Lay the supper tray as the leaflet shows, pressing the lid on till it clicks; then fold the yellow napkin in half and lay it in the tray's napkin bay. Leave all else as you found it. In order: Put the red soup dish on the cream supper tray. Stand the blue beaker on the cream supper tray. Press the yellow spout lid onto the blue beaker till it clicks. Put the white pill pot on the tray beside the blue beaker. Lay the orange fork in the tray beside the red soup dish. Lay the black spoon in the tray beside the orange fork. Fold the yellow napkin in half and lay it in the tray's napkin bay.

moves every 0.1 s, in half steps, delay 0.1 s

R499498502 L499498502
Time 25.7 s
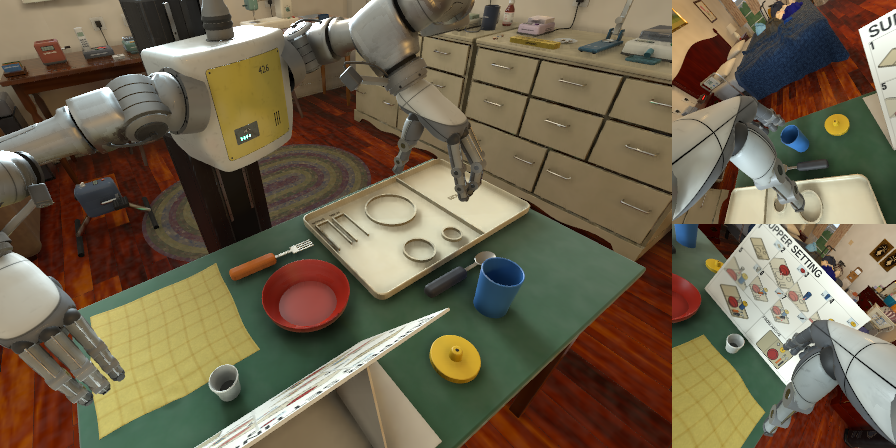C540 R412596307500600500580500439104t509490633i525612635m507613635r489613631e317569364 L531575367500600500420500560103t509510633i525388635m506387635r489387631e552528461

B499503500
B497512498
B495525497
R503492510 B493537495
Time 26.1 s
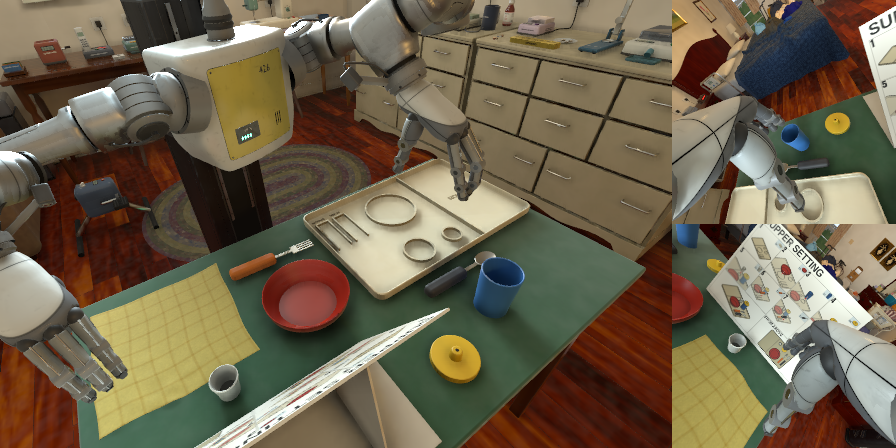C540 R413597311500600501579500439104t509490633i525612635m507613635r489613631e319569369 L532575371500600501421500561103t509510633i525388635m506387635r489387631e554527465

B491547494
L502498506 B489555493
B488561493
B487563492
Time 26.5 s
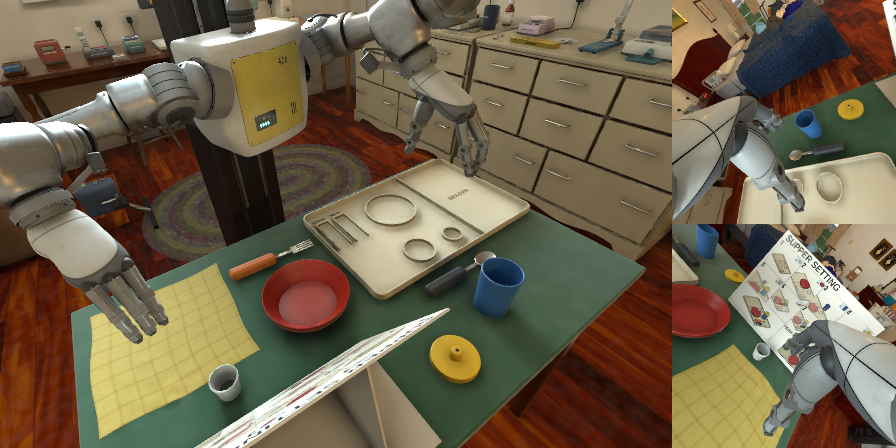C540 R421596333500600500578500438104t509490633i525612635m507613635r489613631e327569392 L541575390500600500422500562103t509510633i525388635m506387635r489387631e564528483

B487563492
B487561492
B489557493
B490549494
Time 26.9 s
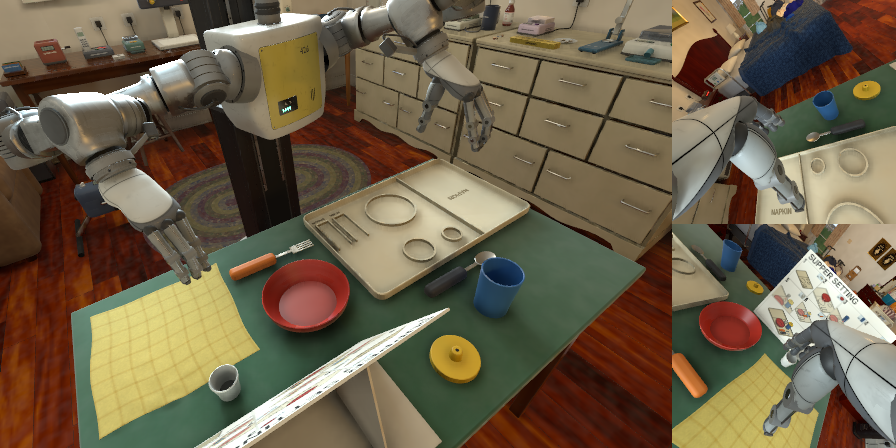C540 R429596357500600500577500436104t509490633i525612635m507613635r489613631e337569418 L551575412500600500423500564103t509510633i525388635m506387635r489387631e576528503

B492539495
B494528496
B497516498
hold
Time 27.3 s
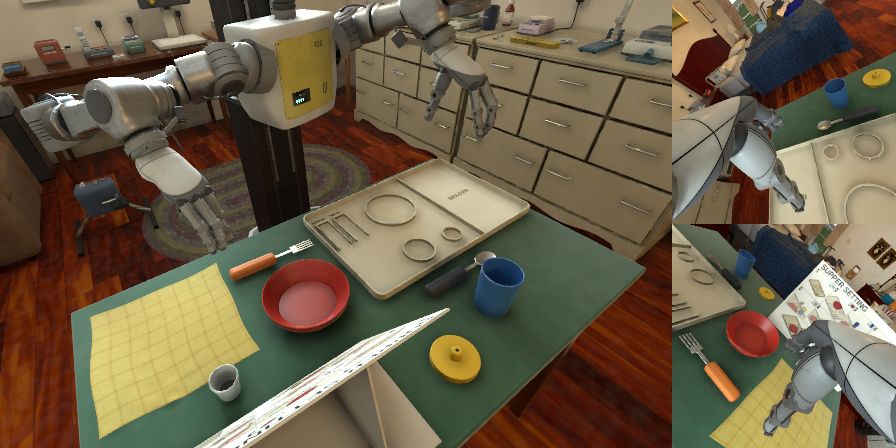C540 R433595369500600500576500435104t509490633i525612635m507613635r489613631e342569431 L556575422500600500424500565103t509510633i525388635m506387635r489387631e581528513

hold
hold
hold
hold
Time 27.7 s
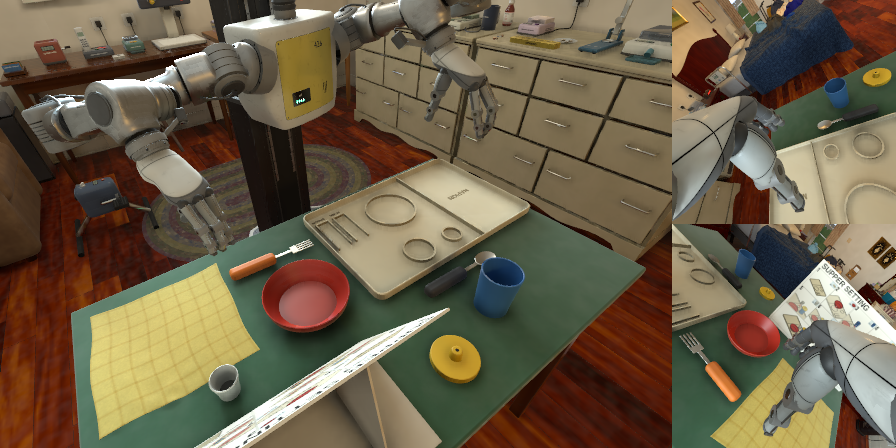C540 R433596368500600500576500435104t509490633i525612635m507613635r489613631e342569431 L556575421500600500424500565103t509510633i525388635m506387635r489387631e581528513

hold
hold
hold
R514510504494496493500t500503501i500497501m500497500r500497500
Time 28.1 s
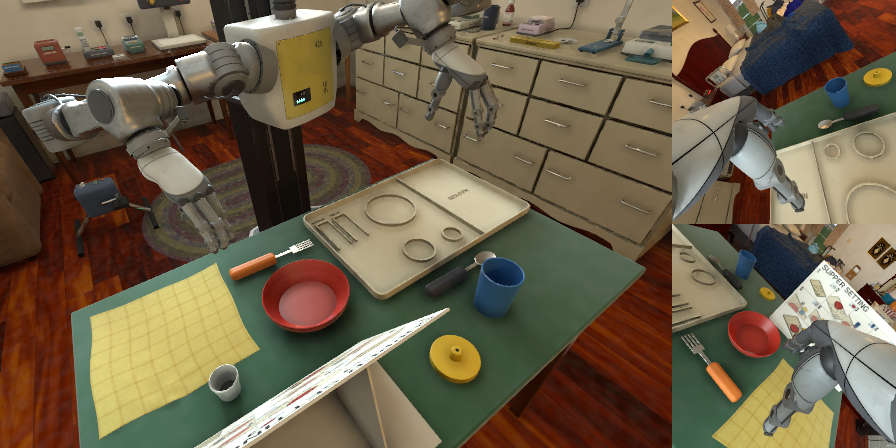C540 R434596368500600500576499435104t509490633i525612635m507613635r489613631e342569431 L556575421500600500424500565103t509510633i525388635m506387635r489387631e582528513

R533526507487490483500t501506501i500494501m500493500r500493500
R556546507477484471500t501509500i500491500m500490500r500490500
R571562509473480462500t502510500i500490500m500489500r500490500
R582572510471476454500t502509500i500491499m500489500r500490500
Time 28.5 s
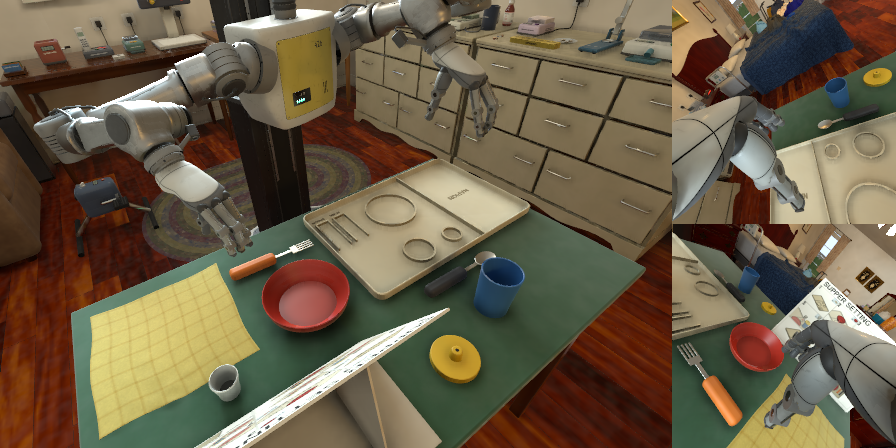C540 R445605369519597487580477445087t510499634i525602636m506603635r489603631e342583435 L556575422500600500424500565103t509510633i525388635m506387635r489387631e582528513

R582574510471476454500t502510500i500491500m500489500r500489500
R564564507477482463500t502510500i500490500m500489500r500489500
R543546507487488475500t502510500i500489500m500489500r500489500 L501498504
R522524504494494485500t502510500i500489500m500489500r500489500
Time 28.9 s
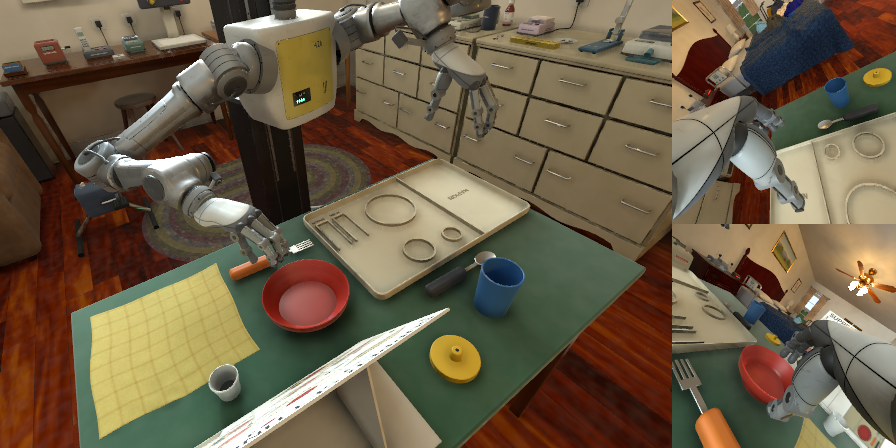C540 R459618369545586477577449461062t512511634i525590636m506589635r489590631e348604441 L556575421500600500424500565103t509510633i525388635m506387635r489387631e582528513

R507506504t502510500i500489500m500489500r500489500
Rt502510500i500489500m500489500r500489500
Rt501509500i500495500m500495500r500495500
Rt501507500i500495500m500495500r500495500
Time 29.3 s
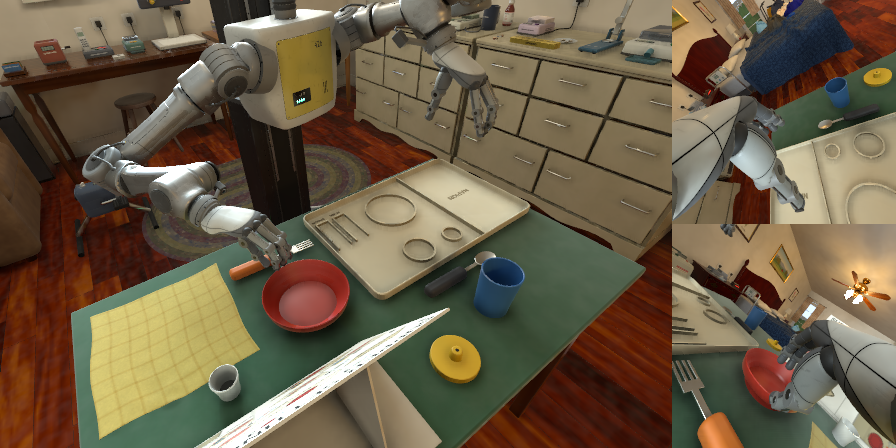C540 R461619370548585477576447462038t514523634i525577636m506576635r489577631e348606442 L556575422500600500424500565103t509510633i525388635m506387635r489387631e582528514

Rt500502500i500496500
Rt500503500
R499496504t500504499i500497499m500498499
Rt500500501i500499500m500499500
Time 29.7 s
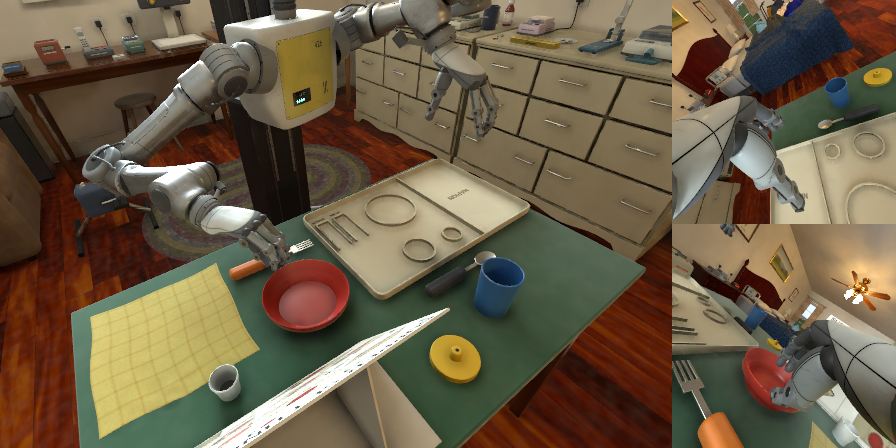C540 R461619370548585477576447462030t515527634i525573635m506574635r489575631e348606442 L556575422500600500424500565103t509510633i525388635m506387635r489387631e582528513

Rt500501500
Ri500501500m500501500
Rt500501500
R501506502t501503500i500496500m500497500r500496500
R500520500t501504500m500496500r500495500
R502532499t501505500m500496500r500495500
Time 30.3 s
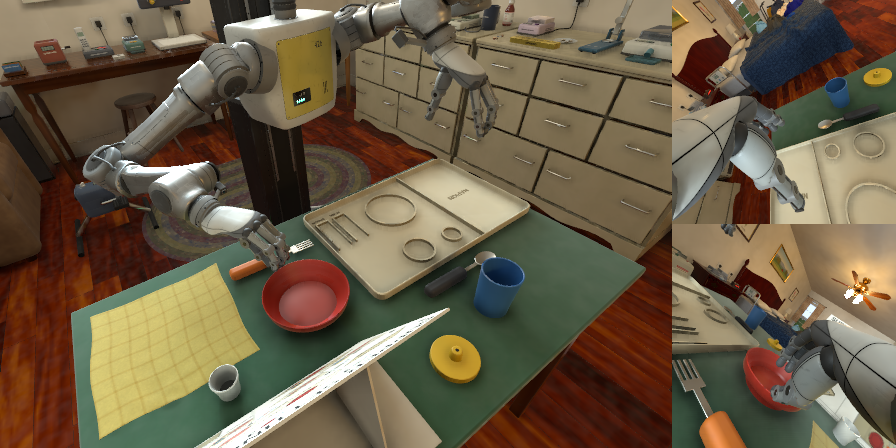C540 R461621370548585477576447462024t515530634i525571635m506571635r489572631e348607443 L556575422500600500424500565103t509510633i525388635m506387635r489387631e582528513

R502538499t501504500i500495500m500495500r500495500
R500536500498498501500t501503500i500495500m500496500r500495500
R499528502t501504500i500495500m500496500r500495500
R499516502i500495500m500495500r500495500
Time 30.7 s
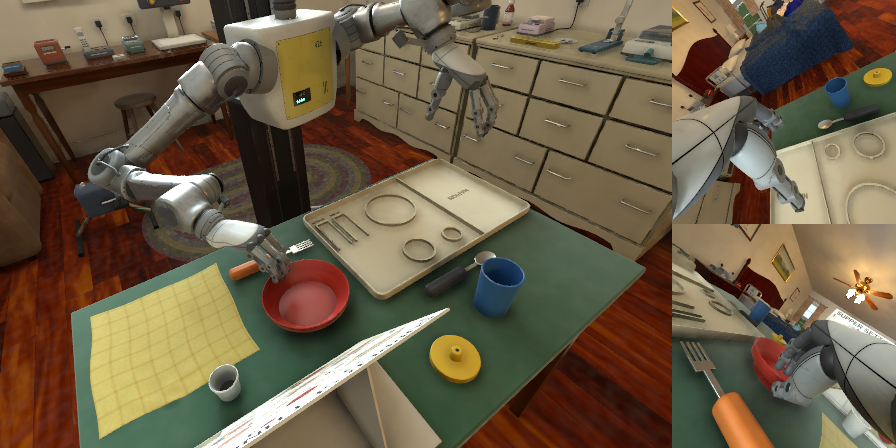C540 R461629369548585476576447464015t516535634i525565636m506566635r489566631e349609444 L556575422500600500424500565103t509510633i525388635m506387635r489387631e582528513

Rt501504500i500495500r500495500
R501498502t501504500i500494500m500495500r500495500
Ri500494500m500495500r500495500
Rt501504500i500499499m500495500r500495500
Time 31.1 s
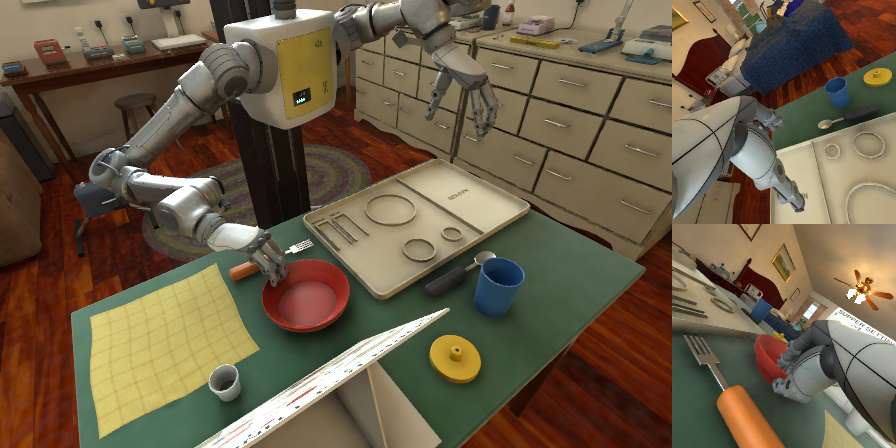C540 R461630369548585476576447463005t517539634i525560636m506561635r489560632e349609444 L556575422500600500424500565103t509510633i525388635m506387635r489387631e582528513

Rt500499500m500495500r500496500
Rt500503499i499495498m500500499r500496500
Rt501511496i498489497m500499498r500496500
Rt502520493i498486496m500497498
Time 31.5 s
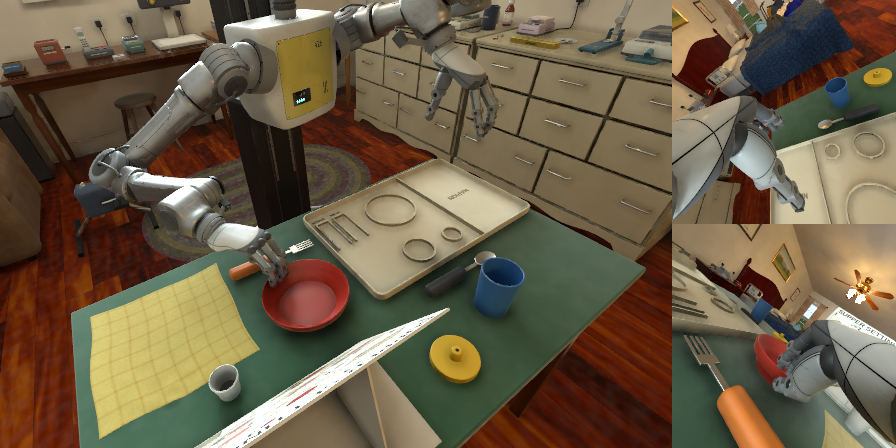C540 R461630369548585476576447463002t517540634i525559635m506557634r489555632e349609444 L556575422500600500424500565103t509510633i525388635m506387635r489387631e582528513

Rt502522491i497486495m500495498r500495498
Rt502521492r500494497
R501488502t502521492i497486495
R501468504t502521492i498486494
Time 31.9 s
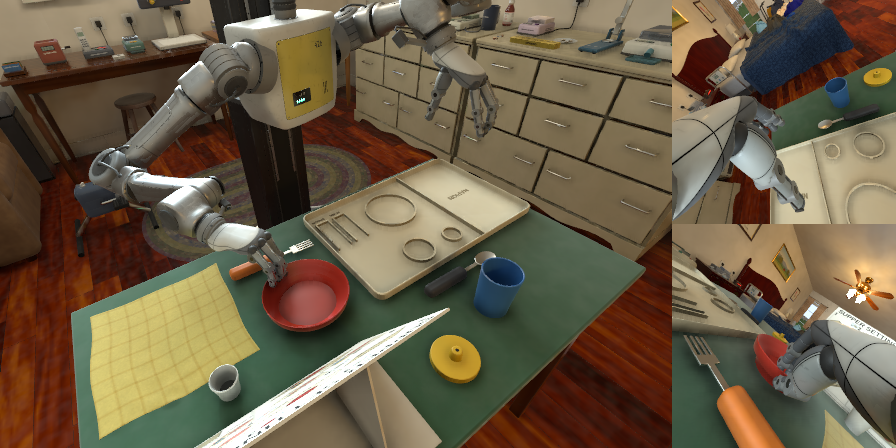C540 R461629369548585477576447463000t517541634i524558636m507555633r489554632e349609444 L556575422500600500424500565103t509510633i525388635m506387635r489387631e582528513

R510442514500492500500t502521492r500495498e493468475
R525420528500480500500t502521492
R544418546499464498500t502521491
R563432561499450498500t501521492e496380418
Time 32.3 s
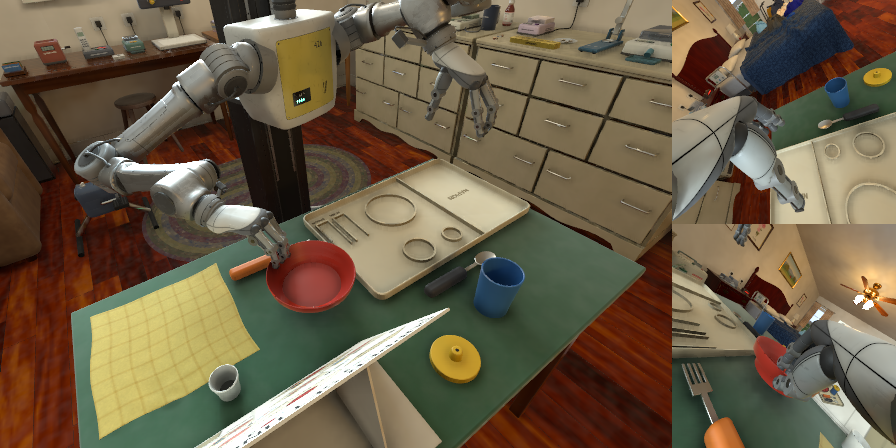C540 R466615375550585484581447475000t517541634i524558636m507555633r488554632e346595435 L556575422500600500424500565103t509510633i525388635m506387635r489387631e582527513

R574450573499442498500t501521492e526414414
R582464579499438496500t501521492e553472416
R583478583501434496500t501521492
R586486584501432496500t501521492r501494497
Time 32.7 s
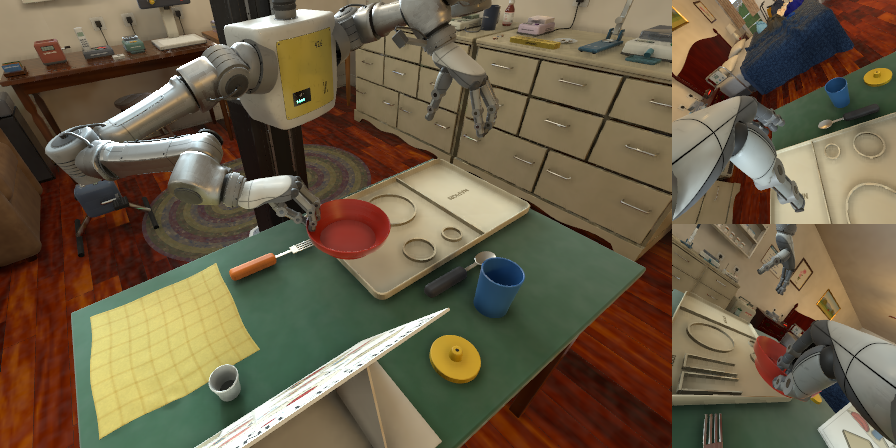C540 R483608391553584507583446512000t517541634i524558636m507555633r488554632e356586418 L556575422500600500424500565103t509510633i525388635m506387635r489387631e582528513

R586498584501432496500t501521492
R588508583503434495500t501521492i498486495
R585524580503436497500t501521492r500495498
R579540575501440498500t501521492
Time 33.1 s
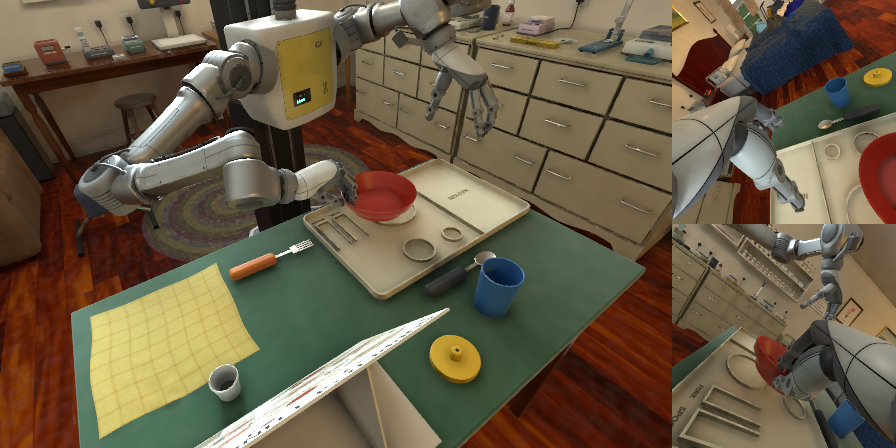C540 R501611409546583532568444548000t517541634i525558636m507555633r489554632e380598403 L556575421500600500424500565103t509510633i525388635m506387635r489387631e582527513

R562548559501454498500t501521492
R537550537501472498500t501521491r500494497
R516538518499488498500t501521492
Rt501521492
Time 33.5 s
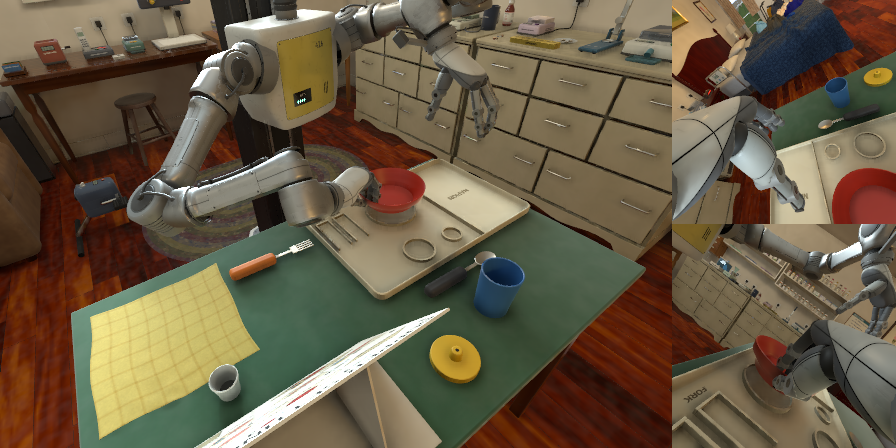C540 R509621418538582542554443562000t517541634i525558636m507555633r489554632e397608400 L556575422500600500424500565103t509510633i525388635m506387635r489387631e582527513

Rt501521492
R499498504500500500500t501521491i498487494
Rt500521491
R501502502t500521492
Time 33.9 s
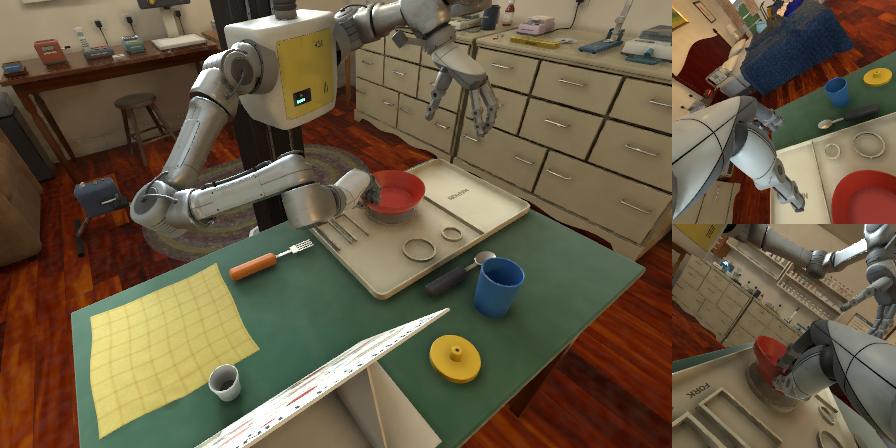C540 R509622418537583542554444562000t517541634i526557636m507555633r489554632e397608401 L556575422500600500424500565103t509510633i525388635m506387635r489387631e582527514

R502508501501500504500t500521492i497488495
R502516501t500521492
R502522501501500504500t500521492
R500524500t500521492e504504501
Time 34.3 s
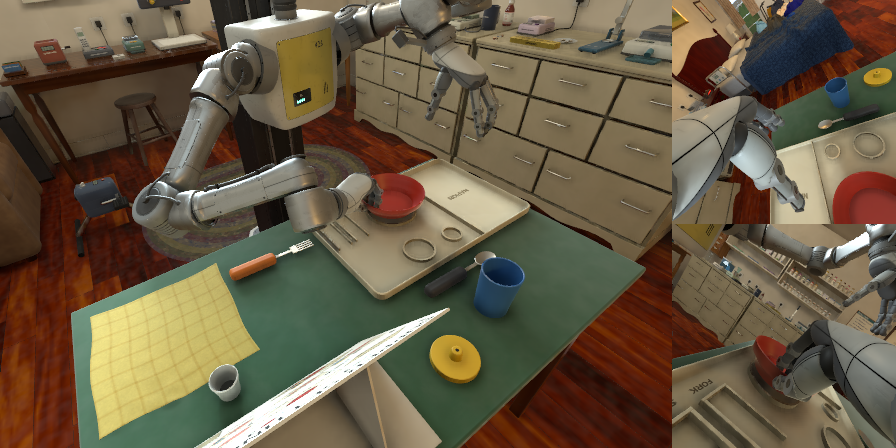C540 R510625418535583543556445562000t517541634i525558636m507555633r489554632e398609401 L556575422500600500424500565103t509510633i525388635m506387635r489387631e582527513

R501520502t500521492
R501510502t500521492
R501504502t500521492
Rt500521492
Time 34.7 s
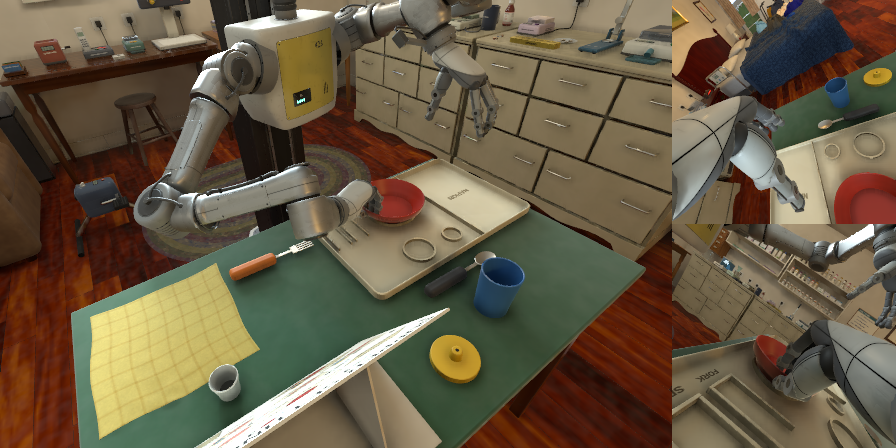C540 R510629418535583543556445562000t517541634i525558636m507555633r489554632e398610401 L556575422500600500424500565103t509510633i525388635m506387635r489387631e582527513

R499498502t500521492
Rt500521492
Rt500511497i499494498m500499500r500497499
R501496502t500500499i500499500m500499500r500499500
Rt500499500i500501500m500501500r500501500
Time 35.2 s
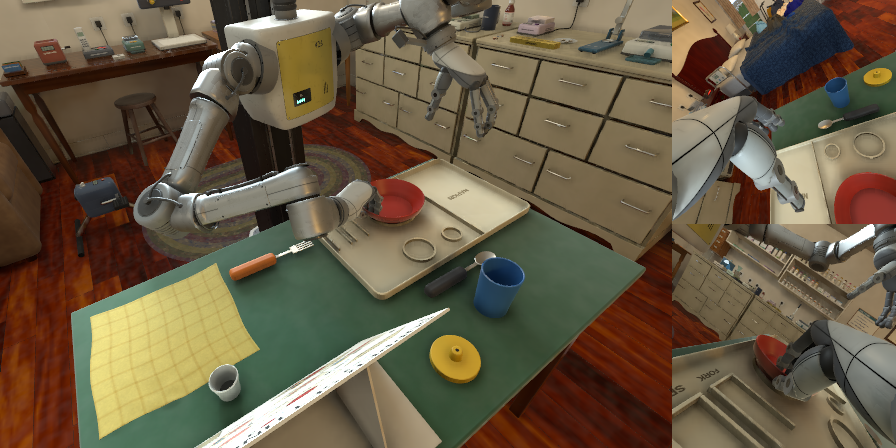C540 R510628418535583543556445562000t517540634i525558636m507555634r489555632e398610401 L556575422500600500424500565103t509510633i525388635m506387635r489387631e582527513

hold
Rt500501500i500501500m500502500r500501499
Rt500500499i500501500m500502500r500501500
Rt499496499i500506499m500506500r500505500
R499498502498500501500t499492500i500511499m500509501r500511500
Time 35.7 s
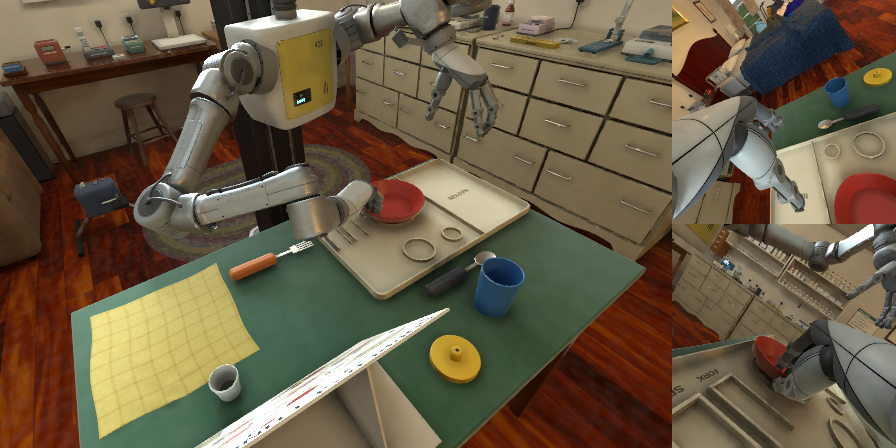C540 R510628418535583543556445562005t517538634i525560636m507558634r489557632e398610401 L556575422500600500424500565103t509510633i525388635m506387635r489387631e582527513

Ri500508499m500509501
Rt500499501i500502500m500504501r500506499
R501484502t500498500i500501500m500505501r500505499
R501464502t499496500i500505500m500507500r500507500
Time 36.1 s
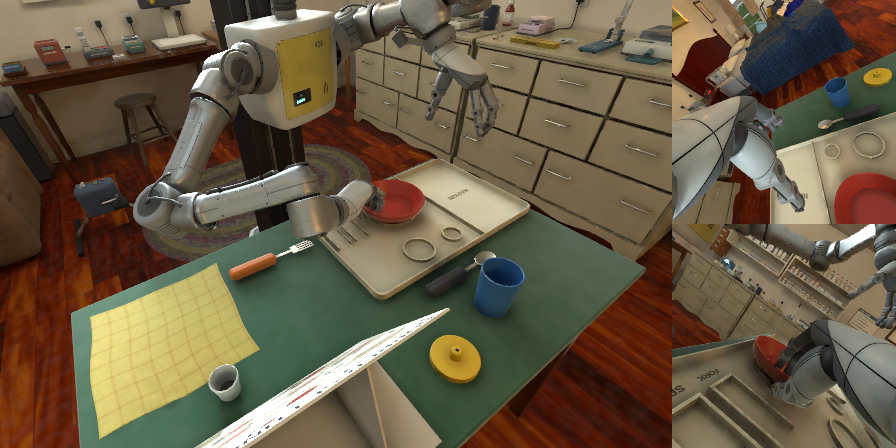C540 R510626418535584542556445562019t516532634i525568635m507567635r489568631e398609401 L556575422500600500424500565103t509510633i525388635m506387635r489387631e582527513

R510446491498504501500t499492500i500509500m500510500r500510500
R525438477495510504500t498490500i500511500m500511500r500511500
R543442455490518509500t498489500i500511500m500511500r500511500
R560450433487524514500t498488500i500511500m500511500r500511500
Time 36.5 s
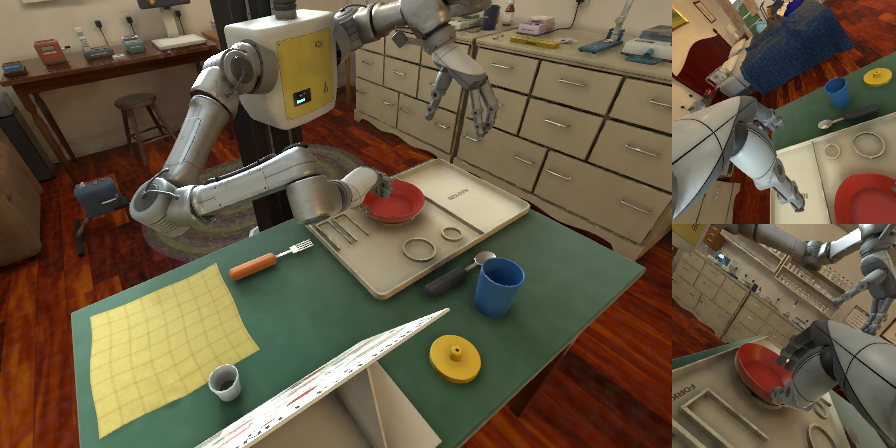C540 R517615410534587535564451559044t514520634i525581635m507581635r489582631e402602395 L556575422500600500424500565103t509510633i525388635m506387635r489387631e582527513

R572460422485528514500t498488500i500511500m500511500r500511500
R576468416484532517500t498488499i500511500m500511500r500511500
R576476416484532517500t498489499i500511500m500511500r500511500
R578480416486532518500t498489499i500511500m500512500r500511500
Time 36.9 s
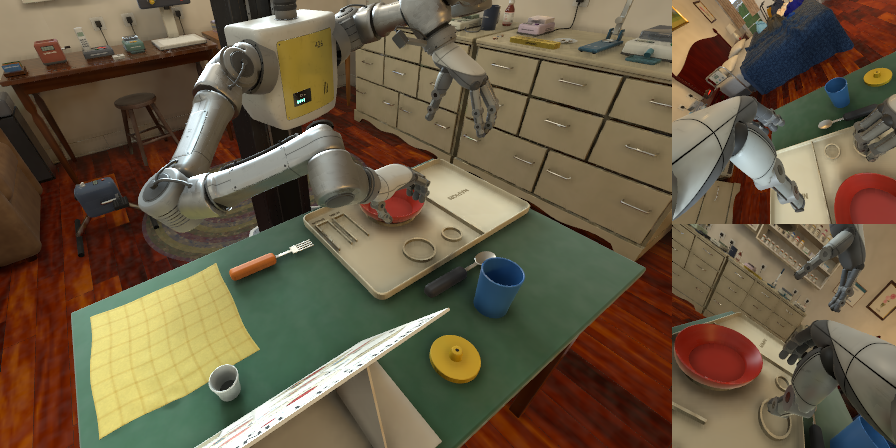C540 R530610394529593521579464549069t512508634i525593635m507593635r489594631e415593388 L556575422500600500424500565103t509510633i525388635m506387635r489387631e582527513

R580484415486532518500t498489500i500511500m500512500r500511500
R580486415486532518500t498489500i499510500m500511500r500511500
R580488413487532520500i499508500m500508500r500509500
R580490413488532522500i500505500
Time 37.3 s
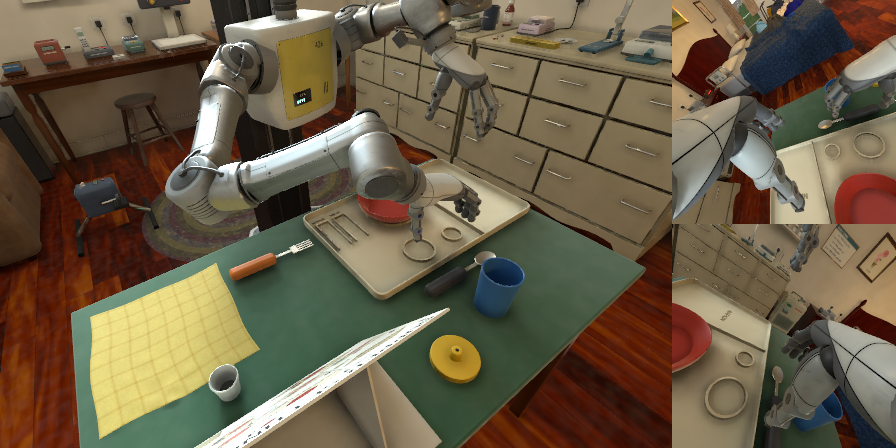C540 R547607374518598509593480532096t509494633i525607635m507607635r489607632e435585385 L556575422500600500424500565103t509510633i525388635m506387635r489387631e582527513

R578492416489532522500
R577494418491532521500e618448513
R565496430492526517500
R548496449493520512500
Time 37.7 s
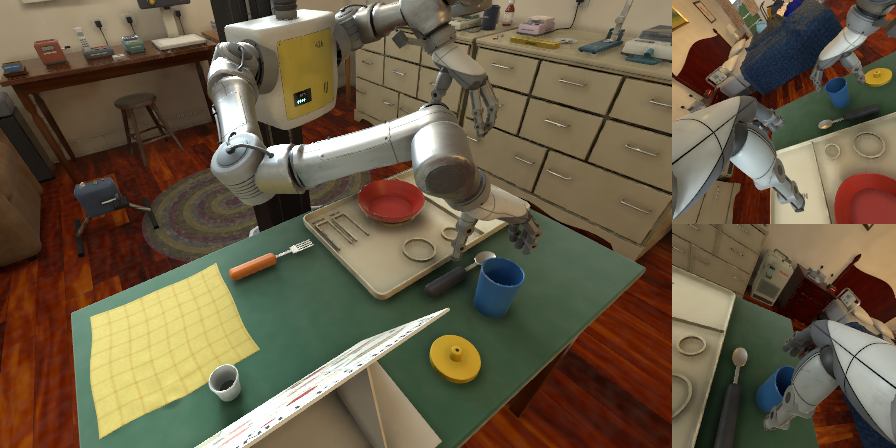C540 R562606357504600502599496512099t509494633i525609635m507608635r489609632e458574387 L556575422500600500424500565103t509510633i525388635m506387635r489387631e581527513

R525498472494512508500
R510498491
hold
hold
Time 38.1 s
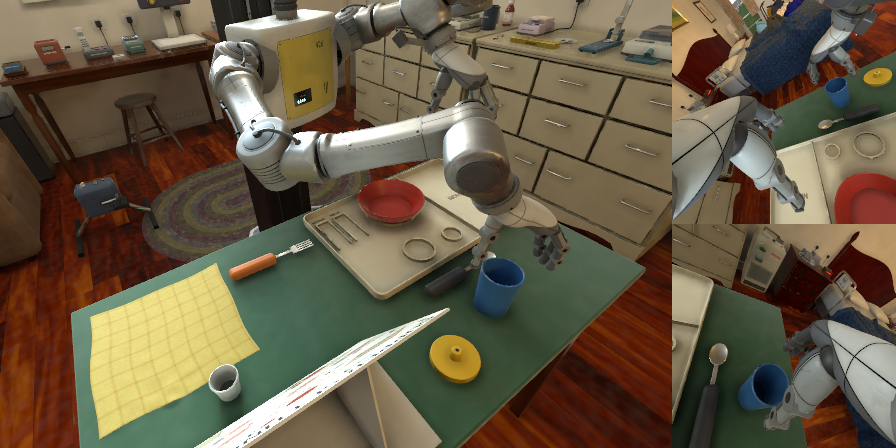C540 R566606352500600500600500507099t509494633i525609635m507608635r489609632e465571389 L556575422500600500424500565103t509510633i525388635m506387635r489387631e581527513

hold
hold
hold
R497498505
hold
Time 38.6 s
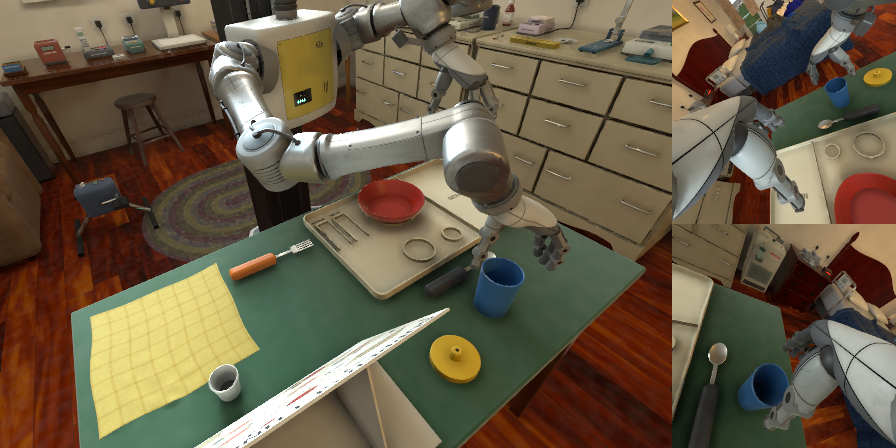C540 R566606352500600500600500507099t509494633i525609635m507608635r489609632e464572389 L556575422500600500424500565103t509510633i525388635m506387635r489387631e581527513

R499498504
hold
hold
R499514502t501503500i500497500m500497500r500498500
R501532502t501507500i500494500m500494500r500495500
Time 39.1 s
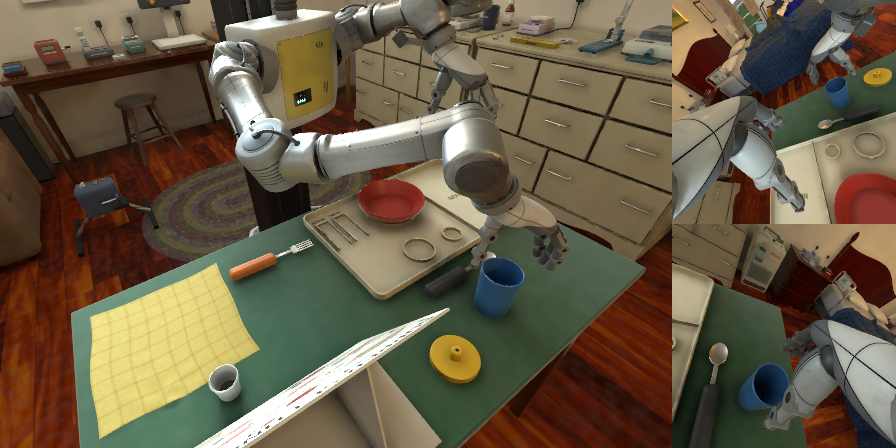C540 R566607353500600500600500507098t509494633i525608635m507608635r489609632e464572389 L556575422500600500424500565103t509510633i525388635m506387635r489387631e581527513

R501544502t502510500i500491500m500491500r500492500
R501542502500500500500t502511500i500490500m500489500r500490500
R499534502t502511500i500490500m500489500r500489500
R499524502t502511500i500489500m500489500r500489500
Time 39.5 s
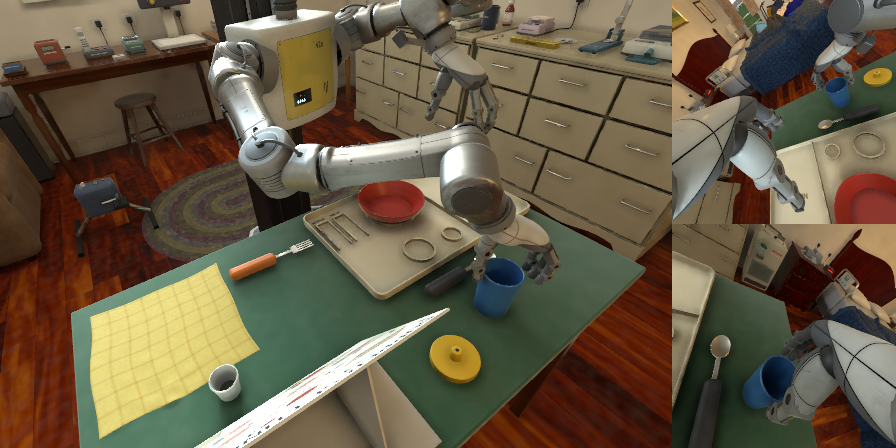C540 R566617352500600500600500507073t511507634i525596636m507596635r489598632e464577390 L556575422500600500424500565103t509510633i525388635m506387635r489387631e581527513

R499510504t502511500i500489500m500489500r500489500
Rt500500501i500495500m500499500r500490500
Rt500504500i500499500r500496500
Rt501511500i499498500m500499500
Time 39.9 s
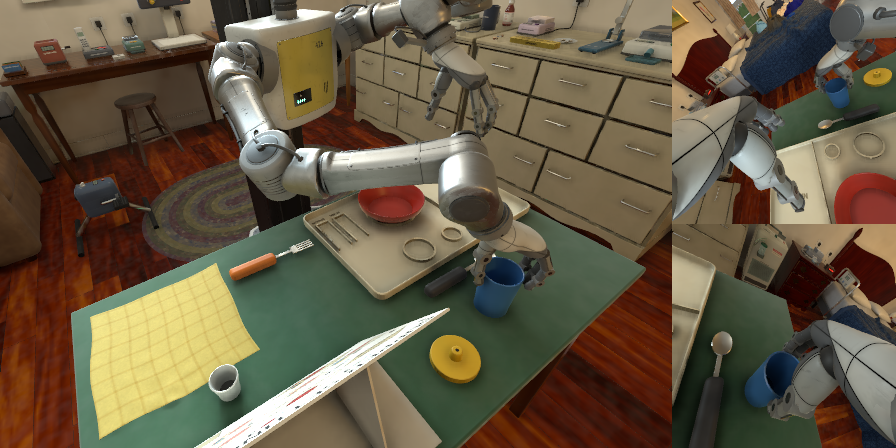C540 R566618352500600500600500507065t512510634i525591636m507592635r489586632e464578390 L556575422500600500424500565103t509510633i525388635m506387635r489387631e581527513

R499496502t501517499i499495500m500497500
R499476502t501516499i499493500m500496500
R496454507t501515499i499491499m500494499r500499500
R481430528t500514499i499490499m500493499
R465418551t500514499
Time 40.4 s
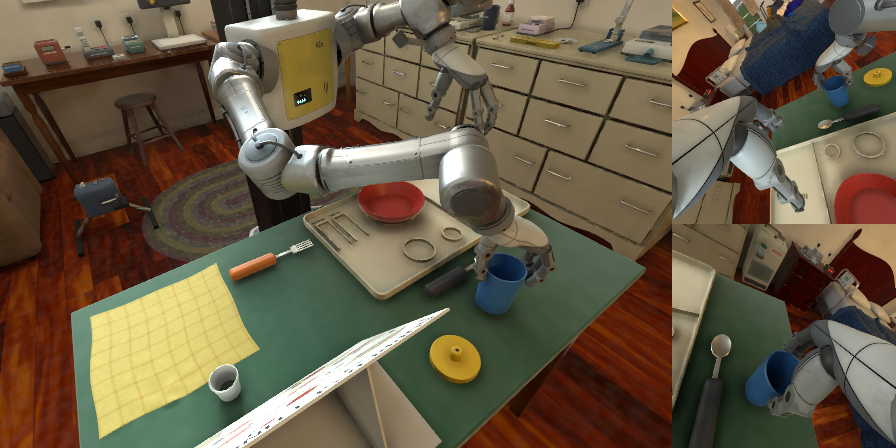C540 R564610354500600500600500507063t512512634i525591635m507592635r489586632e461575388 L556575421500600500424500565103t509510633i525388635m506387635r489387631e581527513

R446430573t500514499e431486476
R436450591t500515499
R429476601t500515499
R427496602t500515499
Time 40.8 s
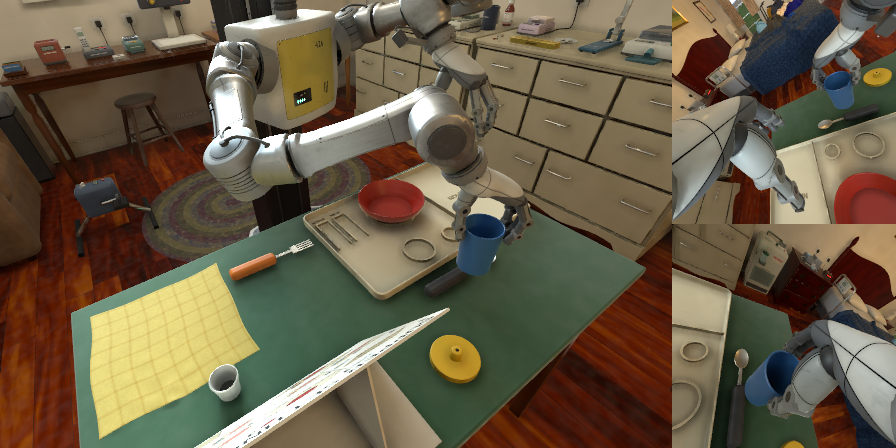C540 R554600369501600499600499507063t512512634i525591635m507591635r489586632e444574384 L556575422500600500424500565103t509510633i525388635m506387635r489387631e581527513

R431520596t500515498m500495499
R439540588t500515498
R458550564t500515499
R477548536t500515499
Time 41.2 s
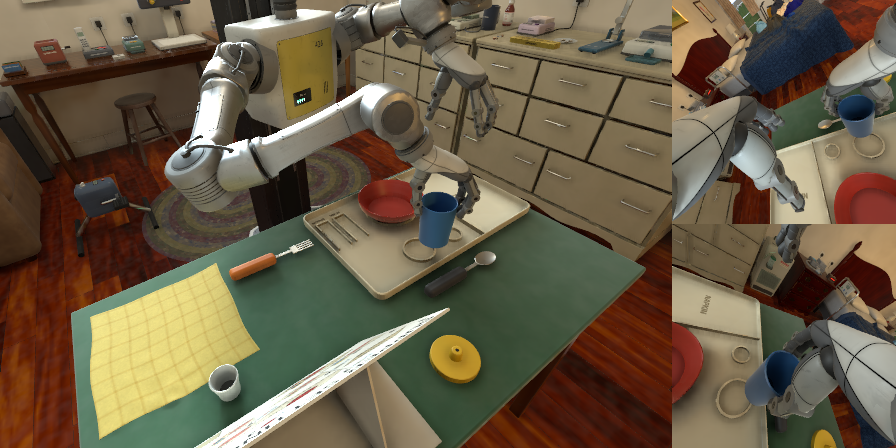C540 R540605388501600499600499507063t512512634i525591635m507591635r489586632e429580384 L556575422500600500424500565103t509510633i525388635m506387635r489387631e582527513

R492530515t500515499
Rt500515499
Rt500515499
Rt500515499
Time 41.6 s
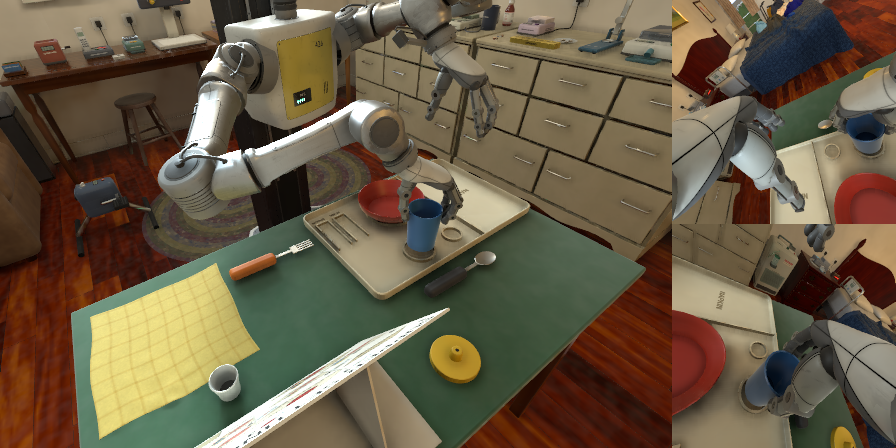C540 R538611391500600500600500507063t512512634i525591635m507591635r489586632e428582384 L556575422500600500424500565103t509510633i525388635m506387635r489387631e582527513

Rt500515499
Rt500515499
R501498502t500515499
Rt500515499
R501498502t500515499
Rt500515499
Rt500515499
Rt500515499
R499500502t500515499
R498508501498500501500t500515499
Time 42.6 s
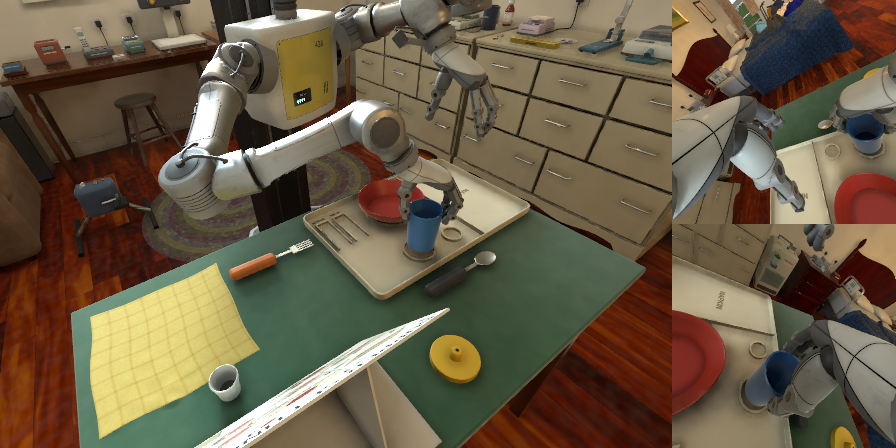C540 R538611390500600500600500507063t512512634i525591635m507591635r489586632e428582384 L556575422500600500424500565103t509510633i525388635m506387635r489387631e582527513

R498516501t499515499
R498520501t499515498
R499518502t499515498
R499516502t499515498
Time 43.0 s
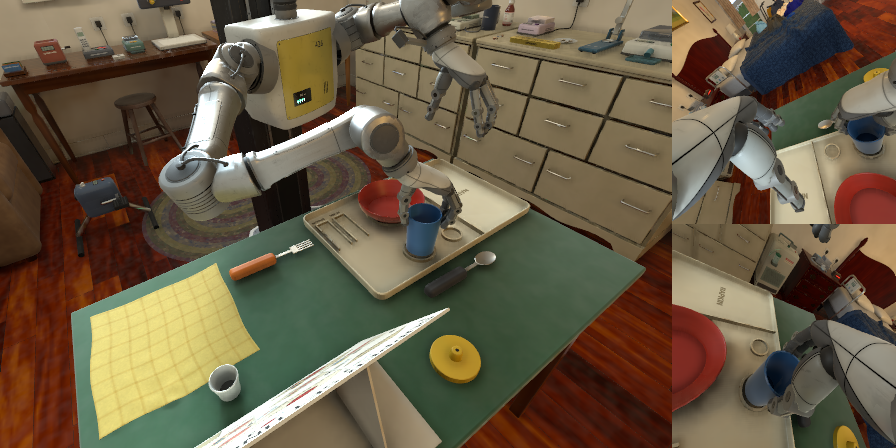C540 R538615390500600499600500507063t512512634i525591635m507591635r489586632e427584385 L556575422500600500424500565103t509510633i525388635m506387635r489387631e582527513

R499510502t499515499
R499504502498502501500t499515499
Rt499515499
Rt499515499
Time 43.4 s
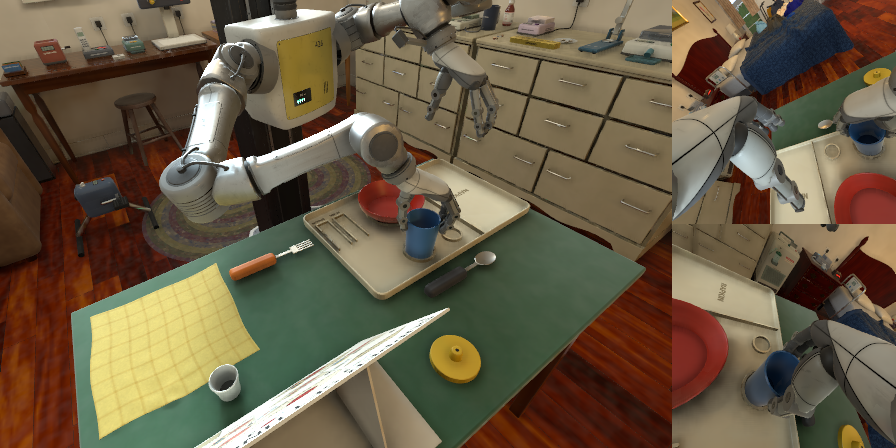C540 R538617390500600499600500506063t512512634i525591635m507591635r489586632e427585385 L556575422500600500424500565103t509510633i525388635m506387635r489387631e582527513

Rt499515499
Rt499508500i500496500m500497500
R501496502t500500499i500500501m500499500
Rt500499500i500501500m500501500r500501500
Rm500501500
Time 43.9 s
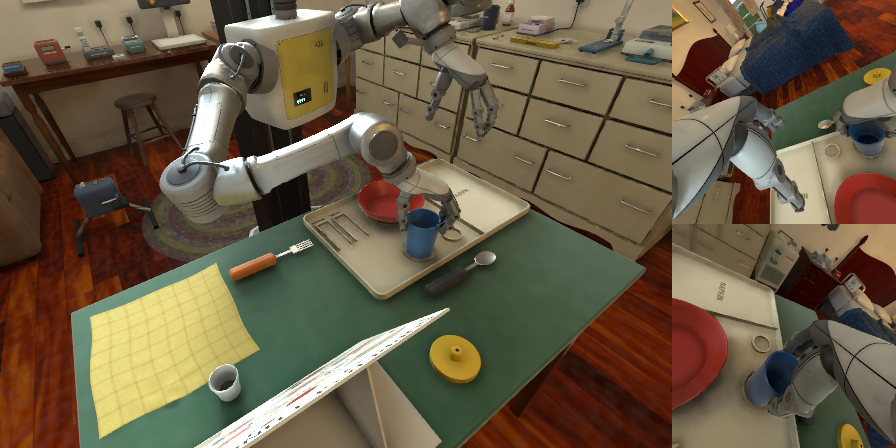C540 R538617390500600499600500506066t512510634i525592636m507592635r489586632e427585385 L556575422500600500424500565103t509510633i525388635m506387635r489387631e582527513

Rt500500501i500501499m500501500r500502500
Rt500499500i500502500m500502500r500502500
Rt499495500i500505500m500505500r500506500
Rt499492499i500508500m500508500r500512500
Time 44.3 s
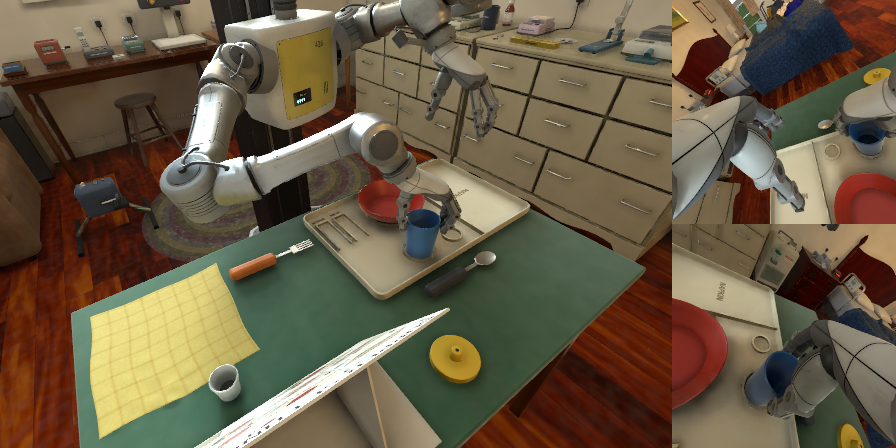C540 R538617390500600499600500506070t512508634i525594635m507594635r489589632e427585385 L556575422500600500424500565103t509510633i525388635m506387635r489387631e582527513

Rt498490500i500510500m500510500r500515500
Ri500507500m500507500
hold
R499494504t500501500i500498500m500498500r500499500
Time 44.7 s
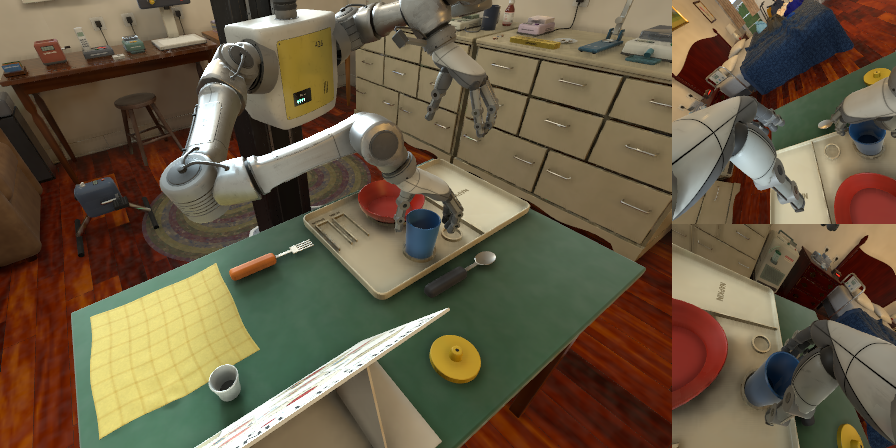C540 R538617390500600499600500506089t510498634i525604635m507604635r489603632e427585385 L556575422500600500424500565103t509510633i525388635m506387635r489387631e582527513

R499480504t501505500i500494500m500494500r500494500
R501462502t501508500i500491500m500491500r500491500
R500450492500502500500t502510500i500489500m500489500r500489500
R500448479500508500500t502509500i500489500m500489500r500489500
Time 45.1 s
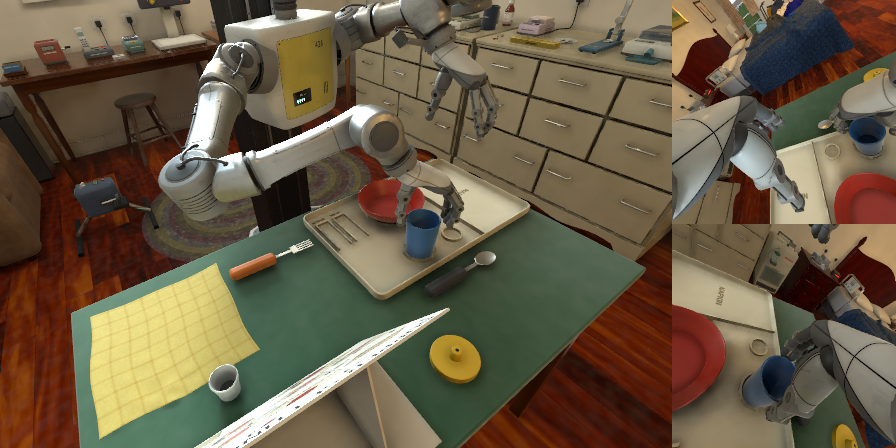C540 R538610389500600499600500505073t511506634i525595635m507595635r489595632e428582384 L556575422500600500424500565103t509510633i525388635m506387635r489387631e582527513

R502462448500518500500t502509500i500489500m500489500r500489500
R503480416500530500500t502509500i500489500m500489500r500489500
R504496395500536500500t502509500i500489500m500489500r500489500
R506508388499540498500t502510500i500495500m500495500r500495500
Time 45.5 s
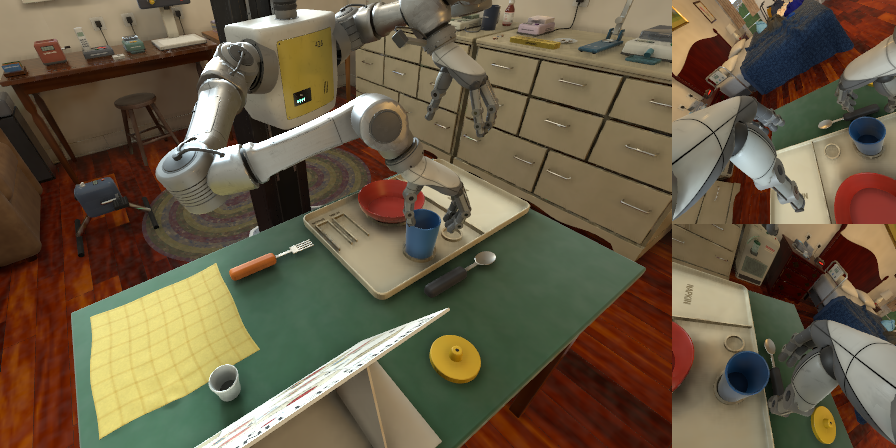C540 R539605373499600500599501486048t513517634i525581635m507581635r489581632e429578383 L556575422500600500424500565103t509510633i525388635m506387635r489387631e582527513

R506518388499540498500t501508500i500495500m500495500r500496500
R506524386498540501500t500502500
R504528389498540501500i500499500m500499500
R505532391498540499500t500501500i500499500m500499500
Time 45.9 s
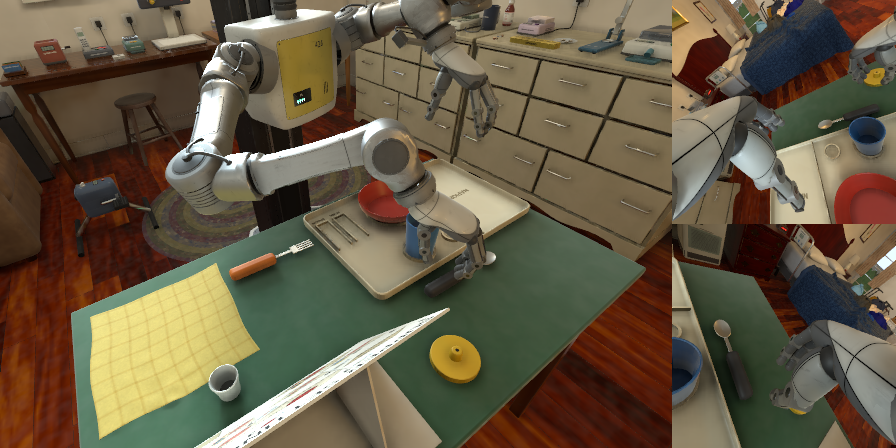C540 R540610348499600501591501458038t514523634i525576635m507577635r489577632e435580384 L556575422500600500424500565103t509510633i525388635m506387635r489387631e582527513

R506536395498538499500t500504500i499498500m500499500
R505540401498534499500t500501500i500499500m500499500
R504538424496526499500t500501500
R501534452496518499500i500501500
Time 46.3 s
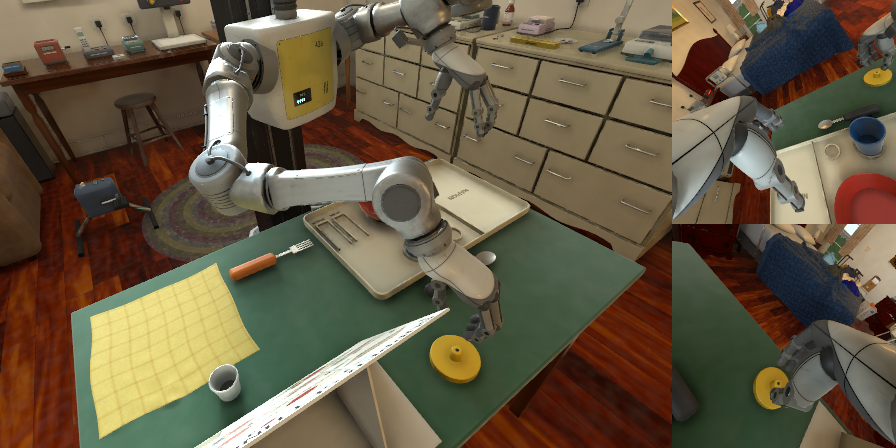C540 R541619328500600501578501438035t514524634i525575635m507576635r489577632e444582385 L556575421500600500424500565103t509510633i525388635m506387635r489387631e582527513

R500520477496510499500t500501500
hold
hold
hold
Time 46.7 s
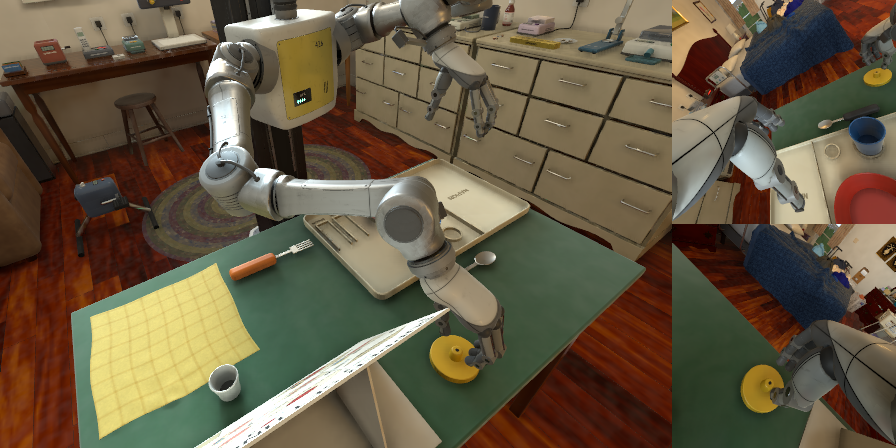C540 R541622324500600500575500434035t514525634i525576635m507576635r489577632e446583386 L556575422500600500424500565103t509510633i525388635m506387635r489387631e582527514

R501512504t500502500i500499500m500498500r500498500
R501528504501500502500t501505500i500495500m500495500r500494500
R499538504t501505500m500495500
R499538504t501505500i500495500m500495500r500494500
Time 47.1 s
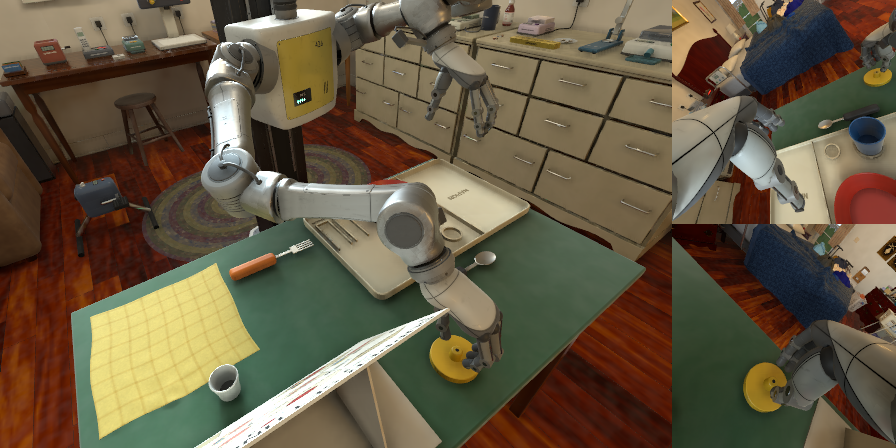C540 R541628325500600500575501434026t515530634i525572635m507571635r489572632e446585387 L556575422500600500424500565103t509510633i525388635m506387635r489387631e582527514

R499532504t501504500i500495500m500495500r500494500
R499520502t501504500i500495500m500495500r500494500
R499508502t501504500i500495500m500495500r500494500
Rt501504500i500495500m500494500r500494500
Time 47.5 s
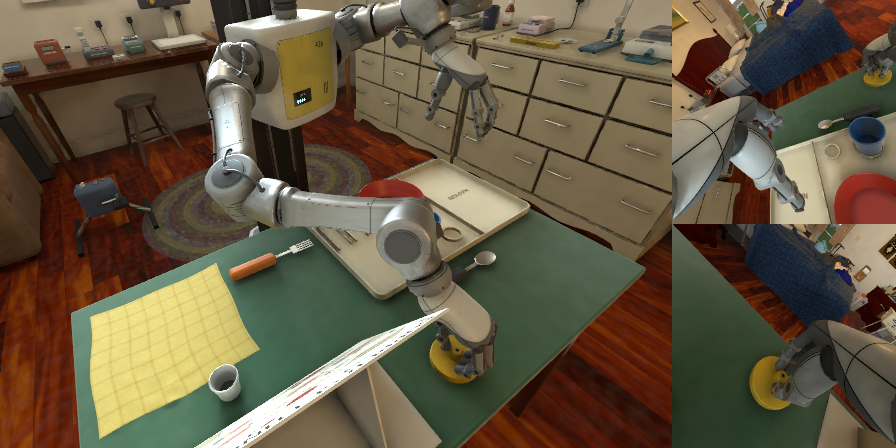C540 R541632324500600500575500434017t516533634i525567636m507566636r489565632e446588387 L556575422500600500424500565103t509510633i525388635m506387635r489387631e582527513

Rt501504500i500495500m500494500r500494500
Rt500499500i500499500m500497500r500494500
Rt501509497i499496498m500498498r500497499
Rt502518494i499493497m500497497
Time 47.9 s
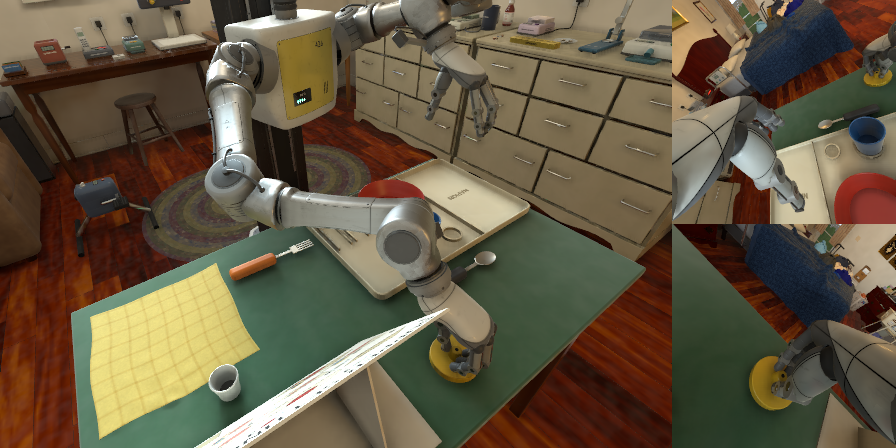C540 R541632324500600500575500434013t516534634i525564635m507563636r489558631e446588387 L556575422500600500424500565103t509510633i525388635m506387635r489387631e582527513

R499494504t502517495
R500474506t501515495i499492497e501486498
R499448511t501514496m499495498e500474492
R498420532500498500500t501513496e489468489
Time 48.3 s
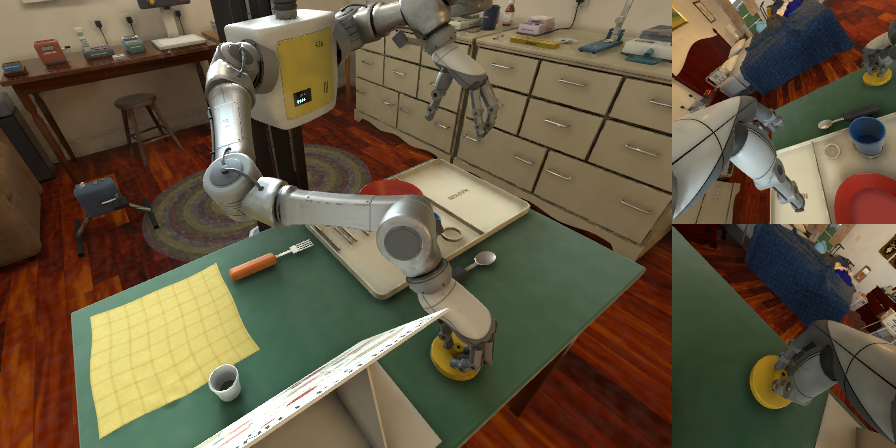C540 R541625326500600500575500434011t516537634i525565635m506564635r489559631e445585386 L556575421500600500424500565103t509510633i525388635m506387635r489387631e582527513

R498404561500494500500t501513496
R496406588500490500500t501514495i499491497m500494498
R495418607500486500500t501517495i498490497
R494436618502486501500t501519493i498488496
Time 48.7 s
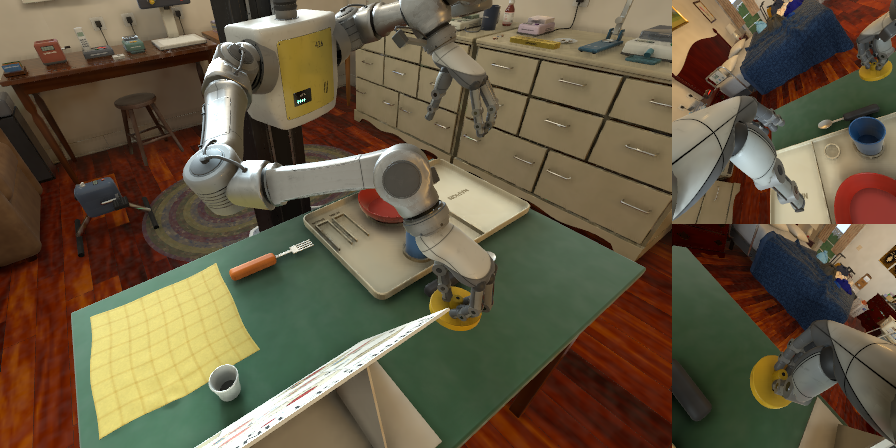C540 R540609342500600499580499439011t516537634i525565635m506564635r489559631e437580384 L556575422500600500424500565103t509510633i525388635m506387635r489387631e582527514

R493448624502486501500t501519493m500493497
R495458630502484501500t501519494
R495468632502484501500t501518494
R494482633502484501500t501518494
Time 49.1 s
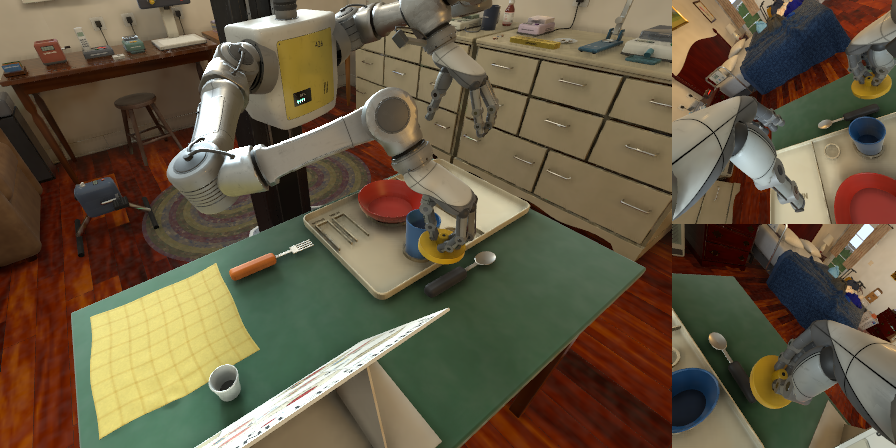C540 R539600368500600499585499448011t516537634i525565635m506564636r489559631e433579383 L556575422500600500424500565103t509510633i525388635m506387635r489387631e582527513

R494496626502486501500t501519493e502506501
R495514595502488501500t501519493
R498526561502492501500t501519493
R498522532t501518494
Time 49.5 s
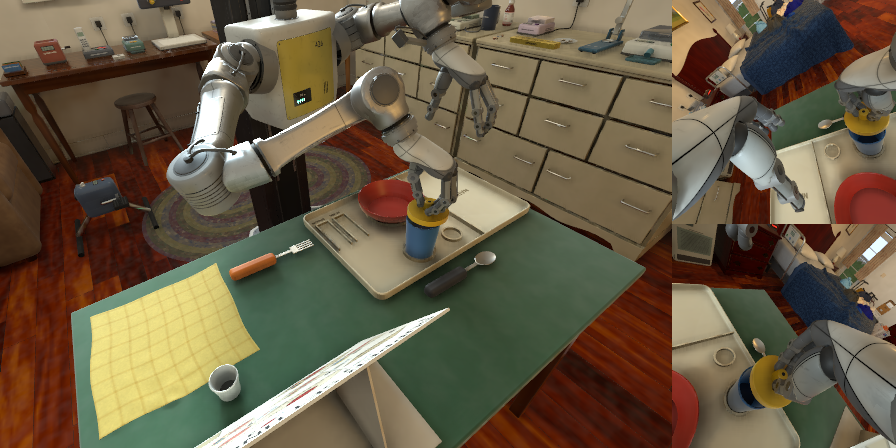C540 R538602388500600499589500455011t516537634i525565635m506564636r489559631e433582384 L556575422500600500424500565103t509510633i525388635m506387635r489387631e581527513

R499508513t501518494
Rt501518494
Rt500518493
Rt500519493
R501502502499498502500t500519494
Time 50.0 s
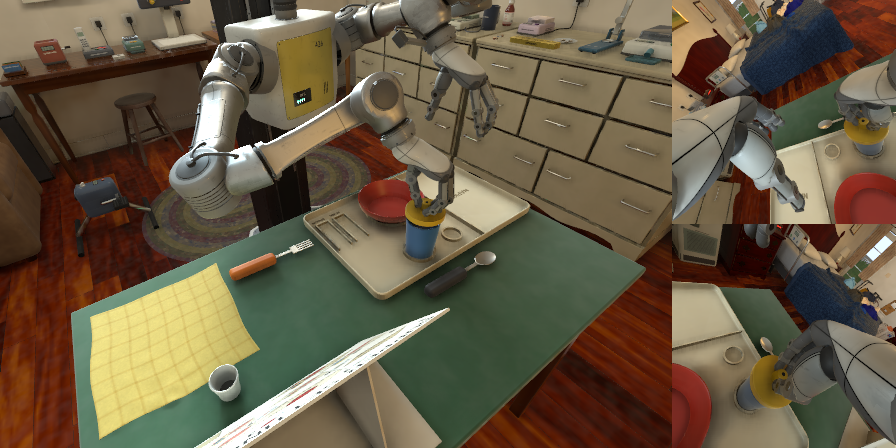C540 R538604390499600500590501456011t516537634i525565635m506564636r489559631e433582384 L556575422500600500424500565103t509510633i525388635m506387635r489387631e581527513

R499506502497498505500t500518494
R499510502t500518494
R499512502t500518493
R499514502t500518493
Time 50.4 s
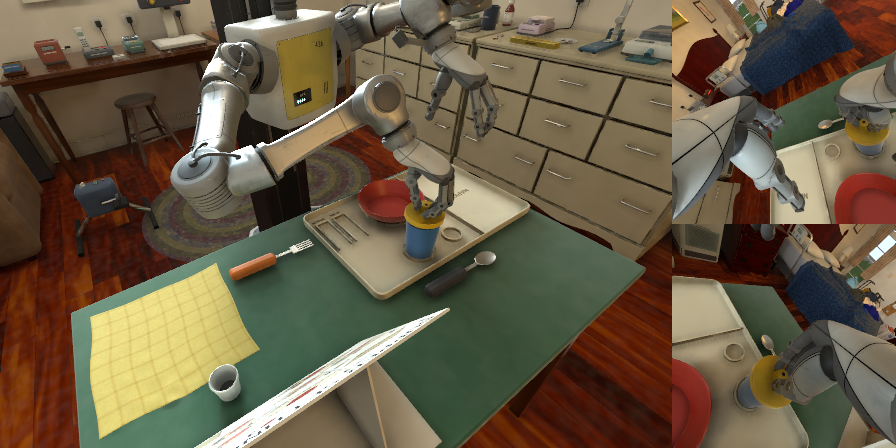C540 R538606390497600499590502456011t516537634i525565635m506564636r489559631e433583384 L556575422500600500424500565103t509510633i525388635m506387635r489387631e581527513

R501516502t500518493
R501518502t500518494
R499518502t500518494
R499518502t500519493
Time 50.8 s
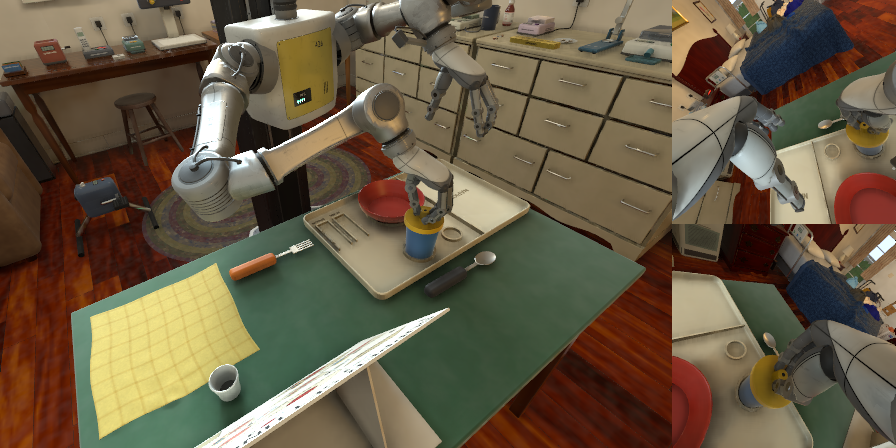C540 R538609389498600499590501456011t516536634i525564635m506563635r489559631e433585385 L556575422500600500424500565103t509510633i525388635m506387635r489387631e581527513

R499524502t500520493
Rt500520493
Rt502521493m500494498
Rt502521493
R499522502t502521493
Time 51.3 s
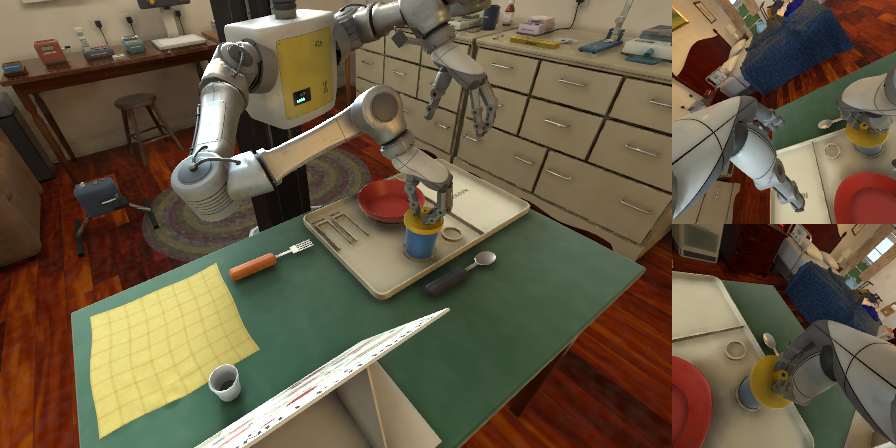C540 R538609390499600499590501456011t516536634i525563635m506563635r489559631e432585385 L556575422500600500424500565103t509510633i525388635m506387635r489387631e581528513

R499520502t501516495i499492497m500496498
R499510502t500505498i500497499m500499499
R499500502t500499500i500501500m500501500
R499498502r500501500
Ri500501500m500501500r500502500
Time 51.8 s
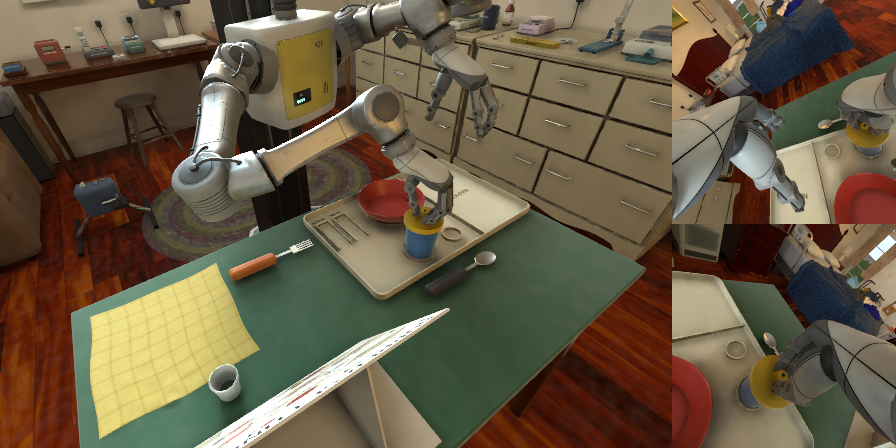C540 R538609389497600499590502456014t516534634i525564635m506564635r489559631e433585385 L556575421500600500424500565103t509510633i525388635m506387635r489387631e581528513

Rt500499500i500502500m500502500
R499498502t500498500i500504500m500504500r500504500
Rt499493500i500508500m500509500r500509500
Rt499494500i500510500r500513500
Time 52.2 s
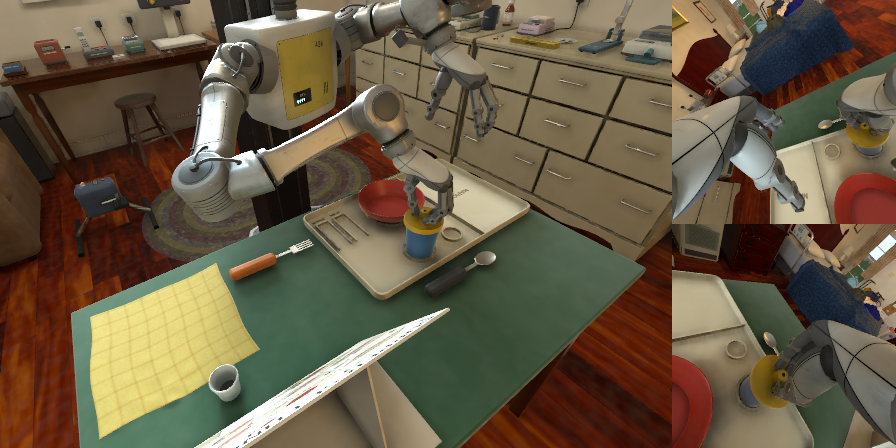C540 R538609390497600499590502456023t515530634i525569635m506570635r489566631e433585385 L556575422500600500424500565103t509510633i525388635m506387635r489387631e581527513

Ri500509501
R499494502t500499500m500501500
R499476502t500497500i499507501m500503500r500505500 L502498506
R496456499498502501500t499494500i500507500m500506500r500507500 L503498510
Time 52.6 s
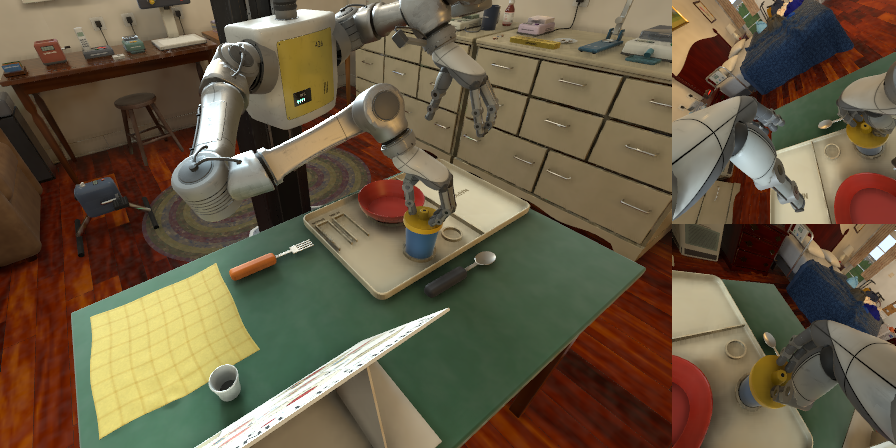C540 R538607389497600499590502456032t515527634i525577636m506574635r489574631e433584385 L556575422500600500424500565103t509510633i525388635m506387635r489387631e582527514

R477442486498512501500t499491500i500507500m500510500r500510500 L506496515
R455440465500524500500t498489500i500507500m500511500r500511500 L507496519
R428456443502534499500t498489500i500508500m500511500r500511500 L510496520
R409474428500544500500t498489500i500510500m500511500r500511500 L513496523
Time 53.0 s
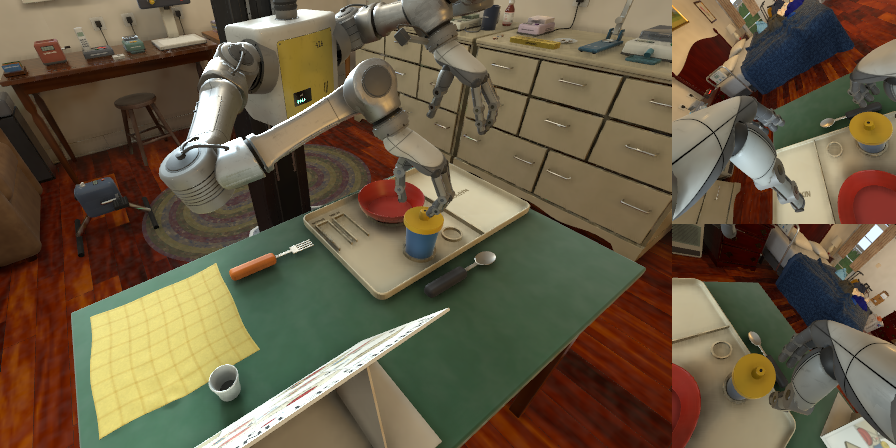C540 R529596382497600500582502443054t513516634i525587636m506586635r489587631e427577383 L558575425500600500424500565103t509510633i525388635m506387635r489387631e583527517

R401490422500548500500t498489500i500511500m500511500r500511500 L514496527
R401500422500550500500 L517496533
R401506422500550500500 L518496536
R401512422498550501500i500501500e425480513 L521496538
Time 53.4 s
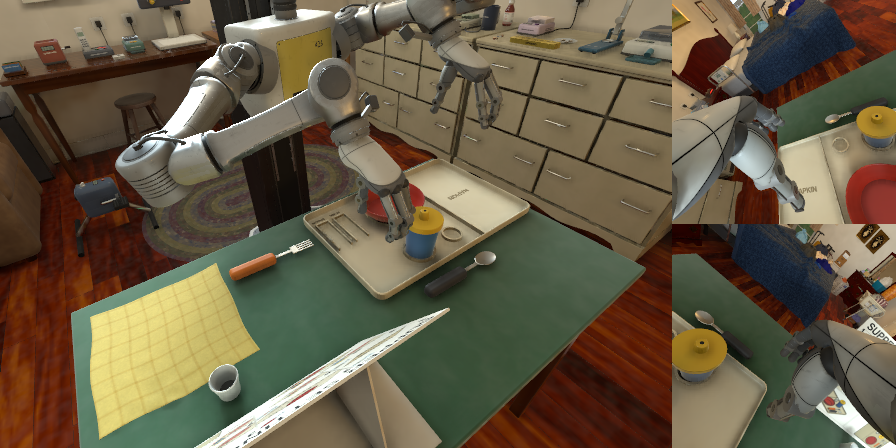C540 R508596365499600501557502418075t511505634i525597636m506597635r489598631e409574384 L561574431500600500424500565103t509510633i525388635m506387635r489387631e587527523

R401516420498548501500e432480515 L521496538
R401518420498548501500 L521496540
R401522422498550501500 L521496540
R401526422498550501500 L521498538
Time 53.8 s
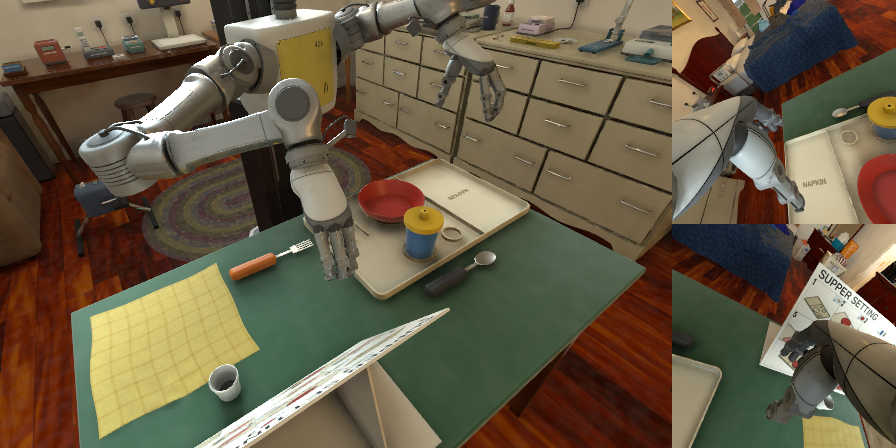C540 R487600348500600501524501403076t511505634i525597636m506597635r489598631e394570388 L566574439500600500424500565103t509510633i525388635m506387635r489387631e591527531

R402530424498548501500 L520498536
R401532422498548501500 L520498534
R402534424498548501500 L515500531
R404538423498548501500e487502506 L514502527
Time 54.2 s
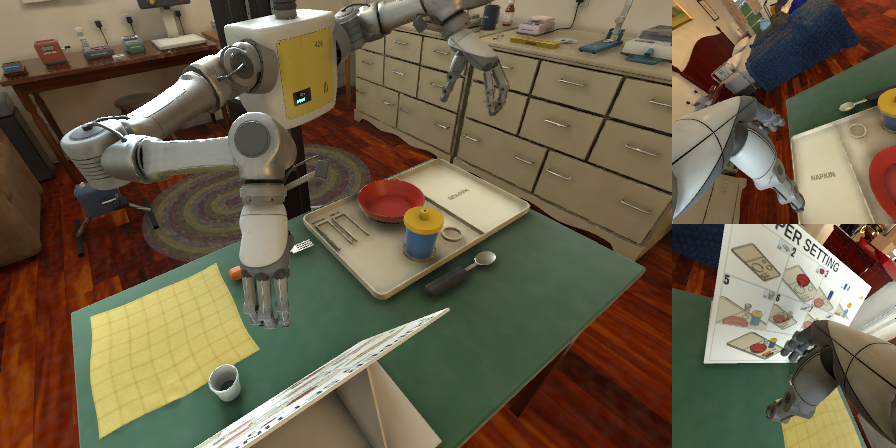C540 R464608329501600501484501401076t511505634i525597636m506597635r489598631e386569391 L570574446500600500424500565103t509510633i525388635m506387635r489387631e594527538

R407544426499546502500 L513502523
R415548433499542502500 L510502520
R434548450498532501500 L506502515
R458542468496520501500 L503504510
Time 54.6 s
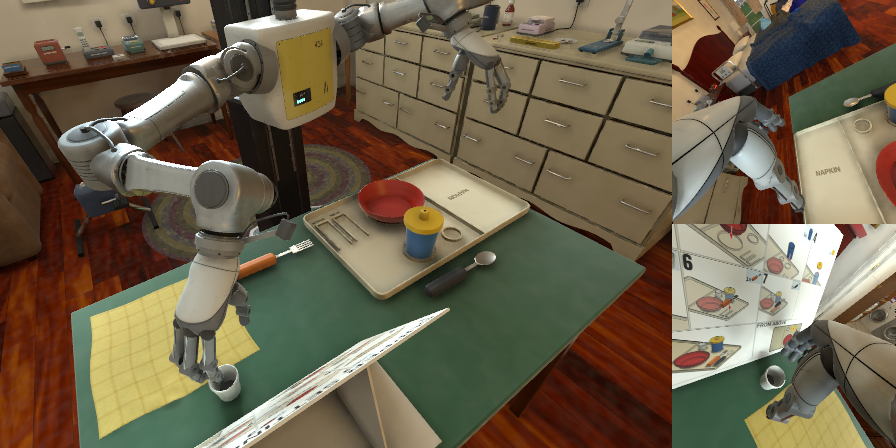C540 R449617317501600501460501408076t511505634i525597636m506597635r489598631e385571392 L572575449500600500424500565103t509510633i525388635m506387635r489387631e595528543

R480526487496510501500 L502504508
hold
L501498504
hold
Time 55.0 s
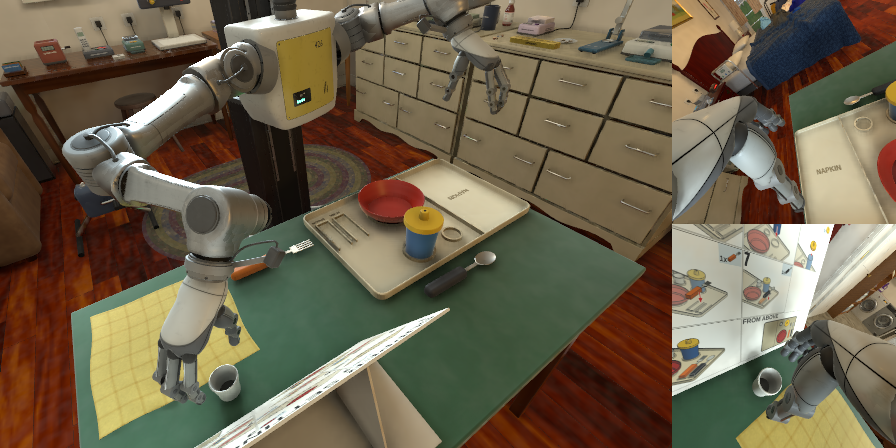C540 R446620315501600500456500410076t511505634i525597636m506597635r489598631e385573393 L573575450500600500424500565103t509510633i525388635m506387635r489387631e595528543

R499498502
hold
hold
L499498504
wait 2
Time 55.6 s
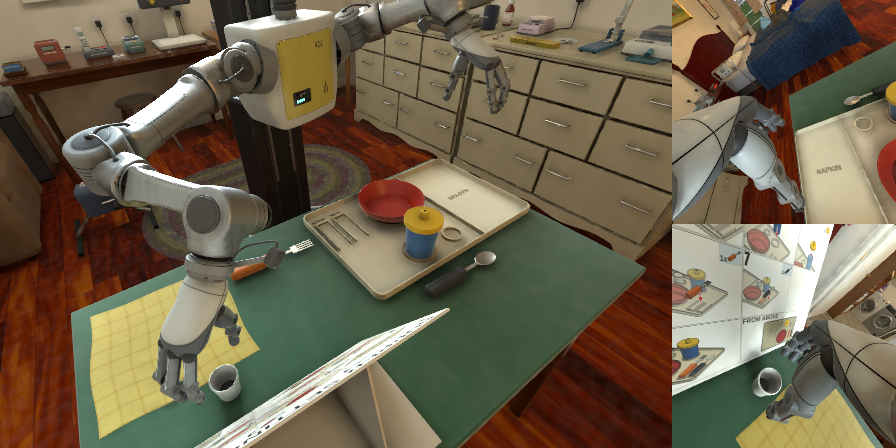C540 R446620315500600500456500410076t511505634i525597636m506597635r489598631e385573393 L572575450500600500424500565103t509510633i525388635m506387635r489387631e595528543

hold
R502512501t500502500i500498500m500496500r500496500
R504528499501502502500t501506500i500494500m500493500r500492500
R502538499t501509500i500491500m500490500r500489500
R502538499500500500500t502510500i500489500m500489500r500489500
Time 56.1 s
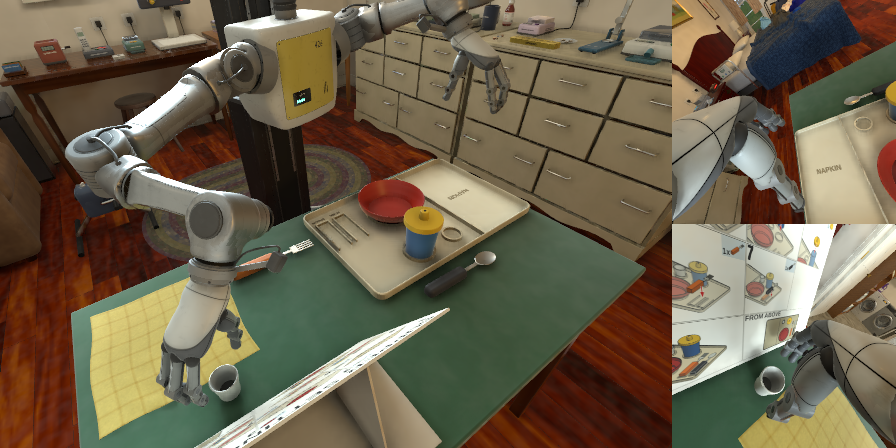C540 R447624314500600500455500410069t512508634i525594636m506592635r489592631e387576392 L572575450500600500424500565103t509510633i525388635m506387635r489387631e595528543

R501532502t502510500i500489500m500489500r500489500
R499520502t502510500i500489500m500489500r500489500
R499508502t502510500i500489500m500489500r500489500
Rt502509500i500494500m500495500r500496500
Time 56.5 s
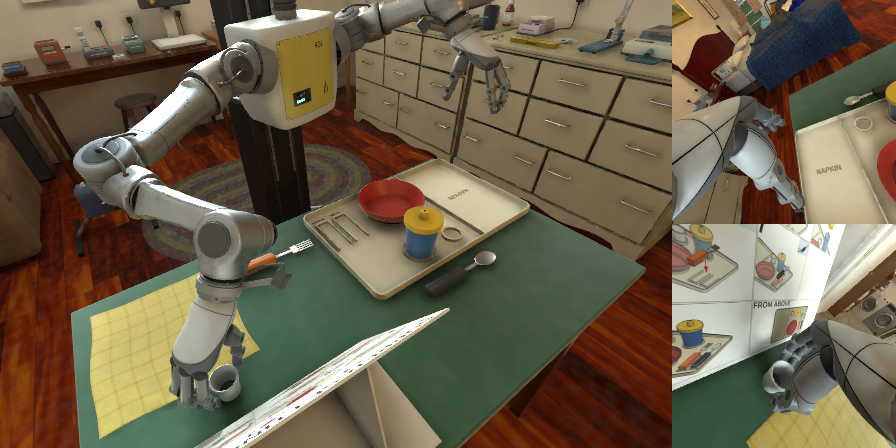C540 R447631314500600500456500410043t514520634i525580636m506579635r489578631e387579393 L572575450500600500424500565103t509510633i525388635m506387635r489387631e595528543

Rt501504500i500494500m500495500r500496500
Rt500501499i500498499m500500499r500496500
R499494504t500505498i500495498m500498499
R499474504t500507498m500499499
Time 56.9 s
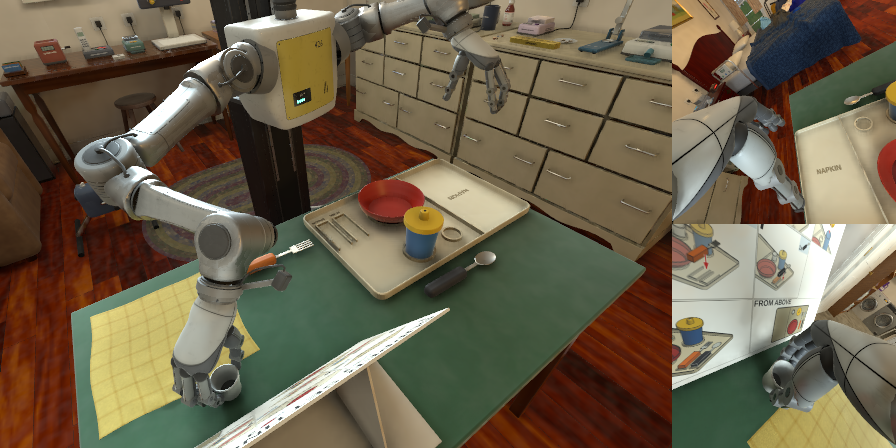C540 R447631314500600500456500410037t514522634i525576636m506575635r489572631e387579393 L572575450500600500424500565103t509510633i525388635m506387635r489387631e595528543

R501448504t501508499i500496500m500497500r500498500
R506414507500498500500t500507499
R514388515500494500500t500505500m500498500e504450491
R525378524500490500500t500505500e507446490
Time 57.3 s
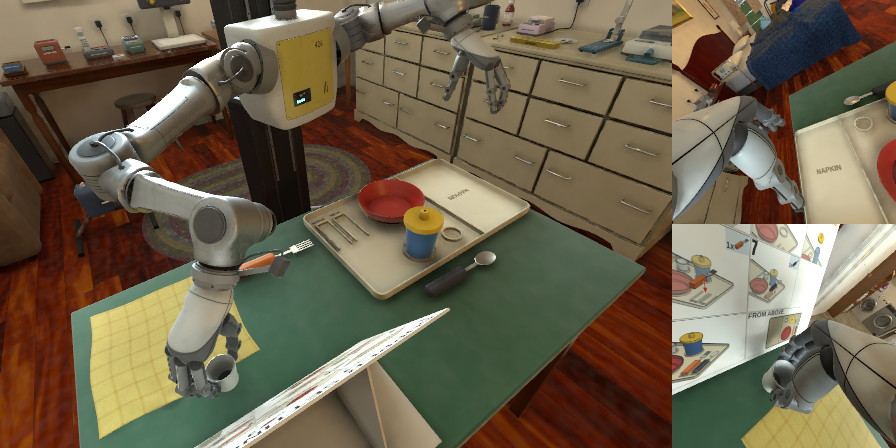C540 R448618315500600500457500410036t514523634i525576636m506575636r489570631e386571392 L572575450500600500424500565103t509510633i525388635m506387635r489387631e595528543

R538380533500484500500t500506499m500497499e515450487 L499498504
R551386542500480500500t501508499i499494499m500496499r500499500
R560394550500476500500t501509499r500498500
R571408559502470499500t501509499
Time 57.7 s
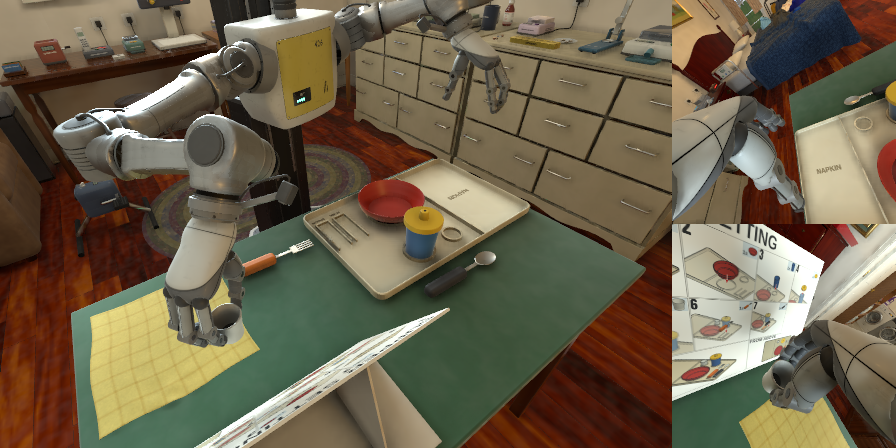C540 R457594322500600499468499405036t514523634i525575636m506574635r489569631e389562390 L572575450500600500424500565103t509510633i525388635m506387635r489387631e595528543

R580420565502468499500t501508499
R588432571500466500500t501508499e545484481
R591442574500462500500e543472484 Le499502498
R594454577502460499500e546474485
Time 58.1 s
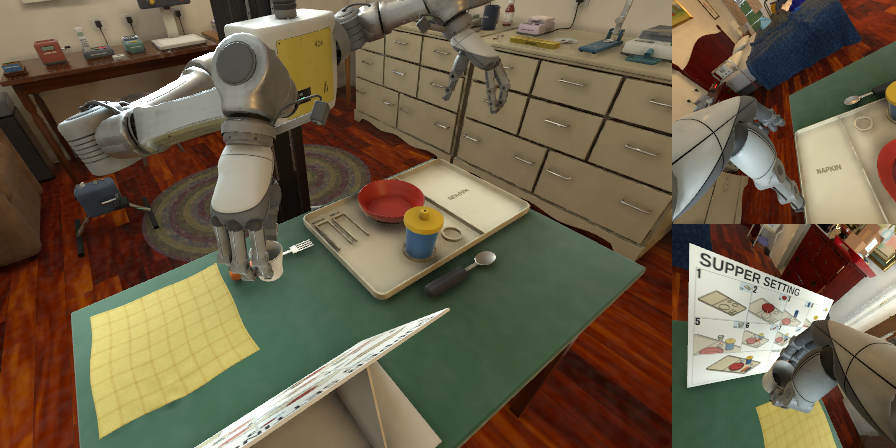C540 R474578336500600499492499400036t514523634i525575636m506574635r489568631e397557387 L572575450500600500424500565103t509510633i525388635m506387635r489387631e595528543

R597462579502460499500e550478484
R602474582502460499500e560492483 Le499500498
R604482583501460498500
R604494583501458498500
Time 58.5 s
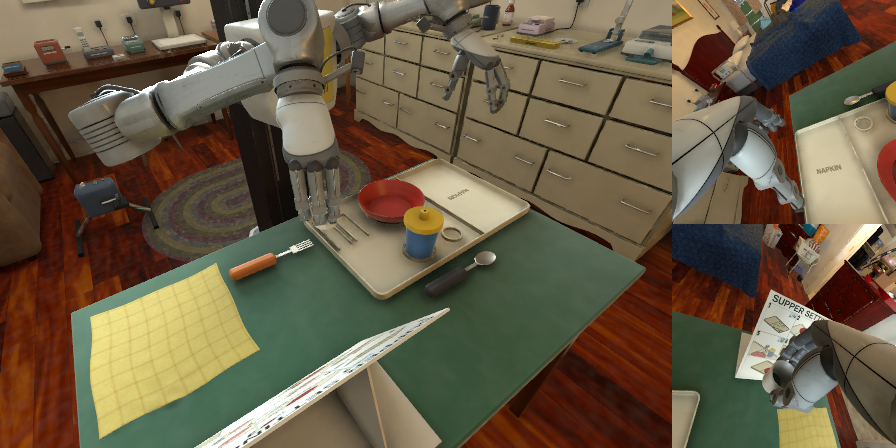C540 R495571352499600500521500402036t514523634i525575636m506574635r489568631e409555383 L572575450500600500424500565103t509510633i525388635m506387635r489387631e595527543

R602500582501458498500
R602510584501460498500
R602518584499460498500
R599528580500460500500
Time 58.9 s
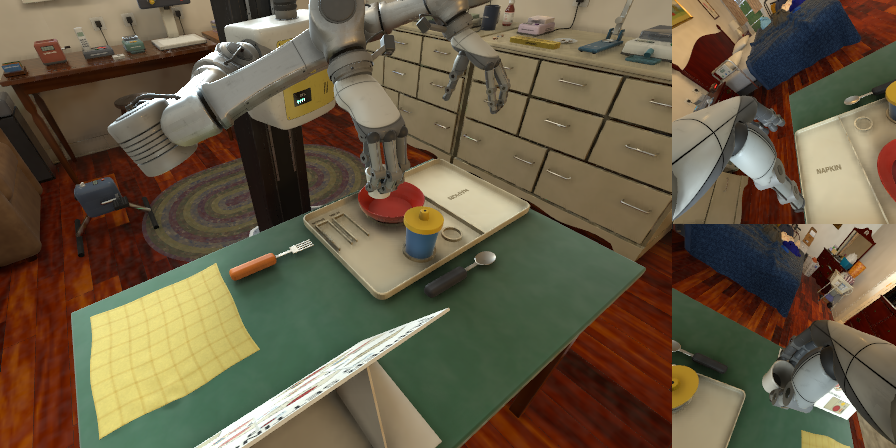C540 R517572369500600500549500413036t514523634i525575636m506574635r489568631e426560381 L572575450500600500424500565103t509510633i525388635m506387635r489387631e595527543

R597536579502460499500
R594548577501462498500e574534506
R589556573501464498500
R583566568501466498500
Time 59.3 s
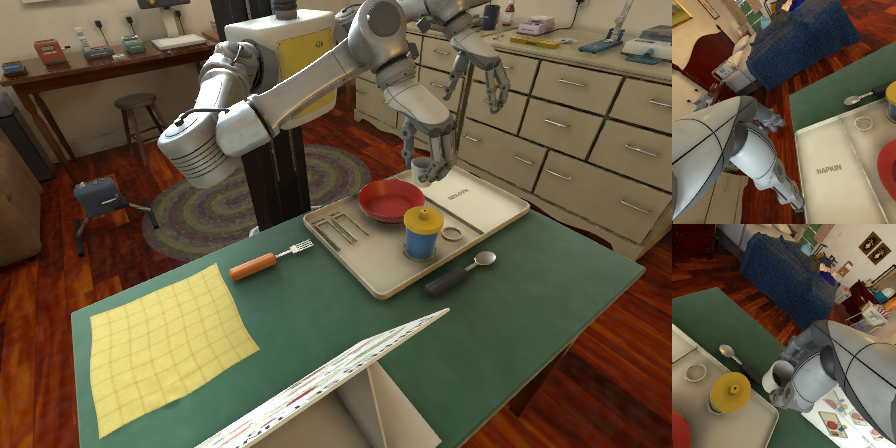C540 R537581385500600500572500430036t514523634i525575636m506574635r489568631e441566382 L572575450500600500424500565103t509510633i525388635m506387635r489387631e595527543

R579578565501468498500
R570592557499472498500e552572523
R559602548499476498500e542576525
R546614537501482498500
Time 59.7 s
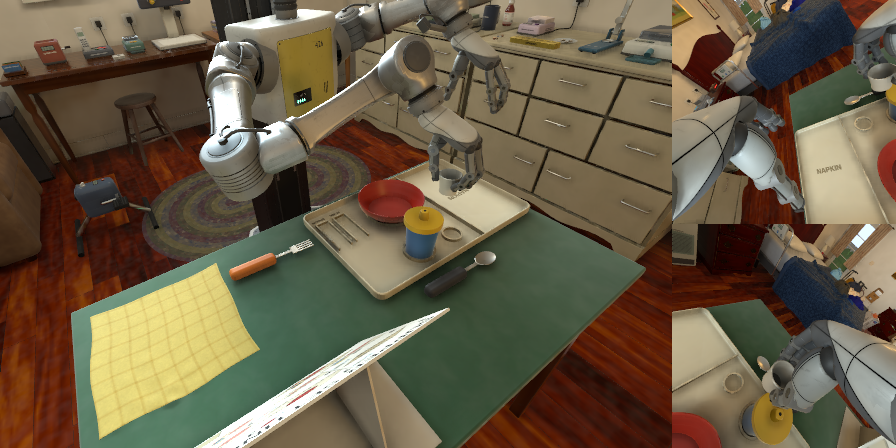C540 R554598398500600500586500448036t514523634i525575636m506574635r489568631e452579386 L573575450500600500424500565103t509510633i525388635m506387635r489387631e595527543

R532614526501488498500
R517596516499492498500
R506572507
R499540502
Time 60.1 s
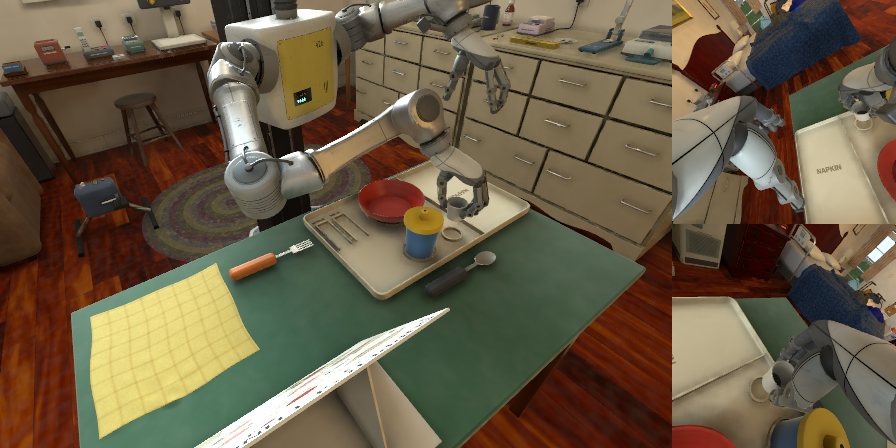C540 R560620403500600500590500456036t514523634i525575636m506574635r489568631e453591390 L573575450500600500424500565103t509510633i525388635m506387635r489387631e595527543

hold
hold
hold
R500498500
R500500500
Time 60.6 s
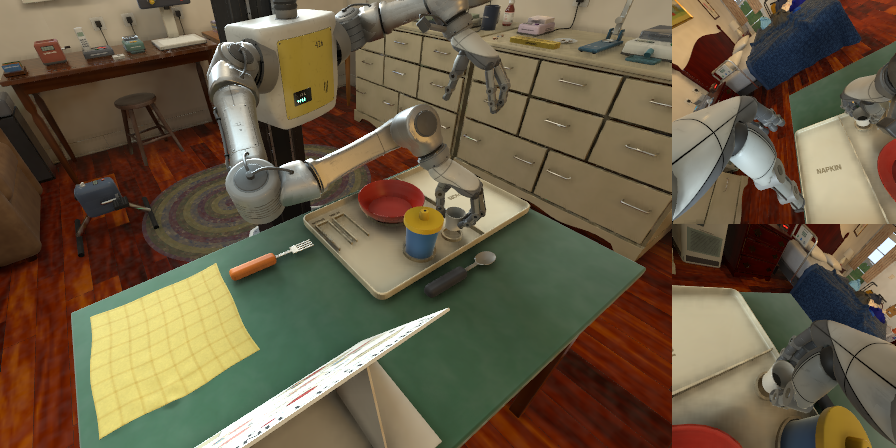C540 R560623403501600500590500456036t514523634i525575636m506574635r489568631e453593391 L572575450500600500424500565103t509510633i525388635m506387635r489387631e595527543

R500506500
R500512500
R500518500
R498522501
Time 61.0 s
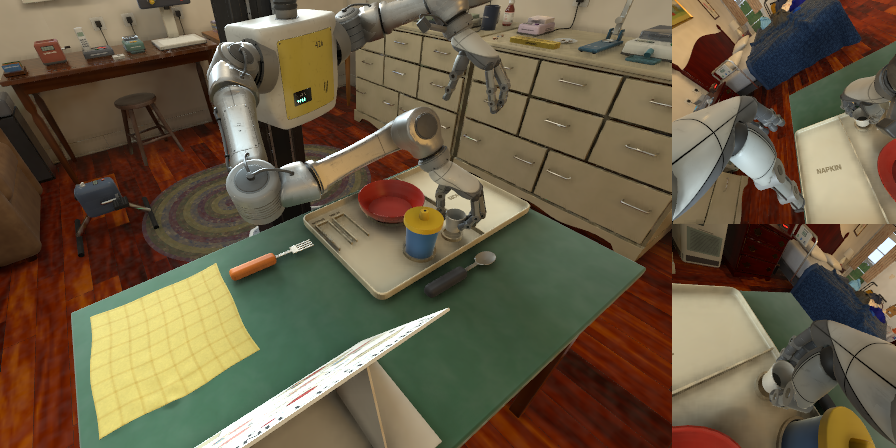C540 R560625403501600500590499456036t514523634i525575636m506574635r489568631e453594391 L572575450500600500424500565103t509510633i525388635m506387635r489387631e595527543

R498520501
R499514502
R499508502
hold
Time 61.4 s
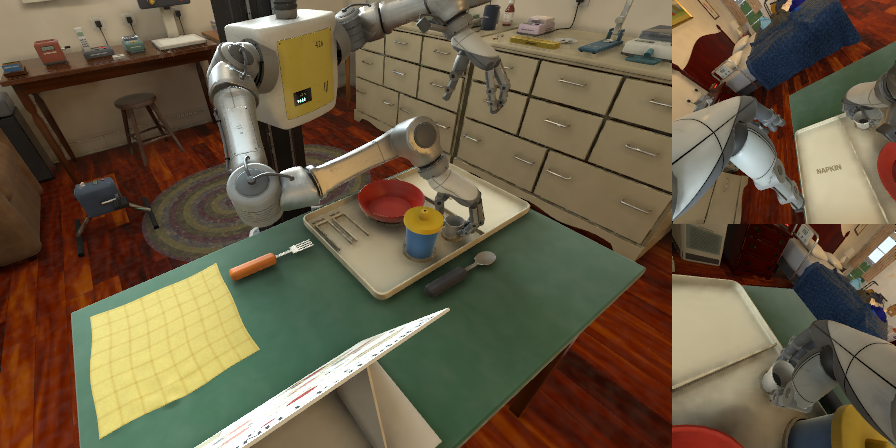C540 R560629402501600500590499456036t514523634i525575636m506574635r489568631e452596392 L572575450500600500424500565103t509510633i525388635m506387635r489387631e595527543

hold
hold
Rt501504499i499497499m500499499
R501496502t500501500i500499500m500499500
Rt500499500i500501500m500501500r500501500
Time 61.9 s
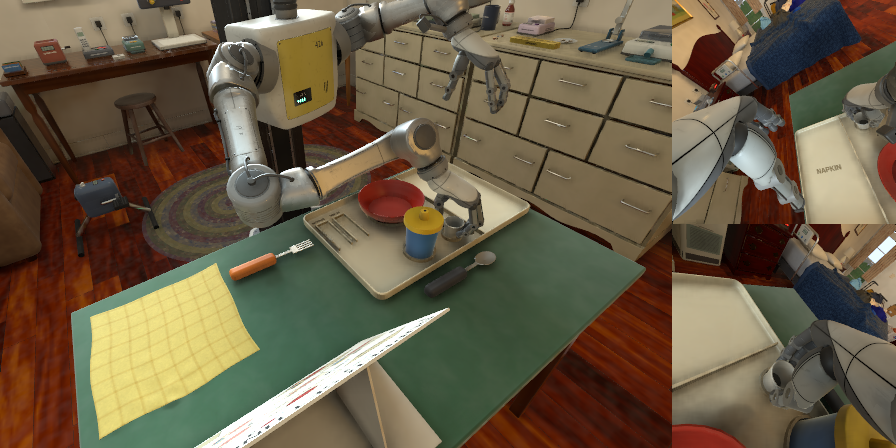C540 R560629402501600500590499456037t514522634i525575636m506574635r489568631e452596392 L572575450500600500424500565103t509510633i525388635m506387635r489387631e595527543

R498496501
Rt500499500i500501500m500502500r500502500
Rt500499500i500502500r500502500
Rt499495500i500505500m500505500r500506500
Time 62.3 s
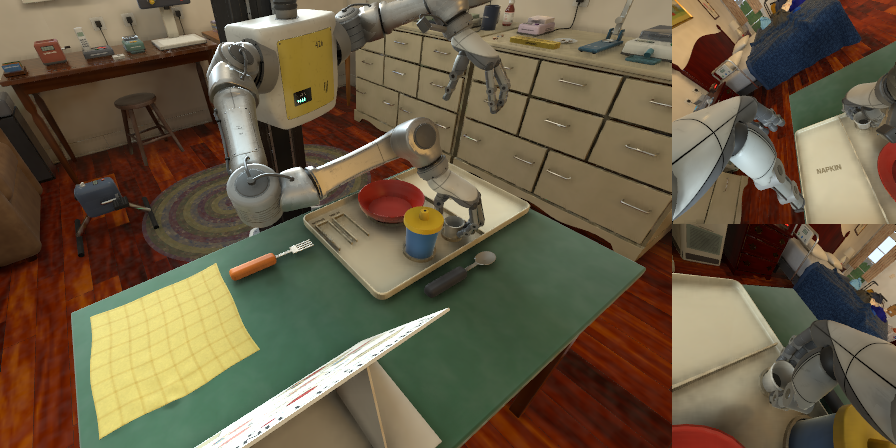C540 R560629402501600500590499456040t514520634i525577636m506576636r489569631e452596392 L572575450500600500424500565103t509510633i525388635m506387635r489387631e595527543

Rt499494500i500509500m500509500r500511500
Rm500509500r500512500
Rt500498500r500512500
Rm500502500
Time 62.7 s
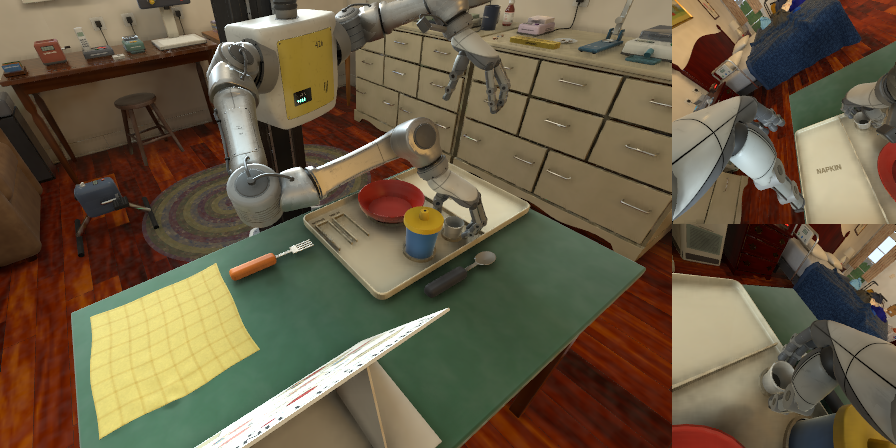C540 R560629402501600500590500456054t513515634i525585636m506586636r489582631e452596392 L572575450500600500424500565103t509510633i525388635m506387635r489387631e595527543

R501492502t500501500
R499476502
R499454502
R498424501
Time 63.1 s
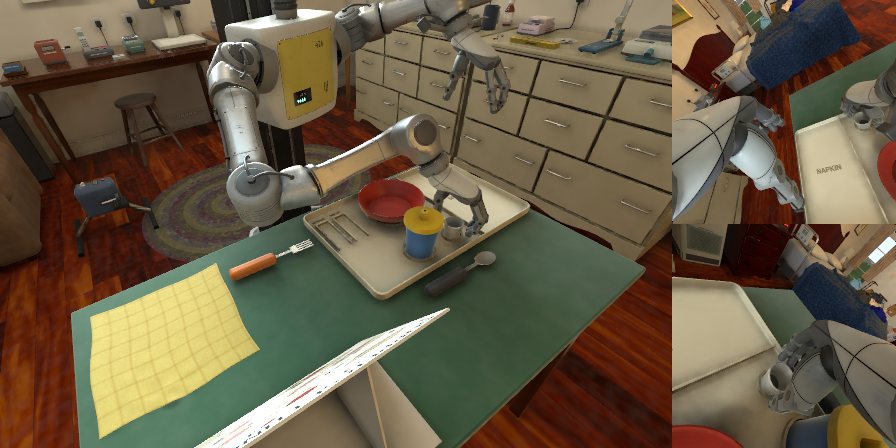C540 R560625402501600500590499456054t513516634i525586636m506586636r489586631e453594391 L572575450500600500424500565103t509510633i525388635m506387635r489387631e595527543

R498404501e518442484
R499394502
R501400502
R501420502
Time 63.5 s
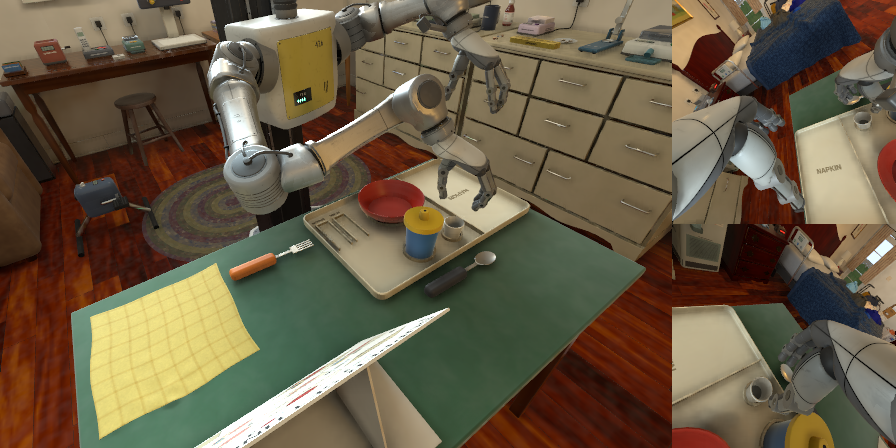C540 R560602402501600500590499456053t513516634i525586636m506586636r489586631e456582388 L572575450500600500424500565103t509510633i525388635m506387635r489387631e595527543

R499446502
R498472501
hold
hold
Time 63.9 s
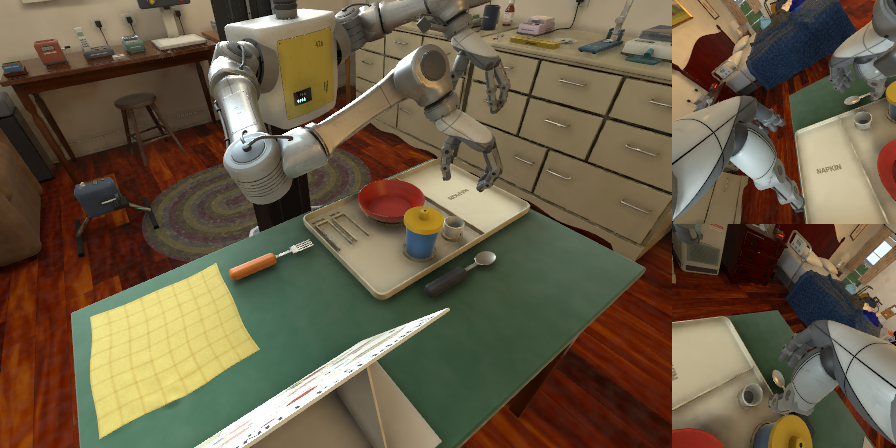C540 R560597402501600500590500456053t513516634i525586636m506586636r489586631e457578387 L572575450500600500424500565103t509510633i525388635m506387635r489387631e595527543

hold
B500500499
B502500493
B506501482
B510502469
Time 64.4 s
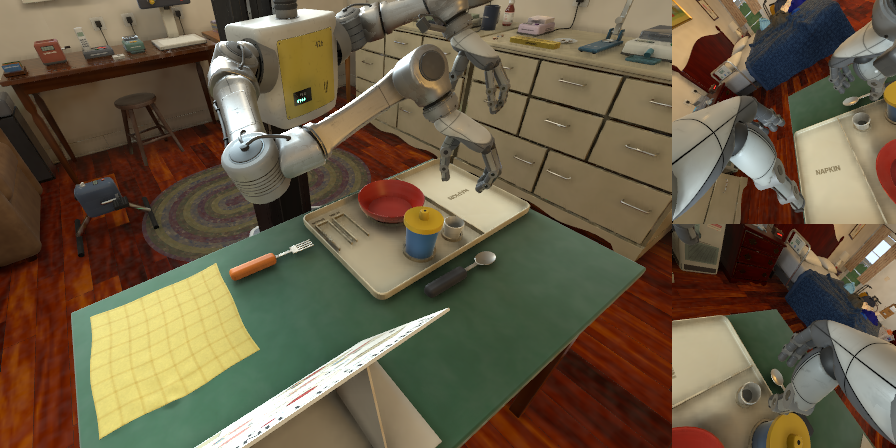C540 R558597400501600500589499454053t513516634i525586636m506586636r489586631e455578387 L571575447500600500426500567103t509510633i525388635m506387635r489387631e596527539

B513502458
B516502449
B519502441
B522502433
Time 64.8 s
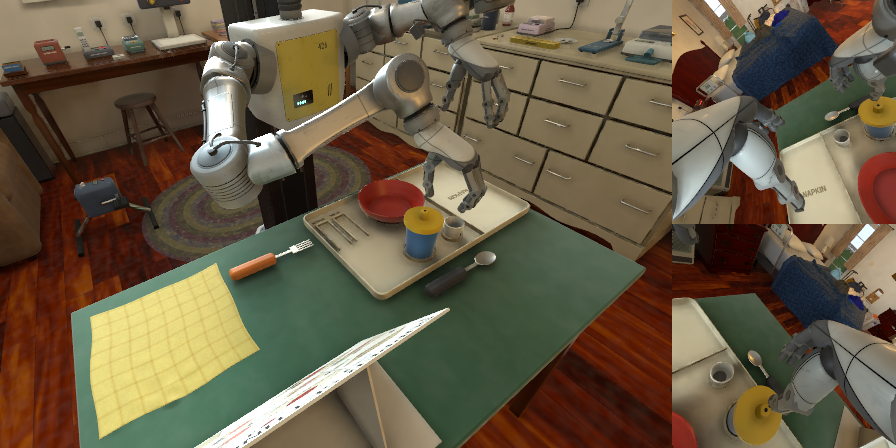C540 R542597381500600500581499441053t513516634i525586636m506586636r489586631e438578384 L562575426500600500436500577103t509510633i525388635m506387635r489387631e600527514

B523502427
B524503422
B525503421
B525502420
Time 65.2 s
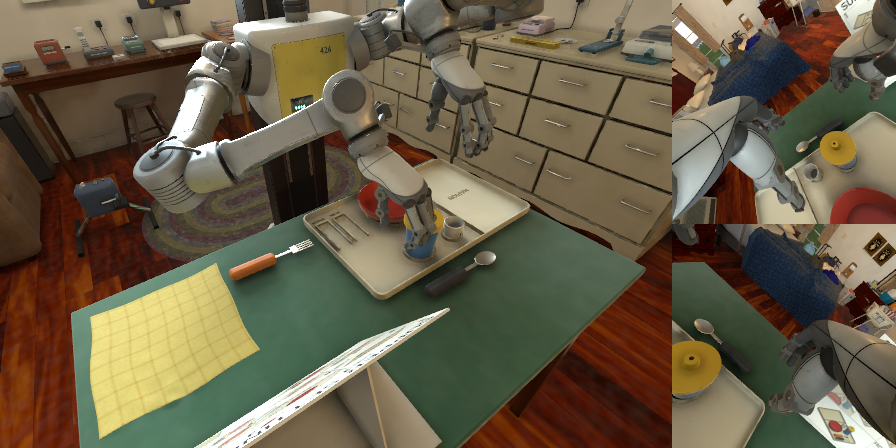C540 R513597358501600500566500424053t513516634i525586636m506586636r489586631e412578384 L543575398500600500455500589103t509510633i525388635m506387635r489387631e600527475

B525502422
B524502425
B522502429
B520502436
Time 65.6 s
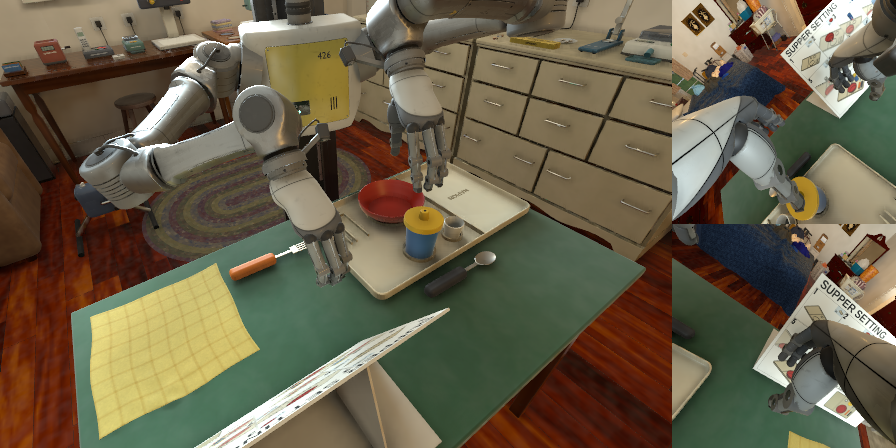C540 R480597342501600500547500412053t513516634i525586636m506586636r489586631e387578391 L518575374500600500476500597103t509510633i525388635m506387635r489387631e590527437

B517502444
B514502454
B511502465
B508501476
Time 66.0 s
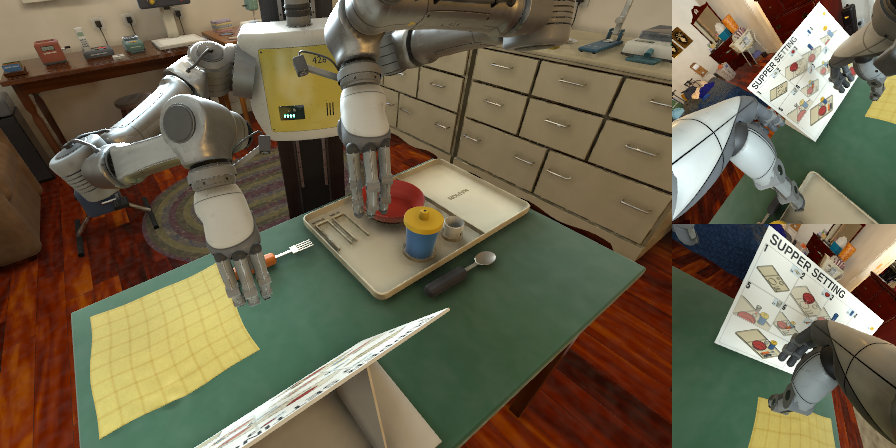C540 R457597337501600500534499406053t513516634i525586636m506586636r489586631e373578397 L499575363500600500490500600103t509510633i525388635m506387635r489387631e580527415

R503498503 B504501487
hold
hold
hold
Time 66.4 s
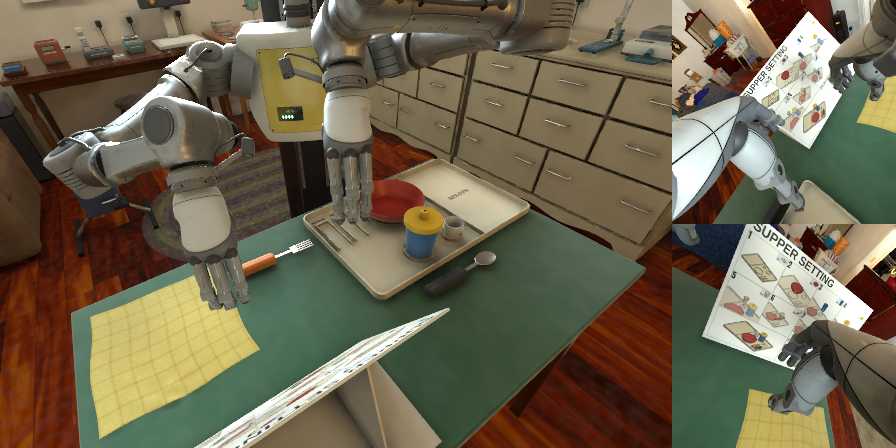C540 R454597336501600500532499405053t513516634i525586636m506586636r489586631e371578399 L496575361500600500493500600103t509510633i525388635m506387635r489387631e578527411

hold
R497498503 L498502501
R485496513500498500500 L486510508500496500500t501496501i500504501m500504500r500504500
R469494523500496500500 L471524516500492500500t501493501i500507501m500507500r500507500
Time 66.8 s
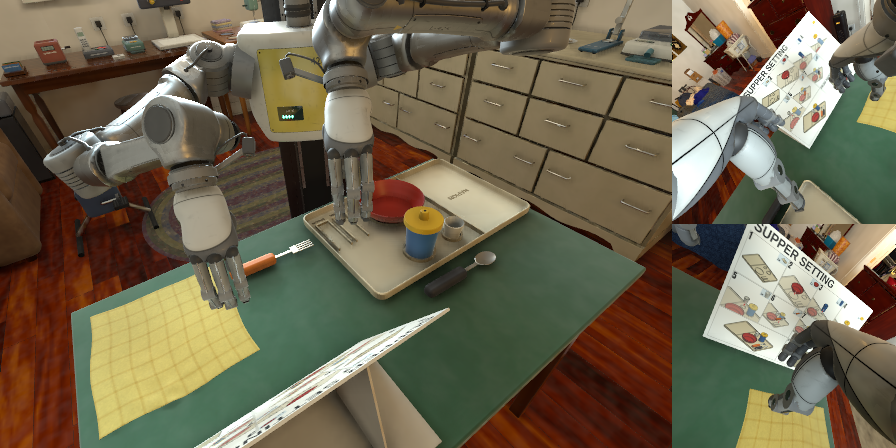C540 R453597337500600500532499405053t513516634i525586636m506586636r489586631e369578399 L495576361500600500491500600103t509509633i525388635m506388635r489388631e577527410

R444490538500492500500 L449542527500486500500t502490500i500510500m500510500r500510500
R425486550500490500500 L433560533500482500500t502490500i500510500m500511500r500511500
R412486558500488500500 L421570537499480498500t502490500i500510500m500511500r500511500
R408488563502486499500 L417572538499478498500t502490500i500510500m500511500r500511500
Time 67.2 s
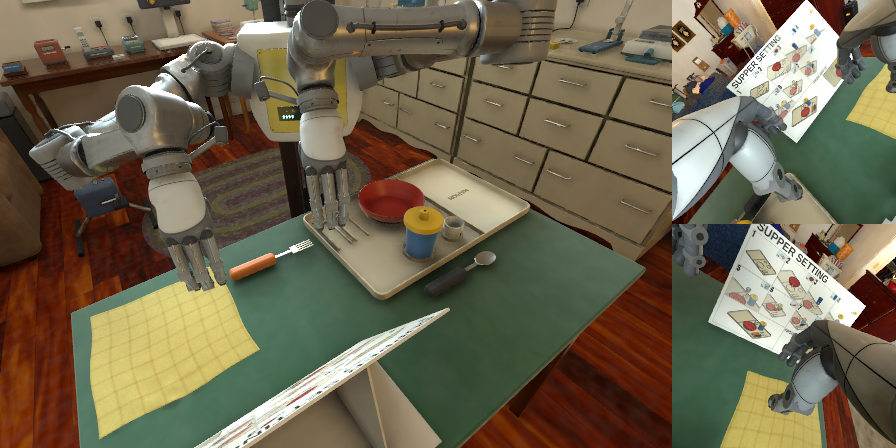C540 R438595347500600499539499408053t513516634i525586636m506586636r489586631e354577409 L482588367500600500479500598079t511497634i525401636m506401635r489401631e563531403

R408488565502486499500 L420574539500478500500t500498500i500499500m500501500r500505500
R408488565502488501500 L422574539498478501500t500492500i500503500m500502500r500504500
R408490565502488501500 L422576539498478501500t500499500i500500499m500501500r500501500e390530477
R408492563502486501500 L423576538500478500500t501496500m500505500r500504500e388526486
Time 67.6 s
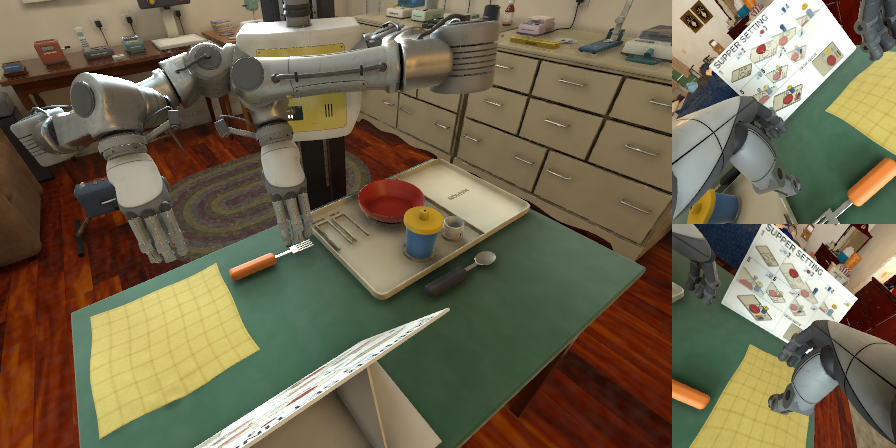C540 R416593362500600499549499413053t513516634i525586636m506586636r489586631e335571429 L462607376500600500461500592067t512489634i525407635m506406635r489407631e540538396

R411494560502486499500 L427576537500480500500t500498500i500503500m500505500r500503500e388524494
R418500556502488499500 L433572533500482500500t500495500i500504501m500501500e396524500
R438506544501492502500 L451560524501486502500t501484498i500510500m500504499e424526503
R461512530501494502500 L469544517501492502500t500500499i500502500m500501500e455528502
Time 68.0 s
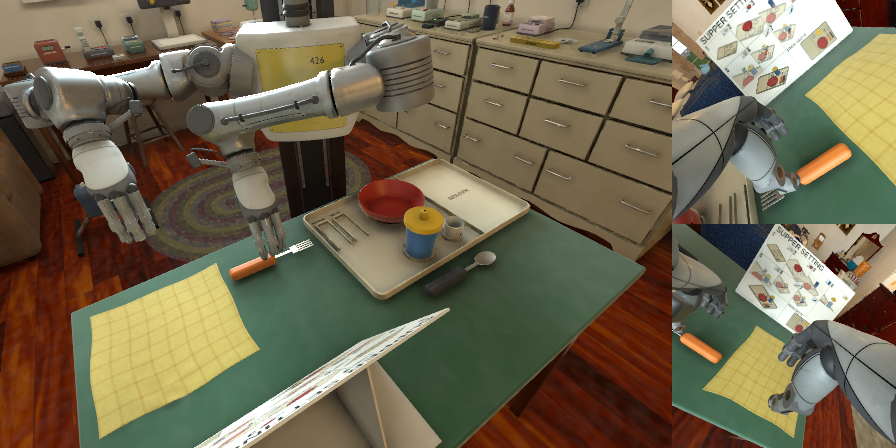C540 R401593372500600499555499417053t513516634i525586636m506586636r489586631e323559451 L450620382501600500451500587057t513484634i525411636m506410635r489410631e519543395

R483508515 L488524510t499504500
L499508502498498501500i500497500
L501498502
Lt500501500
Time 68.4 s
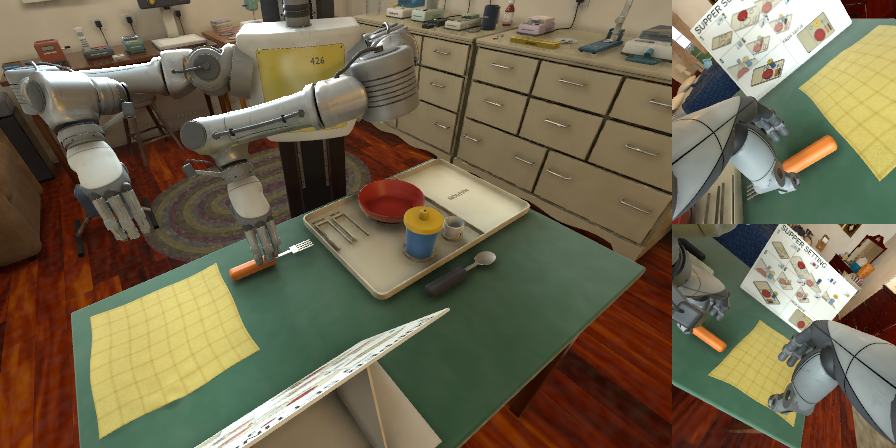C540 R399595373500600500556500417053t513516634i525586636m506586636r489586631e322557455 L448623383500600500449500586060t512487634i525411635m506411635r489410631e516545396

hold
hold
L505512503500502500500t501496500i500503500m500503500r500503500
L505526503t501492500i500507500m500507500r500507500
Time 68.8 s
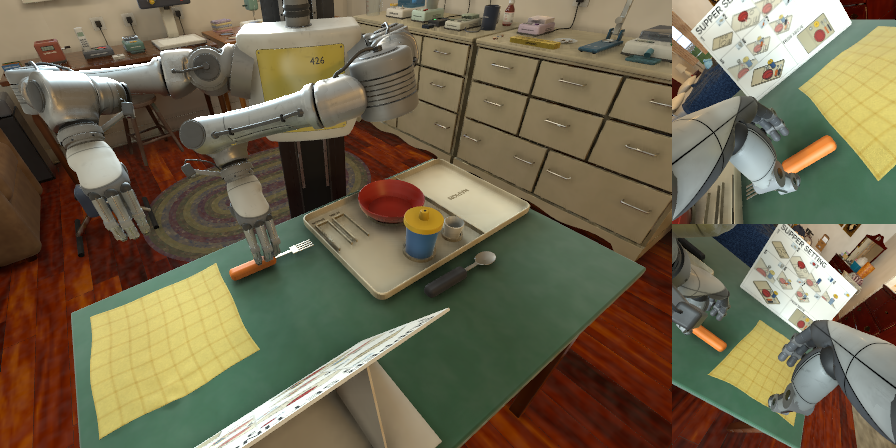C540 R399595373500600500556500417053t513516634i525586636m506586636r489586631e322557455 L448624383500600500449500586060t512487634i525411635m506411635r489411631e516546396

L503534503t502490500i500510500m500510500r500510500
L503536503501500502500t502489500i500511500m500511500r500511500
L503530503t502490500i500511500m500511500r500511500
L502520501t501491500i500511500m500511500r500511500
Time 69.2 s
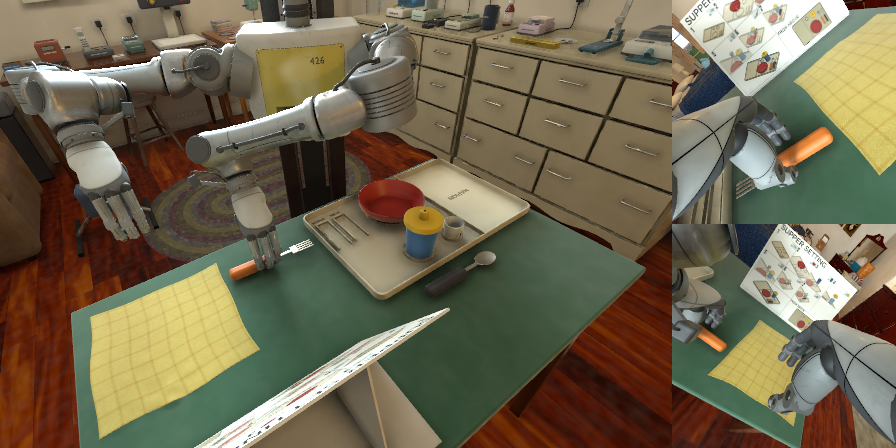C540 R399595373500600500556500417053t513516634i525586636m506586636r489586631e322557455 L449632383500600500450500586035t514475634i525424636m506424635r489423631e515550395

Lt501491500i500511500m500511500r500511500
Lt501491501i500506500m500505500r500505500
L501498502t500501500i500501500m500501500r500505500
Lt500495498i500503499m500500499r500501499
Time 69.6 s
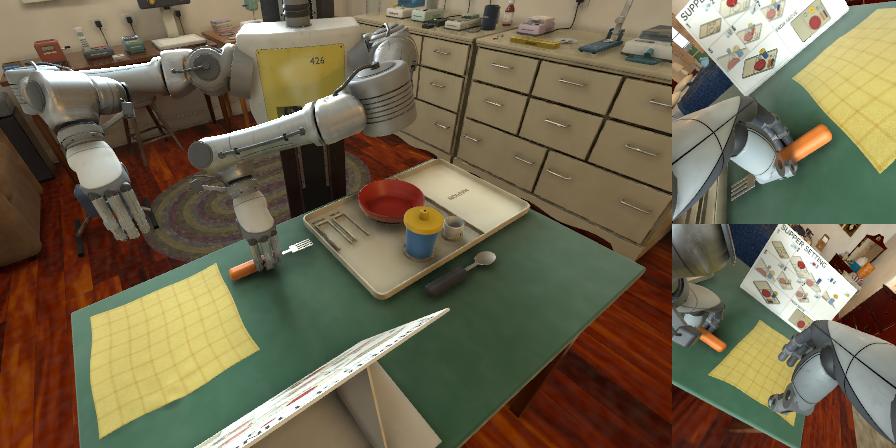C540 R399595373500600500556500417053t513516634i525586636m506586636r489586631e322557455 L449633383500600500450500586023t515470635i525431636m506431636r489431632e515551395

L501496502t501490496i499506497m500503498r500502499
L503478503500502500500t501485495i499508497m500504498r500502499
L507456504500506500500t501487497r500501500
L527432513500520500500t501486497i499509498m500505499
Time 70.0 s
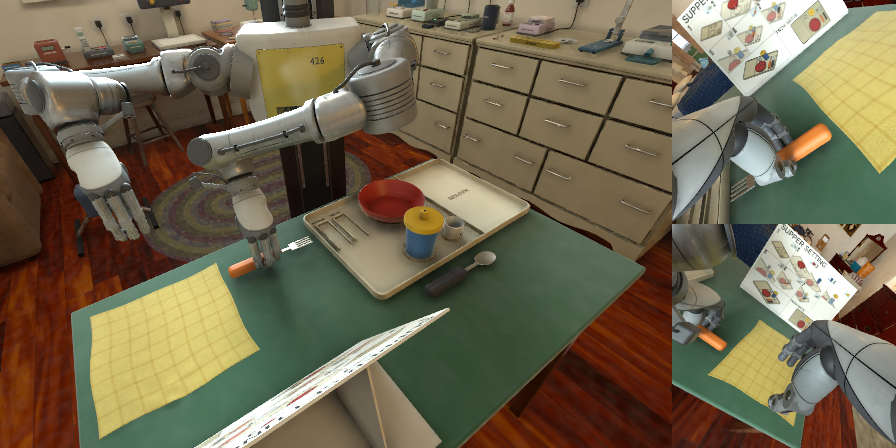C540 R399595373500600500556500417053t513516634i525586636m506586636r489586631e322557455 L449629383500600500452500587021t515469634i525432635m506431635r489432631e517548395

L550420523500538500500t501486497r500502499
R503498503 L571430532500554500500t501486496
L582448539500564500500t501486496i499508498e630452511
L587466542502570499500t501486496r500501500
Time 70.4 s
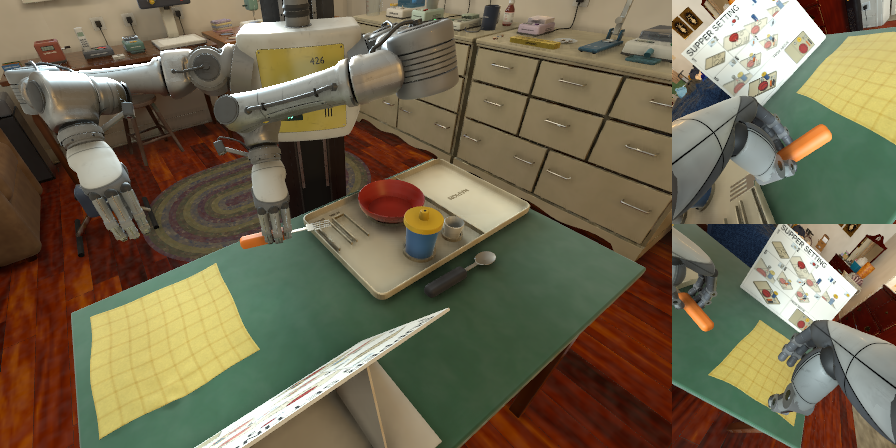C540 R399595373500600500556500417053t513516634i525586636m506586636r489586631e322557455 L462615389500600500486500599021t515470634i525432636m507432635r489432631e538534396

L589480542502570499500t501486496
L589490542502570499500t501486496
L589498542500570500500t501486496
L589508542500570500500t501486496
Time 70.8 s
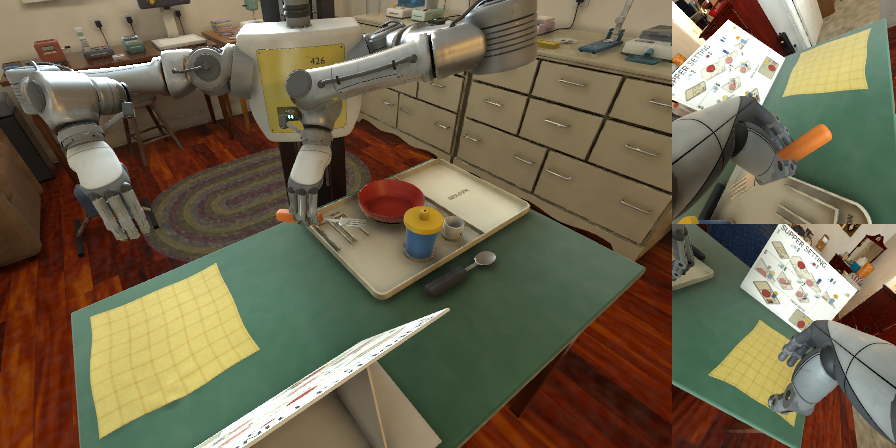C540 R399595373500600500556500417053t513516634i525586636m506586636r489586631e322557455 L481612398500600500537500593021t515469634i525432636m507432635r489432631e570530406

L588518540502570499500t501486496
L586534540502568499500t501486496e622500588
L579546536502562501500t501486496r500502499
L557552526502544501500t501486496
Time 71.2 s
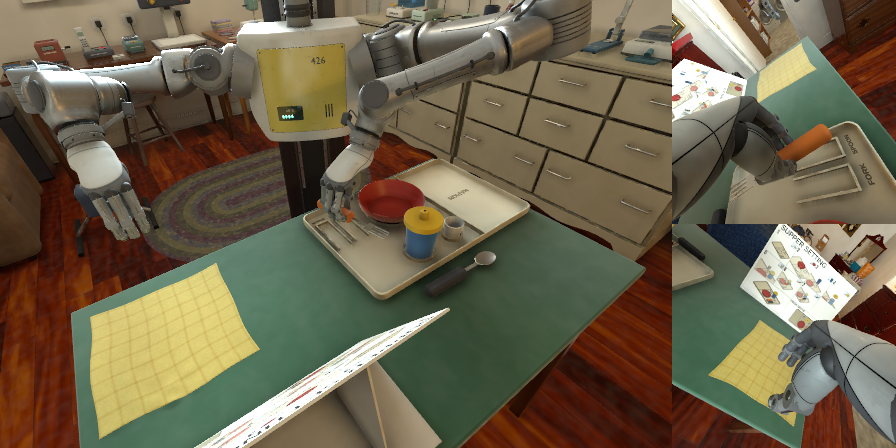C540 R399595373500600500556500417053t513516634i525586636m506586636r489586631e322557456 L500620407500600500580500560021t515470634i525432636m507432635r489432631e596530423

L532548512502524501500t501486496
L512532505502510499500t501486496r500501500
L503512503t501486496
Lt501486496
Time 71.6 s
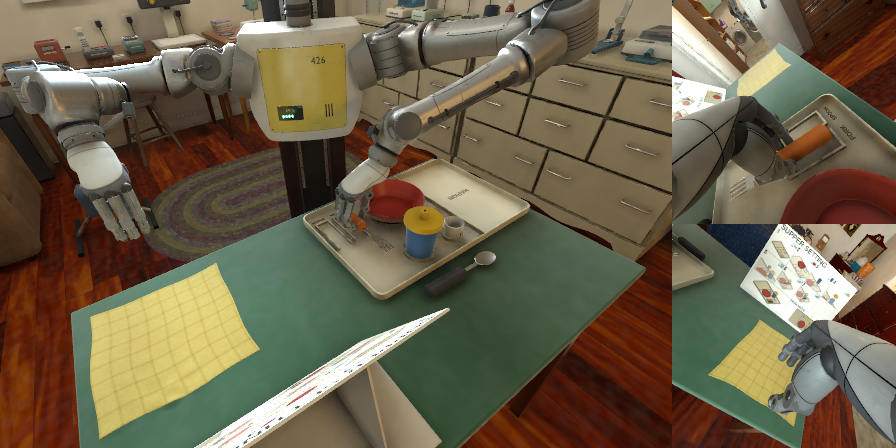C540 R399595373500600500556500417053t513516634i525586636m506586636r489586631e322557455 L502626408500600500584499554021t515469634i525432636m507432636r489432631e599534426

Lt501486496
Lt501486496r500502499
L502506501498498501500t501486496
L502512501t501486496
L503518503t501486496r500501500
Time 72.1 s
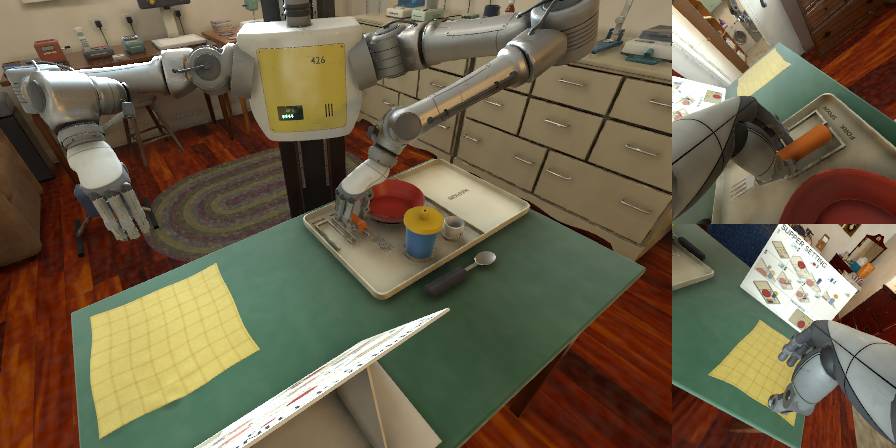C540 R399595373500600500556500417053t513516634i525586636m506586636r489586631e322557455 L502627408500600500583500555021t515469634i525432636m507432635r489432631e599535425

L503520503498500499500t501486496
L503518503t501486496
L501514504t501486496
L501508502t501486496
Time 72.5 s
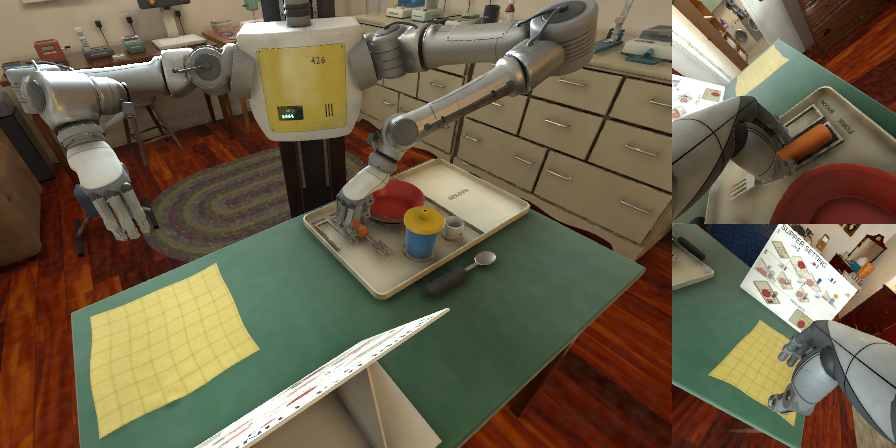C540 R399595373500600500556500417053t513516634i525586636m506586636r489586631e322557455 L503631408501600499583500555021t515469634i525432636m507432636r489432631e600539425

Lt501486496
Lt501486496r500502499
Lt501486496
Lt500490498i499506498m500503499
Lt500496499i500502499m500501499r500501500
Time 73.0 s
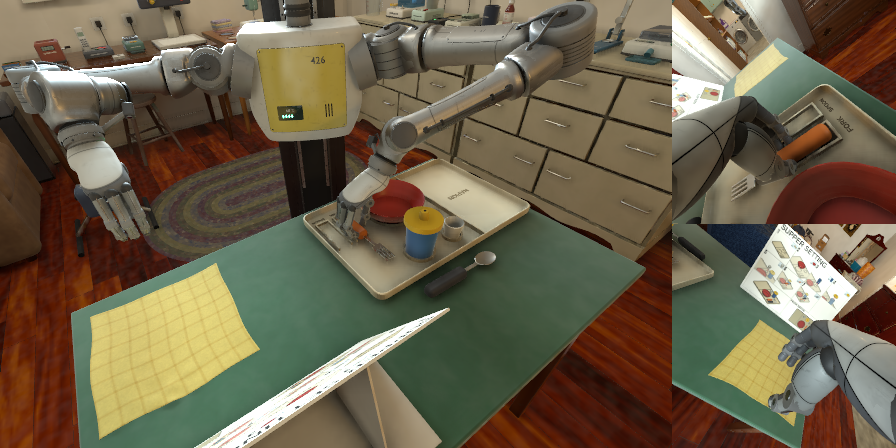C540 R399595373500600500556500417053t513516634i525586636m506586636r489586631e322557455 L503632408501600499583500555021t515470634i525432636m507432636r489432631e599539424

L501498502t500501500i500499500m500499500r500499500
hold
Li500499500m500499500r500498500
Lt500501500i500499500m500499500r500498500
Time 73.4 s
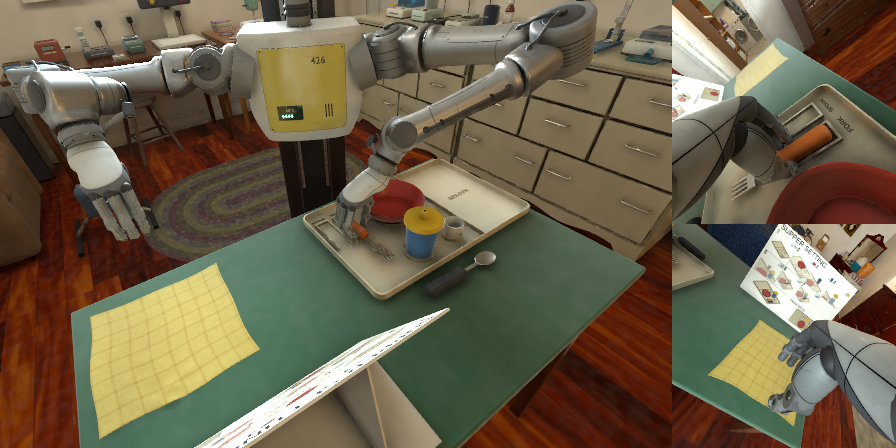C540 R399595373500600500556500417053t513516634i525586636m506586636r489586631e322557455 L503632408501600499583500555025t515471634i525430636m507430636r489431631e599539424

Lt500503500i500497500m500497500r500496500
Lt499504500i500497500m500497500
Lt500502500i500496500m500496500r500496500
L501490502i500497500
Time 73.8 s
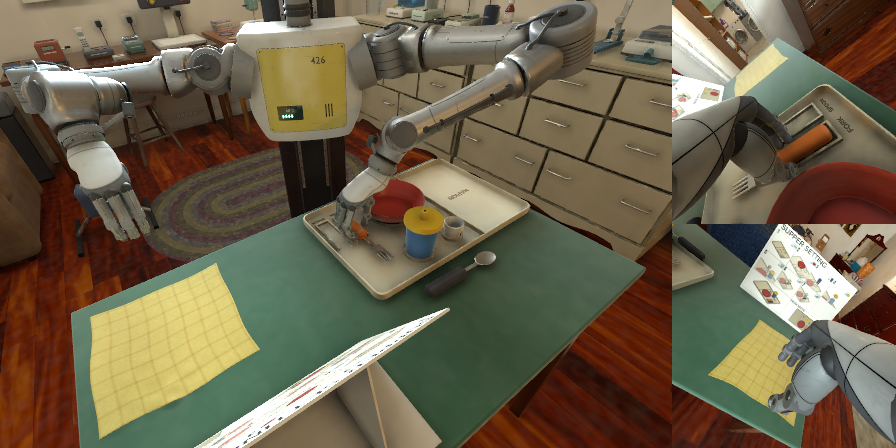C540 R399595373500600500556500417053t513516634i525586636m506586636r489586631e322557455 L503632408501600499583500555031t514475634i525427636m507427636r489427631e599539424

L501468502t499503500i500495500m500495500r500495500
L502438501t499507500i500492500m500492500r500492500
L502404501500498500500t498510500i500490500m500490500r500490500
L504380499500496500500t498511500i500489500m500489500r500489500e508410550
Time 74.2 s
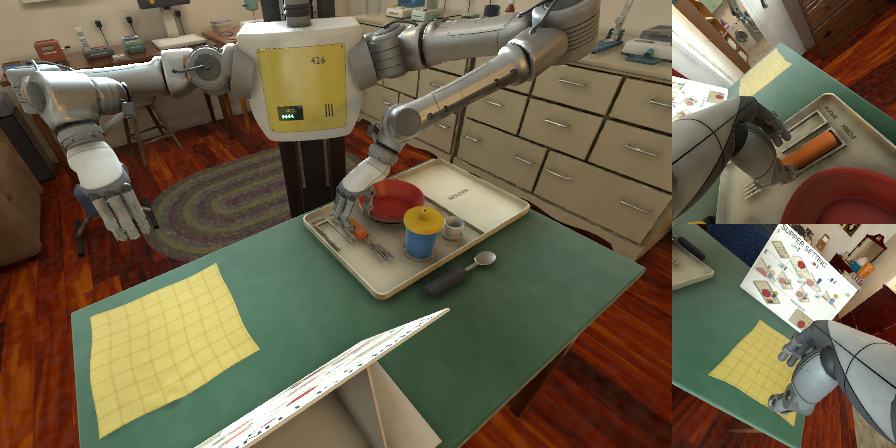C540 R399595373500600500556500417053t513516634i525586636m506586636r489586631e322557455 L503619408501600499583500556045t514480634i525419636m507419636r489418631e600529429

L505370496500494500500i500492500m500492500r500492500e510414559
L509368493500492500500e516432564
L514370490501488502500t500501500e521448567
L519370486502484501500e518460564
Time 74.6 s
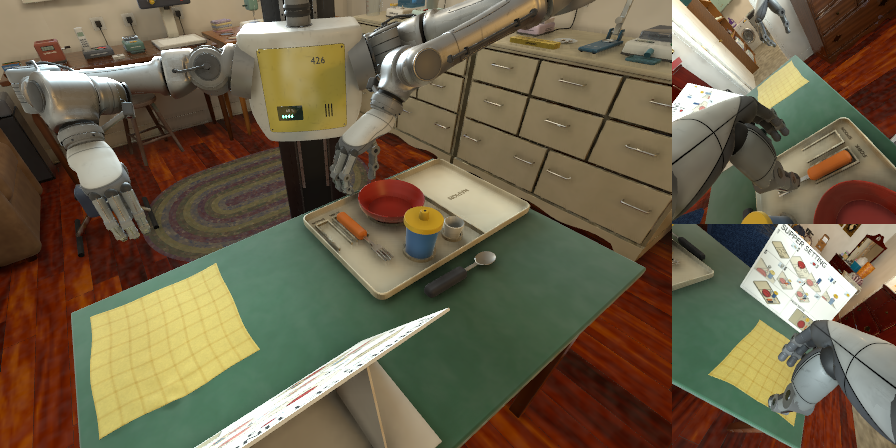C540 R399595373500600500556500417053t513516634i525586636m506586636r489586631e322557455 L504592406501600498579500561060t512488634i525411636m507411636r489411631e604514443

L524370483502480499500e514466558
L528370480500474500500e511468553
L534374474500468500500e505468546
L544380465500460500500e501468539
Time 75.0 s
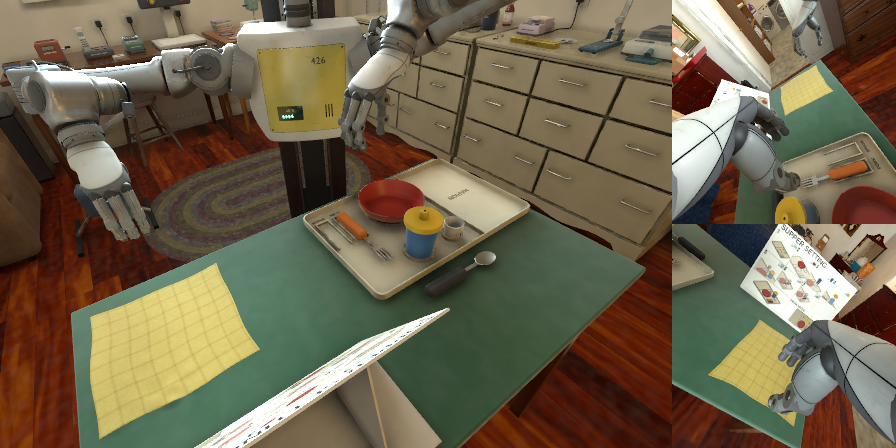C540 R399595373500600500556500417053t513516634i525586636m506586636r489586631e322557455 L510565402501600499567500574060t512487634i525411636m507411636r489410631e606506455

L556388455500448500500e495470533
L565406449500438500500e490470524
L575436442500430500500e487474512
L580474436500426500500e485480500
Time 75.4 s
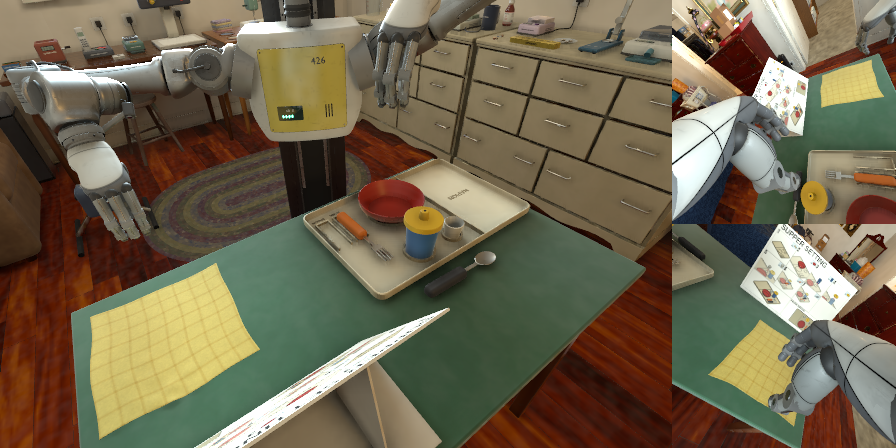C540 R399595373500600500556500417053t513516634i525586636m506586636r489586631e322557455 L523545391500600500530500595060t512487634i525411636m507411636r489410631e605500461

L583516433499424498500e486486485
L580556436499426498500e484494473
L569586443498436499500e486502464
L558608455498446499500e486512456
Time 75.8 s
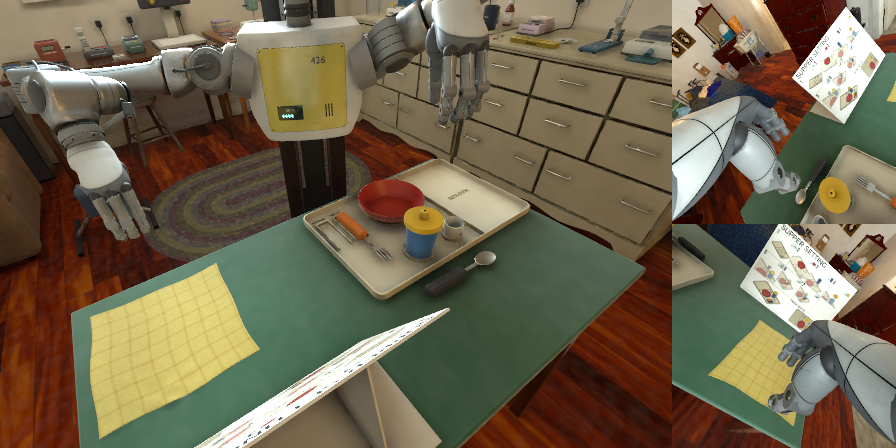C540 R399595373500600500556500417053t513516634i525586636m506586636r489586631e322557455 L539555378499600501479499598060t512487634i525411636m507411636r489410631e603499457

L549618466499456498500e486518450
L540626472499464498500e487524446
L531630477498472499500e486530442
R501498502 L524634483498478499500e485536438
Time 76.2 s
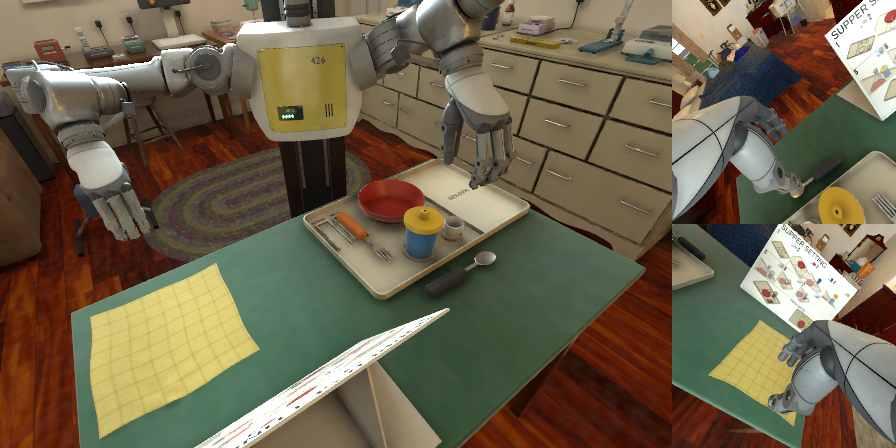C540 R399595373500600500556500417053t513516634i525586636m506586636r489586631e322557455 L547580371499600500453499588060t512487634i525411636m507411636r489410631e600504447

L520632488499484498500e484542436
L514632492499488498500e484548434
L511632495498492499500e482554436
L508620498498494501500e482554443
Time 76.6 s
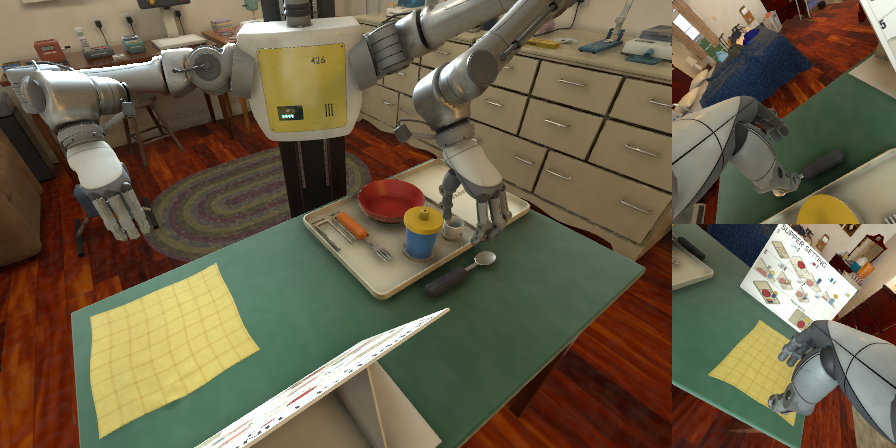C540 R399595373500600500556500417053t513516634i525586636m506586636r489586631e322557455 L550608368500600500445500584060t512487634i525411636m507411636r489410631e597514434

L504596501
L501562502
L501530502
hold
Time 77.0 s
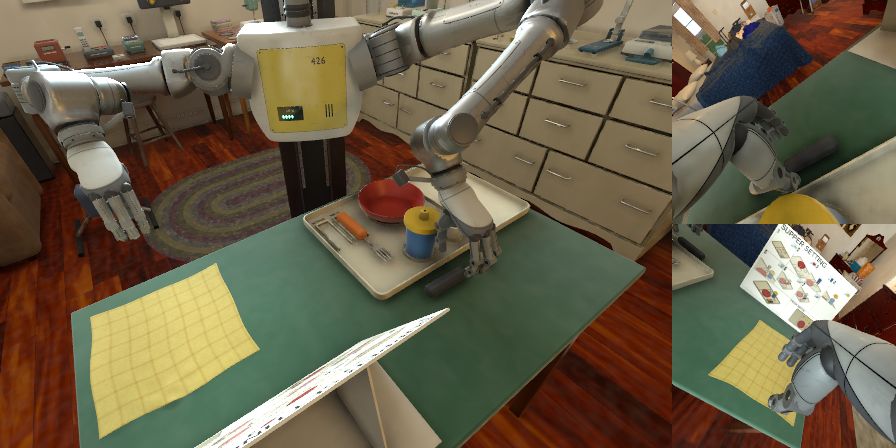C540 R399595373500600500556500417053t513516634i525586636m506586636r489586631e322557455 L551623368500600500444500583060t512487634i525411636m507411636r489410631e595521428

hold
L501512502499504498500t500498500i500501500m500502500r500501500
L502528499499506498500t501495500i500504500m500505500r500505500
L502538499500506500500t501492500i500508500m500508500r500508500
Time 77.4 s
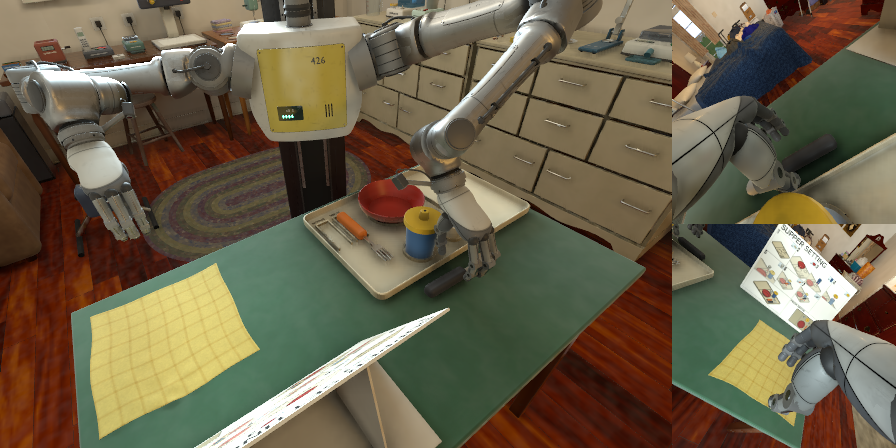C540 R399595373500600500556500417053t513516634i525586636m506586636r489586631e322557455 L551626368501600500446500584057t513486634i525412636m507413636r489412631e595522426

L502536501t502490500i500510500m500510500r500510500
L501530504t502489500i500511500m500511500r500511500
L501520502t502490500i500511500m500511500r500511500
L501510502t502491500i500511499m500511499r500511500
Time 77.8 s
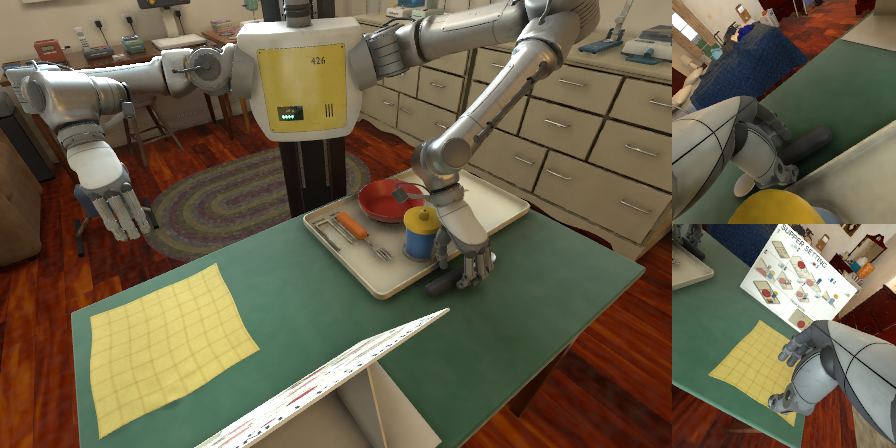C540 R399595373500600500556500417053t513516634i525586636m506586636r489586631e322557455 L551633368500600500447500585032t515474634i525425636m507426636r489425631e595527424

Lt502491500i500507499m500506499r500505500
Lt501495500i500506500m500506500r500505500
Lt500499500i500501500m500501500r500505500
L501494502t500494498i499504499m500503499
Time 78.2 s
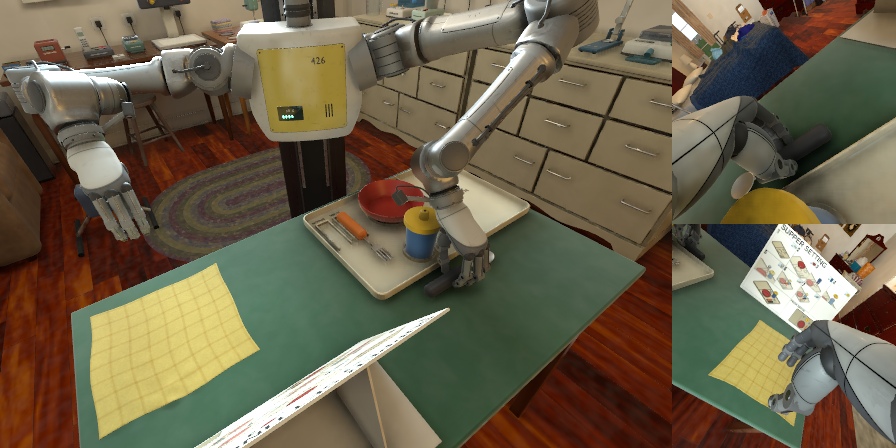C540 R399595373500600500556500417053t513516634i525586636m506586636r489586631e322557455 L551633368500600500447500585023t515470635i525431636m507431636r489432632e595527424

L501476502t501487496i499506498m500503498r500502499
L501450502500502500500t501485495i499507497r500502499
L495416505500504500500t501484496i499509498m500505499e509450533
L490388509500508500500t501485496e510438545
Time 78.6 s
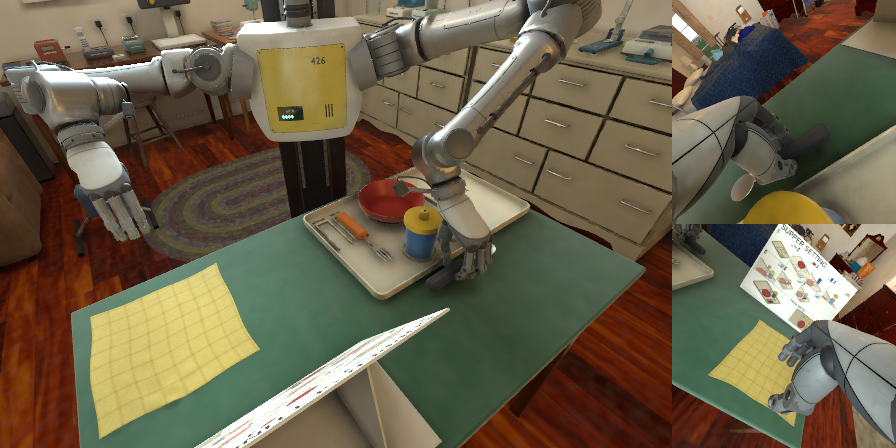C540 R399595373500600500556500417053t513516634i525586636m506586636r489586631e322557455 L550620368500600500449500586021t515469634i525431635m507432636r489432632e596521428

L479374512500516500500t501485496e513438554
L468374519500524500500t501485496m499505498e514444558
L456380527500534500500t501485496e514452556
L443388535501544502500t501485496e511460553
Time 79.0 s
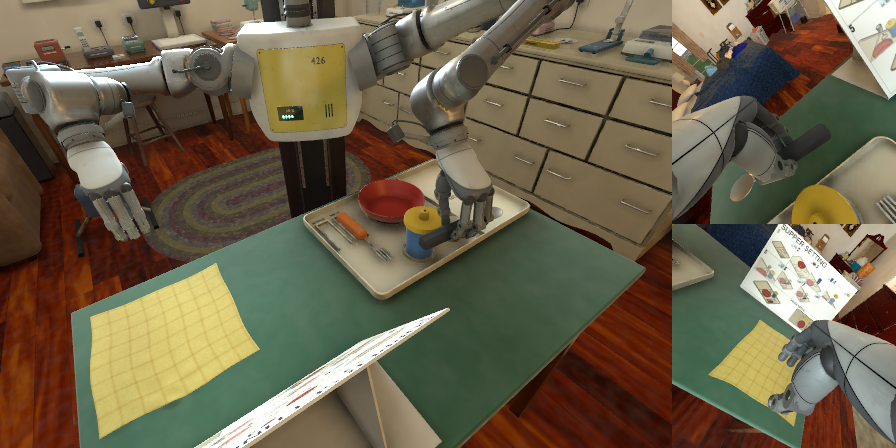C540 R399595373500600500556500417053t513516634i525586636m506586636r489586631e322557455 L544597372501600499463501593021t515470634i525432636m506432636r489433632e599508441

L426404541502556501500t501485496
L414424549502566499500t501485496
L405450554500572500500t501485496
L402476557501574502500t501485496
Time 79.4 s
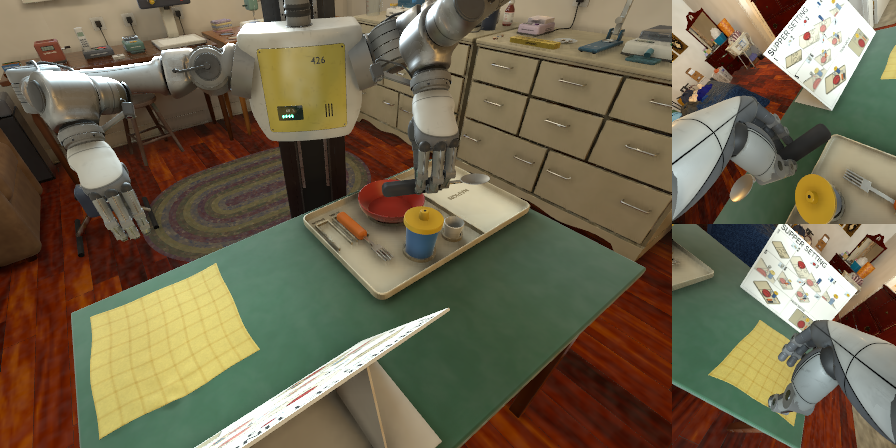C540 R399595373500600500556500417053t513516634i525586636m506586636r489586631e322557455 L526581381501600499508500600021t515470634i525432636m506432636r489433632e601504448

L402504557502576501500t501485496e492506479
L404530556502576501500t501485496e483512461
L407560553501572502500t501485496e475524441
L416584548501564502500t501485496e469538426
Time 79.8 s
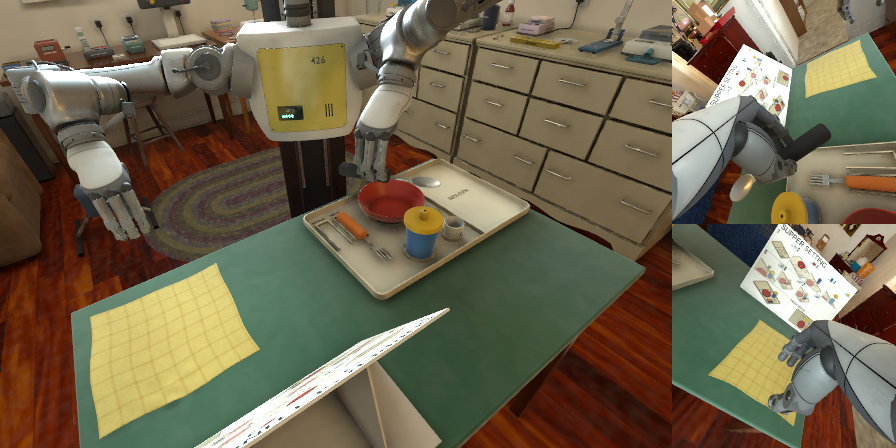C540 R399595373500600500556500417053t513516634i525586636m506586636r489586631e322557455 L506586393502600499558499581021t515470634i525432636m506432636r489433632e597505440

L433604542501552502500t501485496e465548418
L447614534501542504500t501485496e463558419
L463620525501530504500t500485496
L476622519501520502500t500485496
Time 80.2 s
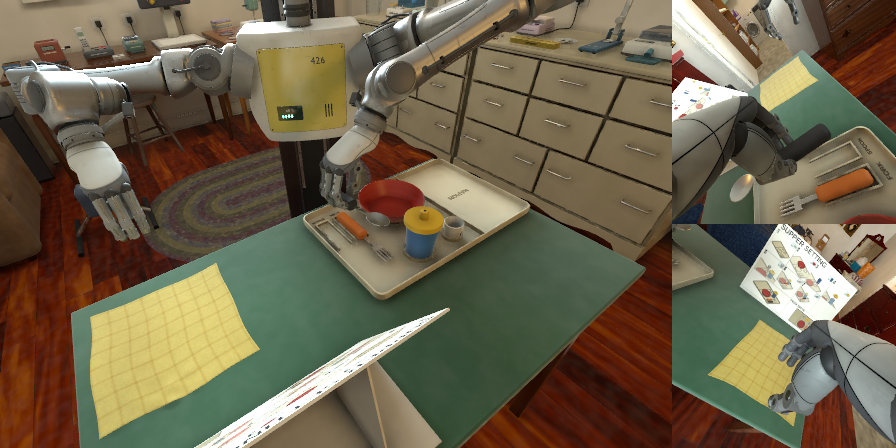C540 R399595373500600500556500417053t513516634i525586636m506586636r489586631e322557455 L494610399501600499581499559021t515470634i525432636m506432636r489433632e589516424

L487602512501510502500t500485496
L494574508501504502500t500485496
L499538504t500485496
Lt500485496
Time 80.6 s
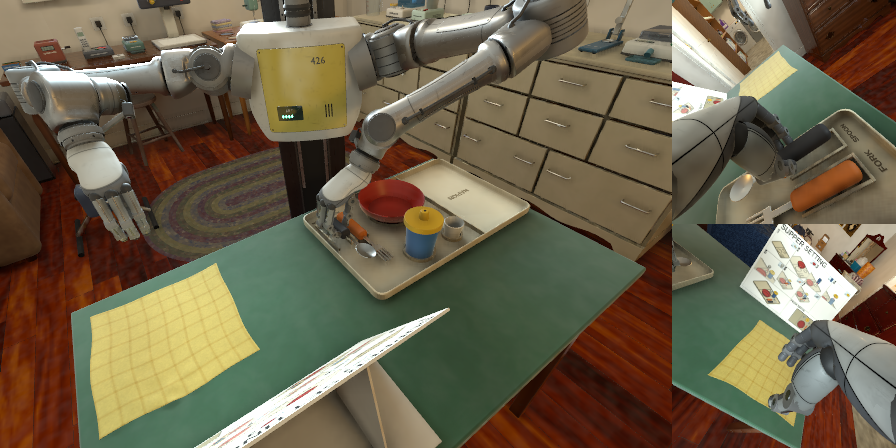C540 R399595373500600500556500417053t513516634i525586636m506586636r489586631e322557455 L492626401501600500584500555021t515470634i525432636m506432636r489433632e587530416

Lt500486496
Lt500486496
L501500502t500486496
L502506501500504500500t500485496i499508497
L503512503502506501500t500485496
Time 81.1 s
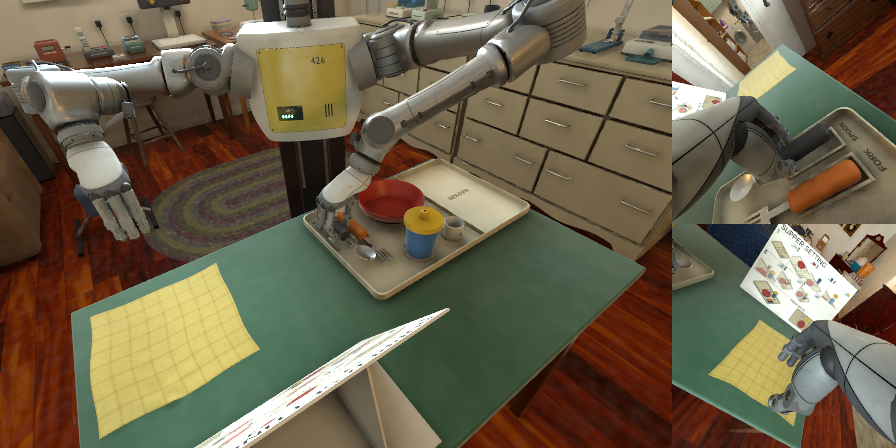C540 R399595373500600500556500417053t513516634i525586636m506586636r489586631e322557455 L492626401500600500584500555021t515470634i525432636m506432636r489433632e587530416

L503518503t500485496
L501522504501502502500t500485496
L501520502501502502500t500485496
L501514502t500485496
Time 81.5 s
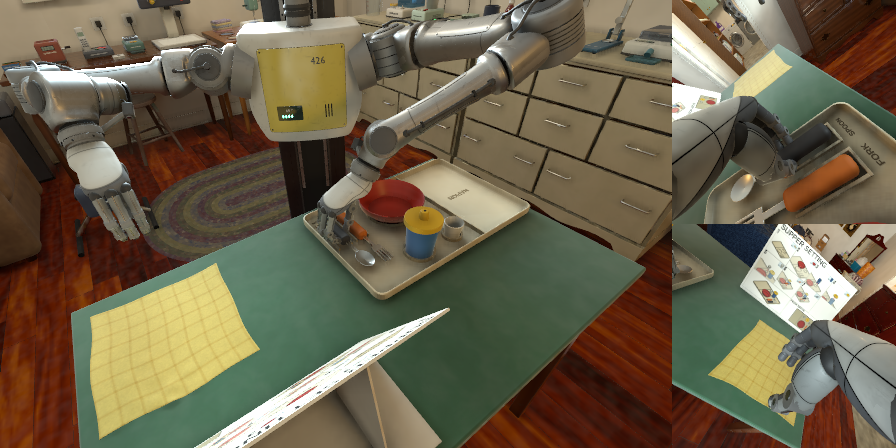C540 R399595373500600500556500417053t513516634i525586636m506586636r489586631e322557455 L492631401500600501585500552021t515470634i525432635m506432635r489433632e587533415

L501508502t500485496
Lt500485496
Lt500485496
Lt500485496
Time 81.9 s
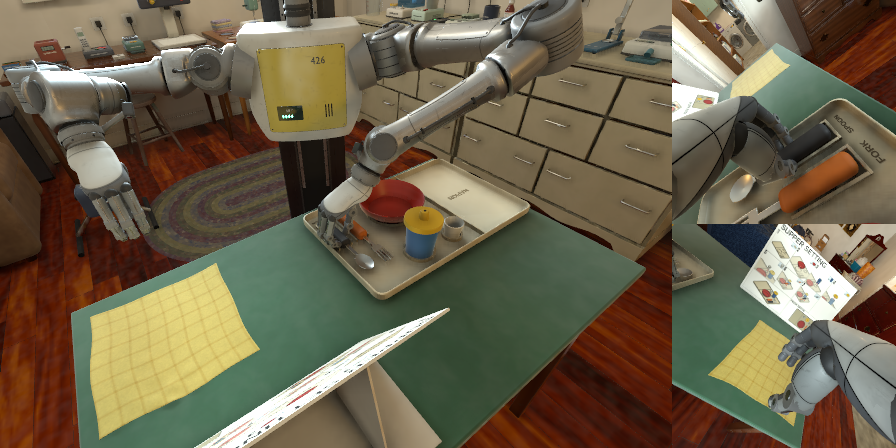C540 R399595373500600500556500417053t513516634i525586636m506586636r489586631e322557455 L492632401499600501586500552022t515471634i525432635m506433635r489433632e587534414

Lt500489497i500506498m500503499r500501500
Lt500496500i500502500m500501500
L502498501t500501500i500499500m500499500r500499500
hold
Li500499500m500499500r500499500
Lt500500499i500499500m500499500r500498500
Lt500502500i500497500m500496500r500496500
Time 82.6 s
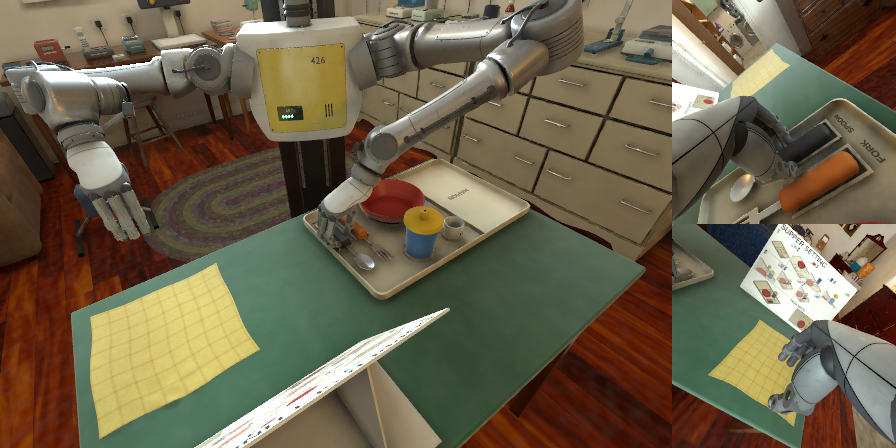C540 R399595373500600500556500417053t513516634i525586636m506586636r489586631e322557455 L492632401499600501586500552025t515472634i525430636m506431635r489432632e587534415

Lt499503500i500497500m500495500
Lm500495500
L501490502i500498500m500494501r500499500
L501472502t499504500i500494500m500489501r500492500
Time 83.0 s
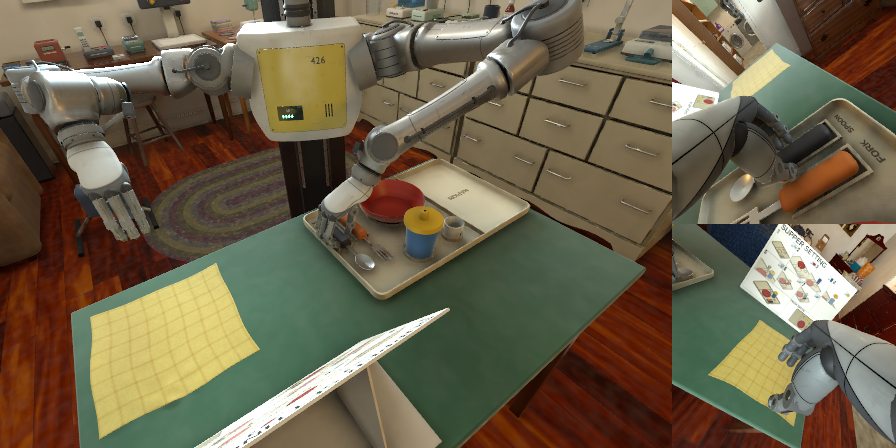C540 R399595373500600500556500417053t513516634i525586636m506586636r489586631e322557455 L492631401499600501585500552031t514475634i525427636m506427635r489428632e587533415

L501446502t499507500i500491500m500489500r500489500
L501416504t498510500i500489500m500490500r500489500e493418527
L501396504t498511500i500489500m500491500r500489500e497406540
L499390504i500491500m500493500r500492500
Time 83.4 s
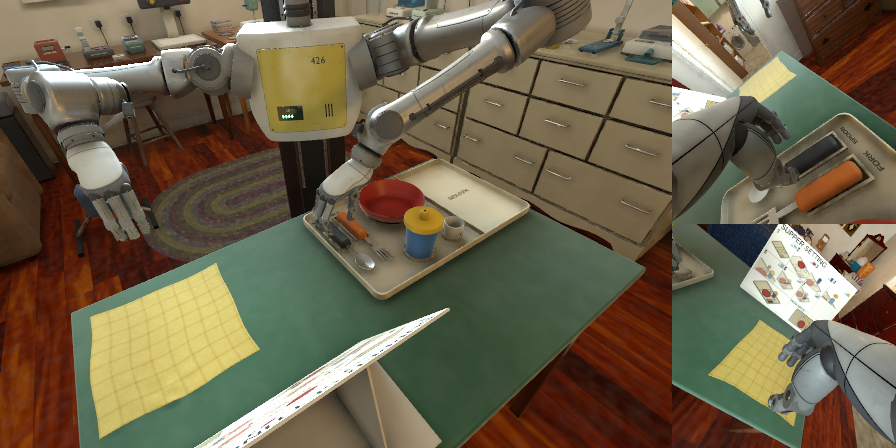C540 R399595373500600500556500417053t513516634i525586636m506586636r489586631e322557455 L492615401499600501585500552053t513484634i525416636m506415635r488416632e587518421

L501400502t499504500
L502420501
L502450501
L501478502
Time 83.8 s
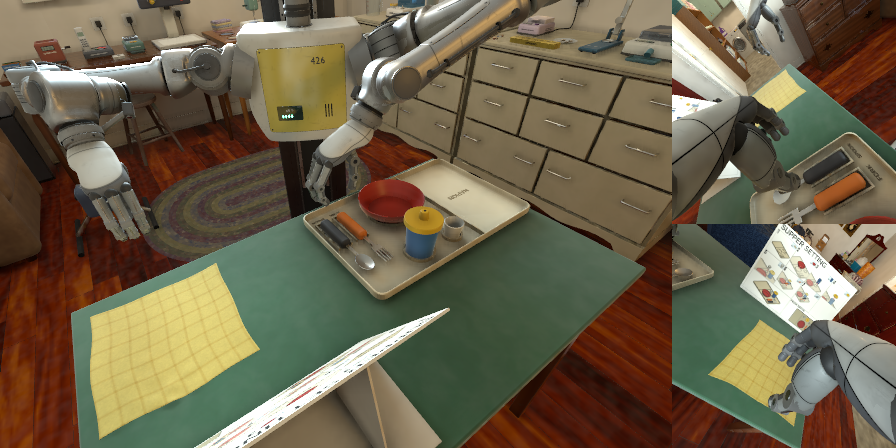C540 R399595373500600500556500417053t513516634i525586636m506586636r489586631e322557455 L492598401499600501585500552062t512488634i525410636m506410635r488410632e590509429

hold
hold
hold
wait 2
B493496500
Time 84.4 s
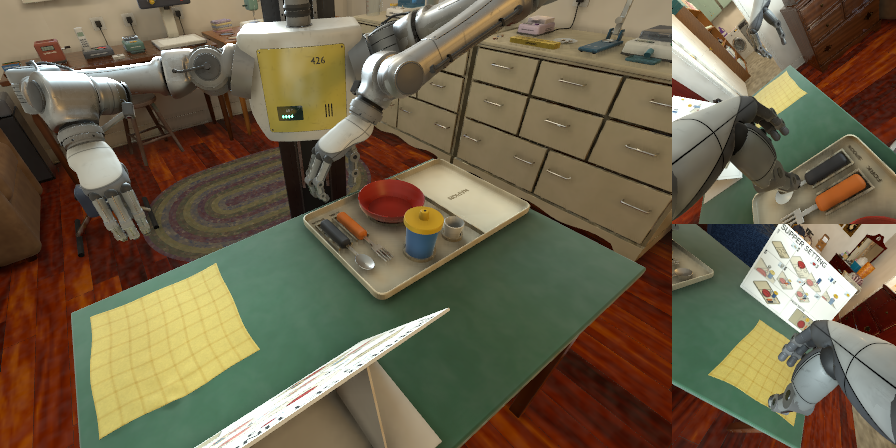C540 R399595373500600500556500417053t513516634i525586636m506586636r489586631e322557455 L492598401499600501586500552062t512488634i525410636m506410635r488410632e590510429

B480488500
B468481501
B464479501
B470482501
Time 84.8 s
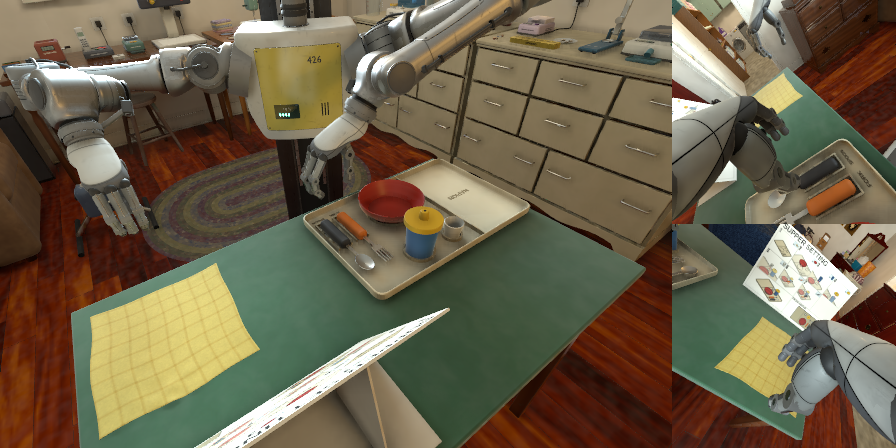C540 R393595382500600500556500417053t513516634i525586636m506586636r489586631e314557466 L486598410499600501585500552062t512488634i525410636m506410635r488410632e583509440

B482489500
hold
hold
hold
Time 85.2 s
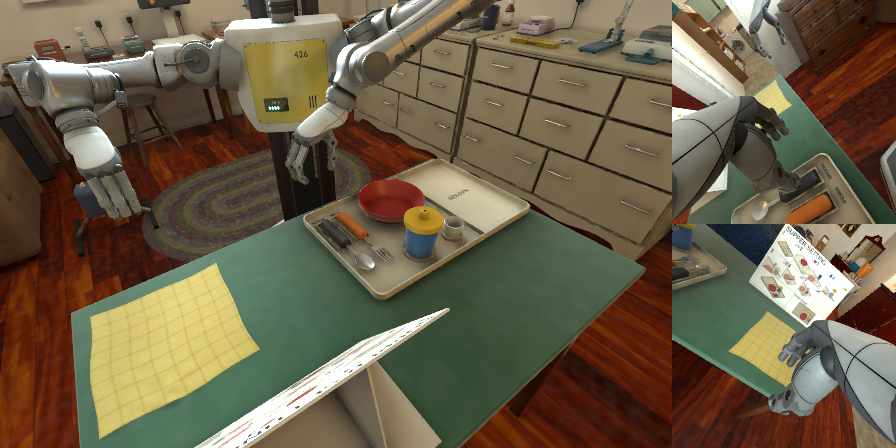C540 R388595388500600500556500417053t513516634i525586636m506586636r489586631e312558469 L481598416499600501585500552062t512488634i525410636m506410635r488410632e580510444

hold
hold
hold
hold
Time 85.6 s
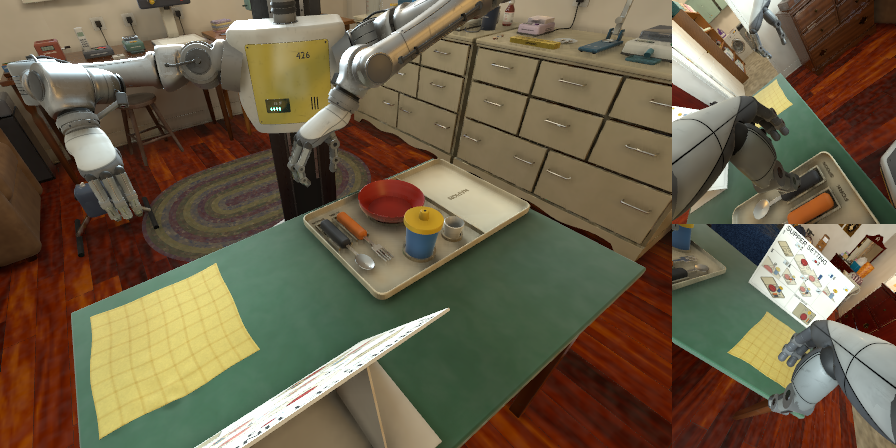C540 R388595388500600500556500417053t513516634i525586636m506586636r489586631e311557470 L481597416499600501585500552062t512488634i525410636m506410635r488410632e580509444

hold
hold
R500498500 L498500501500498500500
R501504487t500497500i500503500m500503500r500503500 L487504485500486500500
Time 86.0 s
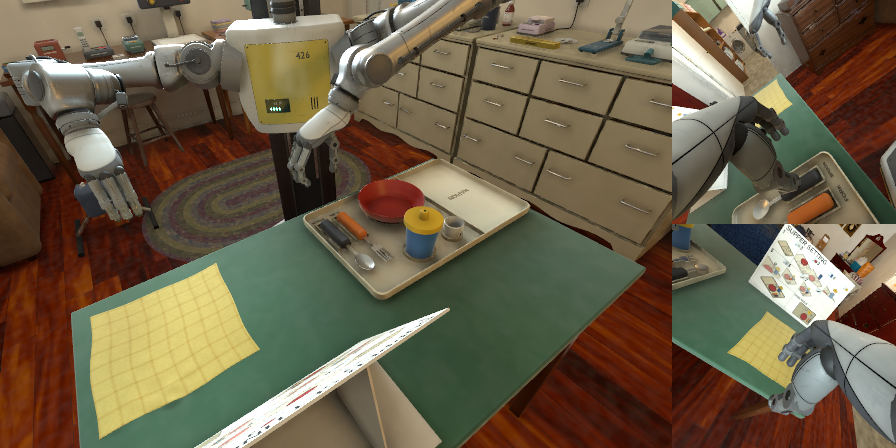C540 R389595388500600500556500417053t513516634i525586636m506586636r489586631e311557470 L482598416499600501585500552062t512488634i525410636m506410635r488410632e579509444

R501514466t499496500i500504500m500504500r500504500 L471512464500472500500
R501526437 L449522437499452498500
R501534415500502500500 L430528414499436498500
R500538402 L421530402498426501500
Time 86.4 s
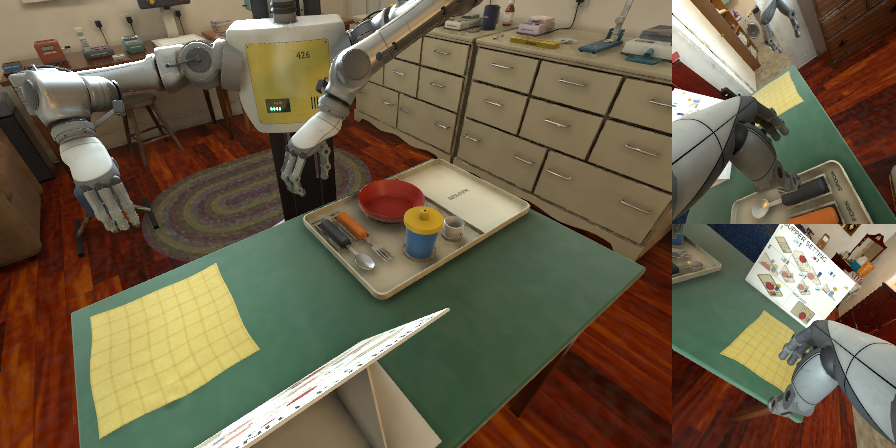C540 R389599378500600500556500417061t512512634i525589636m506589636r489590631e316567460 L474601406500600502569499573062t512488634i525410636m506410635r488410632e561506433

R501540400498502501500 L421532402496424501500
R503542399 L419534402496424499500
R503544399 L419536404496424499500e346542446
R501546400498502501500 L421538402496424499500e345552458
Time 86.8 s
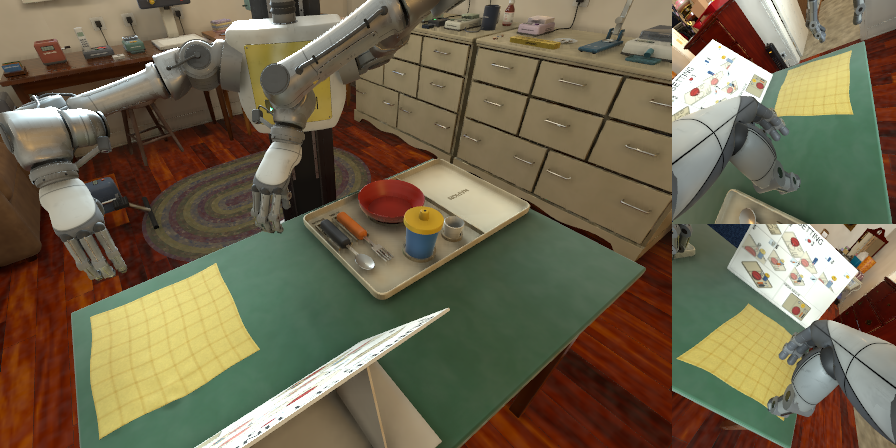C540 R389608356500600501555501417061t512512634i525589636m506590636r489590631e325577445 L456609384499600502520498598062t512488634i525410636m506410635r488410632e532513419

R501546400 L421540402498426499500
R502548404496502501500 L424544405498426499500
R502546412496502501500 L428546412496430499500
R500542434 L444546435496446501500
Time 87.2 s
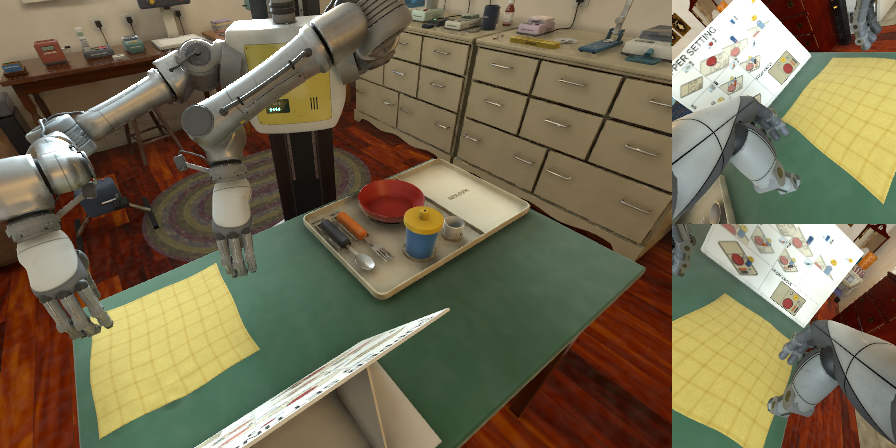C540 R388620333500600501555501416061t512512634i525589636m506590636r489590631e338583432 L438619361500600501461499592062t512488634i525410636m506410635r488410632e501530414

R501532458496502501500 L463540458498466501500
R501516483 L484522482498482501500
R501504498 L497506497
hold
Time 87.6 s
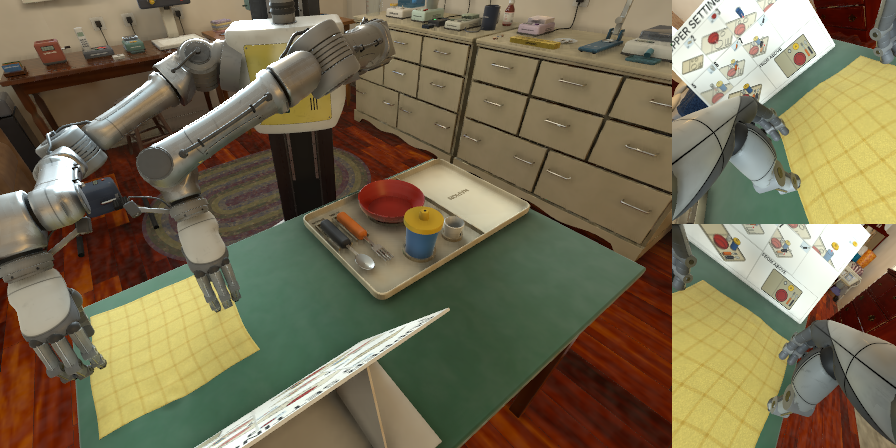C540 R388625327500600500554500416061t512512634i525589636m506590636r489590631e342586428 L433625355500600501446499584062t512488634i525410636m506410635r488410632e490540415

hold
hold
hold
R501510502500502500500 L503510497498502501500
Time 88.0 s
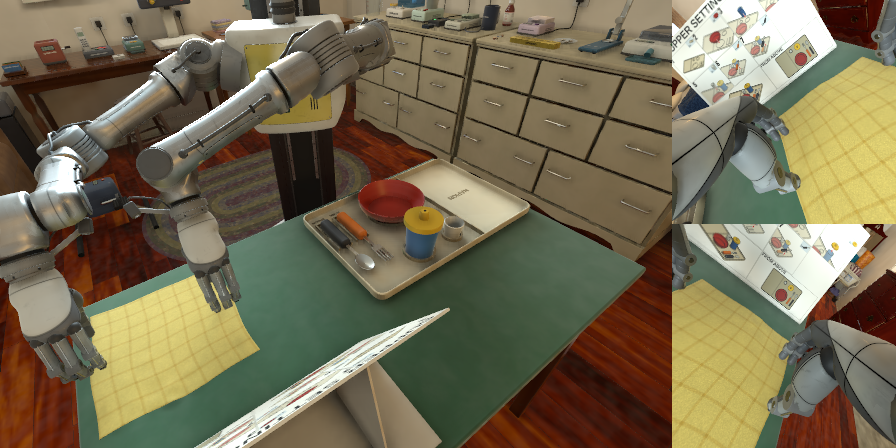C540 R388625327500600500554500416061t512512634i525589636m506590636r489590631e342586429 L433625355500600501446499584062t512488634i525410636m506410635r488410632e490540415

R502524501500504500500 L507524494498504501500
R502532499502504499500 L507534494500506500500
R500532500502504499500 L507534496
R501526502 L504526499498502501500
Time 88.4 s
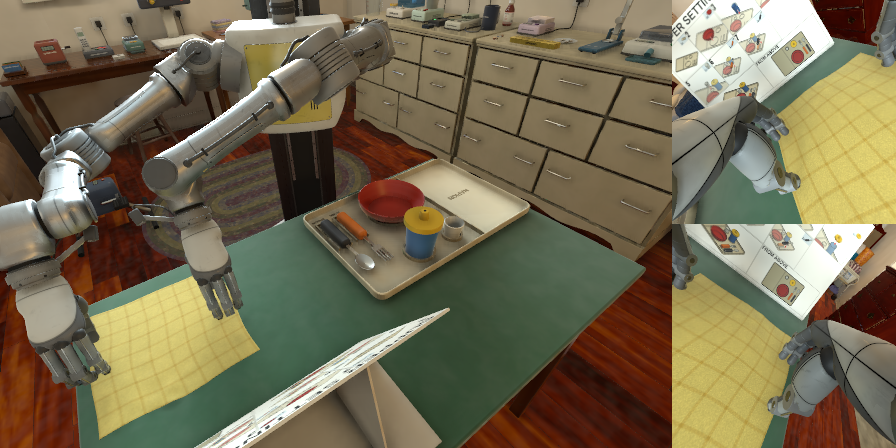C540 R388631326500600501552501415061t512512634i525589636m506590636r489590631e343589429 L433631354500600501449499586062t512488634i525410636m506410635r488410632e490544415

R503520503 L502520501
R503512503 L501512504
R501508504 L501508504
R501504502 L502504501
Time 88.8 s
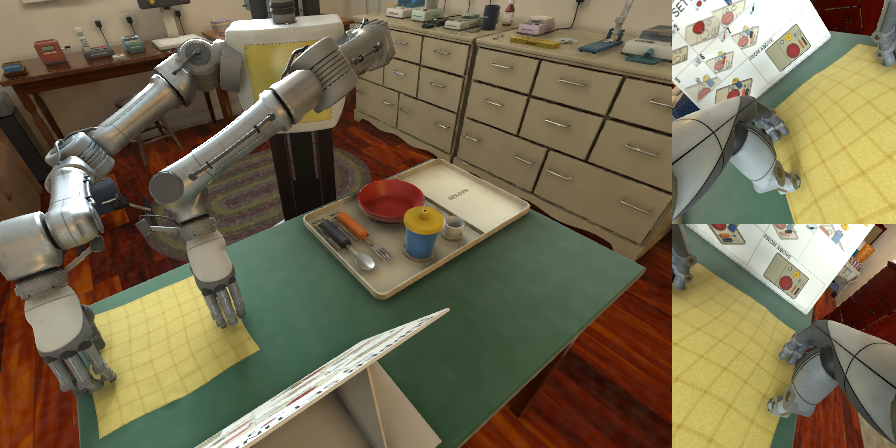C540 R388635326500600501551501414061t512512634i525589636m506590635r489590631e344591429 L434635353500600500449500586062t512488634i525410636m506410635r488410632e490546415

Ri500500499
hold
R501502502501500502500
hold
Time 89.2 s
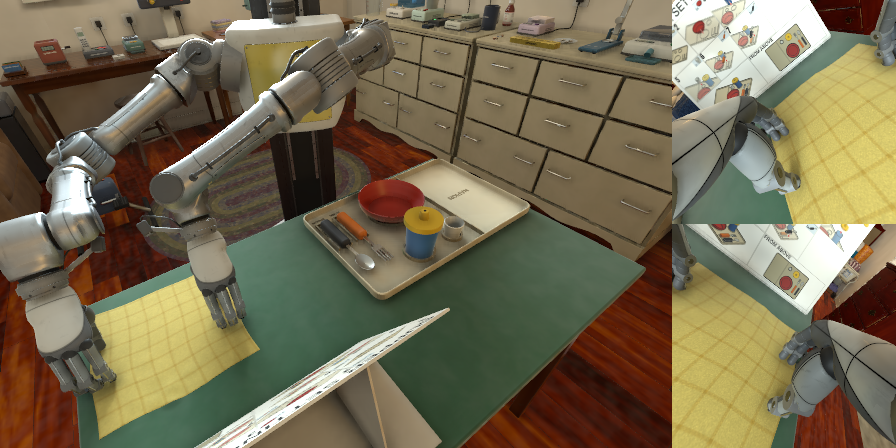C540 R388635326500600500551500414061t512512634i525589635m506589635r489590631e344591429 L434635353500600499449500586062t512489634i525411636m506410635r488410632e490547415

hold
R501502504i500498500m500499500r500498500 L501502502t500497500i500502500m500501501r500502500
R503504503t501504499i500494500m500495500r500495500 L500504500t501494500i500505500m500505501r500505500
hold
Rt501504500i500495501r500495500 Li500505500m501505500r500505500
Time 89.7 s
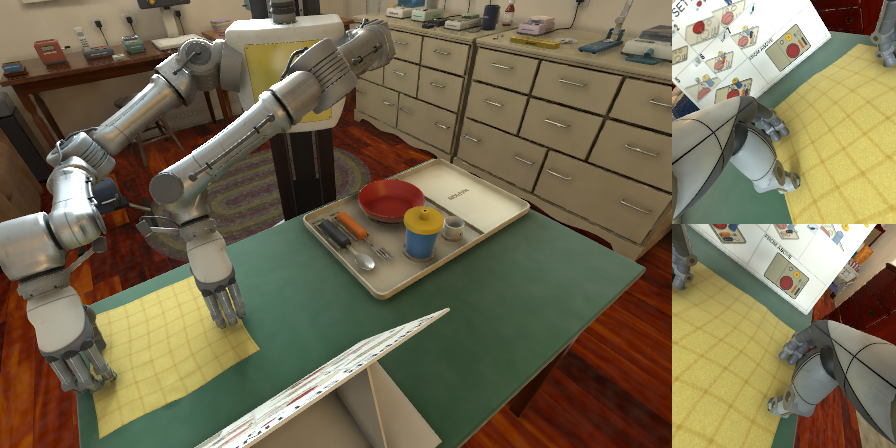C540 R389635326500600500551500414054t513515634i525584635m506587635r489586631e344591429 L434635353500600499449501586055t513485634i525415636m506412635r489415632e489547415

Rt501504500i500495500m500496500r500495500 L499504504t501496500i500505500m501505500r500505500
Rt501504500m500496500r500495500 Li500505500r500506500
Rt501504500i500494500m500496500r500495500 Lt501496500i500505500m500505500r500506500
Rt501504500m500496500r500495500 Lt501495500i500505500m500505500r500506500
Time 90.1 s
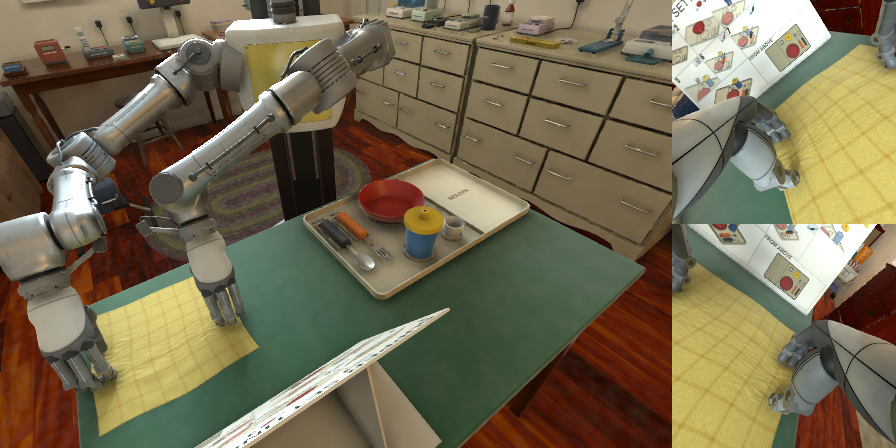C540 R389635326500600500551500414048t513519634i525582635m506584635r489580631e344591429 L434635353500600499449501586050t513483634i525419636m507416635r489421632e489547415

Rt501504500i500495500m500496500r500496500 Li500506500m500505500r500506500
Rt501504500i500494499m500496500r500496500 Lt501495500i500506500m500505500r500506500
Rt501503500i500493499m500496500r500496500 Lt501494500i500506500m500505500r500506500
Rt501503501m500496501r500496500 Lt501494500i500507500m500505500r500506500
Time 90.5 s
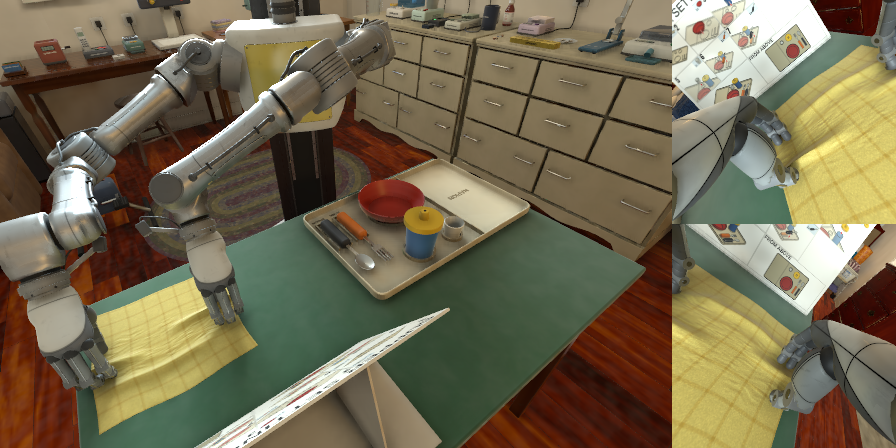C540 R389635326500600500551500414040t514522634i525578635m506580635r489575631e344591429 L433635353500600499449501586041t514479634i525422636m507421635r489428632e489547415

Rt501504500i500496500m500496500r500496500 Lt501494500i500507499m500505500r500506500
Rt501504500i500496500m500496500r500496500 Lt501494500i500503499m500505500r500506500
Rt501506500m500495500r500496500 Lt501494500m500505500r500506500
Ri500496500m500496500r500496500 Lt501494500m500505500r500506500
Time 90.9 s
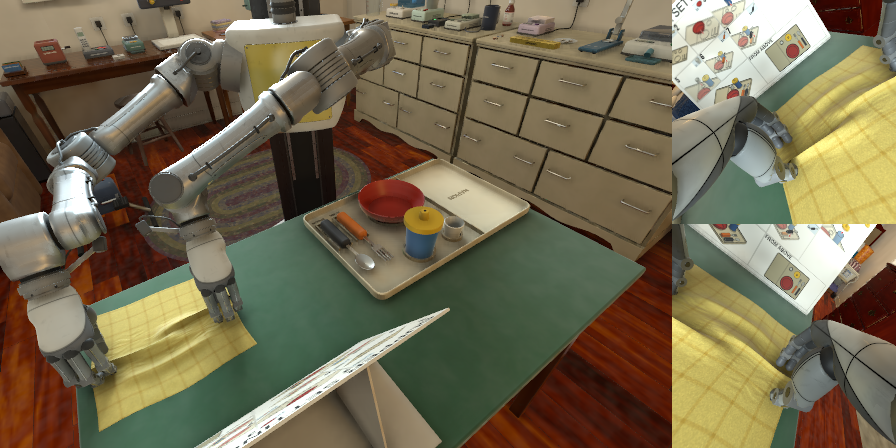C540 R389635327500600500551500414032t514525635i525572635m506575635r489569631e344591429 L433635353500600500449500586030t515473635i525426635m507428635r489436632e489547415

Ri500496500m500496500r500496500 Lt501494500m500505500r500506499
Rt501507499i500496500m500495500r500496500 Lt501493499m500505500r500506499
Ri500496500r500496500 Lt501492499m500505500r500506500
Rt501507499i500496500m500496500r500496500 Lt501492499m500505500
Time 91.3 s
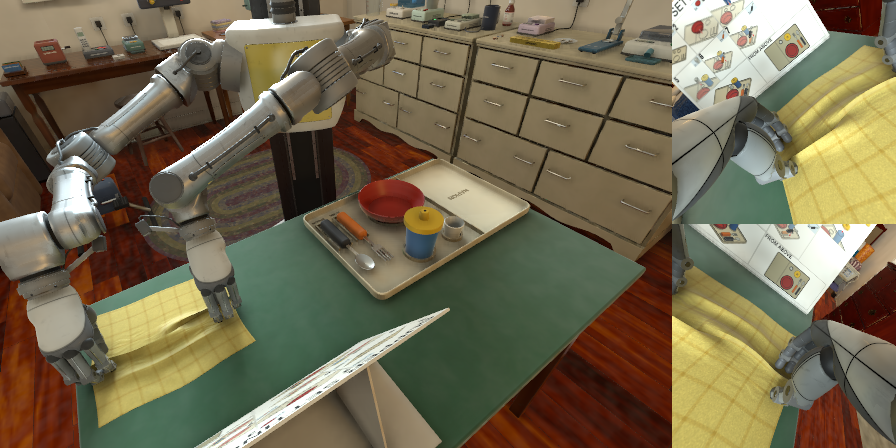C540 R389635327500600501551501414025t515528634i525569635m506571635r489565631e344591429 L433635353499600500449500586024t515470635i525426635m507433635r489443631e489547415

Rt501506500i500496500m500496500r500496500 Lt501493500m500505500r500505500
Ri500496500m500496500r500496500 Lt501494500m500505500r500504500
Rt501504500i500495500m500496500r500496500 Lt501494500m500505500
Rt501505500i499495500m500496500r500495500 Lt501493499m500505500
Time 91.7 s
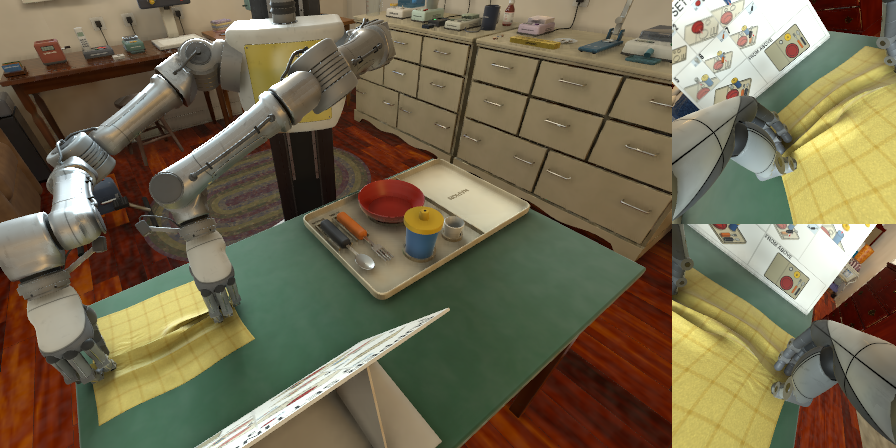C540 R389635327500600500551500414015t516533634i525564636m506566635r489560631e344591429 L433635353499600500449500586017t516466635i525426635m507439636r489448632e489547415

Rt501505500i499495500m500496500r500495500 Lt501492499m500505500
Rt501505500i500494500m500496500r500495500 Lt501492499m500506500
Rt501506500i500493500m500495500r500495500 Lt501492499m500506499
Rt501505500i500498499m500495500r500495500 Lt501493499m500506499
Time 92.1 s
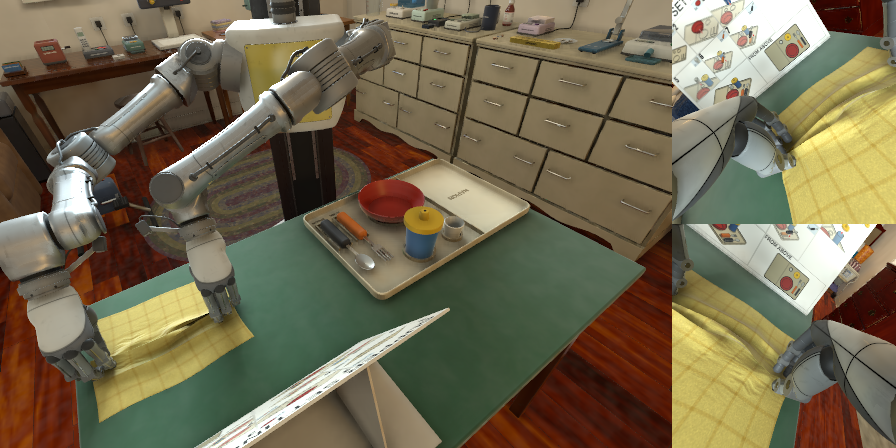C540 R389635326500600500551500414006t517539635i525560636m506562635r489554631e344591429 L433635353499600500449500586010t516462635i525426635m507444636r489448632e489547415

Rt501505500m500495500r500497500 Lt501492499
Rt501505500m500495500 Lt501491498i499503500m499503499r500493500
Rt501506500m500495500 Lt502479493i499509498m499506497r500494500
Rt501506500m500499500 Lt504469487i498515496m499510495
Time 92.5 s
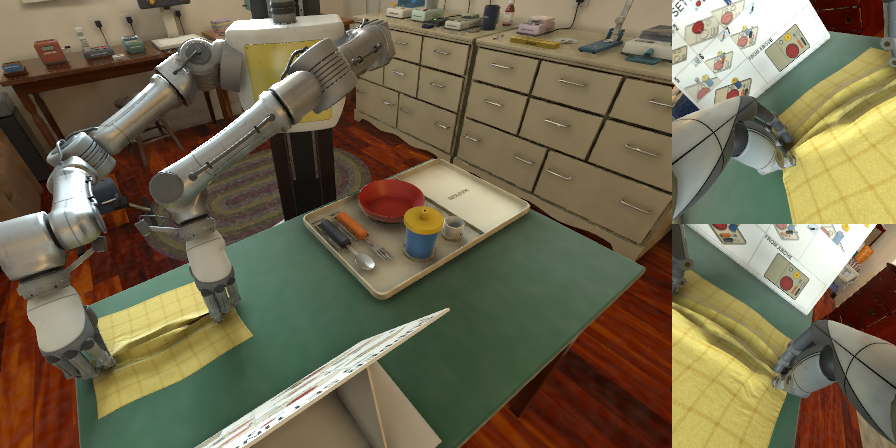C540 R389635327500600500551500414000t517542635i525560635m506558636r489551631e344591429 L433635353499600500449500586006t517459635i525429635m506445636r489444632e489547415

Rt501508499 Lt504469486i499514496m499511495r500499500
Rt502513496i499494499m500495498r500501500 Lt503473487
Rt503523490i498488496m500491496 Lt503474488
Rt504531485i497483493m499488495 Lt503475488
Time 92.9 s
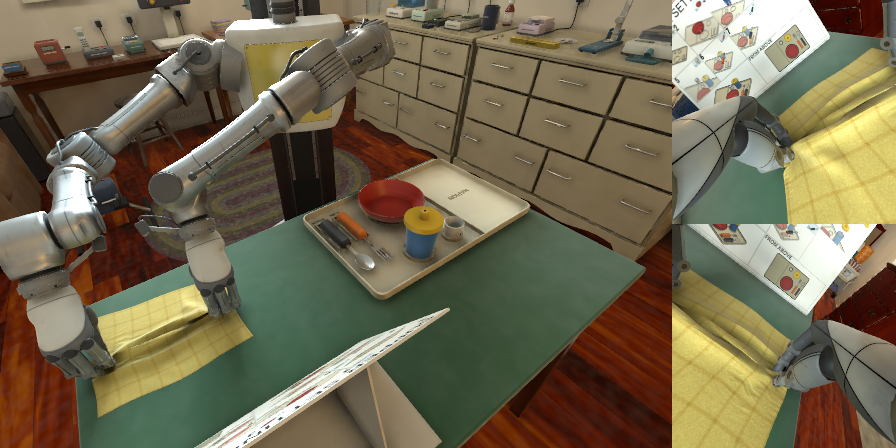C540 R389635327500600500551500414000t518545635i525559636m507559636r489552631e344591429 L433635353500600499449500586000t518453633i524438633m505445636r489442632e489547415

R501504502t504531485m499488495 Lt503475488
R501500504t504530486r500499500 L505502503t503475488r500501500
R499496502t504530486 L505496503t503475488
R499488502t504530486 L503490503t503475488
R499478504t504530486 L503480503t503476488m500512494
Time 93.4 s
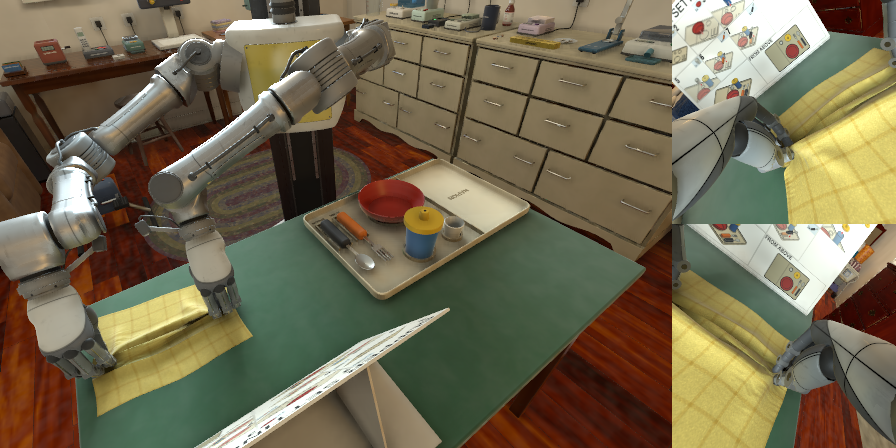C540 R389635327500600501551501414000t518546635i526558635m506558636r489552631e344590429 L433635353500600500449500586000t518452633i524437633m505444637r489443632e490546415

R501466504t504530486 L502466501t502476489
R503458503t504530486 L502458501t502477489
R502458501t504530486 L501458504t502477489
R501466502t504530486 L501466504t502478489
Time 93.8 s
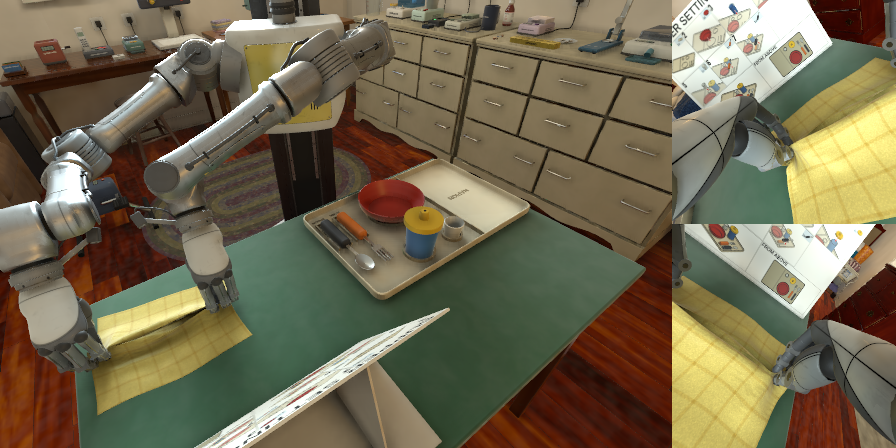C540 R389628327500600501551501414000t518546635i526558635m506557636r489551631e343587429 L433628353500600500449500586000t519450633i524436633m505445636r489443632e491541415

R501478502t504530486 L502480501t502478489
Rt504530486 Lt502478489
Rt504530486 Lt502478489
Rt504530486 Lt502478489
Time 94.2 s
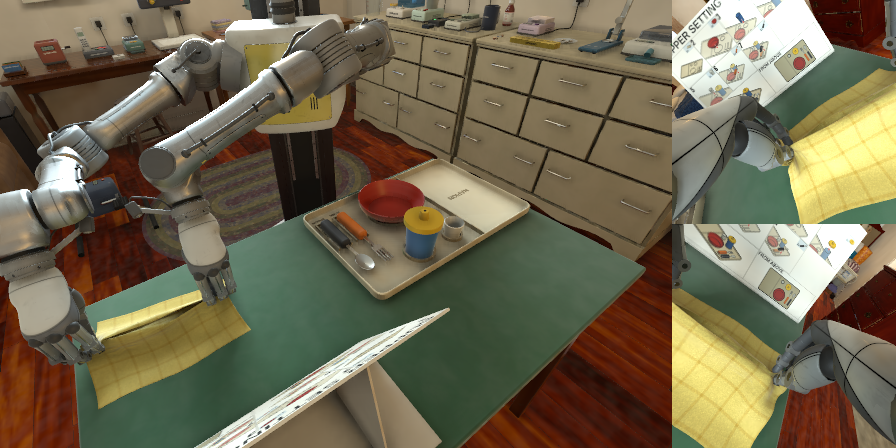C540 R389624327500600501551501414000t518546635i526558635m506557636r489551631e342586428 L433625353500600500449500586000t519450633i524436633m505445636r489443632e491540415

Rt504530486 Lt502478489
R501492502t504530486 L501492504t502478489
R501472502t504530486 L501472504t502478489
R503444503t504530486 L503444503t502478489
R503412503t504530486 L503412503t502478489
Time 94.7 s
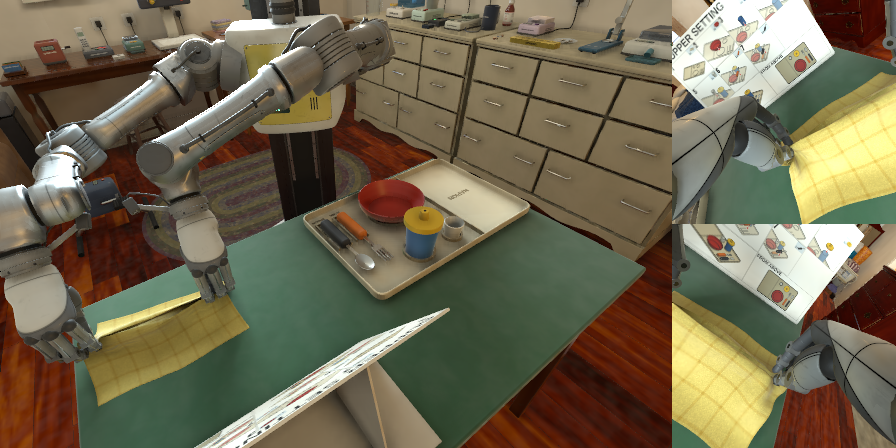C540 R389619327500600501551501414000t518546635i526558635m506557636r489551631e342583428 L433619353500600500449500586000t519450633i524436633m505445636r489443632e492536415

R503386503t504530486 L503388503t502478489
R501374502t504530486e503432481 L503374503t502478489
R506372500500498500500t504530486 L505372503502498499500t502478489
R519374493500494500500t504530486 L511376503502492499500t502478489
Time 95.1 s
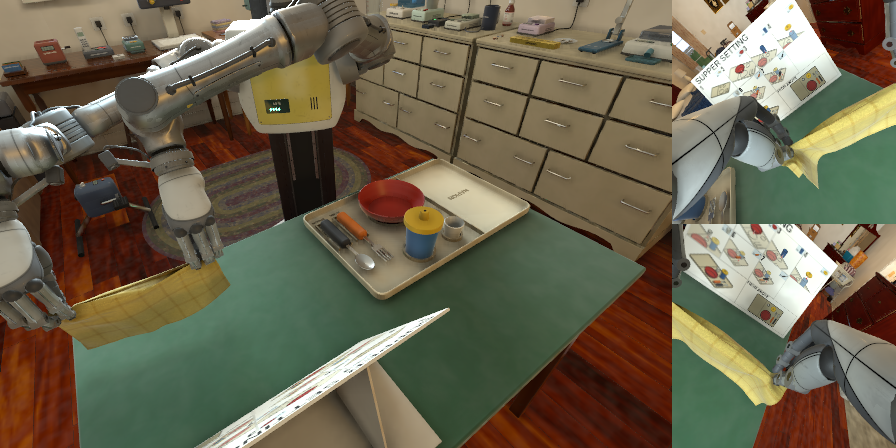C540 R389594327500600500552500414000t518546635i526558635m506557636r489551631e342570424 L434594354500600500449500586000t519450633i524436633m505445636r489443632e495522418

R540386480500486500500t504530486 L525386501500484500500t502478489
R576408460500472500500t504530486 L546408502500472500500t502478489
R600434449500464500500t504530486 L558436500500464500500t502478489
R597464452498466501500t504530486 L553466498502466499500t502478489
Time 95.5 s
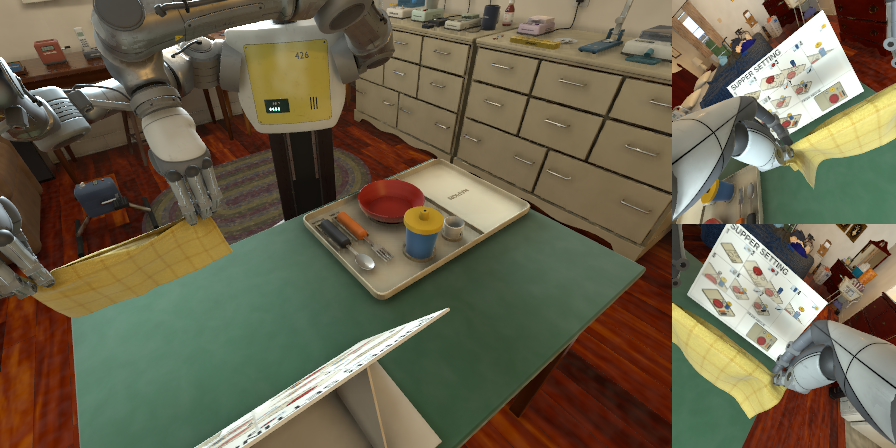C540 R403574319500600501566501425000t518546635i526558635m506557636r489551631e358558412 L442574353499600500434500575000t519450633i524436633m505445636r489443632e497513421

R572484467498474501500t504530486 L539486499502474499500t502478489
R536494486498486501500t504530486 L518496503499486498500t502478489
Rt504529486 Lt502478489
Rt504529486 Lt502478489
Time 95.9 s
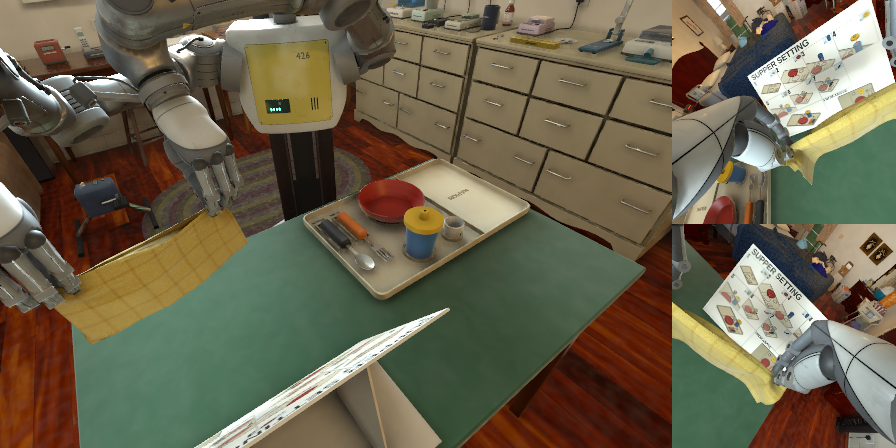C540 R412572314500600500575501434000t518546635i526558635m506557636r489551631e369554407 L446573353500600500425500566000t519450633i524436633m505445636r489443632e498512421

Rt504529486 Lt502478489
R504500501t504529486 Lt502478489
Rt504529486 Lt502478489
Rt504529486 L505500503t502478489
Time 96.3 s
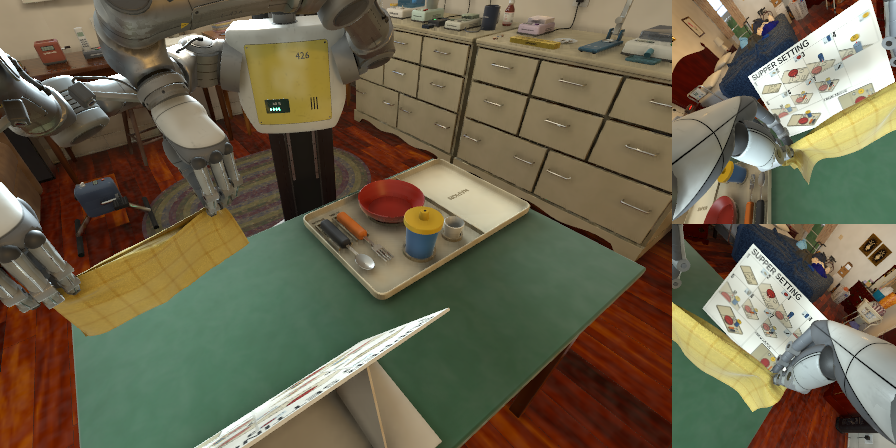C540 R412573314500600500575500434000t518546635i526558635m506557636r489551631e369554407 L447573353500600500425500566000t519450633i524436633m505445636r489443632e498512421

Rt504529486 Lt502478489
Rt504529486 Lt502478489
Rt504529486 Lt502478489
R501498504t504529486 Lt502478489
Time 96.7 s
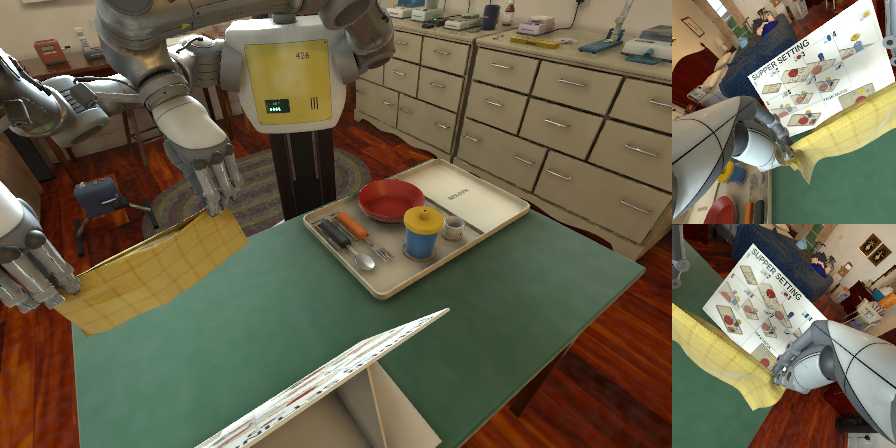C540 R412573314500600500575500434000t518546635i526558635m506557636r489551631e369554407 L447573353500600500425500566000t519450633i524436633m505445636r489443632e498512421

Rt504529486 Lt502478489
Rt504529486 L503498503t502478489
Rt504529486 Lt502478489 B499500503
Rt504529486 Lt502478489 B498499510
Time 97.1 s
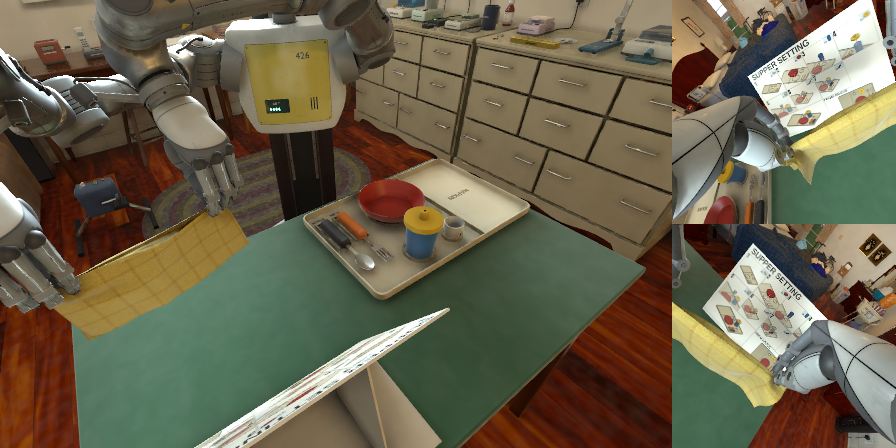C540 R413573314500600500575500434000t518546635i526558635m506557636r489551631e369554407 L447573353500600500425500566000t519450633i524436633m505445636r489443632e498512422

Rt504529486 Lt502478489 B496498519
Rt503529486 Lt502478489 B494498527
Rt503529486 Lt502478489 B492497534
Rt503529486 Lt502478489 B491496542
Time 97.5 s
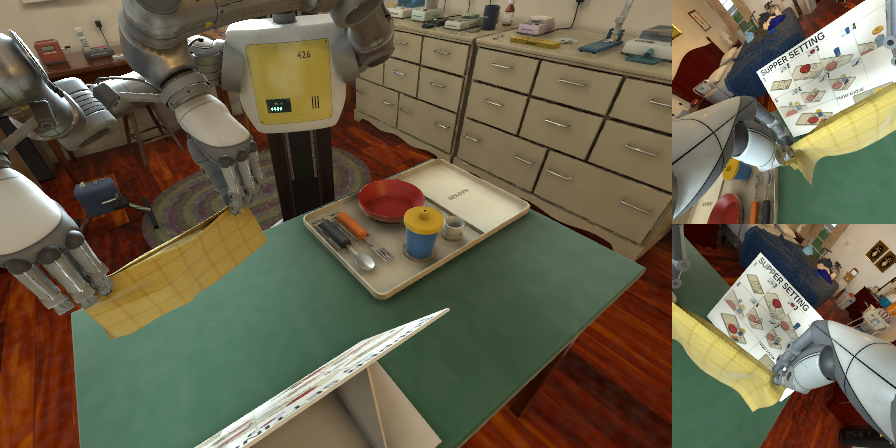C540 R427573313500600500580500440000t518547635i526559635m506557636r489551631e377554403 L459573355500600500420500560000t519450633i524436633m505445636r489443632e505512427

Rt503529486 Lt502478489 B490496549
Rt503529486 Lt502478489 B488495556
Rt503529486 Lt502478489 B487494561
Rt503529486 Lt502478489 B486494567
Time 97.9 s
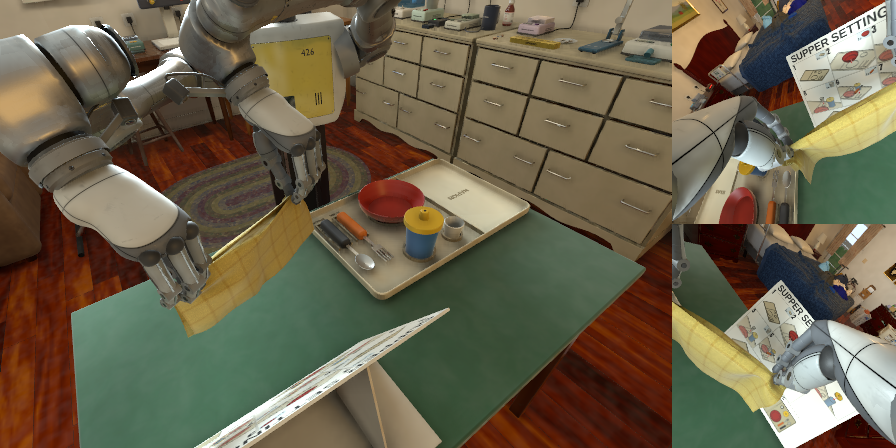C540 R459573315500600500588500453000t518547635i526559635m506557636r489551631e395554395 L484573361500600500411500546000t519450633i524436633m505445636r489443632e517512440

Rt503529486 Lt502478489 B485494572
Rt503529486 Lt502478489 B483493576
Rt503529486 Lt502478489 B483493579
Rt503529486 Lt502478489i499508497 B483492582
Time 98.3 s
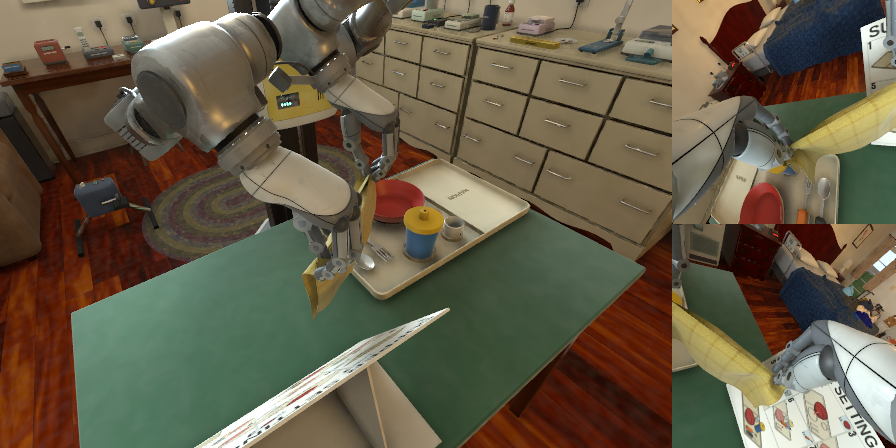C540 R502573327500600500597500474000t518547635i526559635m506557636r489551631e422554390 L515573377500600500403500526000t519450633i524436633m505445636r489443632e531512461

Rt503529486 Lt502478489 B482492583
Rt503529486 Lt502478489 B482492585
Rt503529486 Lt502478489 B482492585
Rt503529486 Lt502479489 B482492584
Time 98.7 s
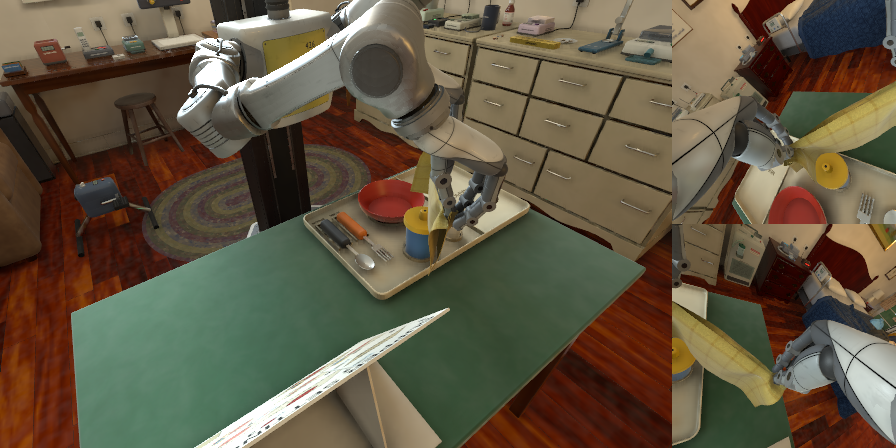C540 R545573350500600500600500499000t518547634i526559635m506557636r489551631e452554392 L546573402500600500400500501000t519449633i524435633m505446636r489443632e540512487

Rt503529486 Lt502479489 B482492582
Rt503529486 Lt502479489 B483492580
Rt503529486 Lt502479489 B484493577
Rt503529486 Lt502479489 B485494573
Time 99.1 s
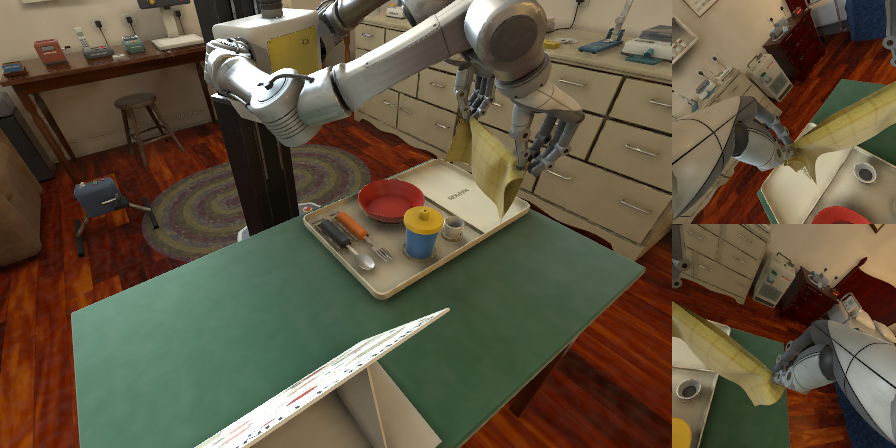C540 R580573382500600500597500523000t518547634i526559635m506557636r489551631e479554400 L568573433500600500403500477000t519449632i524435633m505446636r489443632e542512514

Rt503529486 Lt502479489 B485494569
Rt503529486 L499498504t502479489 B486494564
Rt503529486 Lt502479489 B488494558
Rt503529486 Lt502479489 B489495551
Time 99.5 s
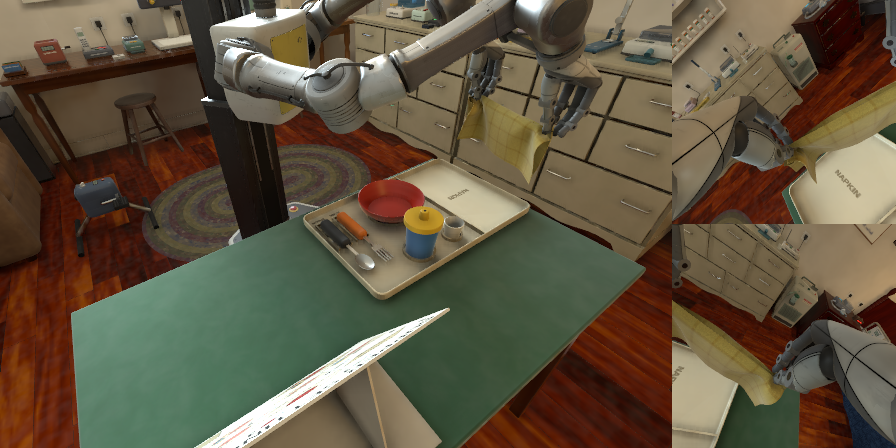C540 R602573413500600500591500541000t518547634i526559635m506557636r489551631e499554412 L580573461500600500409500459000t519449632i524435633m505446636r489443632e539512535

Rt503529486 Lt502479489 B490496544
Rt503529486 Lt502479489 B492497537
Rt503528486 Lt502479489 B494498530
Rt503528486 Lt502479489 B496498522
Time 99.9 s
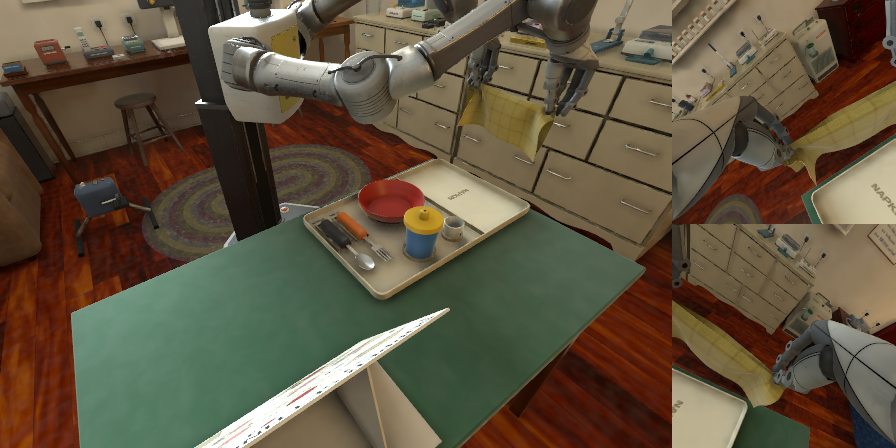C540 R612573433500600500586500551000t518547634i526559635m506557636r489551631e510554420 L585573478500600500414500449000t519449632i524435633m505446636r489443632e535512548

Rt503528486 Lt502479489 B497499513
Rt503528486 Lt502479489
Rt503528487 Lt502479489
Rt503528487 Lt502479489
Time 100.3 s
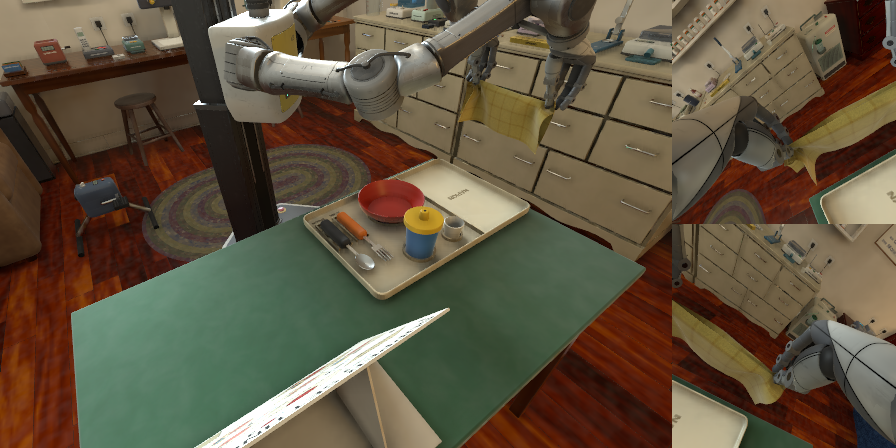C540 R613573438500600500585500553000t518547634i526559635m506557636r489551631e512554422 L586573482500600500415500447000t519449632i524435633m505446636r489443632e534513550

Rt503528487 Lt502479489
Rt503528486 Lt502479489
Rt503528486 Lt502479489
Rt503528486 Lt502479489
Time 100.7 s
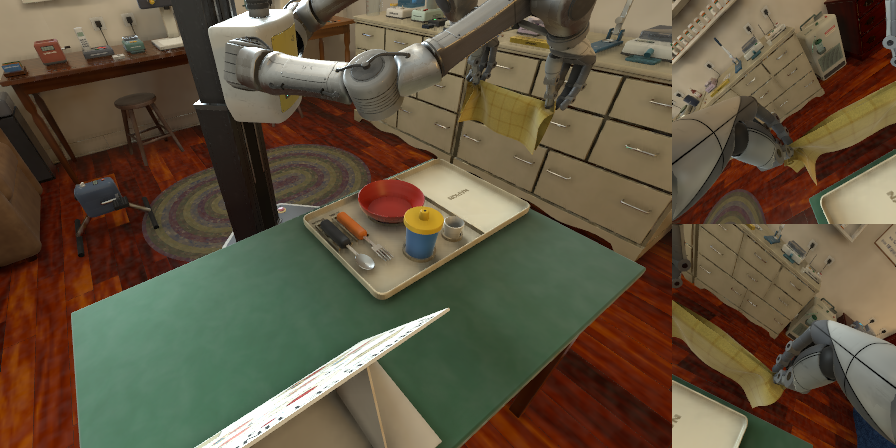C540 R613573438500600500585500553000t518547634i526559635m506557636r489551631e512554422 L586573482500600500415500447000t519449632i524435633m505446636r489443632e534512550

Rt503528487 Lt502479489
Rt503528487 Lt502479489
Rt503528487 Lt502479489
Rt503528486 Lt502479489
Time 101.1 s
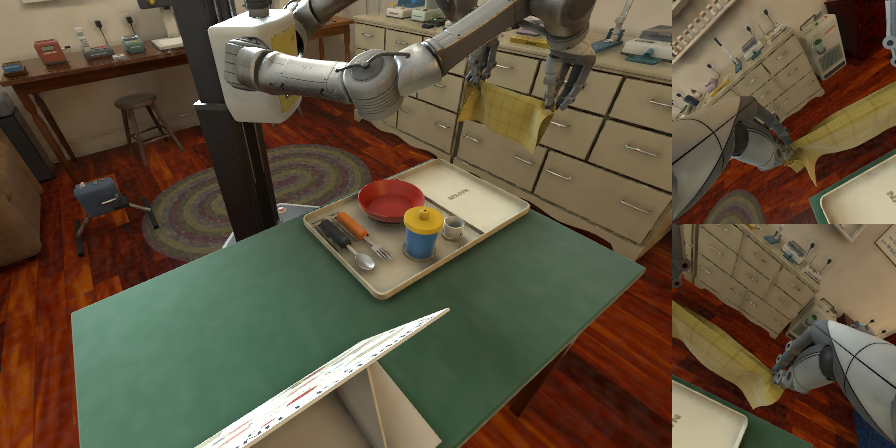C540 R613573438500600500585500553000t518547634i526559635m506557636r489551631e512554422 L586573482500600500415500447000t519449632i524435633m505446636r489443632e534512550

Rt503528486 Lt502479489
Rt503528486 Lt502479489
Rt503528487 Lt502479489
Rt503528487 Lt502479489
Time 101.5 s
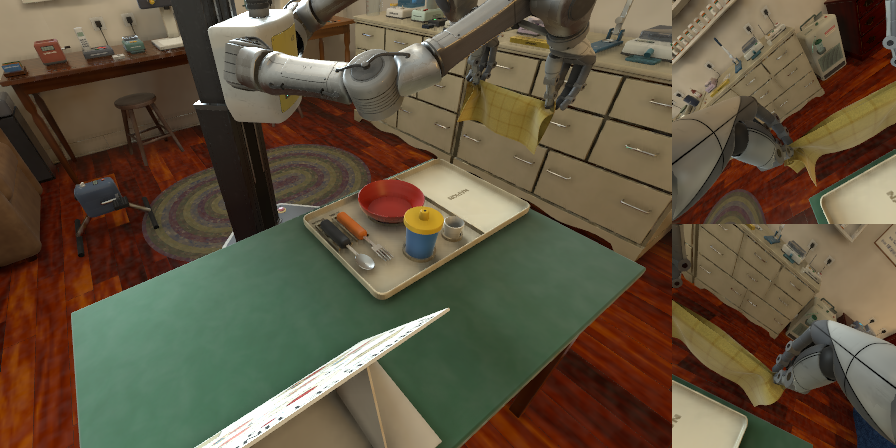C540 R613573438500600500585500553000t518547634i526559635m506557636r489551631e512554422 L586573482500600500415500447000t519449632i524435633m505446636r489443632e534512550

Rt503528487 Lt502479489
Rt503528486 Lt502479489
Rt503528486 Lt502479489
Rt503528486 Lt502479489e507516496
Rt503528487 Lt502479489e517530501
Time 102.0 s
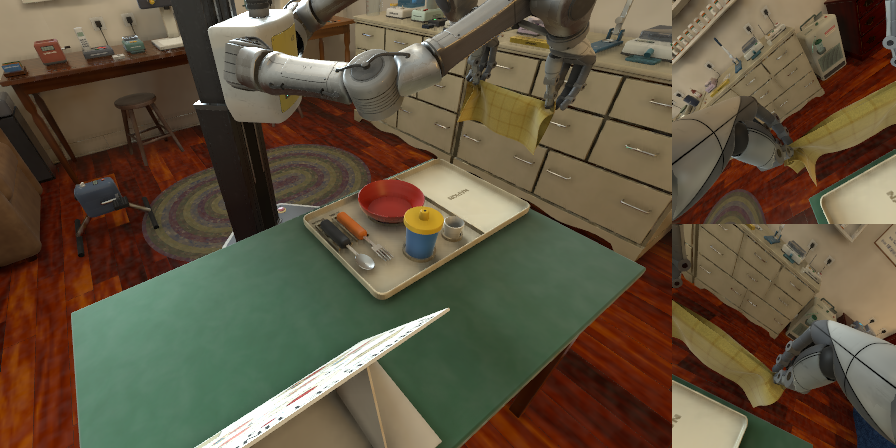C540 R613573438500600500585500553000t518547634i526559635m506557636r489551631e512554422 L586573482500600500415500447000t519449632i524435633m505446636r489443632e535513550

Rt503528487 Lt502479489e522542504
Rt503528487 Lt502479489e523546502
Rt503528486 Lt502479489e521548500
Rt503528486 Lt502479489e518548499
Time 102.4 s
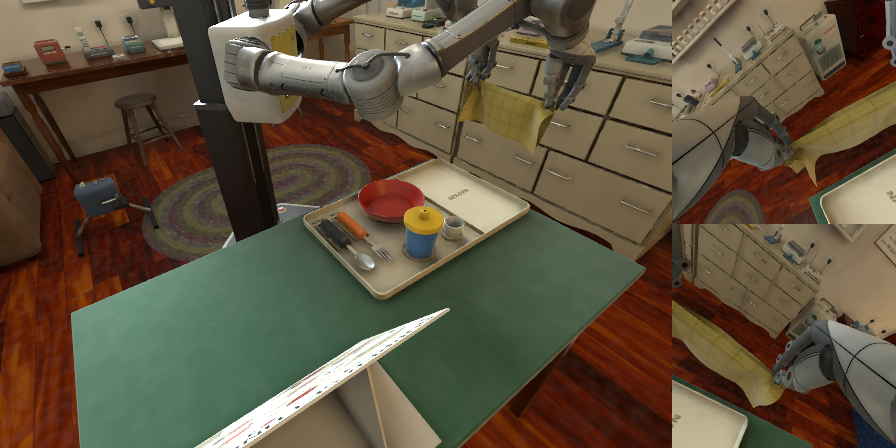C540 R613573438500600500585500553000t518547634i526559635m506557636r489551631e512554422 L586573482500600500415500447000t519449632i524435633m505446636r489443632e539521552

R497502505t503528486 L497504503t502479489e516546498
R502518508t503528486 L500520508t502479489e513532501
R508542512500498500500t503528487 L503542512500498500500t502479489
R511566518500496500500t503528487 L508566514500496500500t502479489
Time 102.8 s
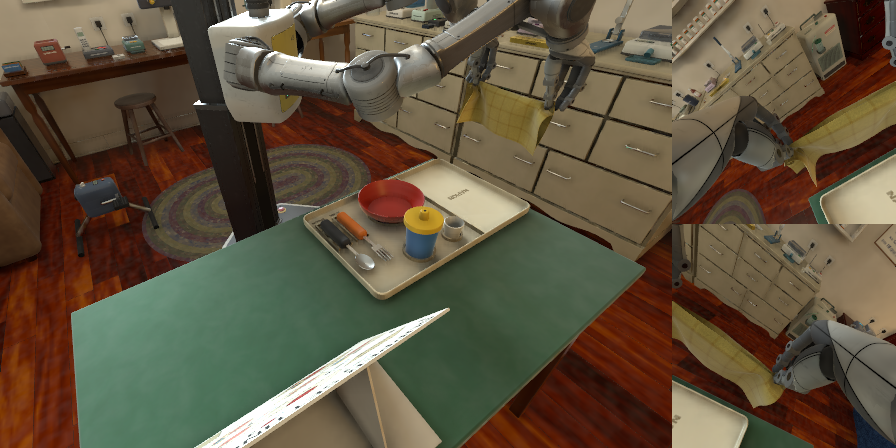C540 R614576438500600500585500553000t518547634i526559635m506557636r489551631e512557423 L586576482500600500416500446000t519449632i524435633m505446636r489443632e543528553

R512578520t503528487 L509580516t502479489
R508576514500498500500t503528486 L505576511t502479489
R502566508t503528486 L500566508t502479489
R496560501t503528486 L494562502t502479489
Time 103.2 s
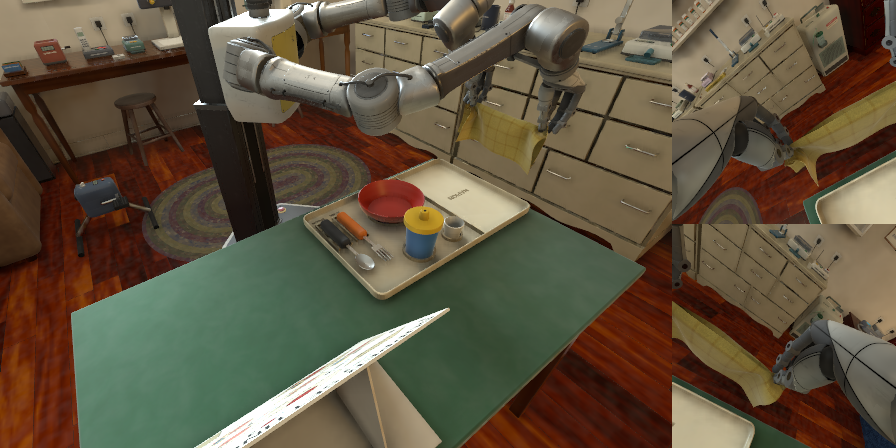C540 R617592441499600500583501555000t518547634i526559635m506557636r489551631e513566424 L588592484500600500416500445000t519449632i524435633m505446636r489443632e546536555

R493560496t503528487 L491560498t502479489
R483560490t503528487 L485558492t502479489
R475554484t503528487 L475554484498498501500t502479489
R465546479t503528486 L465548479t502479489
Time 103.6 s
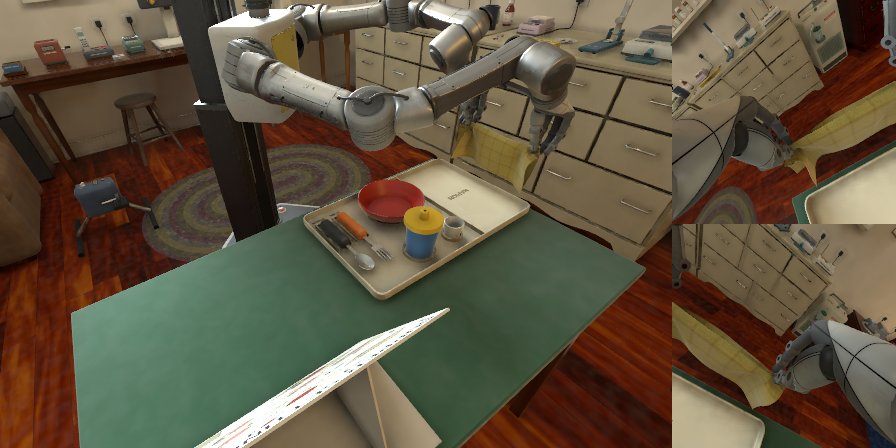C540 R614605440500600500583500555000t518547634i526559635m506557636r489551631e509574420 L586605483500600500417500445000t519449632i524435633m505446636r489443632e546544553

R458540475t503528486 L458540476t502479489
R453534472t503528486e459522464 L453534474t502479489
R450528470t503528487 L450530470t502479489
R450526470t503528487 L448528471t502479489
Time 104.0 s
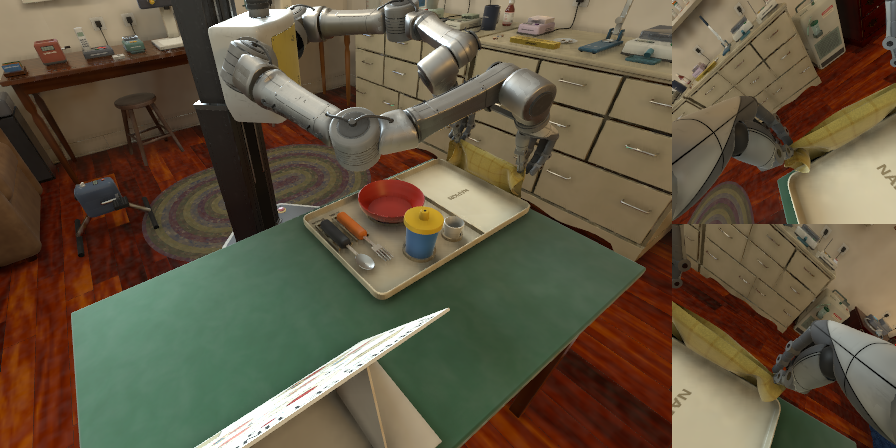C540 R606614434500600500583500555000t518547634i526559635m506557636r489551631e499580412 L577614477500600499417499444000t519449632i524435633m505446636r489443632e543548547

R450530470t503528487 L451528472t502479489
R452532470t503528486 L453530472t502479489
R455532471t503528486 L453534472t502479489
R453532472t503528486 L453536472t502479489e476534465
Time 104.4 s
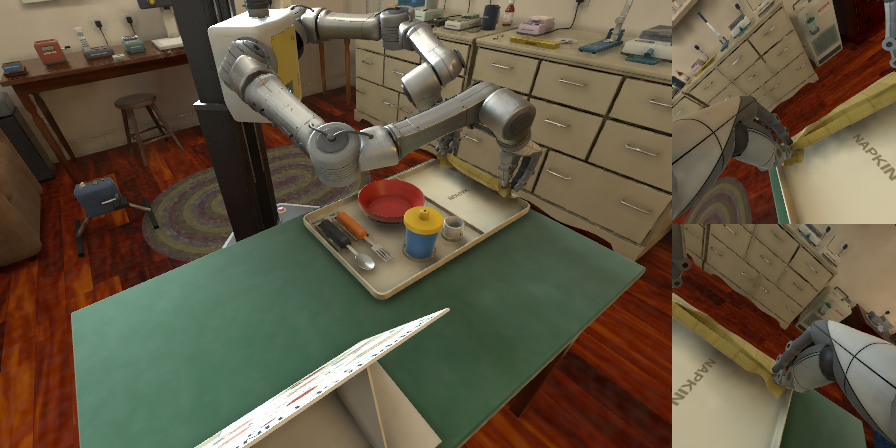C540 R596621427500600500583500555000t518547634i526559635m506557636r489551631e488584405 L567621470500600500417499444000t519449632i524435633m505446636r489443632e539553540

R453534472t503528487 L453534474t502479489e476536467
R455534471t503528487 L453534474t502479489
R455532471t503528487 L455532473t502479489
R460526476t503528486 L460528476t502479489
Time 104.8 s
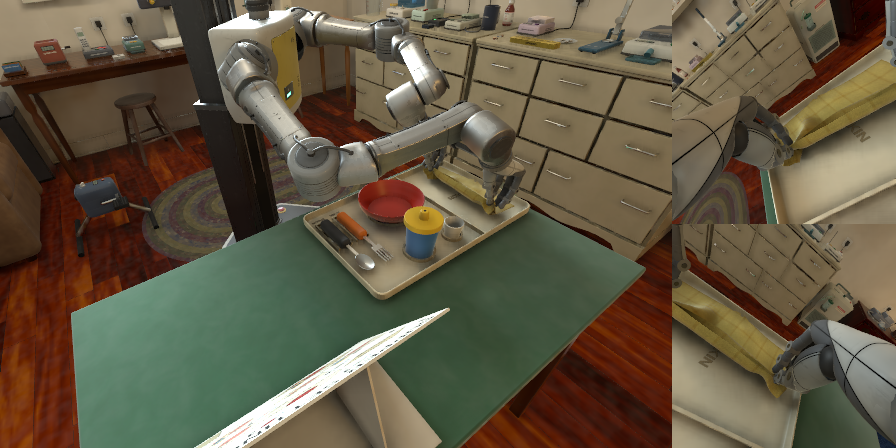C540 R586629420500600500583500555000t518547634i526559635m506557636r489551631e478589400 L557629464499600500417499444000t519449632i524435633m505446636r489443632e534559533

R468522482t503528486 L468522482t502479489
R483512490t503528486 L483512492t502479489e482502480
Rt503528486 Lt502479490e491498490
Rt503528487 Lt502479490
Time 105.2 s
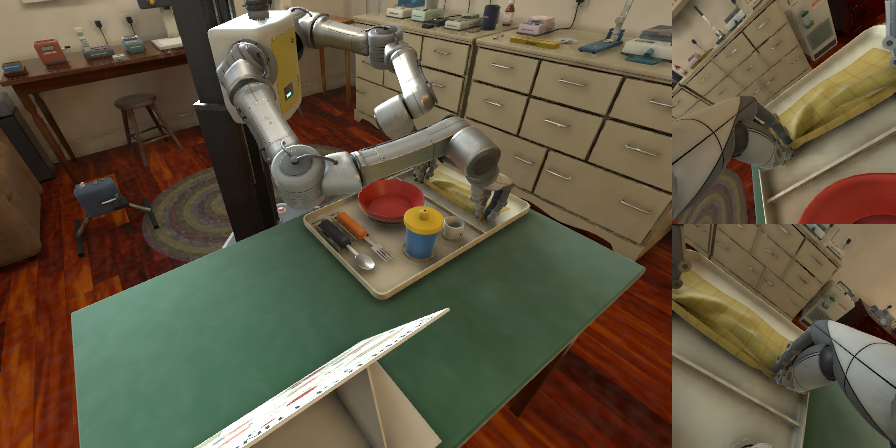C540 R581633417500600500583500555000t518547634i526559635m506557636r489551631e474589398 L552633460500600500417500444000t519449632i524435633m505446636r489443632e531560530

Rt503528487 L497500503t502479490
Rt503528487 Lt502480489
Rt503526488i496486494m500491495r500501500 Lt501482490i499509497m501509495r500499500
R496498501t501511494i497495497m500500497r500509501 L496498501t499495496i499503499m501499498r500494500
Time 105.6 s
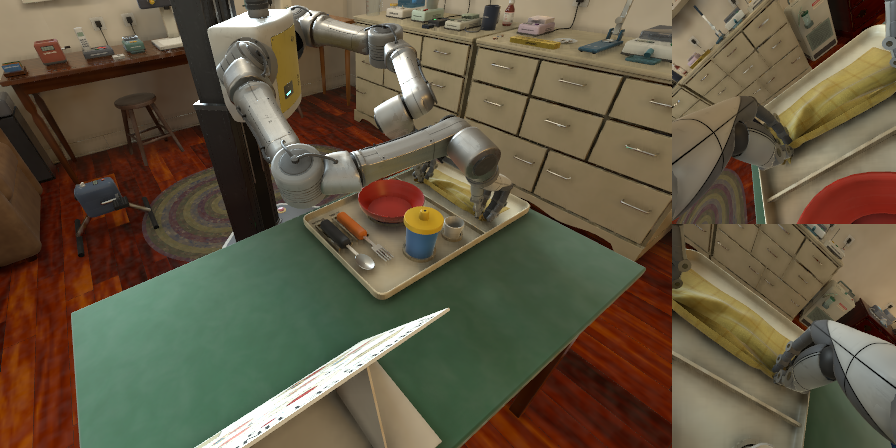C540 R581633417500600500583500555000t518547634i526559635m506557636r489551631e474589398 L552633460500600499417499444000t519448632i524434633m505446636r489443632e531560530

R496498499t498491499i499508499m500511499r500516501 L494498500t497514501i500496501m502485501r500489500
R495498497t497480500i499513500m500511499r500519500 L494500500t496523502i501492502m501481500r500484500
R493498498t496478501i500514500m500515500r500512499 L494498500t495527503i501493502m501481500r500488500
R494496500t497485501i500509501m500509501r500509499
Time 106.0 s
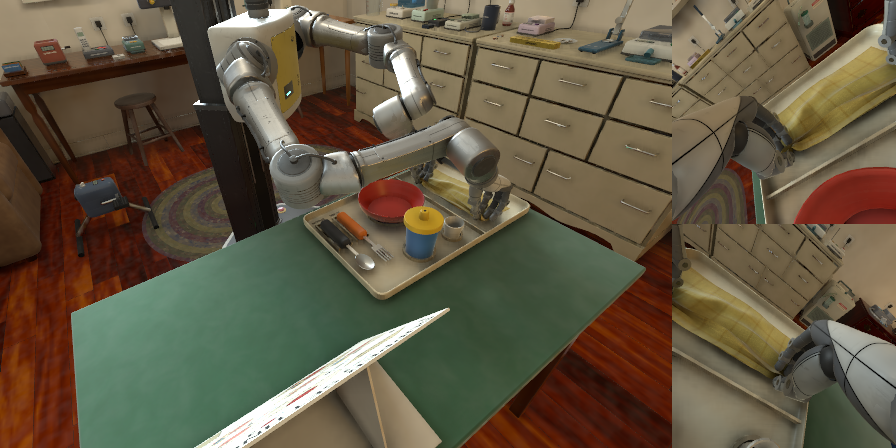C540 R580633416500600500583500555022t516532634i525571635m507569635r489570631e473589398 L551633459499600500417499444023t516468634i525427635m507429635r489428632e530560529

R494496502t499495500i500503500 L494496500t499506501i500499500m500497500
R494494502 L494496500t500500501r500499500
R494494500t500501500i500499500 L494494500e494510493
R496490499 L496492499t500498500e495512495
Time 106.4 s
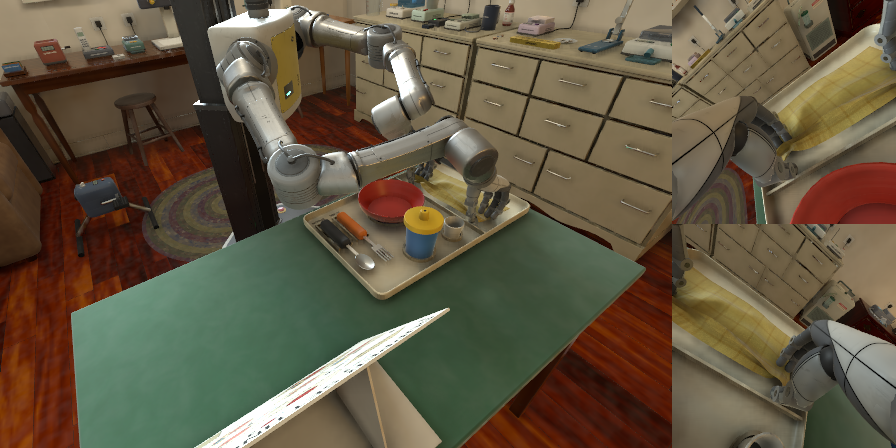C540 R579633416500600500583500555031t515527634i525574635m506574636r489574631e472589397 L550633459499600500417499444031t515473635i525427635m507426635r489426632e530560529

R496484499 L496486499e498510499
R494474500 L496474501
R492454502 L494454502
R490420503e504486499 L488422503e499440498
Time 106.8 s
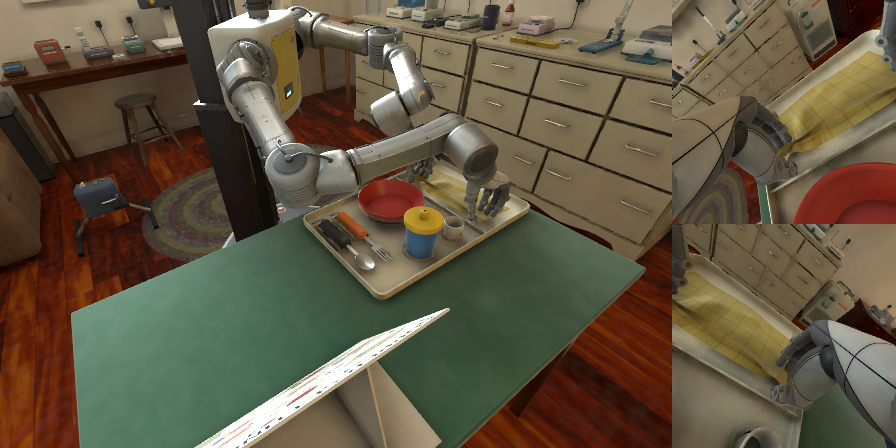C540 R578627415500600500583500555030t515528634i525573635m506574636r489574631e472586396 L549627458499600499417499444029t515472634i525427635m507426635r489426632e530559529

R477400506e494452485 L476402509e498420499
R458394512e476434474 L458394512
R446404513 L446406513
R449428512 L450426514
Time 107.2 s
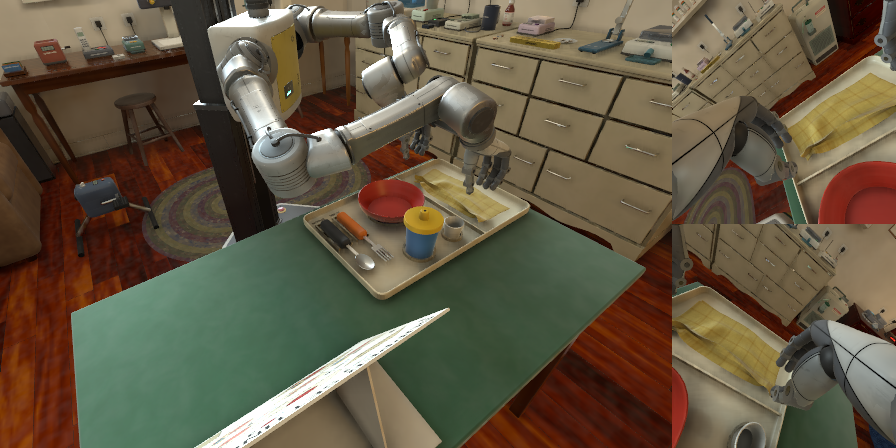C540 R570607417500600499583500555030t515528634i525573635m506574636r489574631e466576391 L542607460500600499417499445029t515472634i525427635m507426635r489426632e531543531

R465454508 L465454510
R483478505 L483478505
hold
hold
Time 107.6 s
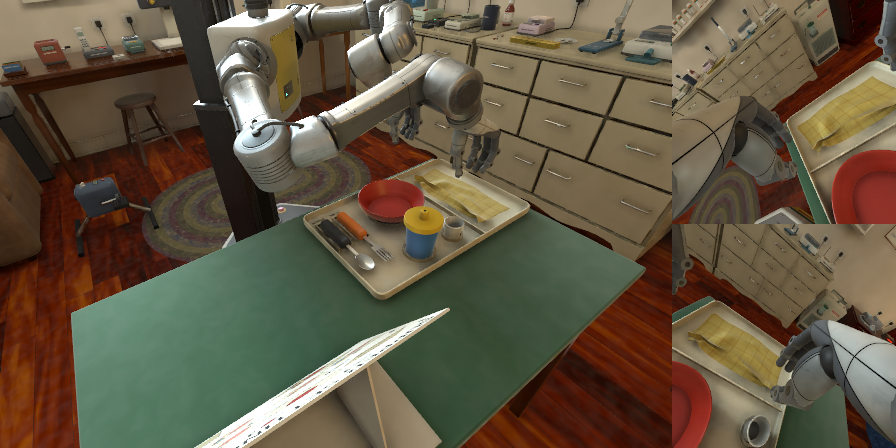C540 R566601418500600500583500555030t515528634i525573635m506574636r489574631e463572390 L537601461499600499417499444029t515472634i525427635m507426635r489426632e530539531

hold
hold
hold
L497498503
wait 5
L498498501
hold
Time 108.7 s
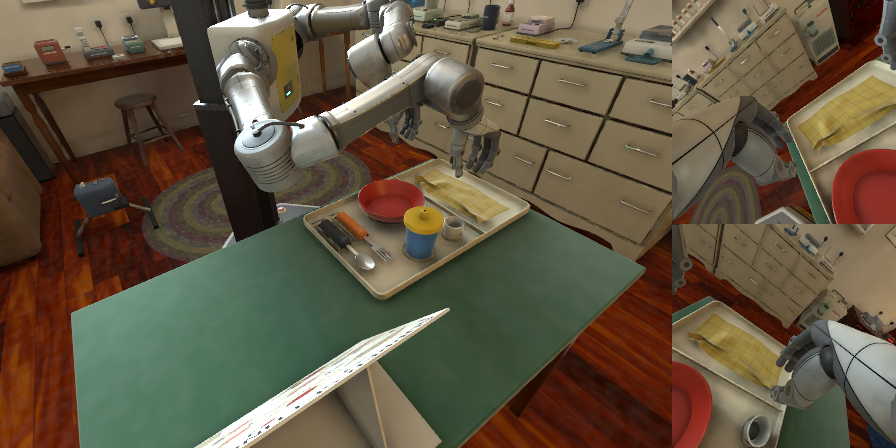C540 R566601418500600500583500555030t515528634i525573635m506574636r489574631e463572390 L537601461499600499417499444029t515472634i525427635m507426635r489426632e530539531

hold
hold
hold
hold
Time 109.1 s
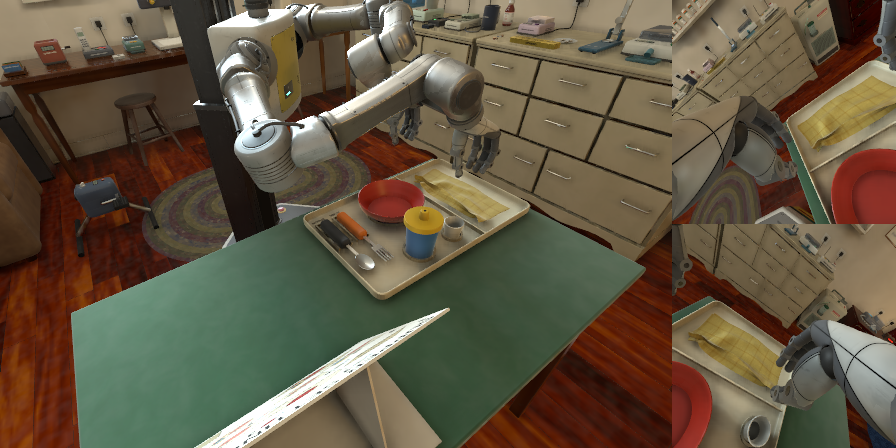C540 R566601418500600500583500555030t515528634i525573635m506574636r489574631e463572390 L537601461499600499417499444029t515472634i525427635m507426635r489426632e530539531

hold
hold
hold
hold
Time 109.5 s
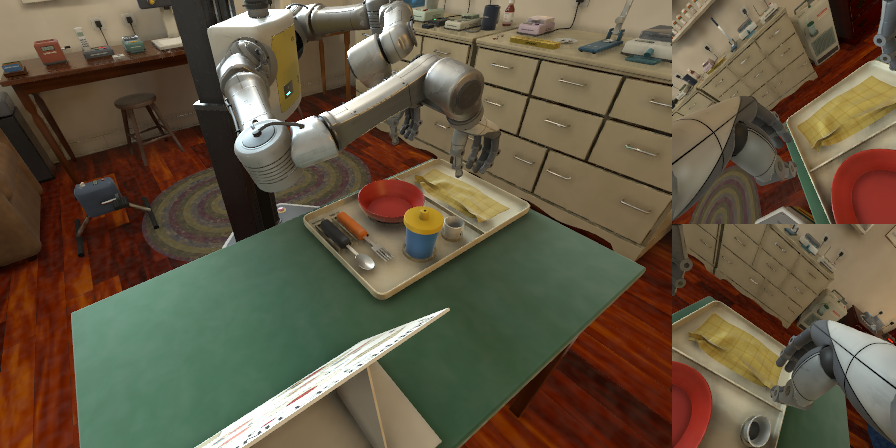C540 R566601418500600500583500555030t515528634i525573635m506574636r489574631e463572390 L537601461499600499417499444029t515472634i525427635m507426635r489426632e530539531

done
